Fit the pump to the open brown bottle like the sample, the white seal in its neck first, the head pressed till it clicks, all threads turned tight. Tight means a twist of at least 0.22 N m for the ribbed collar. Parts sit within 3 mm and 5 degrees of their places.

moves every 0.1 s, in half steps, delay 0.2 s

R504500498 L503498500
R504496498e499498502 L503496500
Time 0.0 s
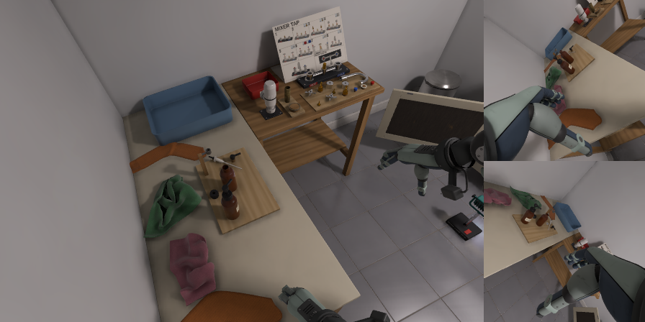C550 R575634339500600500441500581081t513490603i518589604m503590605r489590602e625647288 L513668279501600500559499420081t513510603i518411604m503411605r489410602e538643200

R503488500e497490503 L501488498e499488502
R501476498e497478503 L501476498e499478502
R503464497e499466502 L504464498e499466502
R504454498e495466512 L504454498e502458504
R503446500e488478535 L503446500e506454508
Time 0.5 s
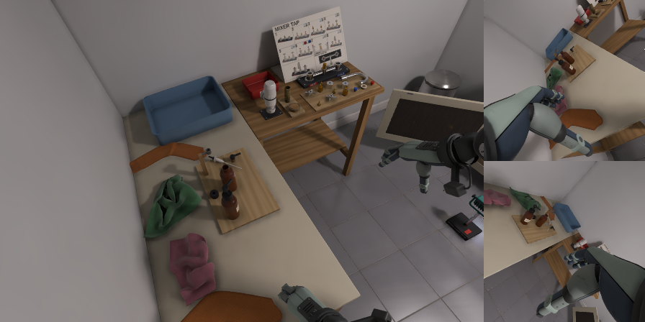C550 R575631339500600500441500581081t513490603i518589604m503590605r489590602e624644288 L513664279501600500559499420081t513510603i518411604m503411605r489410602e538640200

R503450500e491474529 L503448500e505454507
R504454501e497464513 L503452500e503456505
R504456498e500458503 L503454497e500458503
R503456497e499458502 L503456497e499458502
R503458497e498458499 L501458498e499458502
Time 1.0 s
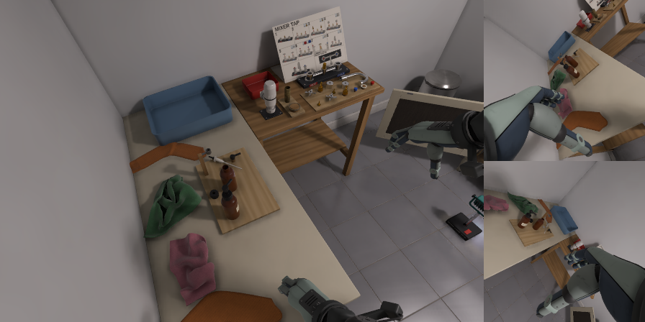C550 R575618340500600500441500581081t513490603i518589604m503590605r489590602e623635292 L513652279501600499559499420081t513510603i518411604m503411605r489410602e540628201

R503458500e499460502 L503458500e500458503
R503458500e500458500 L503458500e497458503
R503456500e500460503 L503454500e499458504
R503454497e499460504 L501454498e502456504
R504456498e499458502 L504454498e500456503
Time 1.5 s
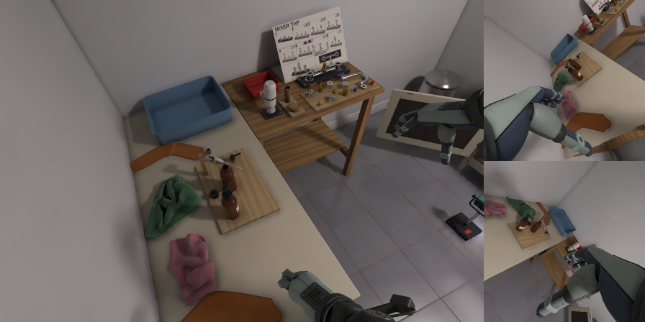C550 R575605339500600500441500581081t513490603i518589604m503590605r489590602e623623292 L513639279501600499559499420081t513510603i518411604m503411605r489410602e539616201

R504456498e498458499 L504456498e499458502
R504456498e498458499 L501456498e497458503
R501458498e500456494 L501458498e497458503
R501466498e507444474 L503464500e493460499
R504478498e509448468 L504476498e491470498
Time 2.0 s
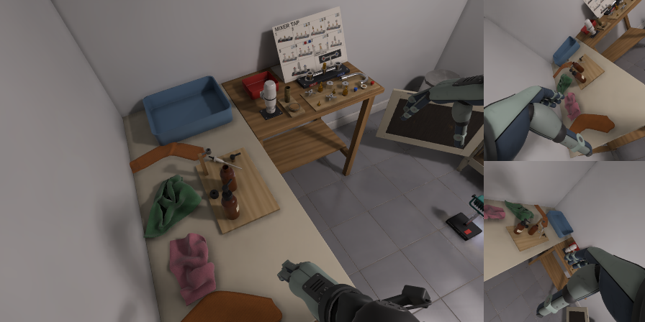C550 R575593339500600500441500581081t513490603i518589604m503590605r489590602e623611292 L513627279501600500559499420081t513510603i518411604m503411605r489410602e539604201

R505488497e506474484 L503488497e494486500
Re500498500
R503500500
hold
hold
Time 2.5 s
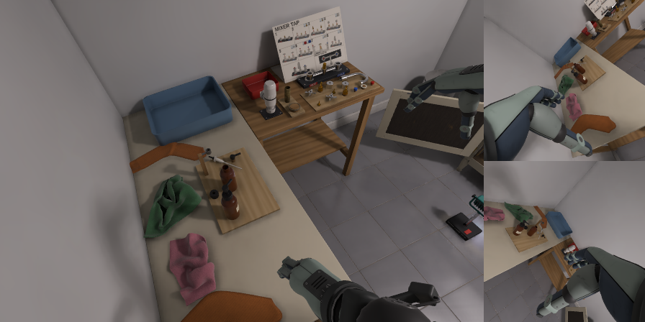C550 R575589339500600500441500581081t513490603i518589604m503590605r489590602e625601288 L513623279501600500559499420081t513510603i518411604m503411605r489410602e538598200

hold
B501498502
B502494506
B504489512
B507483517
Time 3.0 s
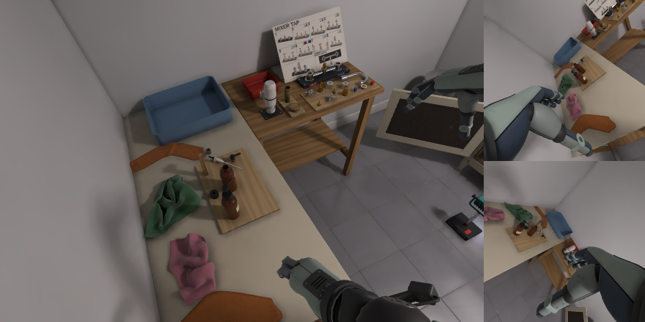C550 R574589339500600500441500581081t513490603i518589604m503590605r489590602e625601288 L513623279501600500560499420081t513510603i518411604m503411605r489410602e538598200

B510478523
B512473528
B514468534
B516464539
B518460543
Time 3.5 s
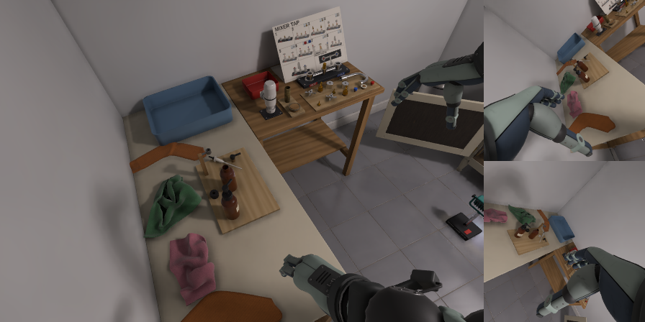C550 R571589346500600500435500576081t513490603i518589604m503590605r489590602e625601298 L515623280501600500566499425081t513510603i518411604m503411605r489410602e546598204

B520455547
B522451551
B523448555
B525445559
B527442562
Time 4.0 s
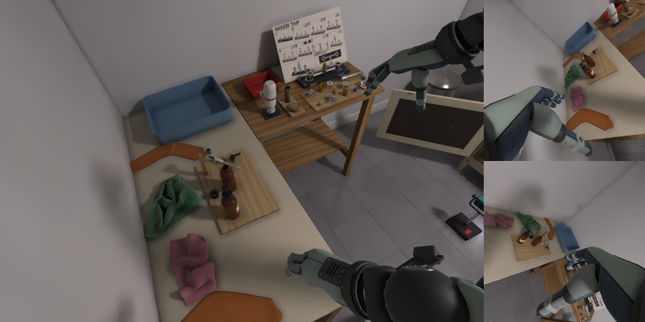C550 R561589358500600500422500563081t513490603i518589604m503590605r489590602e623601319 L518623283501600500578499438081t513510603i518411604m503411605r489410602e561598213

B528440564
B529438566
B530437568
B531435570
B531434571
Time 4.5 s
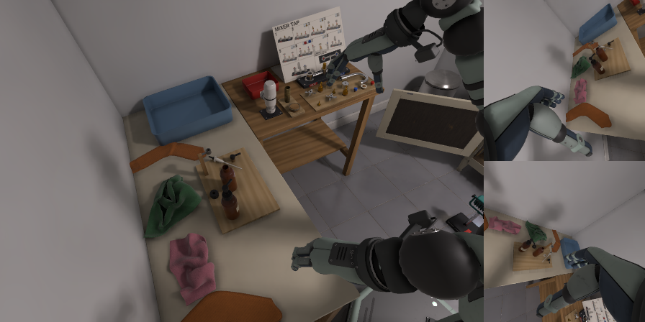C550 R546589371500600500409500542081t513490603i518589604m503590605r489590602e615602348 L521623288501600500591499459081t513510603i518411604m503411605r489410602e580598230

B532434571
B532434571
B531434571
B530435570
B530436568
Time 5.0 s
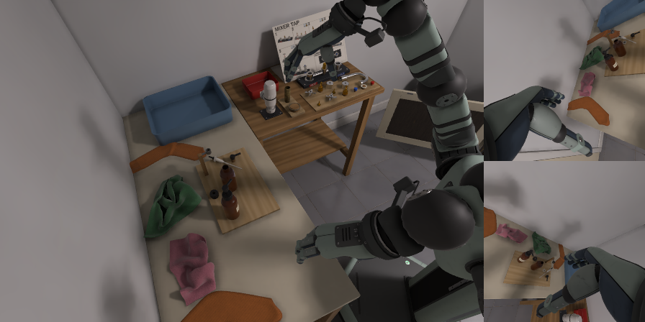C550 R524589381500600500401500516081t513490603i518589604m503590605r489590602e598602377 L523623295501600500599499485081t513510603i518411604m503411605r489410602e595598254

B530438566
B529440565
B527442562
B525445559
B524448555
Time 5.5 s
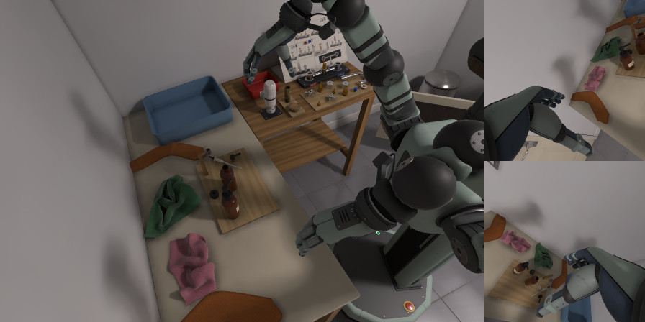C550 R503589385500600500400500491081t513490603i518589604m503590605r489590602e575601400 L523623301501600500599499510081t513510603i518411604m503411605r489410602e604598280

B522452552
B520455548
B518459543
B516463538
B514468534
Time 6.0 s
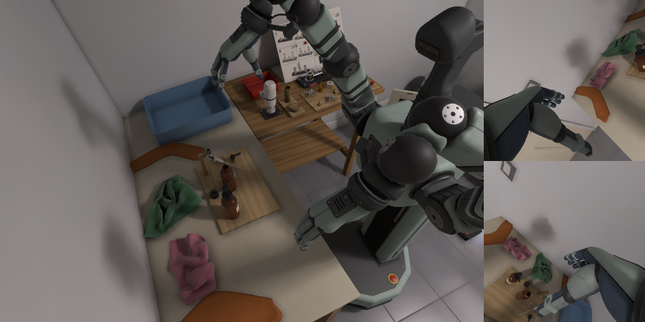C550 R485589384500600500404500471081t513490603i518589604m503590605r489590602e552601413 L522623306501600500595499530081t513510603i518411604m503411605r489410602e605598302

B511473529
B509478524
B507483518
B505488512
B503494507
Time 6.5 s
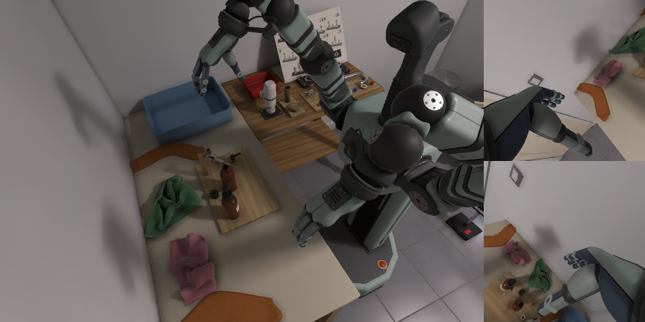C550 R476589382500600500408500460081t513490603i518589604m503590605r489590602e538601419 L522623309501600500591499541081t513510603i518411604m503411605r489410602e604598315

hold
hold
hold
hold
hold
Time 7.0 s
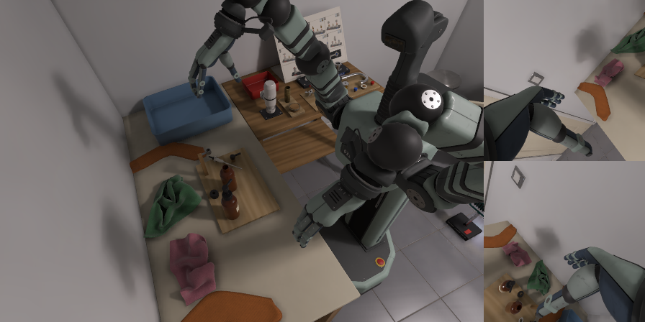C550 R474589381500600500409500459081t513490603i518589604m503590605r489590602e535601420 L521623309501600501591499542081t513510603i518411604m503411605r489410602e604598318

hold
hold
hold
L503498503
hold
hold
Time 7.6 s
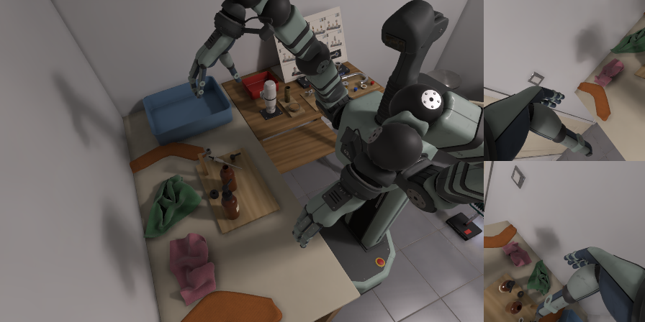C550 R475589381500600500409500459081t513490603i518589604m503590605r489590602e535601420 L521623309501600501591499542081t513510603i518411604m503411605r489410602e604598318

Rr500495501
Ri501500500m501500500r500472498
Ri502500500m502500500r501448478
Rr502452460
Rr501473458
Rr501492475
hold
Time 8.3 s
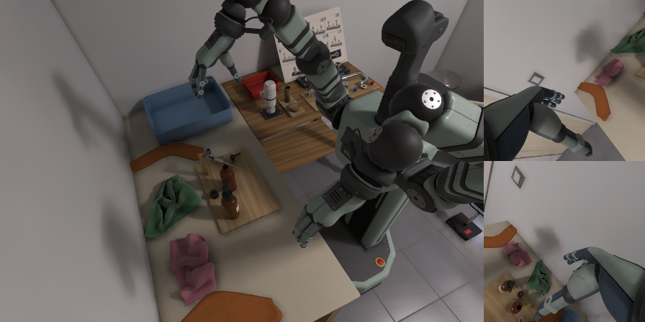C550 R475589381500600500409500459081t513490603i519589604m505590605r491541584e535601420 L522623309501600501591499542081t513510603i518411604m503411605r489410602e604598318

Rr500500495
R503508505t500503501i500494501m500497500 L496502510502500501500
R507526517t500506501i500491501m500493500e546474517 L486506528506498505500e497500500
R512542526499502502500t500509501i500489501m500490500e557470529 L479510542509496508500e497500500
R511558536t500511501i500489500m500489500e548470545 L470514559514494512500
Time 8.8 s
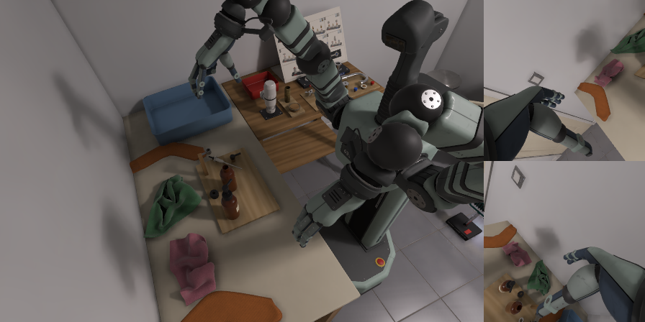C550 R474590381500600500409500459081t513490603i520588605m505589605r491534556e537601420 L521623309500600501591499542081t513510603i518411604m503411605r489410602e604598318

R508578542498504499500t500511500i500489500m500489500e525474572 L457522574518492513500
R506594548500504497500t500511500i500489500m500489500e491482598 L447526584521492516500
R506598551501504498500t500510500i500490500m500489500e465496616 L445528590520492517500
R506596551503504500500t500510500i500495500m500495500e458510618 L446528589521490518500
R506594548502504501500t500504500i500497500m500495500e462520607 L450530587522490517500
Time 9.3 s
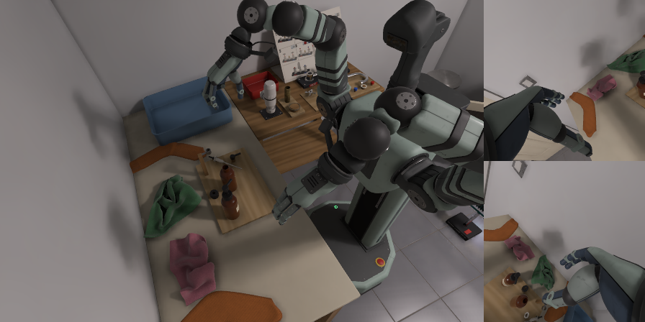C550 R477608390500600498408500461054t513505605i520570605m505573605r491534555e546593438 L511628326489598514588503548081t513510603i518411604m503411605r489410602e600599316

R504594544t500503500m500496500e464526593 L452530585522490517500
R501594541500504500500t500502500i500497500m500498500 L453532584522492517500
R497596540t501516497i500491498m500492498r500500498 L451534582522492517500e444512512
R495598539500502500500t500502500i501500500m500499500r501500500 L450536581522490517500e439512518
R493598539500504500500i500502500e462542555 L450536581522490517500e439512527
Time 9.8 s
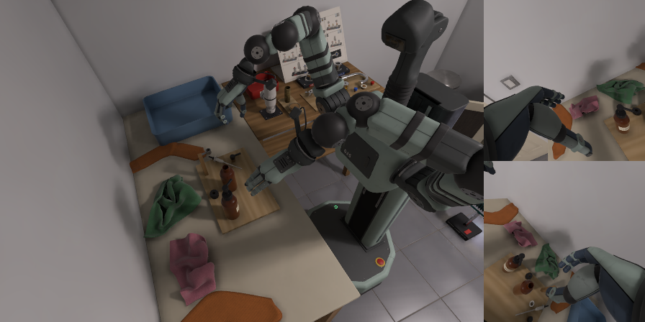C550 R477634403500600499407499464039t513513605i520564606m505565605r491534555e536598466 L495637350472591531583506556081t513510603i518411604m503411605r489410602e588601317

R491594540i500505501r500500501e462546549 L451538582521492518500
R491594540500502500500e467546543 L454542582521492518500
R490594539500504500500e470546537 L454544579521490516500
R485596538 L454548577521490516500
R482594535500502500500 L455552575522492517500
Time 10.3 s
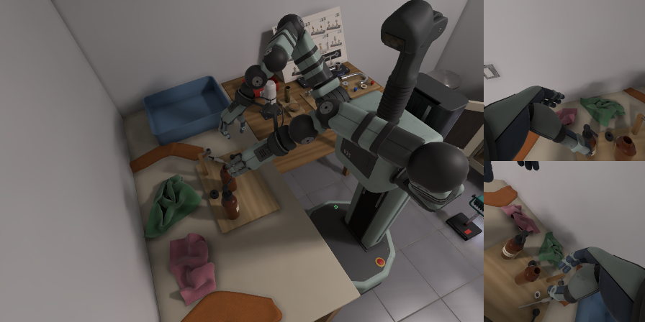C550 R473661413499600499406499466035t513516605i520563605m505563605r492534555e527610481 L480647373455577545576507564081t513510603i518411604m503411605r489410602e572604325

R482594535500504500500 L458556572522490517500
R482594532e463564526 L459562571521490518500
R479594533502504501500e462570525 L463570566521492518500
R475594534e472564520 L467578559521492516500
R475592531500502500500e481556518 L472584547521490516500
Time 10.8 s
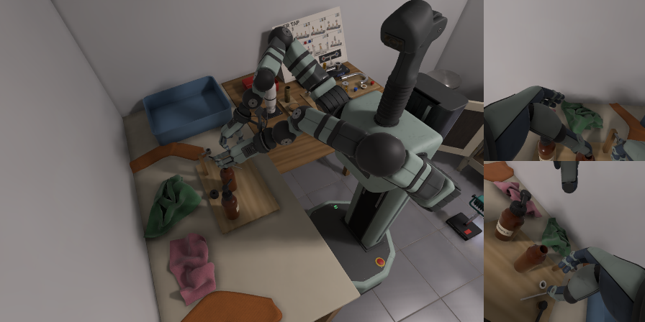C550 R468687423500600499405499469036t513515605i520564606m505563605r492534555e518625490 L467662394440559554569505572081t513510603i518411604m503411605r489410602e555613341

R475590526500504500500 L480590535520490517500e444586539
R479578521 L490582523518492516500e450592515
R485560514 L496566510515494510500e462582498
R493536508 L502540501509496508500e478554494
R500512503 L504514498
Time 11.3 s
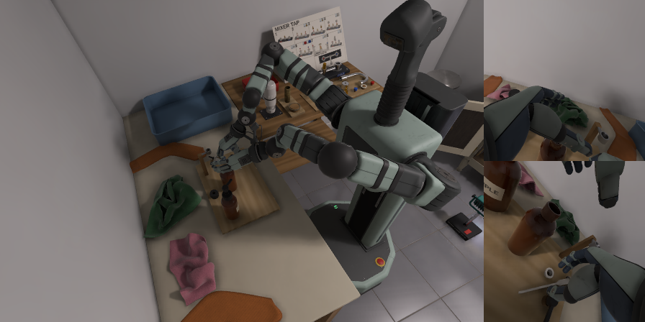C550 R460712431500600500404500472036t513515605i520564606m505563605r492534555e513639494 L459684407428539558563501578081t513510603i518411604m503411605r489410602e540633352

R503500500 L506502500
hold
hold
hold
hold
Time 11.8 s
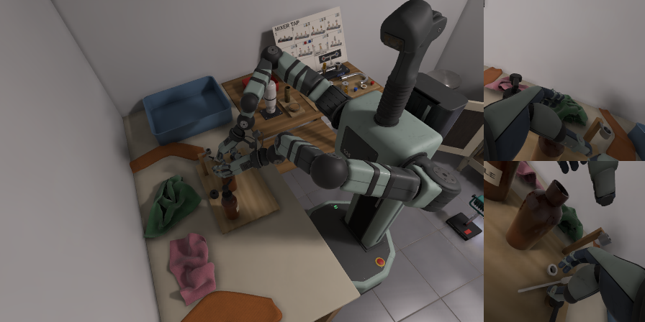C550 R459717433500600500404500472036t513515605i520564606m505563605r492534555e512642495 L459690408426534558561500579081t513510603i518411604m503411605r489410602e538640352

R505496497 L503496497
hold
hold
L504498498
hold
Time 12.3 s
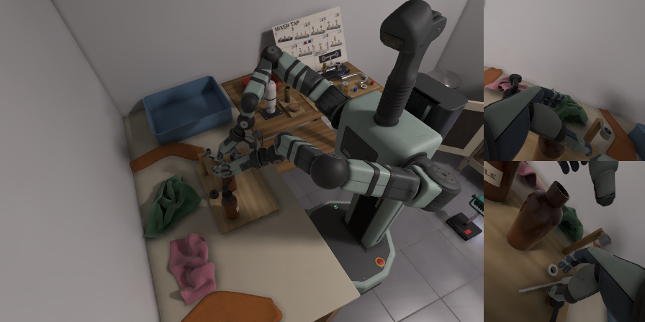C550 R459717432500600500404500472036t513515605i520564606m505563605r492534555e512641495 L459689407426534558561500579081t513510603i518411604m503411605r489410602e538640351

R500498497 L504502498t500499501i500502501m500502500r500502500
R484504494 L503532497t500496501i500505501m500505500r500505500e490532494
R470514489 L501564498r500505500e481564486
R470524489 L500586497498500499500t500494501i500505500m500505500r500505500e482578484
R480532493 L500592497t500493500i500505500m500505500r500505500e485580487
R491532498 L504576498t500494500i500505500m500505500r500505500e494566489
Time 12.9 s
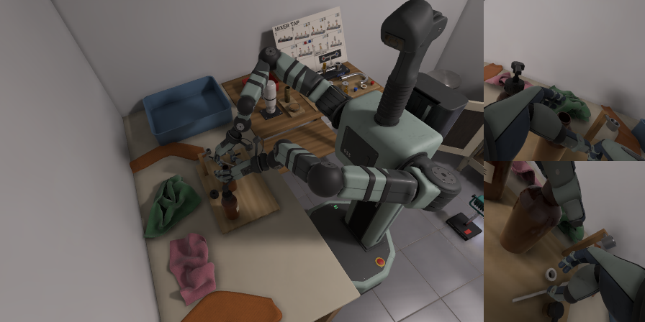C550 R455719431500600500404500472036t513515605i520564606m505563605r492534555e510641492 L459699407426534558562500579079t513507604i518416605m503415605r490415602e536646350

R498526499 L507554501t500495500i500505500m500505500r500505500e494546498
R504514498 L506526500t500495500i500505500m500505500r500505500e498526496
L504508498t500494500i500505500m500505500r500505500e497514495
Lt500495500i500505500m500505500r500505500e498510493
Lt500495500i500505500m500505500r500505500
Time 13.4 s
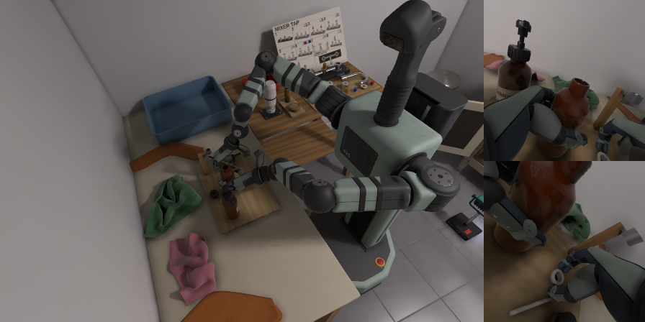C550 R452726430500600500404500472036t513515605i520564606m505563605r492534555e507643489 L459715407426535558562500579062t513498604i518424605m503422605r490422602e533661347

Lt500495500i500505500m500505500r500505500
Lt500495500i500505500m500505500r500505500e501510493
Lt500494500i500503500m500501500r500501500
L503498500t501479497i500510499m500505499r500503500
Lt502465492i500518497m500509498r500504500
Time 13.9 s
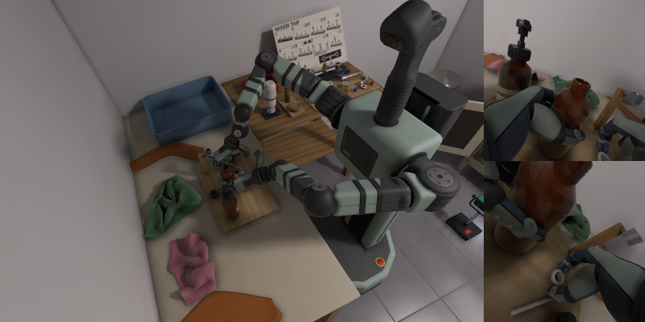C550 R452726430500600500404500472036t513515605i520564606m505563605r492534555e507643489 L459715407426535558562500579052t513494604i518429605m504428605r490428602e533663345

L503500500t502463490i499520497m500511498r500506500
L501500498502498501500t502462489i499522496m500513498
Li499523496m500514498
hold
L504500498r501507500
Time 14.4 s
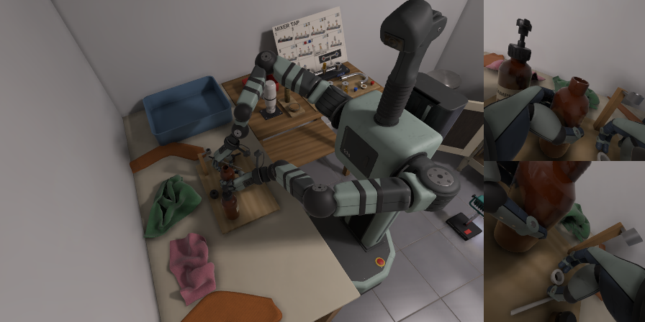C550 R453726430500600500404500472036t513515605i520564606m505563605r492534555e507643489 L459715407426535557561500579047t514490604i517431605m503428605r489428602e533664345

hold
Rt500504500i500498500m500498500
Rt500507500i500494500m500495500
R500498500
Rt500506500i500494500m500495500
Rt500505500i500494500m500495500
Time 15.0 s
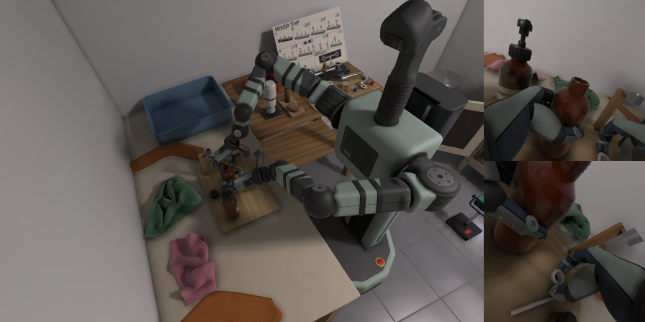C550 R453726430500600500404500472031t513518605i520562606m505562605r492534555e506643489 L459715407426535557561500579047t514490604i518431605m503429605r490428602e533664345

Rt500505500i500494500m500495500
Rt500500499i500499500m500497500
Rt501506498i500497499m500499499
Rt501508498m500499499r500500498
Rt501509498i499496499m500498499
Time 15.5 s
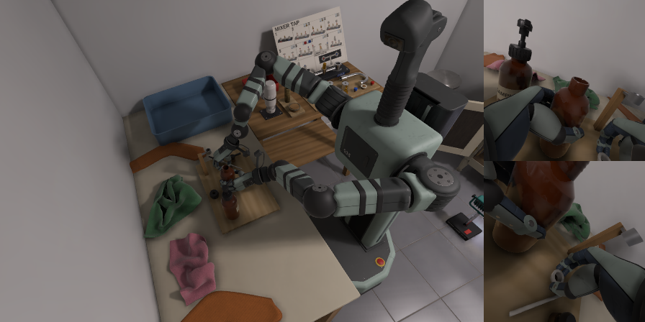C550 R452726430500600500404500472021t512522605i520556606m505556606r492534555e506643489 L459715407426535557561500579047t514490604i518431605m503429605r490428602e533664345

Rt501507499r500500497
hold
Rr500500498
R504492498
R510470501r500501498
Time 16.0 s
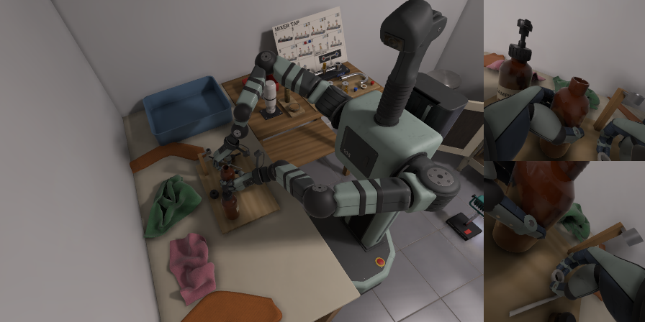C550 R452726430500600500404500472021t513523605i520556606m505556605r492534553e506643489 L459715407426535557561500579047t514490604i518431605m503429605r490428602e533664345

R519446503
R533442508500498500500
R542448507500494500500
R541438496500486500500
R537424479500476500500
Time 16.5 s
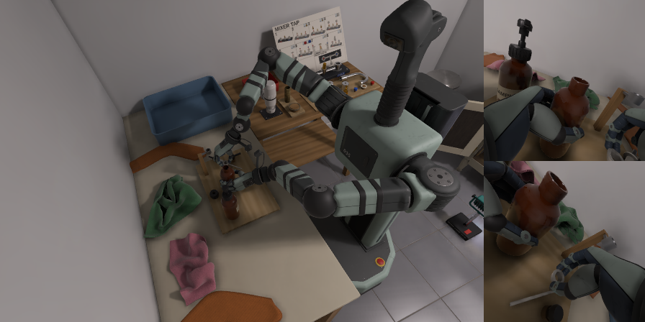C550 R455719431499600500404499472021t513523605i520556606m505556605r492535550e511641493 L459715407426535557561500579047t514490604i518431605m503429605r490428602e533664345

R540418461502470501500 Lt500463489
R539422446502468501500
R523428432500466500500
R504436423501466498500
R480452426501470498500
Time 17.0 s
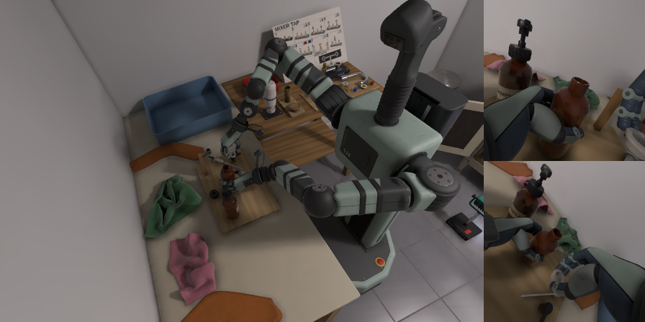C550 R466698424499600500413499451021t513523605i520556606m505556605r492535550e517634496 L459715407426535557561501579047t513490604i518431605m503429605r490428602e533664345

R462472434500472500500
R466498457497480500500
R479518479497488500500
R491516495
hold
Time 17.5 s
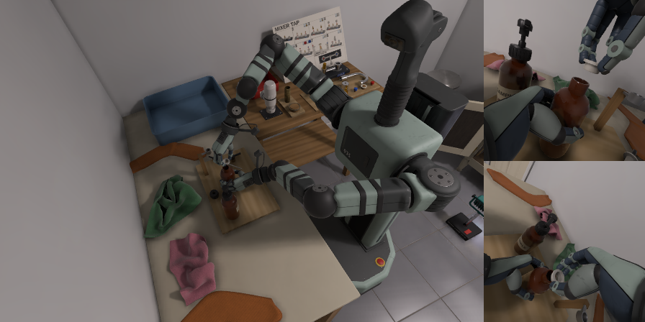C550 R461688407499600500429500430021t513523605i520556606m505556605r492535550e512626483 L459715407426535557561500579047t513490604i518431605m503429605r490428602e533664345

hold
hold
hold
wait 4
R503502500497500497500
R504506501494500495500
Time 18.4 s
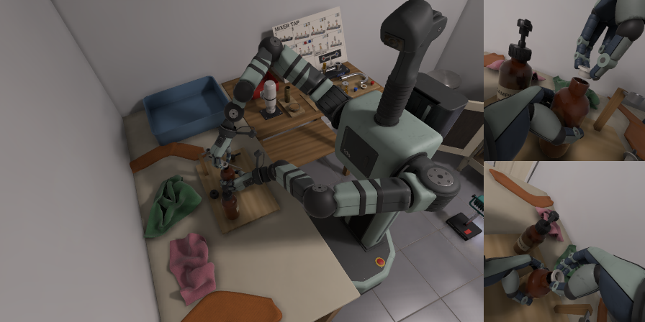C550 R459691406499600499430499428021t513523605i520556606m505556605r492535550e510627483 L459715407426535557561500579047t513490604i518431605m503429605r490428602e533664345

R504508501
R504508498
R503508497
R503506497
hold
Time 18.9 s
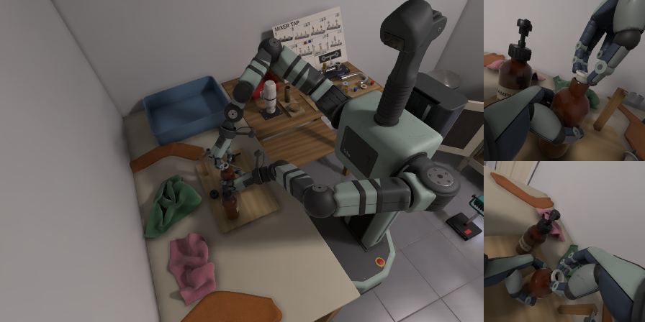C550 R460693406502600496430499428021t513523605i520556606m505556605r492535550e510628484 L459715407426535557561500579047t513490604i518431605m503429605r490428602e533664345

hold
hold
R503502500
R501506498
R501504498501500498500
hold
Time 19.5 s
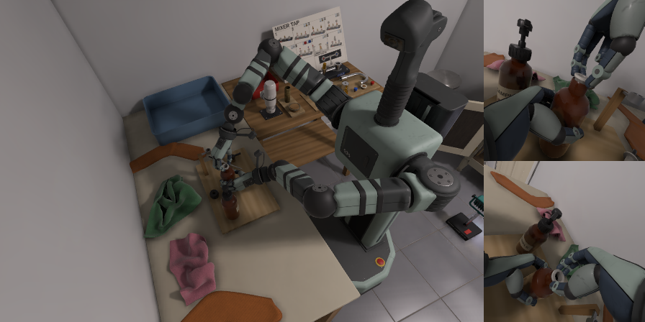C550 R460694406502600496430499428021t513523605i520556606m505556605r492535550e510629484 L459715407426535557561500579047t513490604i518431605m503429605r490428602e533664345

hold
Rt500505499i500496499m500498499r500500499
Rt500502500i500499500m500499500r500500499
Rt500499500i500501500m500501500r500500501
Rr500500501
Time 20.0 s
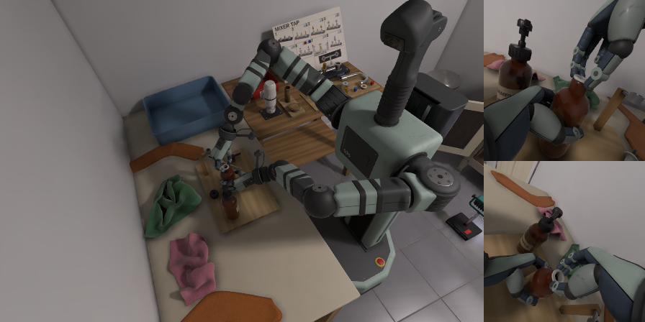C550 R460694406503600497430500428021t513523605i520556606m505556605r492535550e509629483 L459715407426535557561500579047t513490604i518431605m503429605r490428602e533664345

Rt500499500i500501500m500501500
R503494500t500499500i500501500m500501500
R503474500t500497500i500503500m500503500
R503454500t500495500i500505500m500505500r500500501
R503448497r500499503
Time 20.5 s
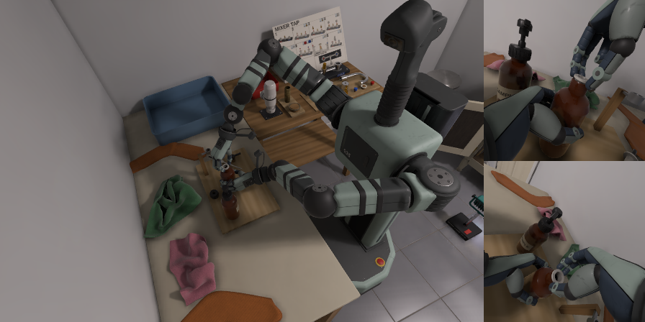C550 R460694406503600497430500428024t512521605i520558606m505558605r492535550e510629483 L459715407426535557561500579047t513490604i518431605m503429605r490428602e533664345

R503458497m500502500r500499504
R503476500t500499500i500500499
Rr500500502
hold
Rr500500501
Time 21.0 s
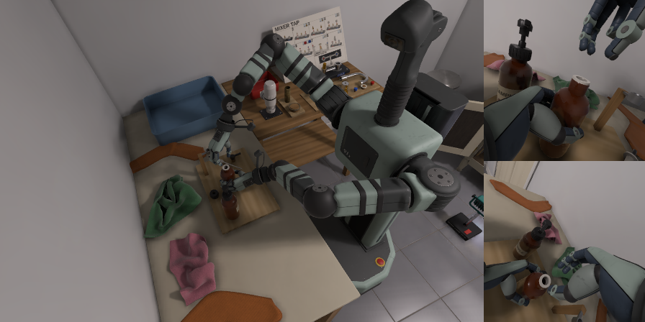C550 R460684406503600497430500428033t512517605i520562605m505562606r492534554e512625483 L459715407426535557561500579047t513490604i518431605m503429605r490428602e533664345

hold
Rt500498500i499504501m500496498
Rt500489501i497513502m499485489
Rt500480500i496522500m499475472
Rt500476498i495522498m500480465
Ri495515497m501490470
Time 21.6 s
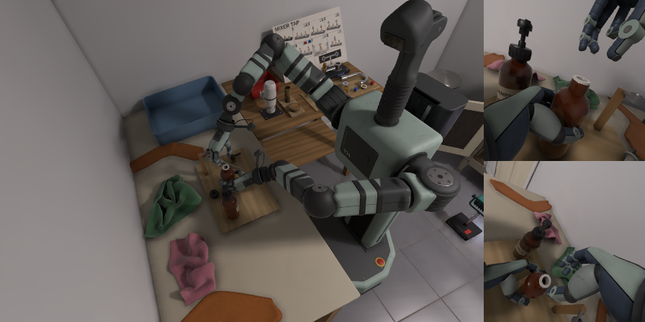C550 R460684406503600497430500428038t512511606i519570607m505552599r492534555e512625483 L459715407426535557561500579047t513490604i518431605m503429605r490428602e533664345

Rm501498483
hold
Rm500500497
R500498503500498500500t501505501i500499500
R486492528500494503500t501509501i500495501
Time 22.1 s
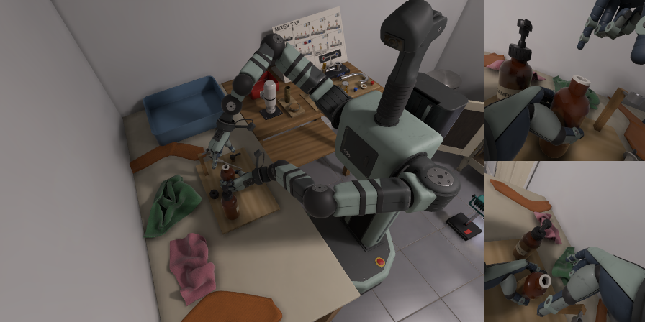C550 R460684407503600497430500428060t512490603i513589604m505537563r492534555e512625483 L459715407426535557561500579047t513490604i518431605m503429605r490428602e533664345

R472486556500492503500t500512501i499492501e506522529
R462486576503488503500t500511500i500490501e508526534
R456492586503486503500t500511500i500490501e509522529
R455504588503486503500t500511500i500489500
R456516586502486501500t500512500i500489500
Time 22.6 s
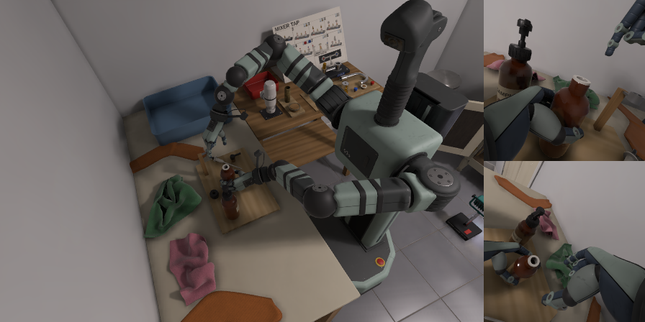C550 R453682420501600498436499423042t513503605i513579605m505537562r492534555e514628489 L459715407426535557561500579047t513490604i518431605m503429605r490428602e533664345

R460534576495486490500t500512500i500490500
R466550563489486479500t500509500i500490500
R473566548484488473500t500503500 L501500498
R480574535483488471500t500502499i500494499m500500499r500500499
R486578522484488473500t500499500i500498500m500499500r500500501
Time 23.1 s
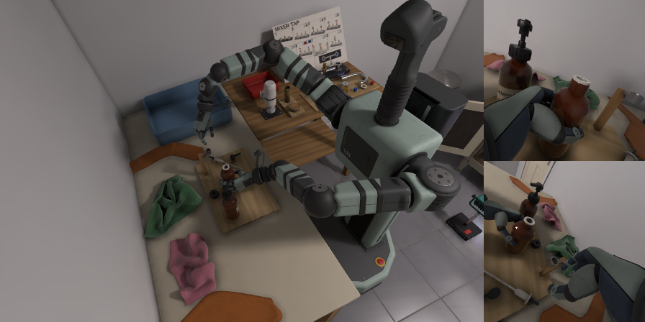C550 R442691440511599493447500415019t513519605i513563606m505537562r492534555e512634491 L459715407426535557561500579047t513490604i518431605m503429605r490428602e534664345

R492576512484490476500t500502500i500497500m500500501r500500501
R499564507487492478500t500503500i500497500m501500500r500500499
R503546503490494484500t500501500i500499500m500501500r500500499
R504522498t500502500i500498500
R504504498498500499500t499500500i500499500r500500501
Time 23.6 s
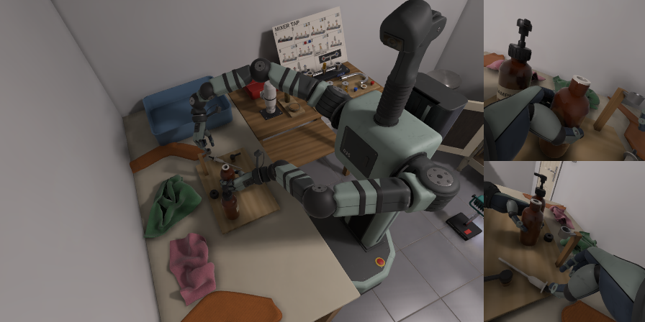C550 R439710445536592482455500411014t513521604i513558605m506536562r492534555e501646482 L459715407426535557561500579047t513490604i518431605m503429605r490428602e533664345

Ri500499500
Rt500499500
Lt502463489m501513498r500506499
R503498500
R503510500
R503532497
R503546497
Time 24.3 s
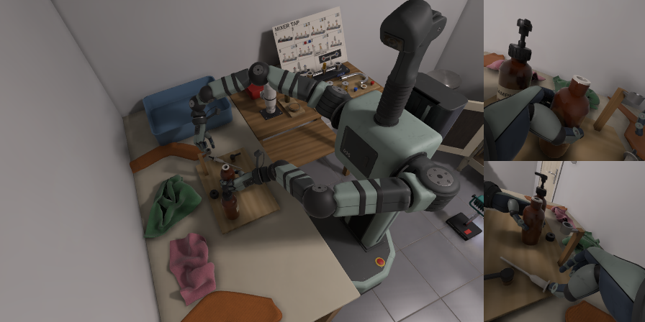C550 R439712445537591481456499410014t513521604i513558605m505537562r492534556e499649481 L459715407426535557561500579047t513490604i518431605m504429605r490428602e533664345

R504546498
R504538498
R504532498
R503520500
R503508500
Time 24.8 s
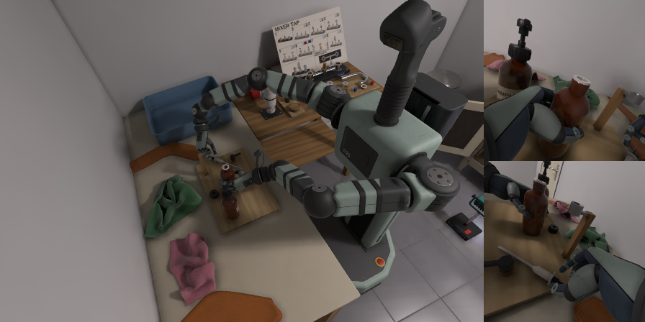C550 R439723444538591481456499410014t513521604i513558605m505537562r492534556e498655481 L459715407426535557561500579047t513490604i518431605m504429605r489428602e533664345

hold
hold
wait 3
R504496498
hold
hold
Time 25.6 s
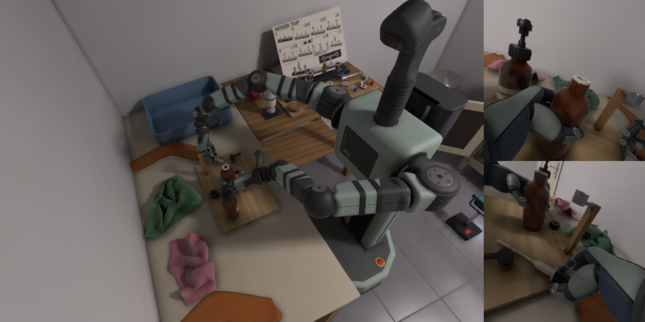C550 R439726444537591481456499410014t513521604i513558605m505537562r492534556e498657480 L459715407426535557561500579047t513490604i518431605m504429605r490428602e533664345

hold
R504498498t500503500i500497500
Rt500505500i500495500
Ri500495500
Rt500504500i500495500
Rt500504500i500495500
Rt500504500i501495500
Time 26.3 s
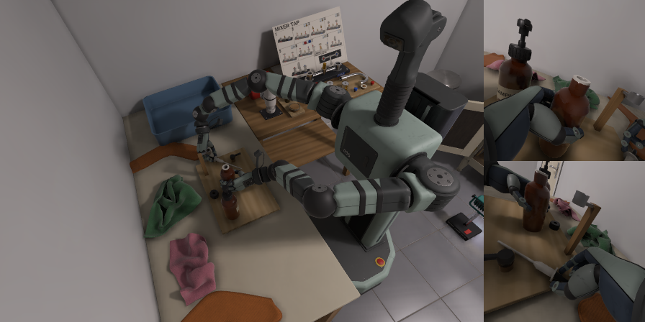C550 R439726444537591481456499410008t513524604i513554605m505537562r492534556e498657480 L459715407426535557561500579047t513490604i518431605m504429605r490428602e533664345

Rt500504500i501494500
Rt500501499i500498499
R503498497500498500500t500505498i500494498m500499499r500500499
Rt501509497i501491496m500500497r500500497
R504498498500500500500
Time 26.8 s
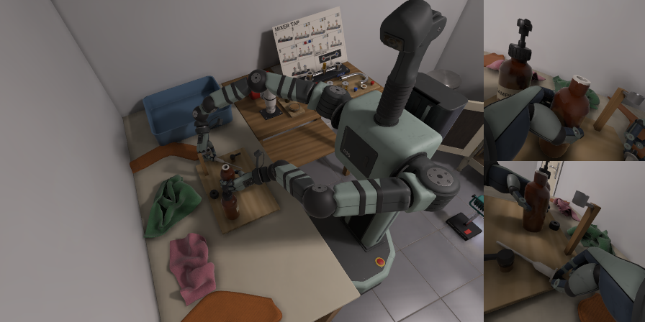C550 R439726444537591481456499410003t513527605i513549606m505537562r492534556e498657480 L459715407426535557561500579047t513490604i518431605m504429605r490428602e533664345

Rm500500497
Ri501493498m500500497r500500498
R503492500r500500498
R503462497503496508500m500500497r500500498
R502428494507492517500
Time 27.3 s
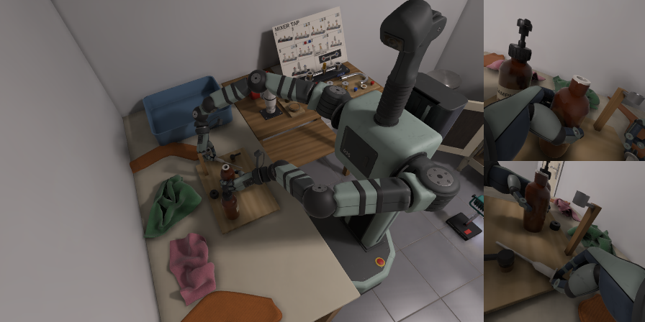C550 R439726444538591481456499410002t513528604i513548605m505537559r492534553e498657480 L459715407426535557561500579047t513490604i518431605m504429605r489428602e533664345

R501404490509488524500m500500498r500500498
R498394485510484528500m500500498
R494392476513484530500e516436488
R491392471513484530500m500500498r500501498
R489394467510482531500
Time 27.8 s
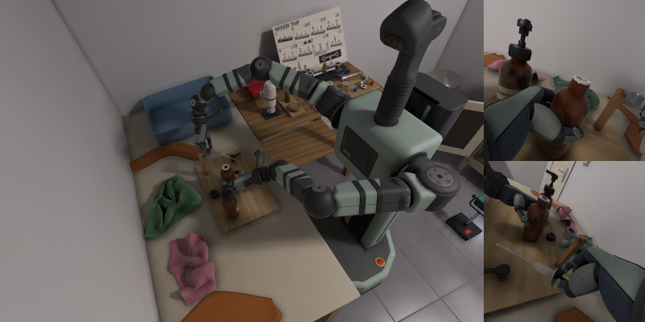C550 R438707443523597489464498407002t513528604i513548605m505537555r492534550e502643482 L459715407426535557561500579047t513490604i518431605m504429605r490428602e533664345

R488398463509482532500
R489402458508482534500
R491402455506484532500m500501499r500501499 Lt503463489m500513497
R493402454506484532500
R495404451505482534500
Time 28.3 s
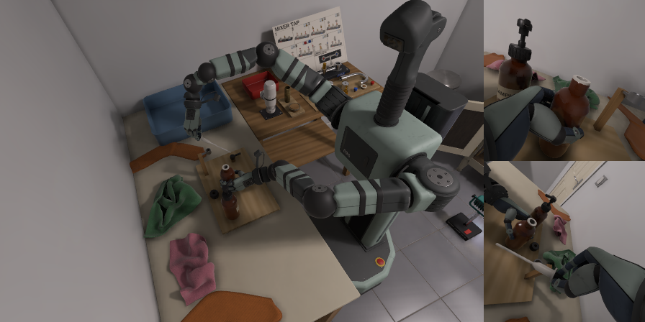C550 R434679434494600500480499402002t513528604i513548605m505537553r492535548e507627477 L459715407426535557561500579047t513490604i518431605m504429605r489428602e533664345

R501404450504482532500
R508406448501484533500
R516408448499484534500
R528410450499482534500e523476499
R545416452499482534500
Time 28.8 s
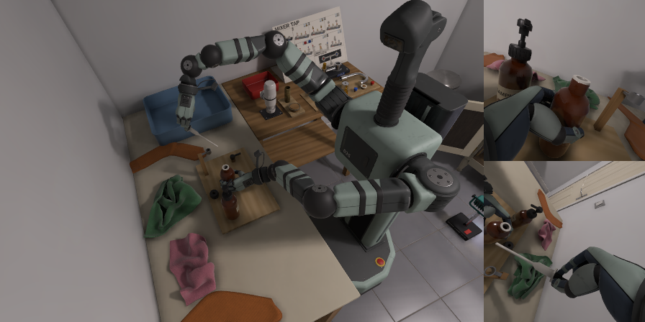C550 R432653421464593501496499400002t513528604i513548605m505538553r492536547e513616471 L459715407426535557561500579047t513490604i518431605m504429605r490428602e533664345

R561428455498484533500
R578454462496484531500
R590486473496484529500e537514567
R587528486495484530500e514550587
R573564495494482532500e492586594
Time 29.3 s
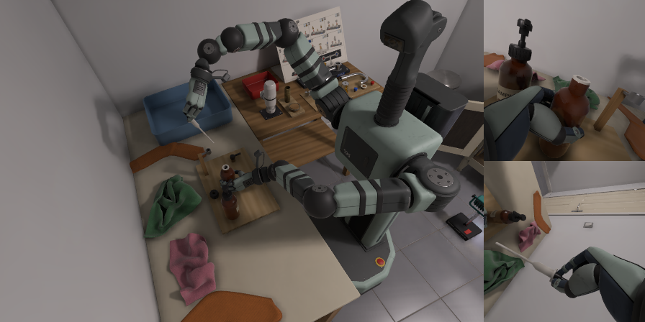C550 R444633408437577492512499401002t513528604i513548605m505538553r492536547e524610478 L459715407426535557561500579047t514490604i518431605m504429605r490428602e533664345

R554588499494482532500e476610582
R537596500493484529500e472618566
R521580500494486524500e480600544
R511556499495490517500e489574528
R507530498
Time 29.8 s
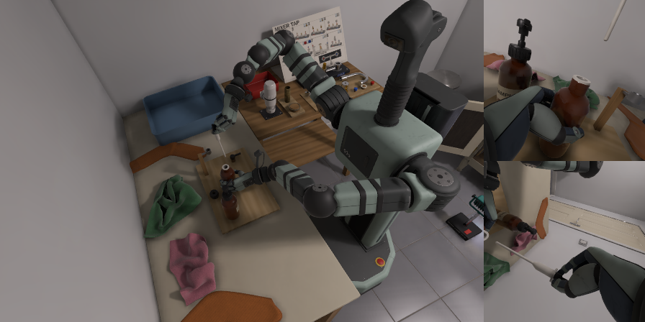C550 R460649407420555477528499404002t513528604i513548605m505538553r492536547e522633500 L459715407426535557561501579047t514490604i518431605m504429605r489428602e533664345

hold
hold
hold
R501528498
R500560494497500497500
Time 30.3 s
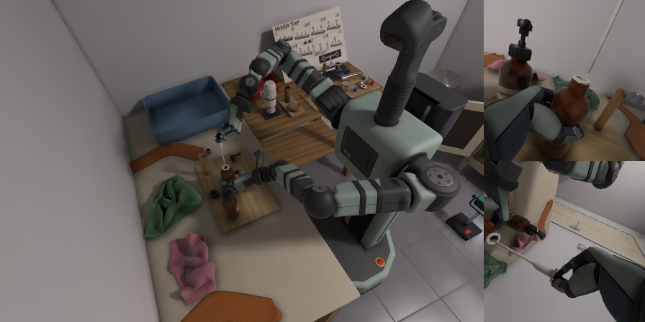C550 R461657406417548472532500405002t513528604i513548605m505538553r492536547e521643504 L459715407426535557561500579047t514490604i518431605m504429605r489428602e533664345

R501584496
R501592498
R503582500
R504568498
R503556500 Lt501463489r501507500
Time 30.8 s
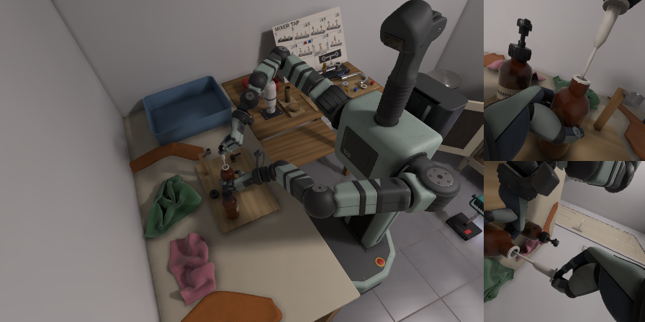C550 R461674406418549471532498405002t513528604i513548605m505538553r492536547e520650505 L459715407426535557561500579047t514490604i518431605m504429605r489428602e534664345

R503548500
R503542500
R503538500
R503536500t505507498
hold
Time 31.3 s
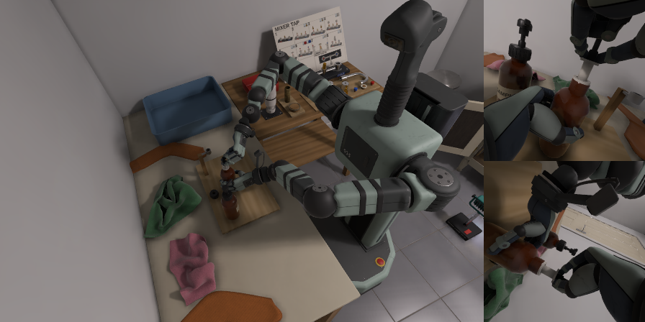C550 R460688406417548471532497405002t510529604i513549606m505538553r492536547e520655506 L459715407426535557561500579047t513490604i518431605m504429605r490428602e533664345

Rt504506499
hold
R500520503
R502508504497500497500
R502498507491500498500
R502496504491500498500
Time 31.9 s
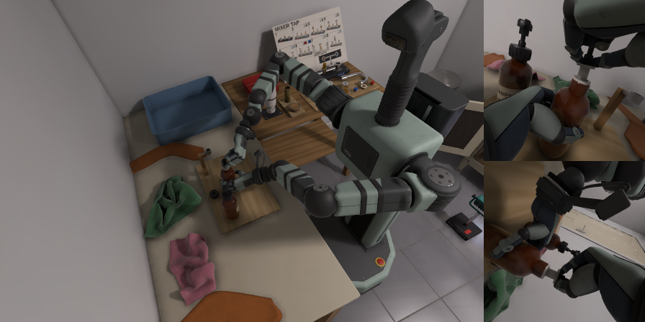C550 R461689405417547470532496405001t509530604i513549606m505538553r492536547e520655506 L459715407426535557561500579047t513490604i518431605m504429605r490428602e533665345

hold
R503498500
hold
hold
hold
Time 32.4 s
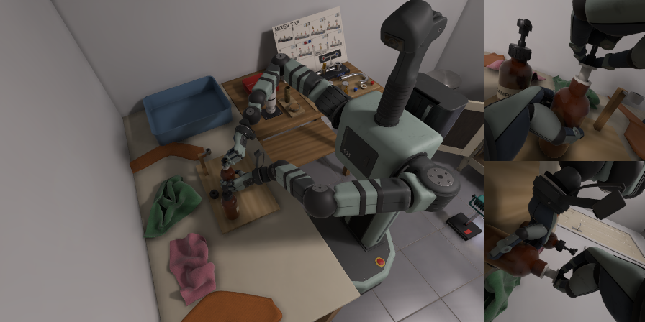C550 R461689406417546468532491406002t510530604i513549606m505538553r492536547e521658507 L459715407426535557561500579047t513490604i518431605m504429605r490428602e534665345

R502498501496500499500
R503498503490500496500
R503502503t502505498
R503506500i501493498m500499501r500500501
R501510498
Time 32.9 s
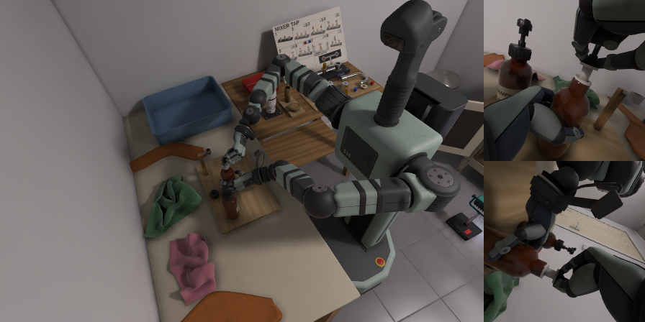C550 R461689406418546466532487406002t510530604i513549606m505538553r492536547e522659508 L459715407426535557561500579047t513490604i518431605m504429605r490428602e533664345

R503514500t502506499i501491497
R502516501
R501498498500500500500t504505499r500500499
R501496498501500498500m500500499
Ri502490496
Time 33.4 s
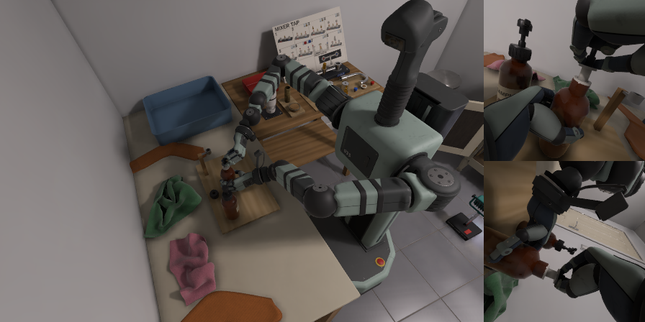C550 R461690406418545465532486406000t508531603i513550606m505537553r492536548e522660508 L459715407426535557561500579047t513490604i518431605m504429605r490428602e533665345

R503500500
hold
hold
R503494500501500498500
R503490500
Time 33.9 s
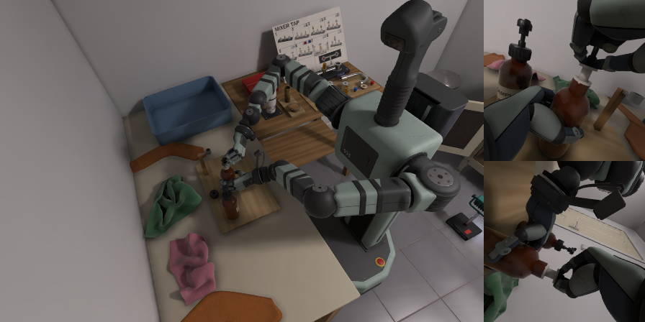C550 R461689406418546465532486406001t509530604i514549605m505537553r492536547e522660508 L459715407426535557561500579047t513490604i518431605m504429605r490428602e533665345

Rt502507498i501491497 Lt503463489m499513498
R501494498t500505499i500495499m500500501
Rt500503499i500497499m500500502r500500502
Ri501496499m500500503r500499502
Rm500500503r500499503
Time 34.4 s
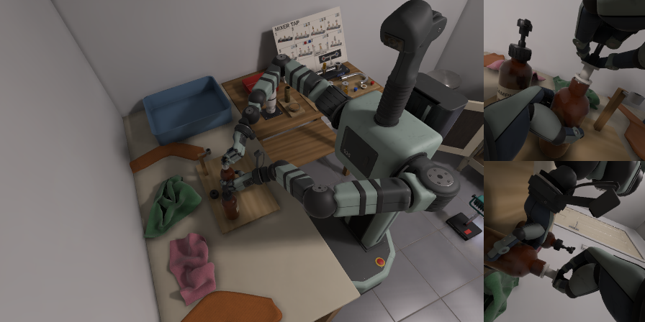C550 R460688406418547466532486406002t510529604i513549605m505537553r492536547e522660508 L459715407426535557561500579047t513490604i518431605m503429605r490428602e533664345

hold
R503498500497500500500t500504499
R503500500489500498500t500505499i500494498
R503504503481500497500i501494498r500500499
R503504503476500497500m500500499
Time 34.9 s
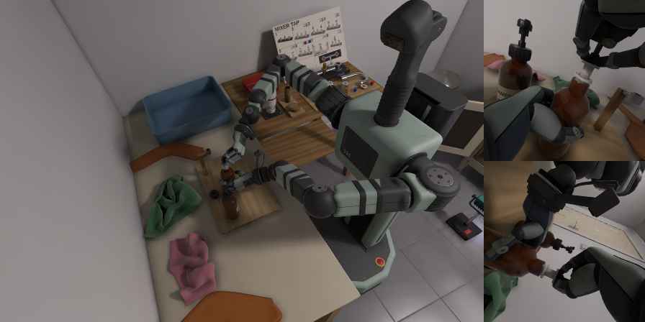C550 R460688406419546464532484407002t510529604i514549605m505537556r492535550e522660508 L459715407426535557561500579047t513490604i518431605m503429605r490428602e533664345

R503504503474500499500t501506498
R502506501484500500500
R503506500t502506498i500494498
R503508500t503507498i501492497m500500499r500501499
R503510500t504508498i501490497m500500498
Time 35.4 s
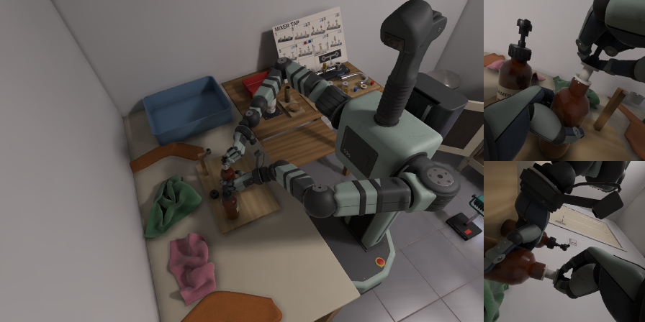C550 R461689407419540457532467411001t508530603i514549605m506537555r492535549e525664510 L459715407426535557561501579047t513490604i518431605m503429605r490428602e534664345

R503510500t505509498i502488496r500501498
R502510501t505510497i502487495
R500510500t506511497i503485494
hold
Rm500501499
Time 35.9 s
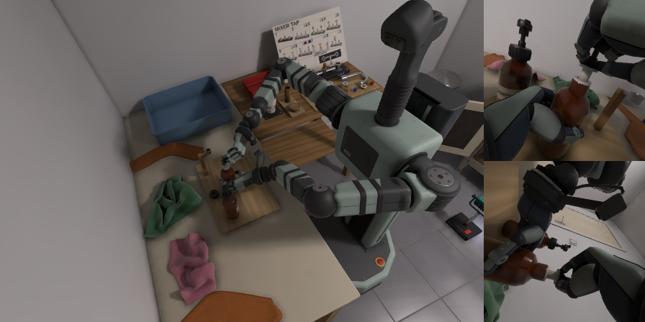C550 R461690407419540456532467411000t507531603i513549605m506537554r492536547e525664510 L459715407426535557561501579047t513490604i518431605m503429605r490428602e533664345

R503510500t506510497
hold
R502514501501494498500
R500516503501486498500
R500518503504482498500
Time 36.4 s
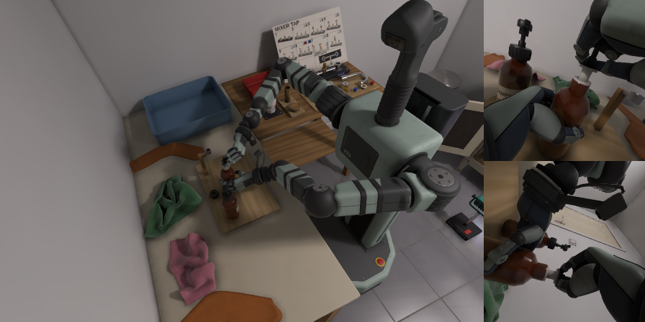C550 R461690407419539456532467411000t507532603i515549606m506538553r492536547e525664510 L459715407426535557561501579047t513490604i518431605m503429605r490428602e533664345

R500520503504480498500 Lt501463489
R500520503503480497500t507509497i501485494
R500520503503482497500
R500522503504482498500
R500520503504482498500
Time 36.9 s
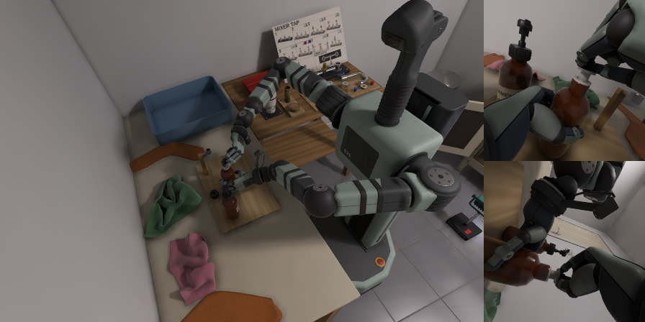C550 R460691407428539443547467418000t507532603i514550606m506538553r492536547e524663509 L459715407426535557561501579047t513490604i518431605m503429605r490428602e533665345

R500518503504488495500
Rt508509497
hold
hold
R503516500
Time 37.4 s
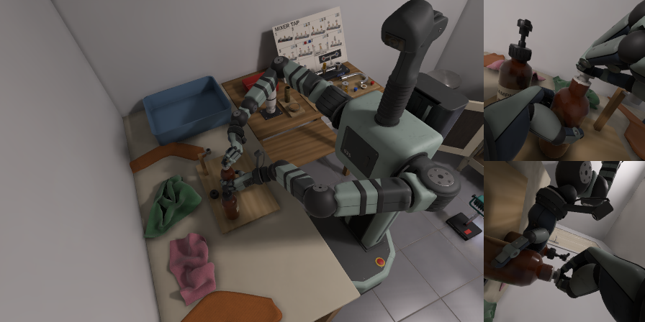C550 R460692407434539436555467423000t507532603i514550606m506538553r492536547e521661508 L459715407426535557561500579047t513490604i518431605m503429605r490428602e533665345

R503520500
R503522500
R502524501t509509497
R502524501
R502524501
R503522500
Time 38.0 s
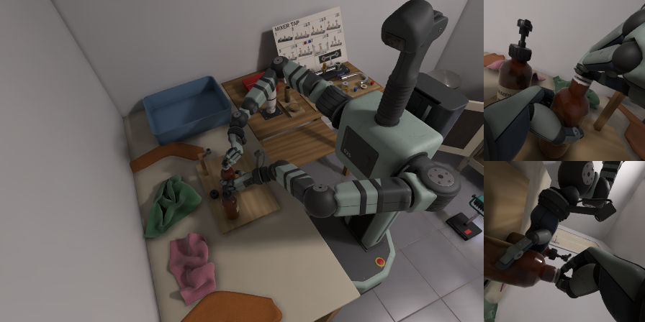C550 R460694407434539436555467423000t507532602i514550606m506538553r492536547e521661507 L459715407426535557561500579047t513490604i518431605m503429605r490428602e533665345

hold
Rt506509497
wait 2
R502510501t504504499i501492497
R503500500t501500500i501500500
R503498500t500499500i501500500
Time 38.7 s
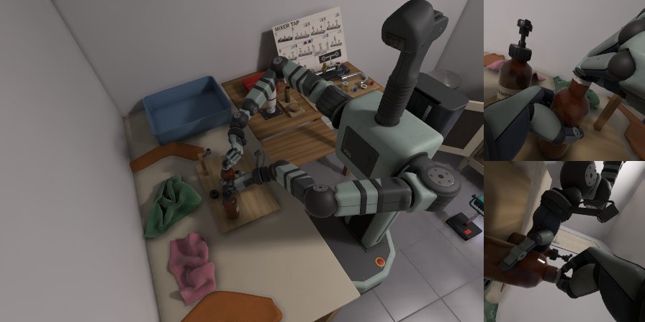C550 R460694407434539436555467424000t506533602i513550606m506538553r492536547e521661507 L459715407426535557561500579047t513490604i518431605m503429605r490428602e533665345

Ri500501500
Rt501499500
R503496500t501498500i500501500
R503478500t501494501i500504500 Lt502462489m501513497r500506500
R503458500t504489501i499506499m500501503r500499504
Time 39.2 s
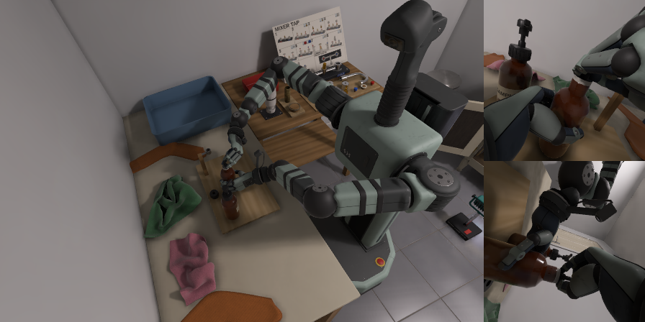C550 R460694407435541436555467423001t506532602i513553606m506538553r492536547e521661508 L459715407426535557561500579047t513490604i518431605m503429605r490428602e534665345

R504442498t505491502m500499505
R504440498i500502500m500498507r500499504
R501450498t503498501m500498506r500499505
R501464498i500499500
R503482500
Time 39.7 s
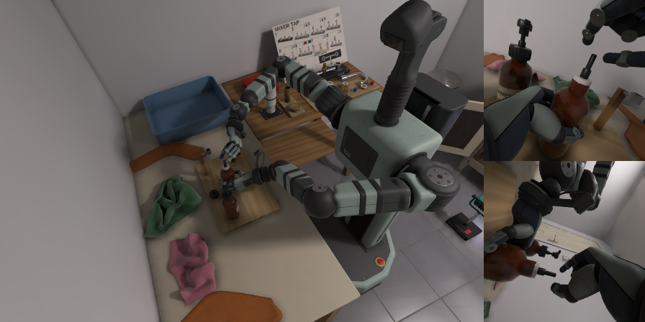C550 R461685407435541436555468423013t510522604i512558605m506538556r492535550e523662509 L459715407426535557561500579047t513490604i518431605m504429605r489428602e533664345

R504494498m500500502r500500502
hold
hold
R503498500
hold
Rt500499501i500502501
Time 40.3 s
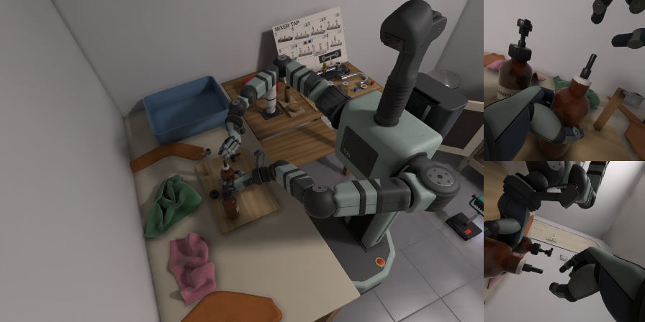C550 R461679407435541436555467423013t512521604i513558605m506536562r492534556e524661509 L459715407426535557561500579047t513490604i518431605m504429605r489428602e533664345

Rt500492502i501509502m499501510
Rt500481502i502519502m498512530
Rt501474499i505525499m497535540
Rt501476497i505522497m499549532
Ri505513497m501540514
Rm502525502
Ri502503499
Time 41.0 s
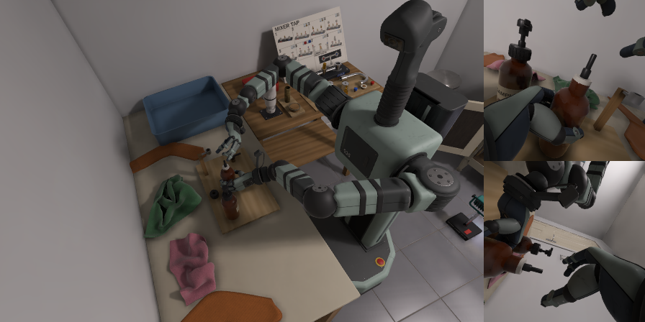C550 R461679407435541436555468423064t513497605i517582606m503565603r492534556e524661509 L459715407426535557561500579047t513490604i518431605m504429605r489428602e533664345

Rm501505500
hold
R497502495504500495500t500507501i500497501m500495500
R484510488511502488500t500511501i500493501m500491500
R475516483518504479500t500513501i500490501m500489500
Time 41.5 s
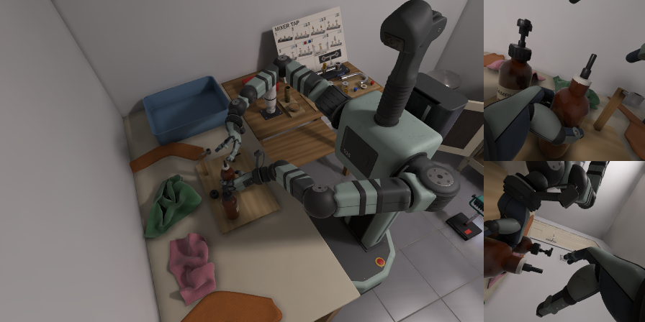C550 R461679407435541436555468423081t513490603i520589604m505590605r492534556e524661509 L459715407426535557561500579047t513490604i518431605m504429605r489428602e533664345

R470522479522504474500t500512500i500489500m500489500
R469526478524504473500t500505500i500490500m500489500
R470528479524504473500t500505500i500491500m500495500
R472530481525504471500t500504500i500496500m500495500
R475532480525504471500t500502500i500501500m500499500
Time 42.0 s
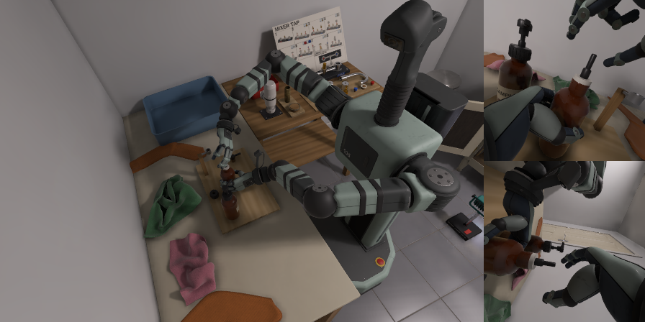C550 R454685403443562447547471416058t513505604i520575605m505575605r492534556e515649500 L459715407426535557561500579047t513490604i518431605m504429605r489428602e533664345

R478536483524504473500t500506500i500500499m500497500r500500499
R481538486524504473500t500501500i500499500m500499500r500499500
R484540488524504473500t500503500i500499500m500498500
R486542488524504473500t500499500i500498500m500499500
R488544489522504472500
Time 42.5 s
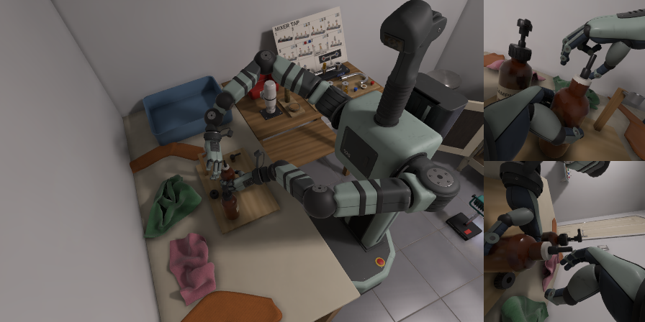C550 R447695399461586466537480409048t513510605i520571605m505570605r492534555e504640484 L459715407426535557561500579047t513490604i518431605m504429605r489428602e533664345

R491544492524504470500r500501500
R494544492524502473500
R495544493524502473500
R497540495521504476500
R500530497517502483500
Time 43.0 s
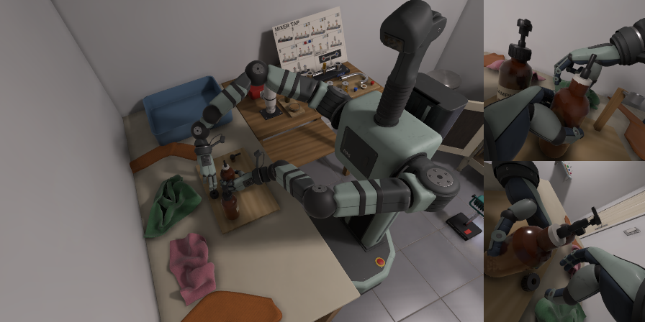C550 R444708397486598487530492405047t513510605i520570605m505570605r492534556e496640465 L459715407426535557561500579047t513490604i518431605m504429605r489428602e533665345

R501518498511502491500
R503506500
R503498500500500500500
hold
hold
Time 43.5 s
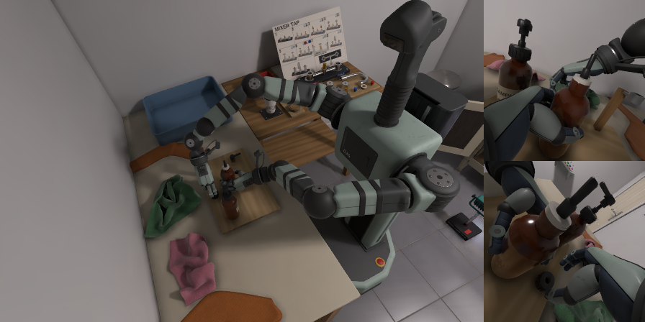C550 R443715397500600500527500404047t513510605i520570605m505570605r492534556e493643454 L459715407426535557561500579047t513490604i518431605m504429605r489428602e533665345

R503522500 Lt503463489
R501546498
R501550498
R503538497
R503520500
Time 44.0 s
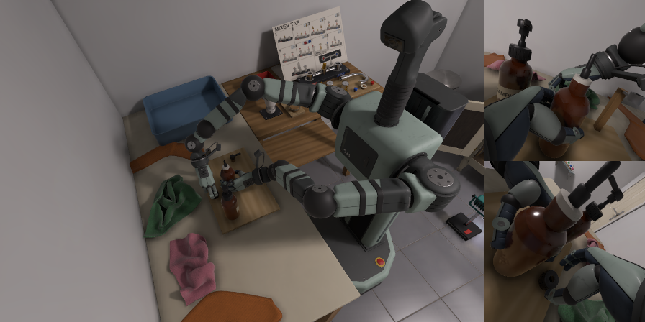C550 R443720397500600500528500404047t513510605i520570605m505570605r492534556e492646454 L459715407426535557561500579047t513490604i518431605m504429605r489428602e533665345

R503504500
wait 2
Rt500502500i500498500m500498500
Rt500505500i500495500m500495500
hold
Rt500504500i500495500m500495500
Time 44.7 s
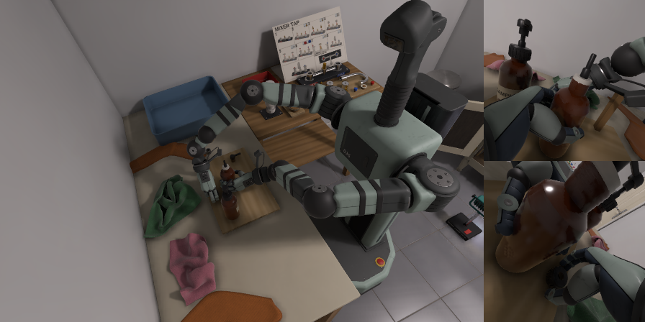C550 R443725397500600500528500404046t513510605i520569605m505569605r492534556e491649453 L459715407426535557561500579047t513490604i518431605m504429605r489428602e533665345

Rt499504500i500495500m500495500
Rt499504500m500495500
Rt500504500i500496500m500495500
Rt500504500i500496500m500495500
Rt500501500i500501500m500499500
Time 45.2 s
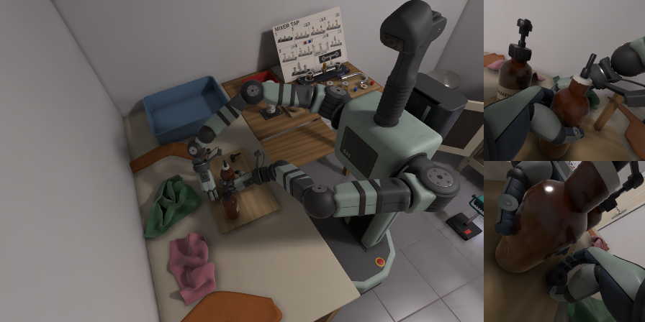C550 R443725397500600500528500404032t512516605i520562605m505561605r492534556e491649453 L459715407426535557561500579047t513490604i518431605m504429605r489428602e533665345

Rt500506499i500499500m500498499r500500499
R503494500t501512497i500496499m500496498r500500497
R503472500500494500500t501515497i499493499m500493498
R503446500500486500500m500493498
R504428498500476500500t501514497i499492499m500492498r500500498
R506422500500470500500r500500498
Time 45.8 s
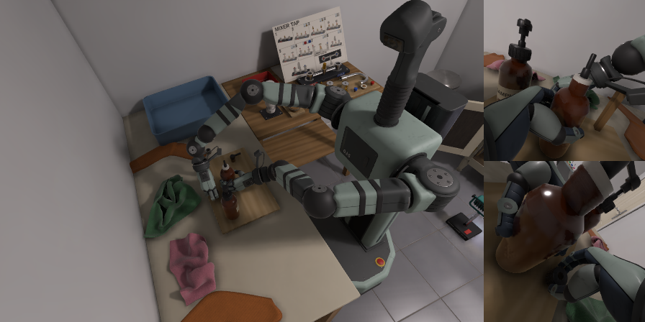C550 R443723397500600500529500404029t513519604i520561605m505560605r492534553e491648453 L459715407426535557561500579047t513490604i518431605m504429605r489428602e533665345

R507420501500466500500r500500498
R509420502500466500500r500500498
R509420502500466500500
R513420503500466500500r500500498
R516422506500466500500e507488461
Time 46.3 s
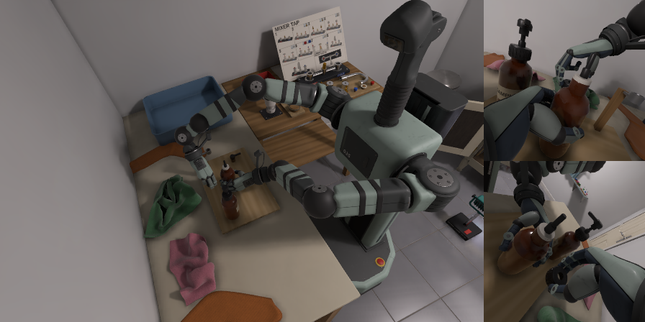C550 R444703398500600500554500416029t513519604i520560606m505559605r492534551e493640446 L459715407426535557561500579047t513490604i518431605m504429605r489428602e533665345

R520424507500466500500e508488464
R527426508500466500500r500501498e510482480
R535432515502466501500
R547452522501468498500
R556476528501468498500
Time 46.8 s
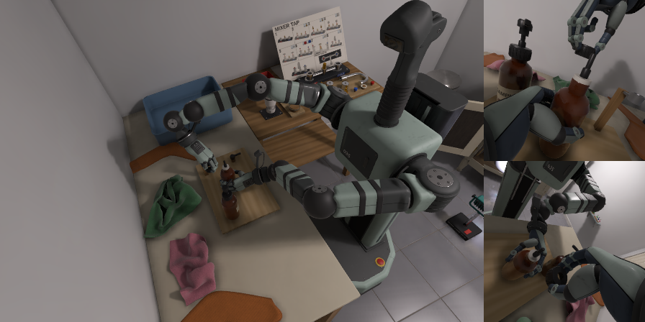C550 R448682399499600499578500438029t513519604i520560606m505559605r492534548e496634440 L459715407426535557561500579047t514490604i518431605m504429605r490428602e533665345

R551508524500470500500
R539534516500474500500
R522546509500484500500
R509542502
R503526500 Lt501462489i499522495m500512498r501507500
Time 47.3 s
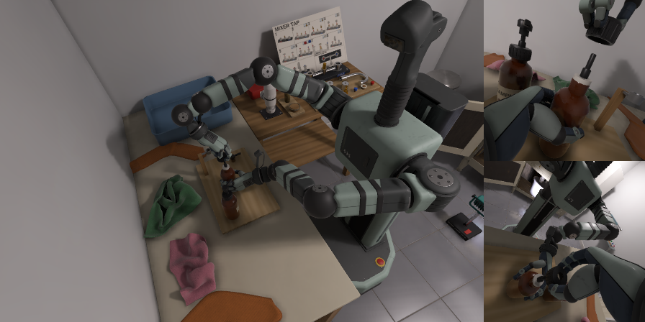C550 R460679406499600500593500463029t513519604i520560606m505559605r492535547e502623445 L459715407426535557561501579047t513490604i518431605m504429605r489428602e533665345

hold
hold
hold
R501514498501500498500
R500532497504500498500
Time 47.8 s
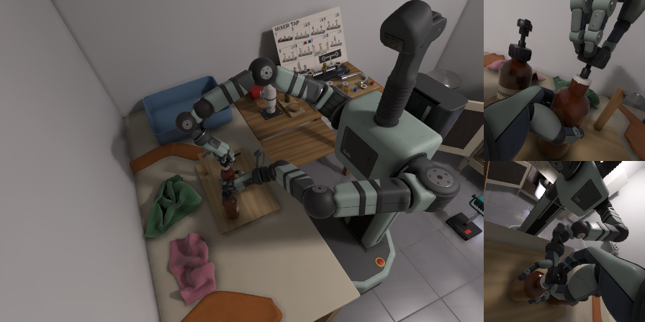C550 R460685406499600500594500465029t513519604i520560606m505559605r492535547e501624445 L459715407426535557561500579047t513490604i517431605m504429605r490428602e533665345

R500532497504500498500
R501522498
R504514498
R506510500
R503506500
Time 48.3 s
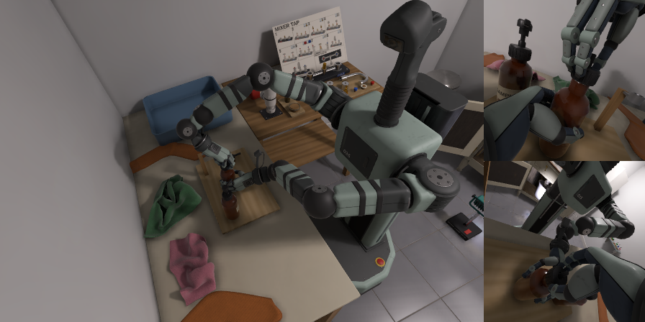C550 R460692406501600502594500465029t513519604i520560606m505559605r492535547e499627443 L459715407426535557561500579047t513490604i517431605m504429605r490428602e533665345

hold
hold
R503500500500548500500
R502500501500598500500
R502500504500616500500
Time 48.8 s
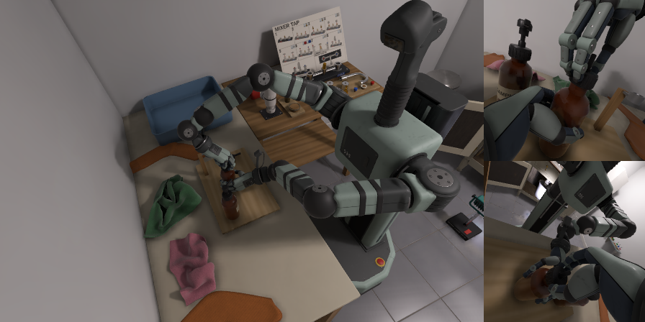C550 R460693405501600502592500461029t513519604i520560606m505559605r492535547e499628443 L459715407426535557561500579047t513490604i517431605m504429605r490428602e533665345

R503500503500616500500
R503500500500616500500e531508610
R501500498500616500500
R502500501502614501500
R503500500502616501500
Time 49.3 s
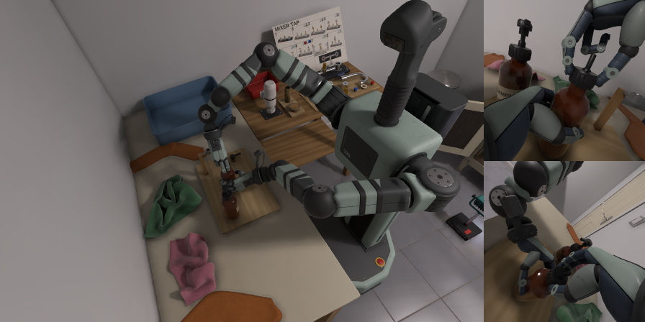C550 R460693406503600500509499400028t512519604i520560606m505559605r492535547e506625472 L459715407426535557561500579047t513490604i517432605m504429605r490428602e533665345

R501500498500616500500e516486509
R501500498500616500500
R503500500502614501500
R503500500502612501500
R501500498500612500500
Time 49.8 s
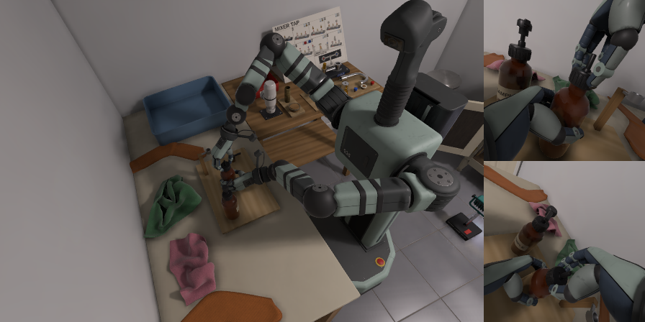C550 R460693406501600498416500445028t512519604i520560606m505559605r492535547e512622479 L459715407426535557561500579047t513490604i517432605m504429605r490428602e534664345

R501500498500616500500
R504502498500618500500
R504502498500616500500e521492337
R503502500500616500500e535502336
R503500500502612501500e530528353
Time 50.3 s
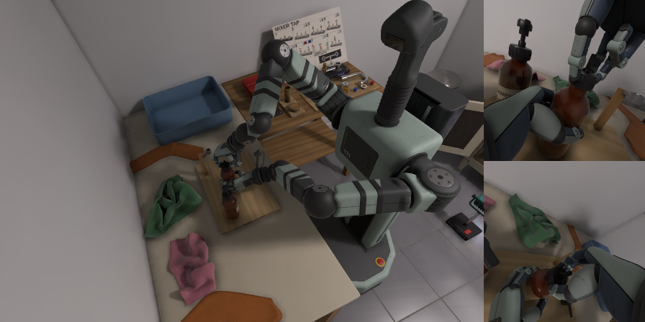C550 R460693406499600498412500547028t512519604i520560606m505559605r492535547e512611445 L459715407426535557561500579047t513490604i517432605m504429605r490428602e533665345

R501500498502574501500
R501500498499528502500
R503500503
hold
hold
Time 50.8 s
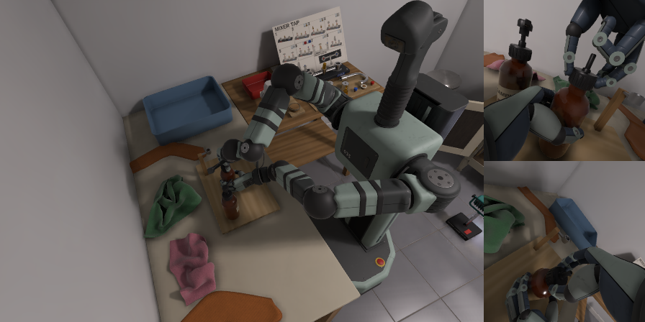C550 R460693406496600499459499591028t512518604i520560606m505559605r492535547e518614417 L459715407426535557561500579047t513490604i517432605m504429605r490428602e533665345

hold
Rt502508499i500496499m500496499r500501500
R502500501t500501500i500499500m500499500r500501500
Rt500499500i500501500m500501500r500499500
R502500501501492498500r500499500
R502500501501454498500t500500499i500502500m500501500
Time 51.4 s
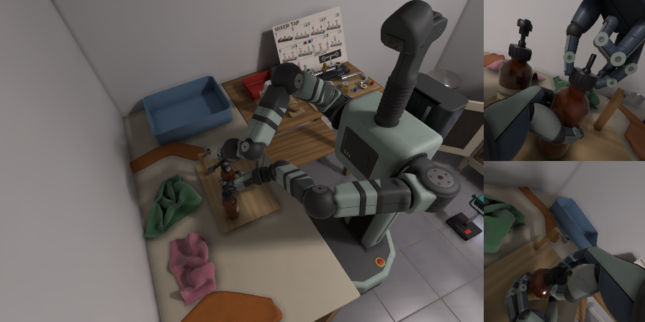C550 R460693406497600499459500591030t512517605i520560606m505559605r492536547e518614417 L459715407426535557561500579047t513490604i517432605m504429605r490428602e533665345

R502498501500416500500t500499500m500502500
R503498503499398502500t500496500i500505500m500505500
R502498501499392502500t500495500i500505500m500506500r500499504
R501498498500392500500t500497500
R501498498500394500500t500499500i500501500r500499505
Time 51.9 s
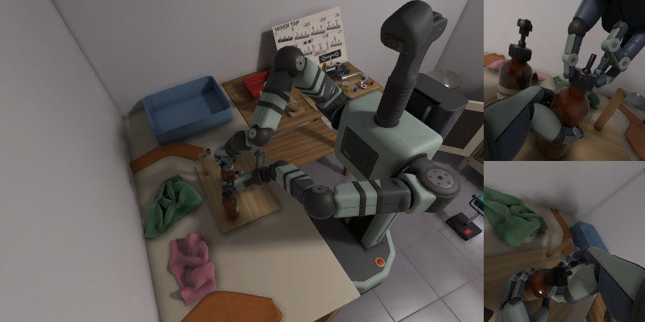C550 R460694407498600499418499558035t512514604i520563606m505562606r492535547e521606430 L459715407426535557561500579047t513490604i517432605m504429605r490428602e533665345

R500498500498394499500t500501500r500500505
R500498500500392500500
R500498500499392502500r500500503
R501498498500392500500
R501498496500392500500
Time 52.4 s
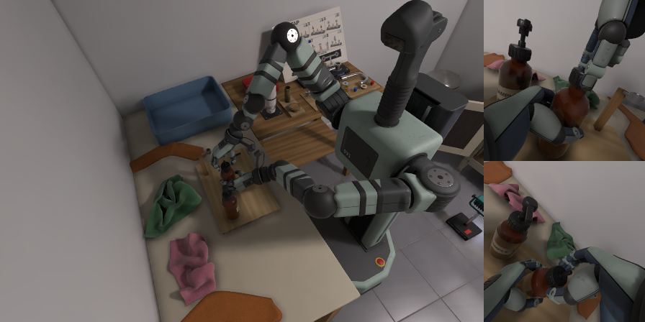C550 R460694407501600498404500471042t512512604i520566606m505566606r492534553e520606462 L459715407426535557561500579047t513490604i517432605m504429605r490428602e533665345

R501498496500392500500
R501500498500392503500
R503500497499392502500
R503500497500392500500
R504498498500392500500
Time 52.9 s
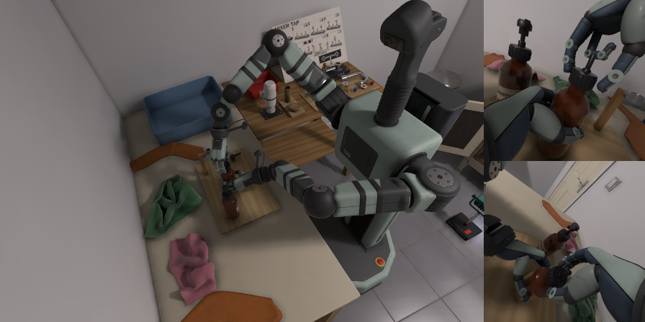C550 R459693406502600499484499401041t512512604i520566606m505566606r492534555e512616471 L459715407426535557561500579047t513490604i517432605m504429605r490428602e534665345

R505498497500392500500
R505500497500392500500
R504500498503394500500
R506498500503394500500
R507498498500394500500e485538420
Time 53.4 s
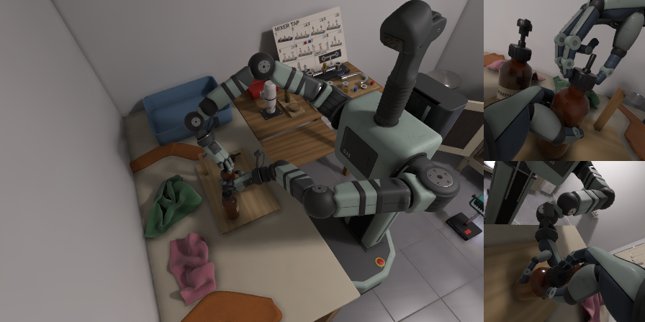C550 R459693406501600500569500427041t512512604i520566606m505566606r492534555e500627453 L459715407426535557561500579047t513490604i517432605m504429605r490428602e533665345

R506498500500402500500
R506498500501438498500
hold
R503498503500498500500
hold
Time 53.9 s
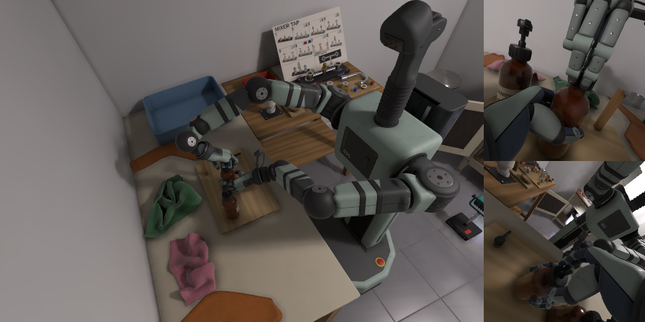C550 R460693405500600502599500513041t512512604i520566606m505566606r492534555e497635435 L459715407426535557561500579047t513490604i517432605m504429605r490428602e533665345

Rt500502500i500497500m500498500
R504498498499500502500t500505500i500494500m500495500
R504498498496500502500m500495500
Rt500505500i500494500m500494500
Rt500504500i500498500m500494500
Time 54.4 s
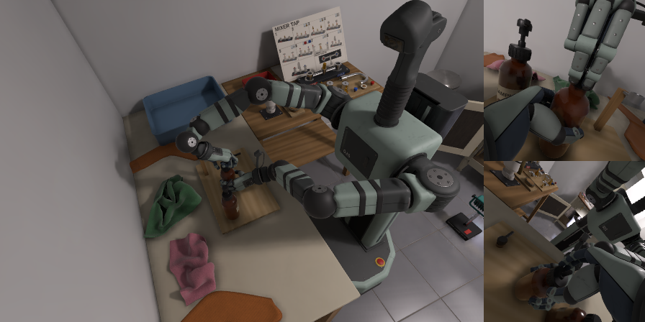C550 R460693406500600502599500517040t512513604i520565606m505566606r492534555e497634435 L459715407426535557561500579047t513490604i517432605m504429605r490428602e533665345

Rt500499500i500498500m500499500
Rt500505499i499496499m500497499
Rt501511498i499493498m500495498r500500498 Lt503463489r500506500
R503498500499508502500
R503498500499544502500t501511498i499493499m500494498r500500497
R504498501500584500500
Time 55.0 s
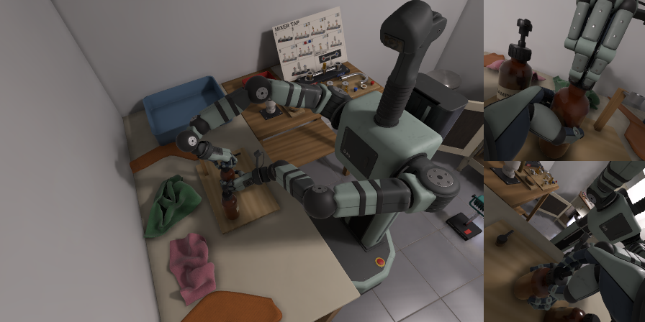C550 R460693406499600500599501517030t512518604i520560605m505560605r492534555e497634435 L459715407426535557561500579047t513490604i517431605m504429605r490428602e533665345

R503498503500604500500t502511498r500500498
R503498503500608500500r500500498
R503498500500608500500t503513497i499493498m500494498r500500498
R503498500500606500500t503514497i499492498m500493498r500500498
R503498500499606502500t503515497r500500498
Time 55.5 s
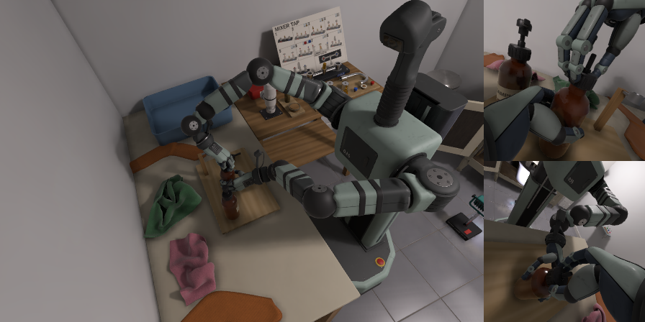C550 R460693406499600500585501447029t511518604i520559606m505560605r492534552e499627450 L459715407426535557561501579047t513490604i517431605m504429605r490428602e533665345

R503498500499606502500r500500498
R503496500500608500500r500501498e545470558
R501498498500608500500t503514497
R501498498502606501500
R504498498502606501500
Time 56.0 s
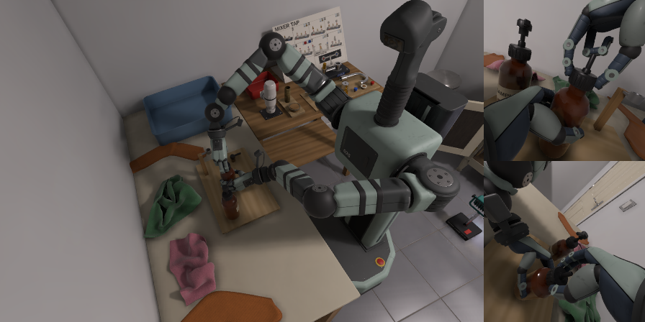C550 R460694406500600500489500401029t512518604i520559606m505560605r492534548e511616468 L459715407426535557561501579047t513490604i517432605m504429605r490428602e533664345

R503498497502608501500r500501499
R503498497500608500500
R503498497499608502500
R503498497502608501500
R503498497502608501500
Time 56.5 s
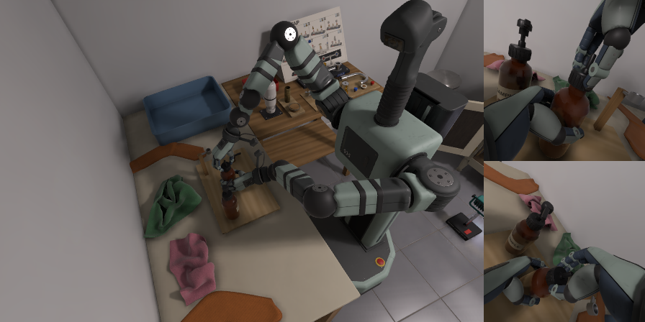C550 R460694406500600500415500447029t512518604i521559606m505560605r492535547e520606463 L459715407426535557561501579047t513490604i517432605m504429605r490428602e533664345

R501498496500608500500
R501498498500608500500
R503498500502608501500
R503498500502608501500
R501498498500600500500
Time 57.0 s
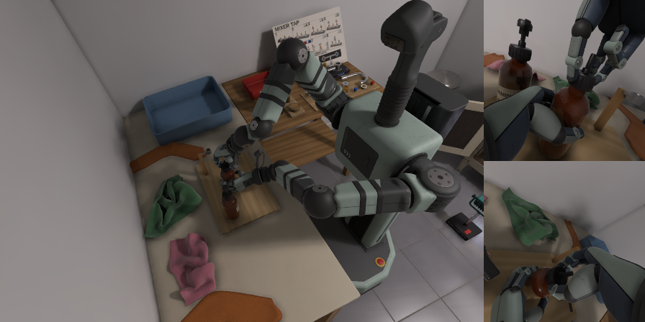C550 R460694406500600500415500553029t513518604i521559606m506560605r492536547e523604432 L459715407426535557561500579047t513490604i517432605m504429605r490428602e533665345

R504498498500562500500
R506498500500522500500 Lt501462489
hold
hold
hold
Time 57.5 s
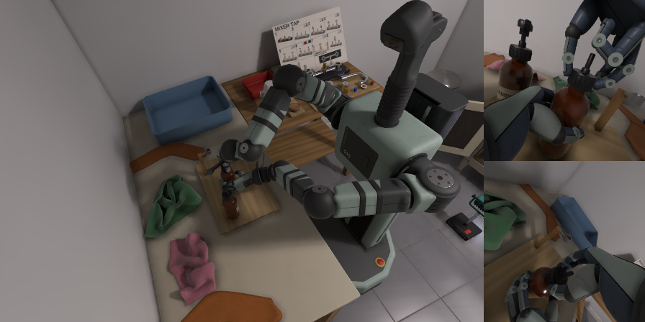C550 R460694406500600500459500591029t513518604i521559606m506560605r492536547e519614415 L459715407426535557561500579047t513490604i517432605m504429605r490428602e533665345

R501498498
Rt501507499i499495499m500496499
Rt500501500i500500501m500499500
Rt500499500i500501500m500501500
hold
R502498501500476500500t500499500i500501500m500501500
R502498501500434500500i500501500m500501500e508464555
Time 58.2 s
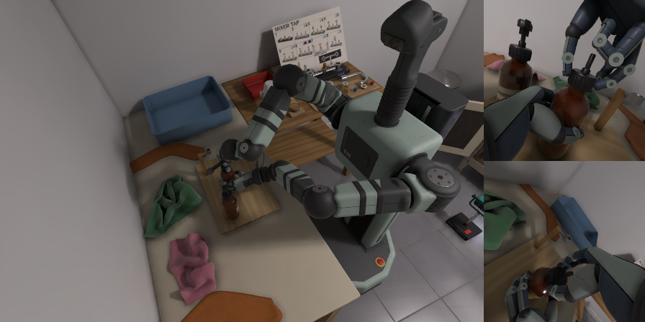C550 R460694406500600500458500591032t512517605i521561606m506561606r492536547e519614415 L459715407426535557561500579047t513490604i517432605m504429605r490428602e533665345

R503498503499404502500t500495500i500505500m500505500
R504498501499394502500t500495499i500505499r500499504
R503498500500392500500t500496500
R501500498500392500500t500499500i499502500r500500505
R502500501500394500500t500501500r500499505
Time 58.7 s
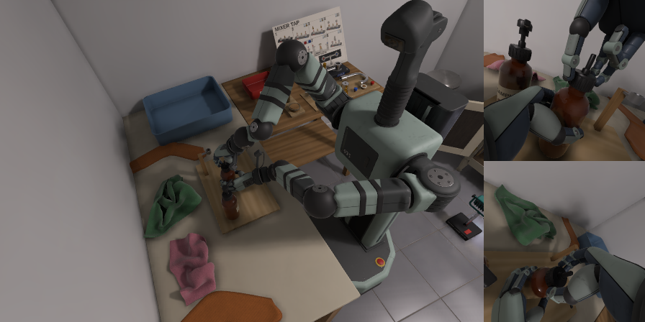C550 R460694406500600500408500540041t513512604i521565606m506566606r492535549e522605430 L459715407426535557561501579047t513490604i517432605m504429605r490428602e533665345

R502498501500394500500r500499504
R500498500500392500500r500499503
R501498498499392502500
R501498498499392502500e472548571
R501498498500392500500
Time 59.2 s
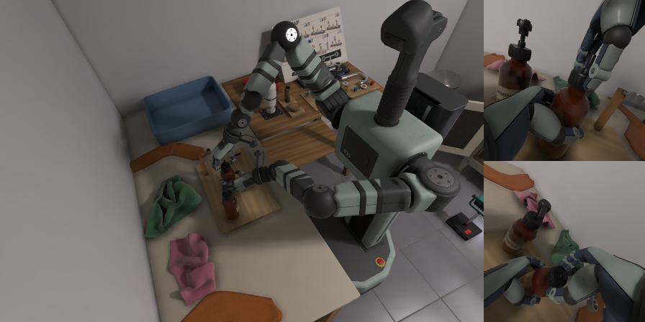C550 R460694406500600500417500444042t513512604i520567606m506566606r492534555e521606461 L459715407426535557561500579047t513490604i517432605m504429605r490428602e533665345

R501498498500392500500
R501498498500392500500
R501500498500392500500
R503500497500392500500
R504500498500394500500
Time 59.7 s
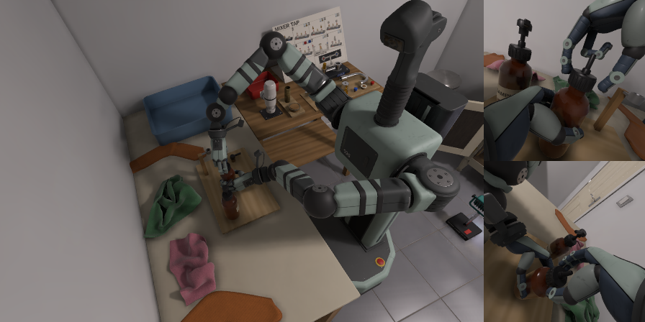C550 R460694406500600500504500400042t513512604i520567606m506566606r492534555e512616469 L459715407426535557561500579047t513490604i517432605m504429605r490428602e533665345

R504498498500394500500
R504498498500394500500
R504500498502394501500
R504500498502392501500
R506498500501394498500e486536422
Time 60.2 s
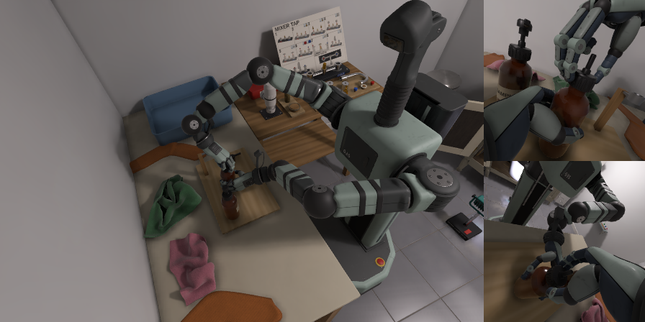C550 R459694406499600499587501451042t513512604i520567606m506566606r492534555e500627451 L459715407426535557561500579047t513490604i517432605m504429605r490428602e533665345

R506498500501418498500
R506498500500460500500
hold
hold
R503498500
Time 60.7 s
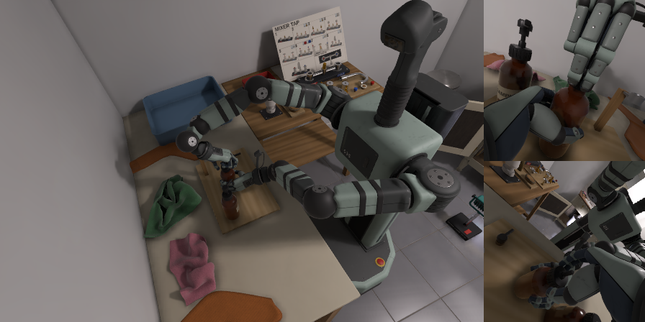C550 R460694405499600499598501517042t513512604i520567606m506566606r492534555e497634435 L459715407426535557561500579047t513490604i517432605m504429605r490428602e533664345

Rt500503500i500496499m500496499
Rt500505500i500495499m500494499
R504498498502500501500i500494500
Rt500504500i500496500m500495500
Rt500504500i500499500m500501500
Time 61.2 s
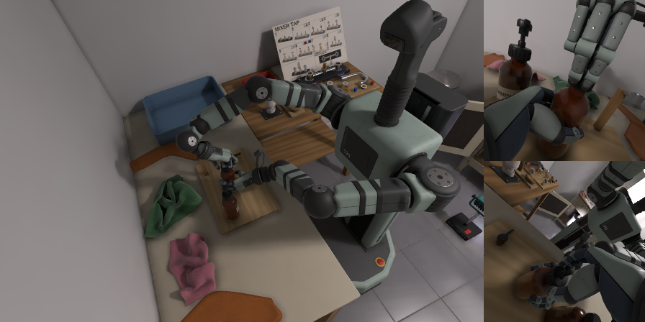C550 R460694406499600500599501517035t513515604i520563605m506562605r492534555e497634435 L459715407426535557561500579047t513490604i517432605m504429605r490428602e533664345

Ri500501500
Ri500498500m500498500
Rt500507499i499494499m500495499r500500498
R503500500500524500500t501512497i499490498m499492498
R503500500500566500500t501513497r500500497
R503498503500596500500t502513497i499491498m500492498
R503498503500606500500t502513497r500500498
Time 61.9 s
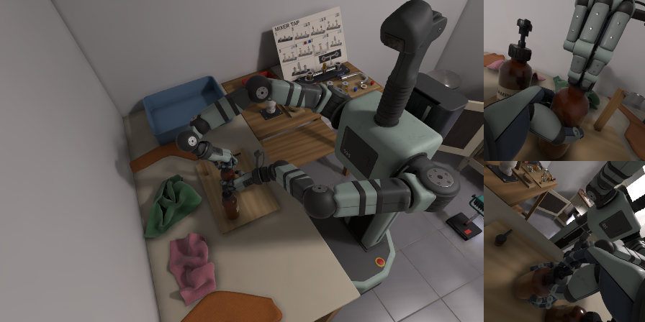C550 R460694405499600500599501515030t512518604i520561605m506561605r492534554e497633436 L459715407426535557561500579047t513490604i517432605m504429605r490428602e533664345

R504498501500608500500r500500498
R503498500500608500500r500500498
R503498500499606502500
R503498500499606502500t503514497r500500498
R503498500499608502500
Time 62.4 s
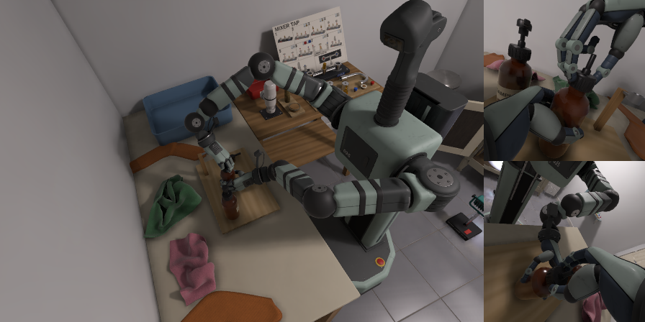C550 R460694406500600501564501424029t512519604i520560605m506560605r492534551e502624456 L459715407426535557561500579047t513490604i517432605m504429605r490428602e533664345

R503498500500608500500e544474552
R503498500500606500500r500501498
R503498497500606500500
R503498497502608501500
R503498497502608501500
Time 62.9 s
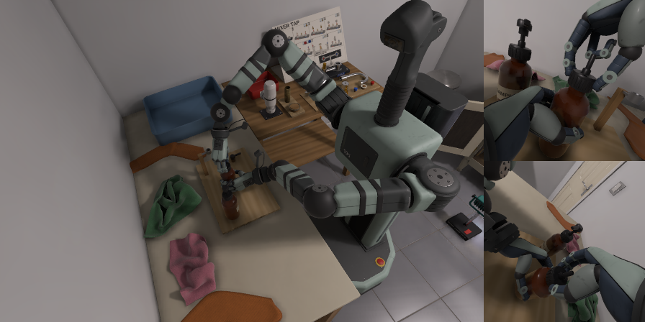C550 R460694406500600500470500405029t512519604i520560605m506560605r492534549e515614471 L459715407426535557561500579047t513490604i517432605m504429605r490428602e534665345

R503498497500590503500t503514497m499493498r500501500
R501498496500562503500
R501498498500542500500
R501498498500536500500
R503498497500536500500
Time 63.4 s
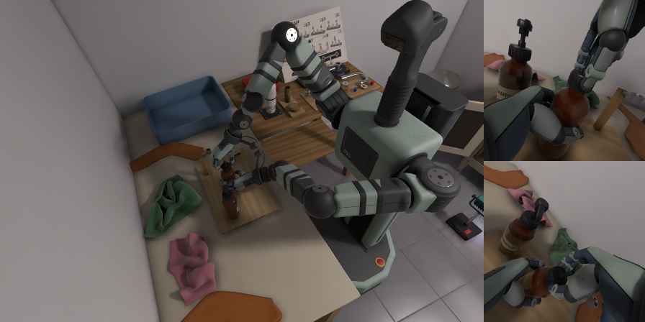C550 R460694406499600500408499461029t513519604i520560605m505559605r492535547e521605459 L459715407426535557561500579047t513490604i517432605m504429605r490428602e533665345

R503498497500536500500
R503498497500552500500
R501498498500580500500
R503498497500600500500
R503498497502608501500
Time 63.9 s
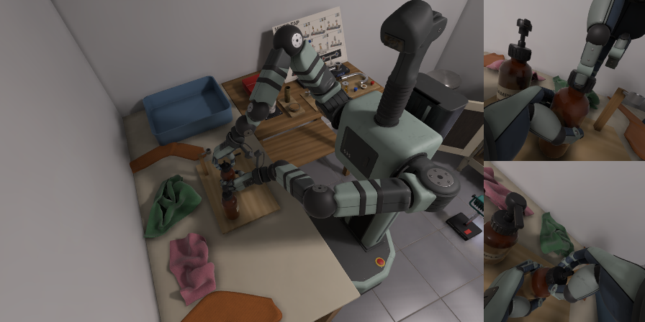C550 R460694406500600500400500499029t513518604i520560605m505559605r492536547e522603446 L459715407426535557561500579047t513490604i517432605m504429605r490428602e533665345

R501498498502608501500
R503498500499608502500
R503500500499584502500 Lt503463489
R503500500500540500500
hold
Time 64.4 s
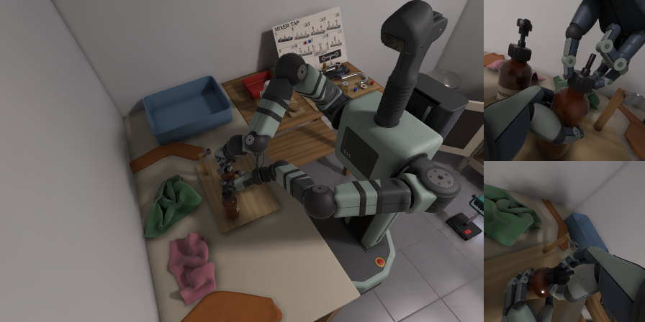C550 R460694406499600499443500582029t513518604i520560605m505559605r492536547e520611419 L459715407426535557561500579047t513490604i517432605m504429605r490428602e533665345

hold
hold
hold
hold
R500500500
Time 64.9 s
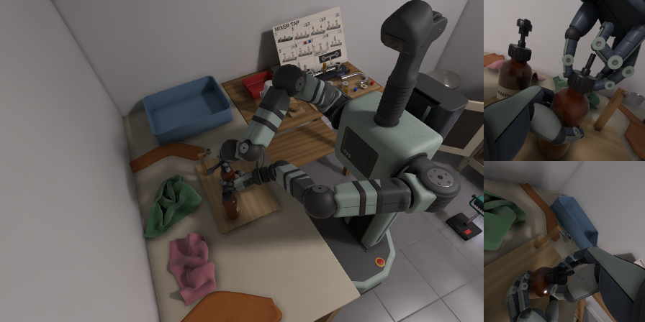C550 R460694406499600499459500591029t513518604i520560605m505559605r492536547e519614415 L459715407426535557561500579047t513490604i517432605m504429605r490428602e533665345

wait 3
Rt501507498i500496499m500497499
Rt501500500i500499500m500499500
Rt500499500i500501500m500501500
R503500500500494500500
R502500501500456500500t501500500i500502500m500502500
R502500501500416500500t500499500e510456570
R504498501499396502500t500496500i500505500m500505500
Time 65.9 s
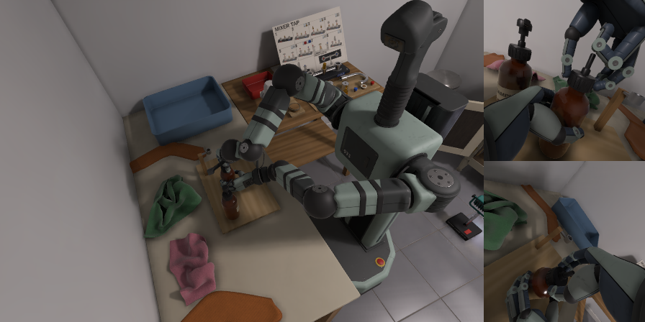C550 R460695406500600500453500588032t512516604i520561605m505560605r492536547e519614415 L459715407426535557561500579047t513490604i517431605m504429605r490428602e533665345

R504498501499394502500t499496500i500504500m500505500r500499504
R503498500500394500500r500498505
R501498498500394500500t500499500r500498506
R502498501500394500500r500499504 Lt501463489i500522496
R502498501500394500500r500500503
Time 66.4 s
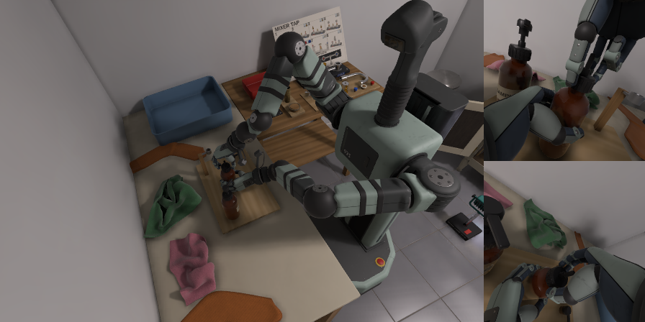C550 R460695406500600500401500511041t513512605i520565605m505566605r492534551e522603439 L459715407426535557561501579047t513490604i517431605m504429605r490428602e533665345

R503498500500392500500
R501498498499392502500
R501498498499392502500r500500501e468548557
R501498498502392501500
R501498498502392501500
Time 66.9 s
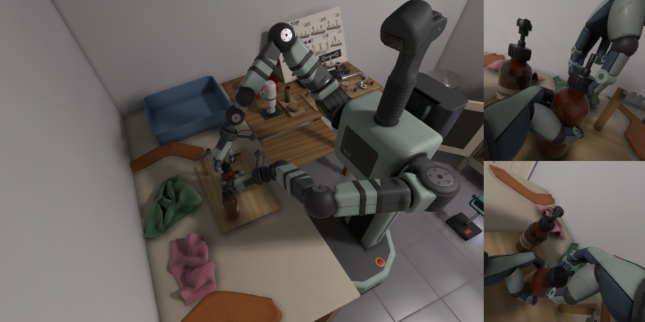C550 R460695406500600500437500422041t513512605i520566605m505566605r492534555e519609468 L459715407426535557561500579047t513490604i518431605m504429605r490428602e533665345

R501500498500392500500
R503500500500392500500
R504500498500394500500
R504498498500394500500
R504498498500394500500
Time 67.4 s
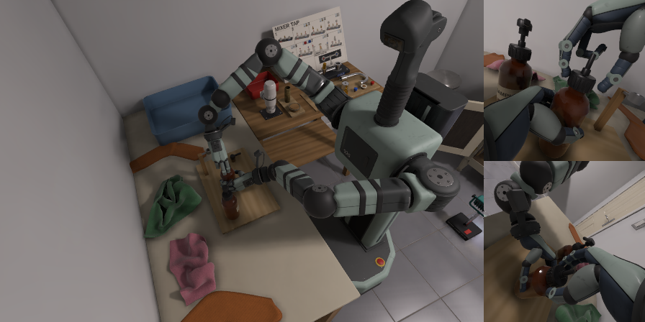C550 R459694406499600500533500406041t513512605i520566605m505566605r492534556e508619465 L459715407426535557561500579047t513490604i518431605m504429605r490428602e533664345

R504500498501394498500
R504500498503394500500
R504500498502394501500
R506498500500400500500
R506498500501438498500
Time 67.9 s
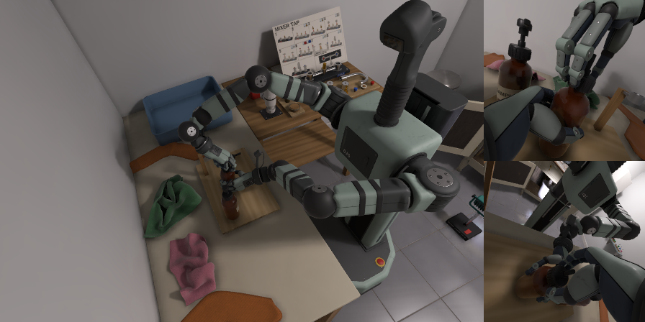C550 R459695406499600500597501477041t513512605i520566605m505566605r492534556e497631445 L459715407426535557561500579047t513490604i518431605m504429605r490428602e534665345

hold
R504498501500498500500
hold
R503498500t500502500i500498500m500499500
Rt500505500i500495500m500495500
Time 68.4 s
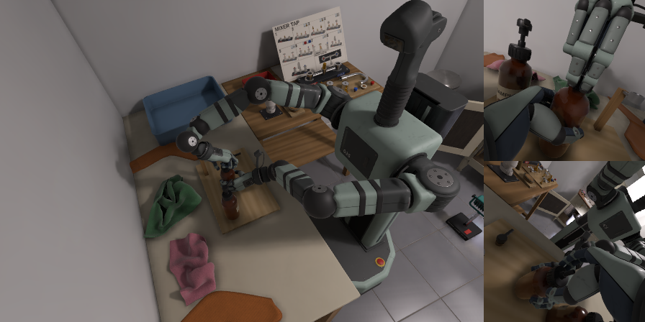C550 R460695406499600500599501515041t513512605i520566605m505566605r492534556e496635436 L459715407426535557561500579047t513490604i518431605m504429605r490428602e533665345

Rt500505500
Rt500505500i500495500m500495500
Rt500505500i500501500m501500500
Rt500504500m500501500
Rt500504499i500498499m500498499
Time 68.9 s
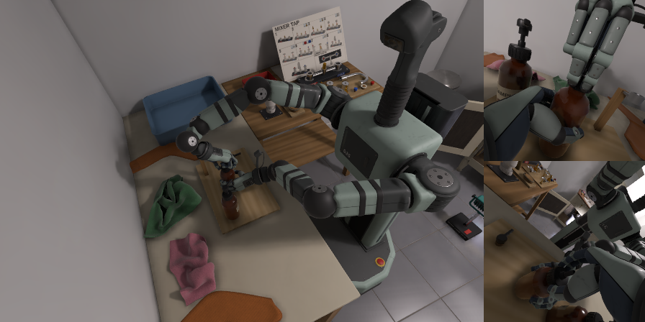C550 R459695406499600500599500515032t513517605i520561605m505562605r492534556e496635436 L459715407426535557561500579047t513490604i518431605m504429605r490428602e533665345

Rt501513497i499491499m500491498r500500498
Rt502523492i499486497m500485495
Rt502526491i498485497m500485495r500500497
Rt502527491m499485495
Rt502526491i498485496r500500498
Rr500500498
Rr500500498
hold
Rm501486495r500500498
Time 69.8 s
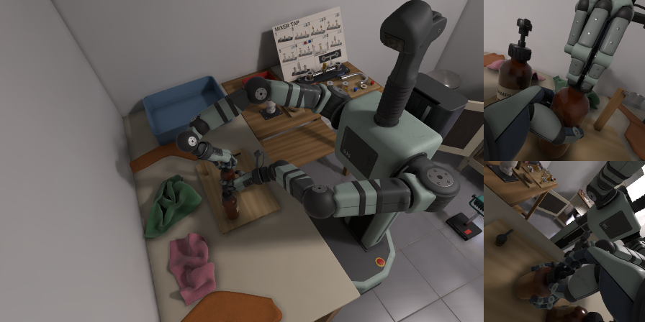C550 R459695406500600500599500515027t513520604i520560605m504560605r492534551e496635436 L459715407426535557561500579047t513490604i518431605m504429605r490428602e533665345

R504498498502508501500
R504498498502546501500
R503498500499588502500r500501498
R503498503497608500500
R503498503500612500500
R503498500500612500500
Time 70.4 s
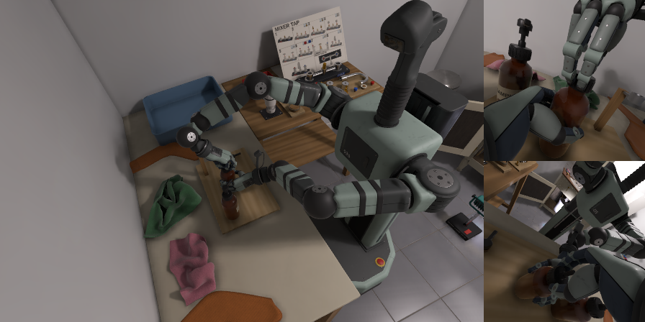C550 R459695406499600501598501481027t512520604i521560605m505560605r492534549e497632442 L459715407426535557561500579047t513490604i518431605m504429605r490428602e533664345

R504496498500610500500r500501499e539458580
R503496500499610502500
R503498500500610503500
R503498500500612500500
R501498498500612500500t504527490
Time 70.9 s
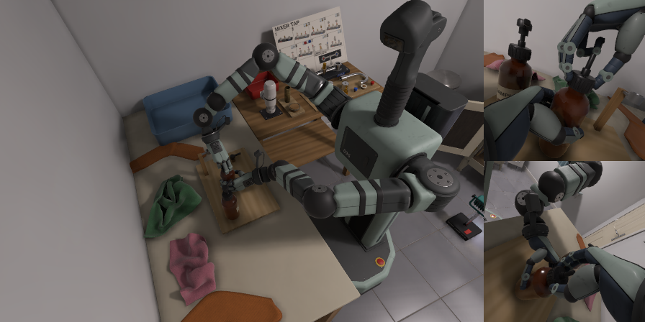C550 R460695406500600500532500405027t512520604i521559605m505560605r492535547e506620464 L459715407426535557561500579047t513490604i518431605m504429605r490428602e533664345

R501498498502612501500
R501498498502612501500
R501498498499612502500
R501498498499606502500
R501498498500580503500
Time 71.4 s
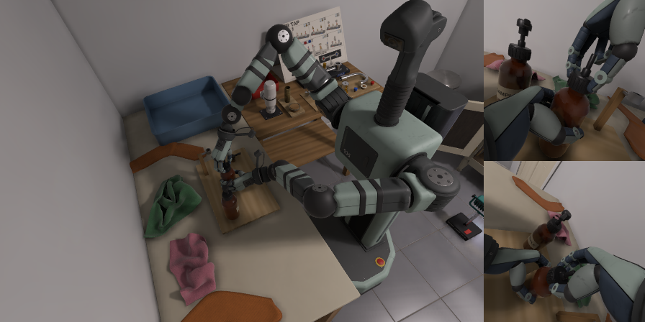C550 R460695406501600500434501425027t512520604i521560605m505560605r492536547e518610469 L459715407426535557561500579047t513490604i518432605m504429605r490428602e533664345

R501498498502554501500
R502498501500542500500 Lt503463489r501506499
R502498501500536500500
R503498500500522500500t505527490r499501500
hold
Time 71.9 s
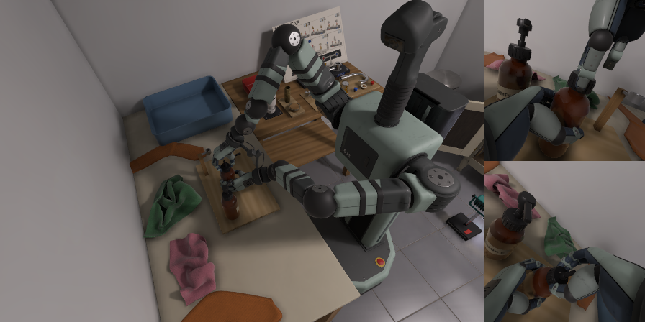C550 R460695406499600500402499481027t512520604i521560605m506560605r492536547e521604451 L459715407426535557561500579047t513490604i518432605m504429605r490428602e533664345

L503498500
hold
R503498500500502500500
R501498498500516500500
R501498498500530500500
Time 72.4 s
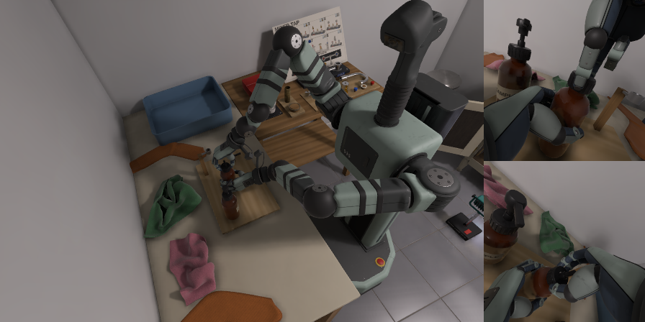C550 R460695406499600500400499494027t512520604i521559605m506560605r491537547e522603448 L459715407426535557561500579047t513490604i519432605m504429605r490428602e533664345

R503498497500536500500t507527490i497486496
R504498498500536500500
R503498500502522501500
R503498500502508501500
hold
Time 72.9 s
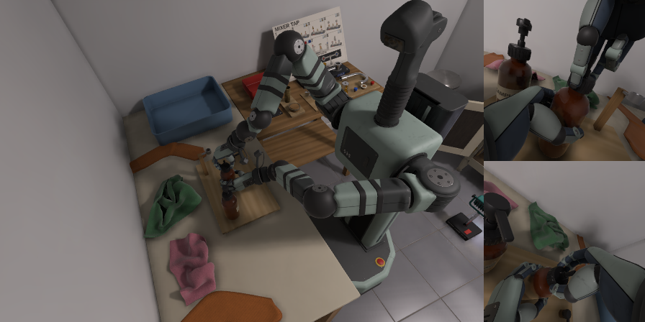C550 R460695406500600499402500518027t511520604i521559605m506560605r491537547e522603440 L459715407426535558561500579047t513490604i519432605m504429605r490428602e533664345

hold
R503498500500516500500t509527490
R503498500500530500500
R501498498500522500500
Rt511528490
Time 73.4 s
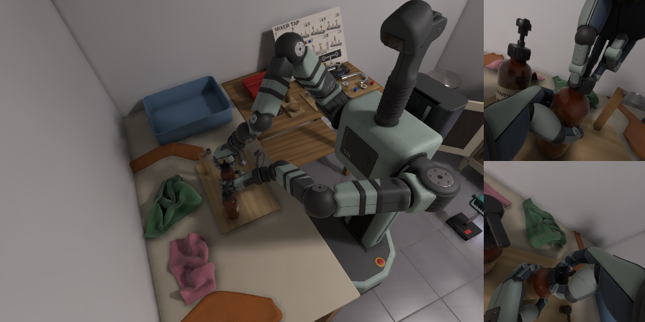C550 R460695406500600500403500525027t511520604i521559605m506560605r491537547e522604438 L459715407426535558562500579047t513490604i519432605m504429605r490428602e533664345

R504498501500498500500 L503498500500500500500
hold
R503498500
Lt505464490i498522495r500508500
hold
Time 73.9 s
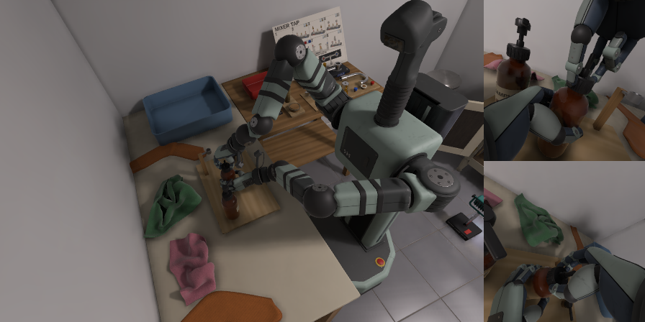C550 R460695406500600499405500532027t512519604i521559605m506560605r491537547e522604436 L459715407427535558562500578045t512489604i519432605m504429605r490427602e533664345

R503498500502506501500
R503498500502518501500
R503498500500524500500
R503498500500518500500
Rt511528489
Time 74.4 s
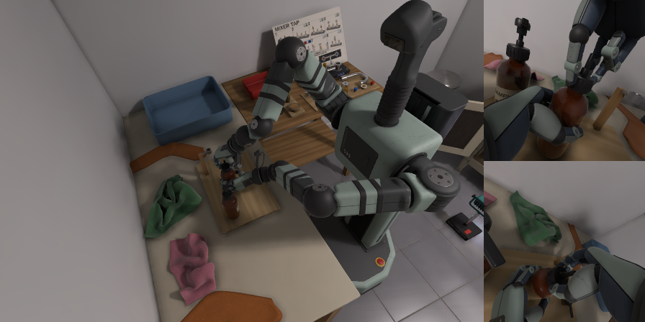C550 R460695406500600500408500539027t511519604i521559605m506560605r491537547e522604434 L459715407427535558562500578045t513489604i518432605m504430605r490428602e533664345

R503498500500500500500 L503498500500500500500
R503498500500498500500
Rt512528489m498486495
hold
hold
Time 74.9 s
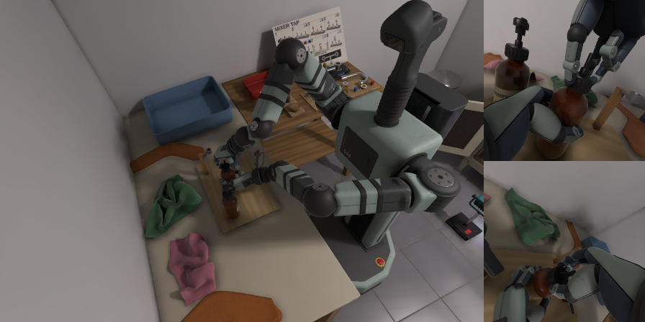C550 R460695406500600500409500542027t512520604i521559605m506560605r491537547e522605432 L459715408427535559563501577045t513489604i518433605m504430605r490428602e533663345

Rt511524492i497488497m500488496
Rt505510498i499495499m500495499
Rt499500500i500501500m501500500
Rt500499500m500501500
Rm500501500
R503494500t501500500i500501500m500502500
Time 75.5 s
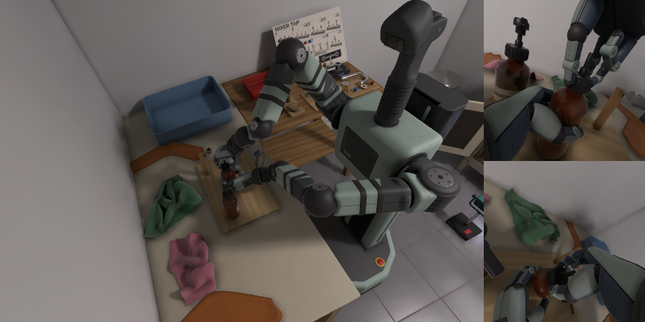C550 R460695406500600500409500542030t511518604i522560605m505560605r491537547e522605432 L459715408427535559563501578045t514489604i518433605m504430605r490428602e534663345

R504468498t501499500i500502500m500503500
R503440500t501494500i500506500m500506500r500499502
R505436504i499506500r500498505
R505450512500502500500t501496500i499503500m500503500r501498505
R505484537500504500500r501498505
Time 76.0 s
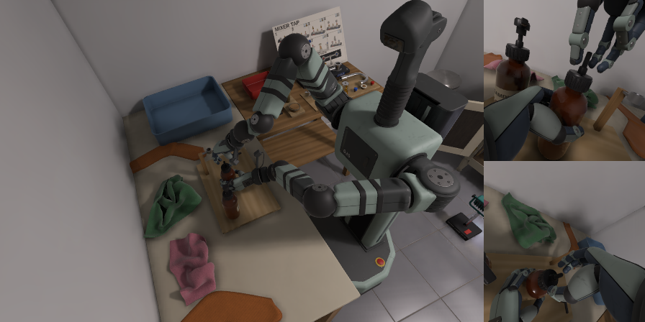C550 R460689406500600500409500543035t512516604i521563605m505563605r491536547e525602434 L459715407427535558563501578044t515489604i517433605m504430605r490429602e533664345

R505520561500506500500r500499504 Lt501465490
R503544575500508503500t500501500r500500503
R505556579500510503500r500500502
R508562579500512500500
R508564576500510500500
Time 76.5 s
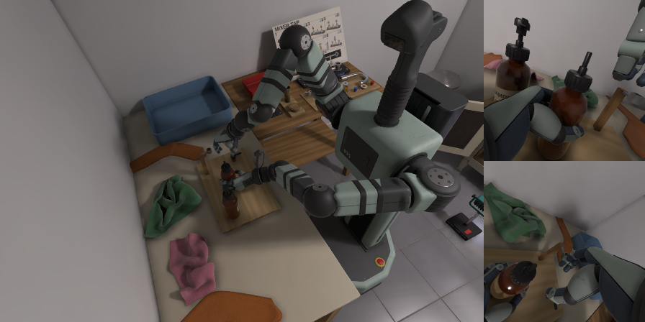C550 R461689420499600500412499547042t513512604i520566605m505566605r491534555e526600442 L459715408427535558563501578044t515489604i517433605m503430605r490429602e533664345

R506566569500510500500
R507566562500510500500
R506556545502508501500
R504542525502506501500
R502522510 Lt500465490
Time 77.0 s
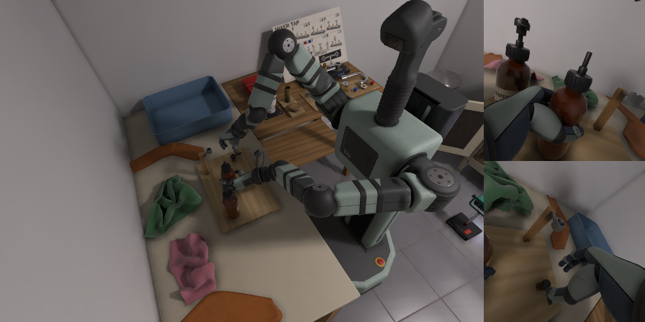C550 R462707439499600499417500556041t513513604i520566605m505566605r492534555e518606451 L459715408427535558563500578044t514489604i517433605m503430605r490429602e533664345

R502506501500500500500
hold
hold
hold
hold
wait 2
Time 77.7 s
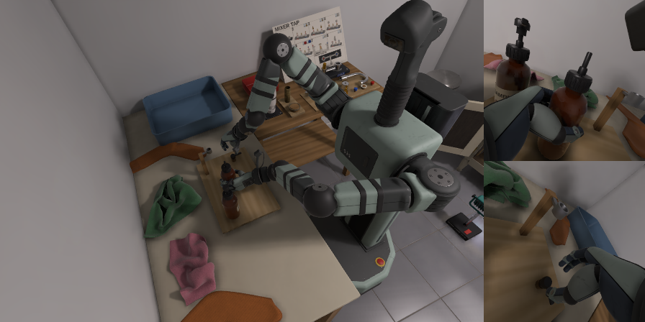C550 R462712441499600500418499557041t513513604i520566605m505566605r492534555e514609451 L459715407427535558563500578044t514489604i517433605m503430605r490429602e534664345

hold
R506518500t500503500i499496500m501496500
R507538501t500507499i499497500m500497499
R507544501t500501500i500499500m500499500
R503536500t500502500i500499500m500498500
R503520500t501511498i500494499m500494499r500500499
Rt500500501i500499500m500499500r500500501
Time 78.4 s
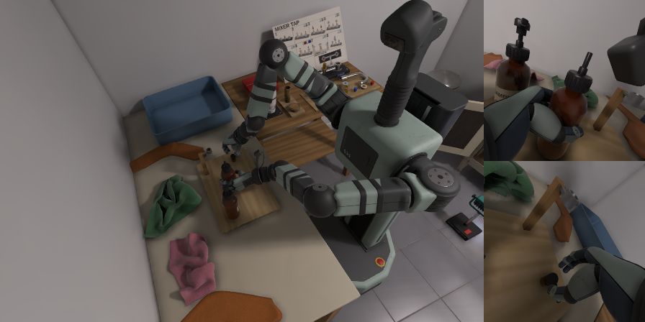C550 R462718442499600500418499557034t513517604i520564605m505564605r492534555e510613449 L459715407427535558563500578044t514489604i517433605m503430605r490429602e533664345

Rt500498500 Lt500465490
Rt499494501r500500501
Rt500501500i500499500m500499500
Rt500505500i500495500m500495500
hold
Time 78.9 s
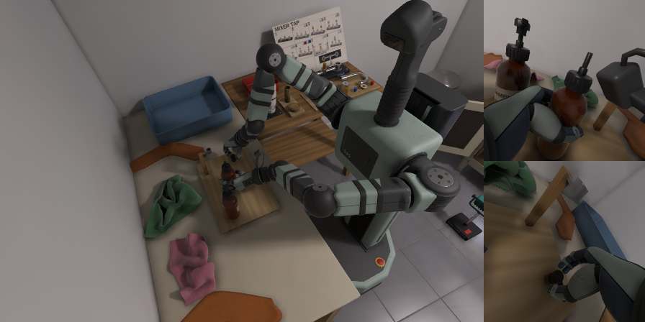C550 R462721442499600500418499557032t513518604i520562605m505562605r492534556e508615448 L459715407427535558563500578044t513489604i517433605m503430605r490429602e534664345

R501498498500498500500t500505500i500495500m500496500
Rt500504500i500495500m500496500
Rt500504500i500495500m500496500
Rt500504500i500495500m500496500
Rt500499500i500501500m500495500
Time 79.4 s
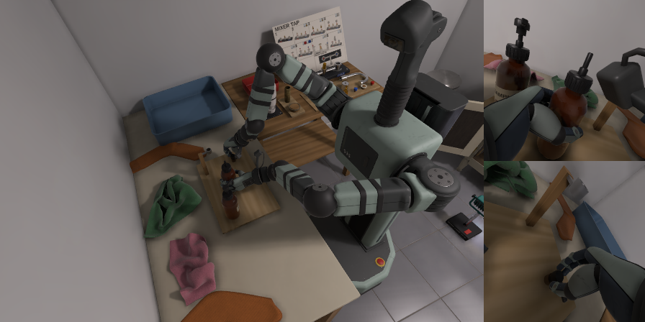C550 R462721442499600500417500556020t513523605i520556605m505556605r492534556e508615448 L459715408427535558563500578044t513489604i517433605m503430605r490428602e533664345

Rt500502500i500499500m501500500
Rt500508498i499496499m500498499r500500499
Rt501513496i499494498m500497498r500500497
Rt501511497
Rm500496498
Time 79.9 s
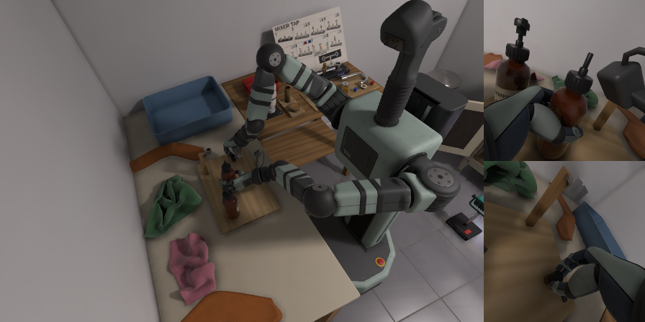C550 R462721442499600500417499556018t513524605i520554606m505554605r492534555e508615448 L459715407427535558563500578044t512489604i517433605m503430605r490428602e533664345

Ri499494498m500495498r500500498
Rr500500498
Ri499494499r500500498
hold
Rr500500498
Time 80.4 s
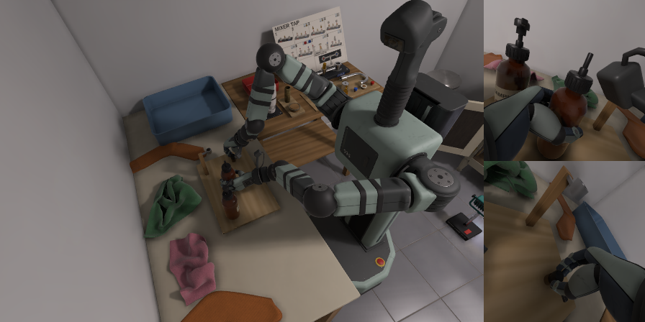C550 R462721442499600500417499556017t513525604i520554605m505554605r492534552e508615448 L459715407427535558563500578044t512489604i517433605m503430605r490428602e534664345

R503494497
R504470495500498500500e514486512
R504444490500496500500r500501498e530470518
R502428473500494500500
R500422455500490500500
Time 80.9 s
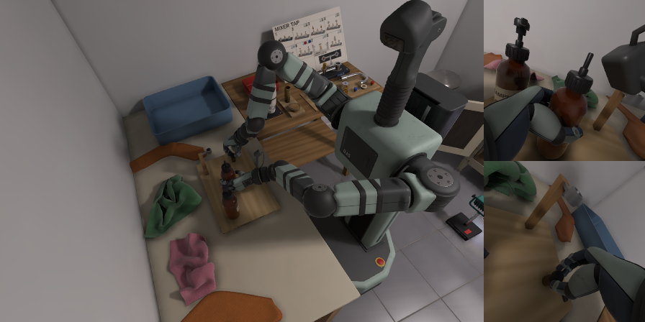C550 R462717441499600499417500555017t513525604i520554606m505554605r492534550e510613449 L459715407427535558563500578044t512489604i517433605m503430605r490428602e533664345

R499422443500488500500
R497424439501488498500r500501499
R497426436500486500500
R499428435500486500500
R499430435500488500500
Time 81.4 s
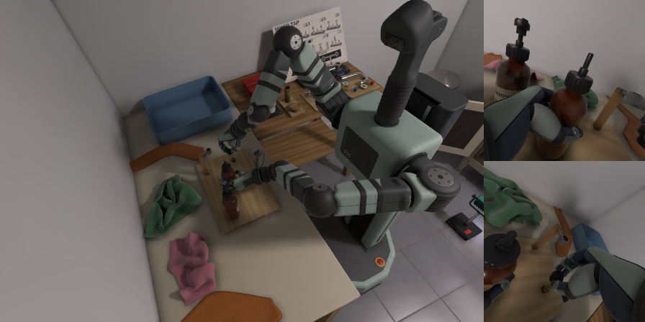C550 R462697428500600500412500547017t513525604i520554606m505554605r492535548e522603448 L459715407427535558563500578044t512489604i517433605m503430605r490428602e533663345

R499432435500488500500
R499440435500488500500 Lt503465490i500520496
R499454443500490500500
R499482459500492500500
R501504474
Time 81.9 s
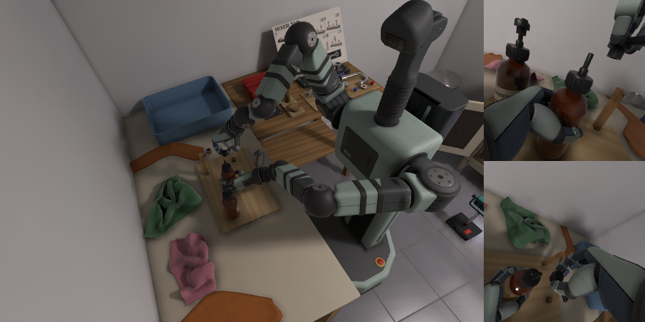C550 R461679410500600500407500536017t513525604i520554606m505554605r492536547e530598441 L459715407427535558563500578044t512489604i518433605m503430605r490428602e533664345

R502508489499498502500
hold
hold
hold
hold
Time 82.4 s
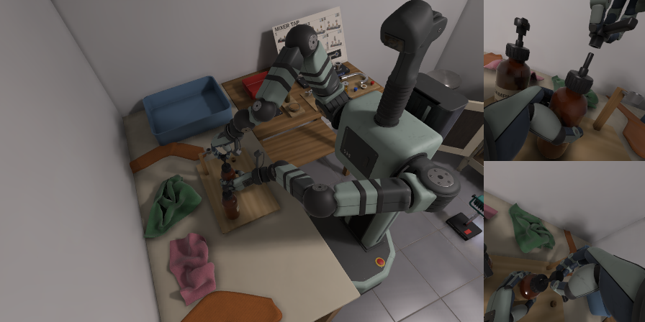C550 R461679406499600499406500533017t513525604i520554606m505554605r492536547e530599438 L459715407427535558563500578044t513489604i518433605m504430605r490428602e533664345

hold
R503504500499500502500
R504508501497500503500
R504508501
R504508498
R503508497
R504506498
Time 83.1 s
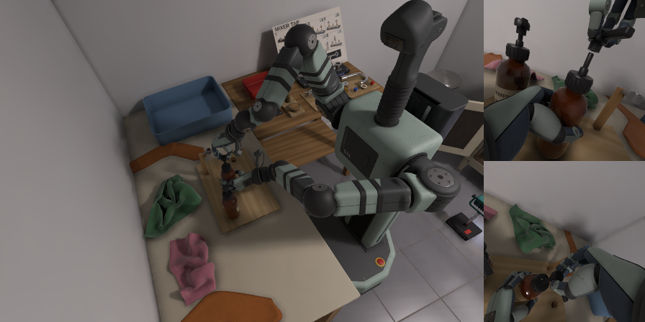C550 R461681406498600498406499533017t513525604i520554606m505554605r492536547e530599439 L459715408427535558563500578044t513489604i518433605m504430605r490428602e533664345

R503504500
Rt502511497i499493498r500501500
Rt502513496m499495498
Rt502514496i499492498m499494498
Rt502518494i499490497m499492497
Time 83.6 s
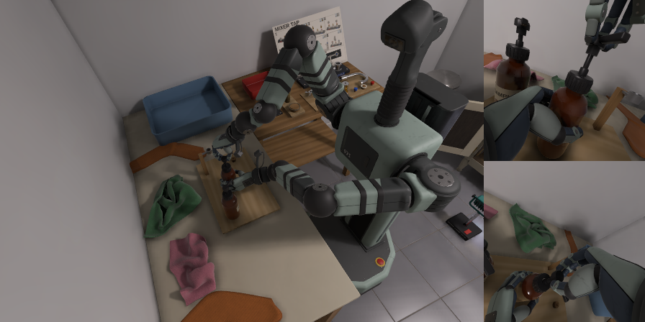C550 R461682406498600498406499533016t513525604i520554606m505554605r492536547e529599438 L459715408427535558563500578044t513489604i518433605m504430605r490428602e533664345

R503506500t504532485i497483493m500485494r500499501
R503508500t507543472i496476488m500479489
R503510500i496476488
R503512500t507543471i496475488m499478488r500500499
R503512500t507542472m501479488
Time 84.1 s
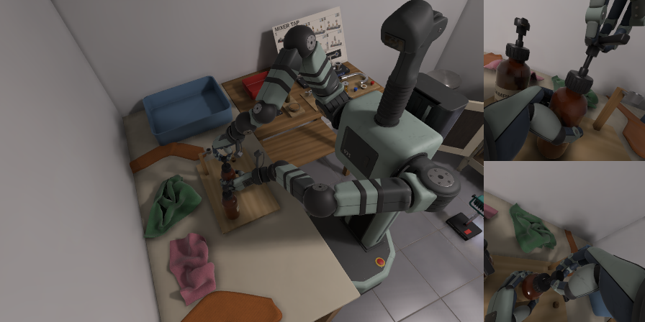C550 R461682406498600498406499533014t513526604i520553605m505553605r492536548e529599438 L459715407427535558563500578044t513489604i518433605m504430605r490428602e533664345

R503514500i496474487r500501499
R503518500
R503520500
R503520500
R502522501 Lt504465490
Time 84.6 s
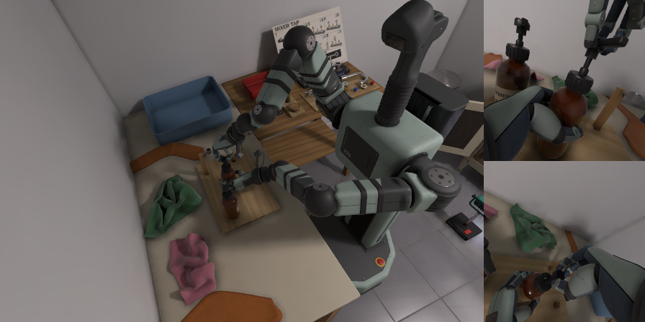C550 R461683406497600498406498533013t512527604i520554605m503552604r492536547e528600438 L459715407427535558563500578044t513489604i518433605m504430605r490428602e533664345

hold
hold
hold
R503506500t505535481i497480492m501484492
R503498500t501513496i499493498m501494498
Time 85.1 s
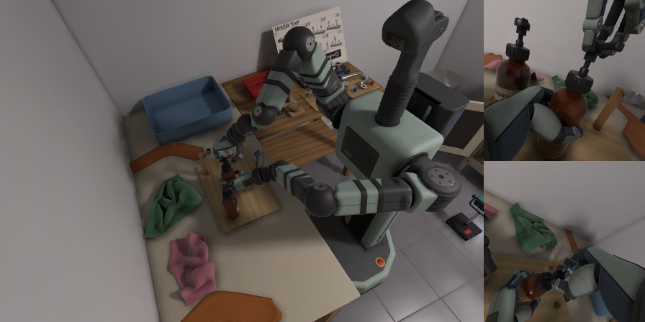C550 R461684406497600498406498533013t513527604i520554605m503552604r492536547e528600438 L459715407427535558563501578044t513489604i518433605m504430605r490428602e533664345

R501498498t500499500i501500500m501500500
Ri501500500m501500500
Ri500501500m500500499
Rt500501500m499501500
Rt500499500i500503500m499503500
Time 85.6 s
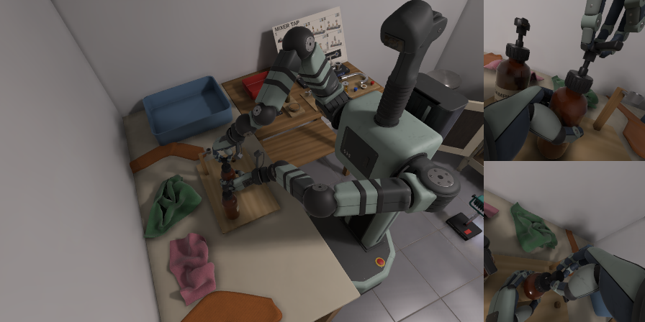C550 R461684406498600498406499533018t513524604i520555606m503553605r492536547e528600438 L459715407427535558563501578044t513489604i518433605m504430605r490428602e533664345

R503496500t500493499i500507499m500508500r500499502
R504476498t500488499i500511499m501512500r500498505
R504450498t500489500m502511501r500498505
R504436498t500494501i500505501m502506501r500498505
R503432500i500500501m502501501r500499504
R503444500
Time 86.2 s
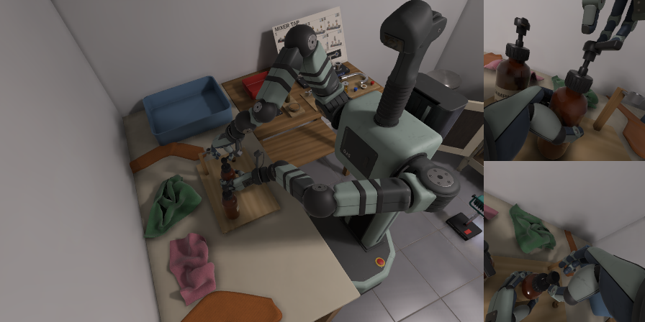C550 R461679406498600498406499533038t512515604i519565605m503565605r492535551e531598439 L459715407427535558563500578044t514489604i518433605m504430605r490428602e533664345

R503460500r500500502
R503480500
hold
hold
hold
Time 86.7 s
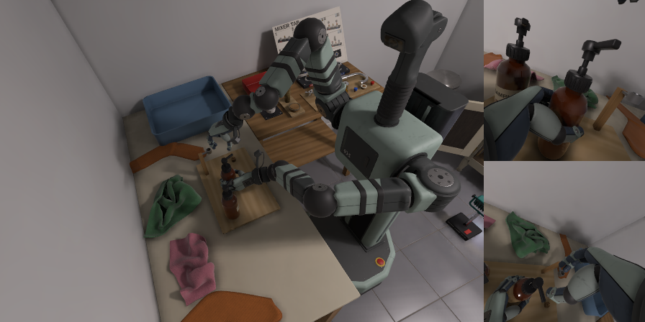C550 R461667406498600498406499533040t512513605i519566606m505566606r492533555e536596440 L459715407427535559563500578044t514489604i518433605m504430605r490429602e533664345

Lt501465490i498521496
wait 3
Lt501473494i500516497m501509498r501505500
Lt500490499i500505500m500503500r500502500
Lt500501500i500499500m500499500r500499500
hold
Lm500499500r500499500
Lt500499500i500499500m500499500r500499500
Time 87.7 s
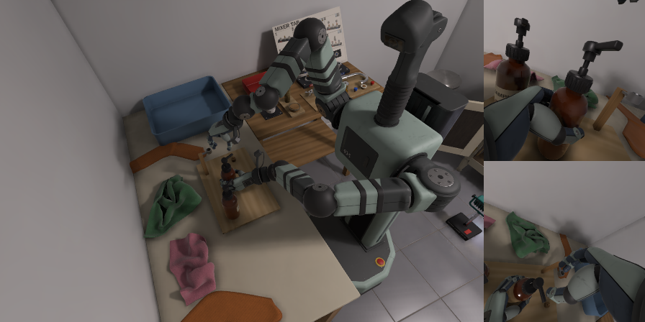C550 R461667406498600498406499533040t512513605i519566606m505566606r492534555e536596440 L459715407427535558563500578048t514491604i517431605m504429605r490428602e533664345

Lt500501500i500497500m500497500r500497500
Lt500507500i500493500m500494500r500494500
Lt500511500i500490500m500491500r500491500
Lt499513500i500489500m500489500r500490500
Lt499510500i500490500m500489500r500489500
L504496498500498500500t499508499i500490499m500491500
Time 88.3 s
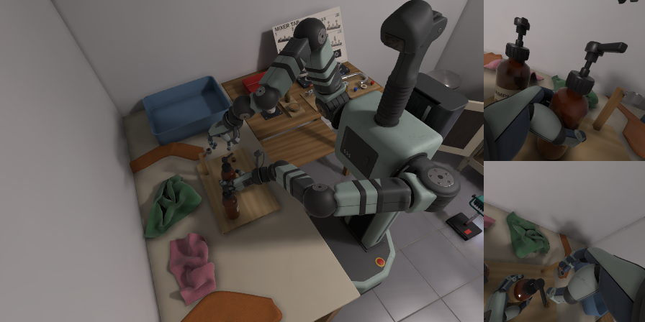C550 R461667406498600498406499533040t512513605i519566606m505566606r492534555e536596440 L459715407427535558563500578061t514497604i517424605m503423605r490422602e533664345

L508492497500490500500t500505499r500495500
L514486496502480501500
L525482490502472501500
L539480486500470500500
L556480482500470500500
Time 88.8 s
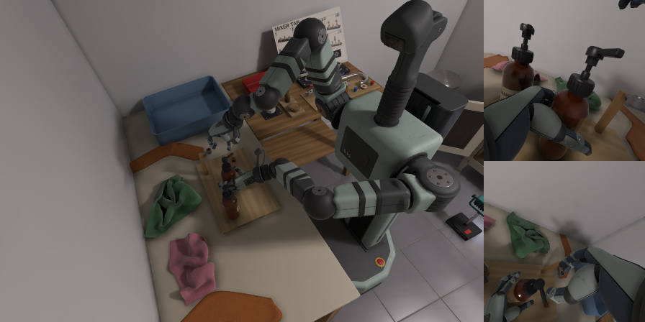C550 R461667406498600498406499533040t512513605i519566606m505566606r492534555e536596440 L460713407423535553556500583081t513510604i517411604m503411606r489410602e534668345

L565480480499472502500
L560486483499480502500
L547492488499488502500
L527496494
R503500500 L510498498
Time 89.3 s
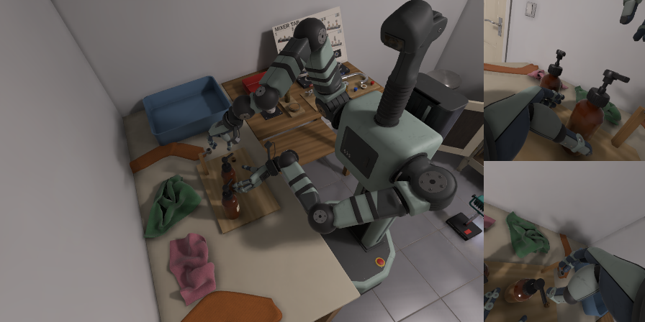C550 R461667406498600498406499533040t512513605i519566606m505566606r492534555e536596440 L473709402412535532535501594081t513510603i517411604m503411606r489410602e540694346

hold
hold
hold
hold
hold
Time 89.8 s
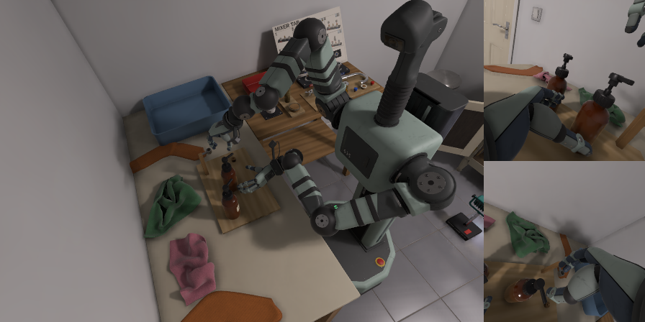C550 R461667406498600498406499533040t512513605i519566606m505566606r492534555e536596440 L476708401411535530532501595081t513510603i517411604m503411606r489410602e541697346

L503498500
hold
hold
hold
hold
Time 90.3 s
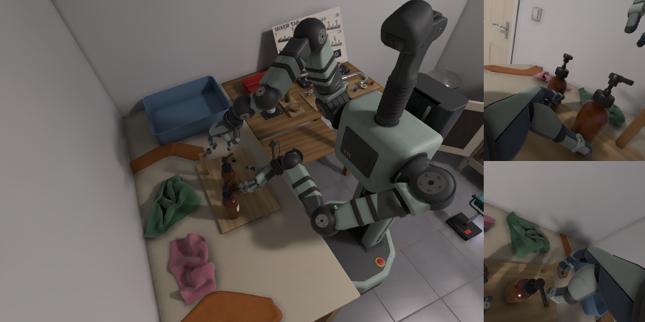C550 R461667406498600498406499533040t512513605i519566606m505566606r492534555e536596440 L476708401411535530532501595081t513510603i517411604m503411606r489410602e541697346

done
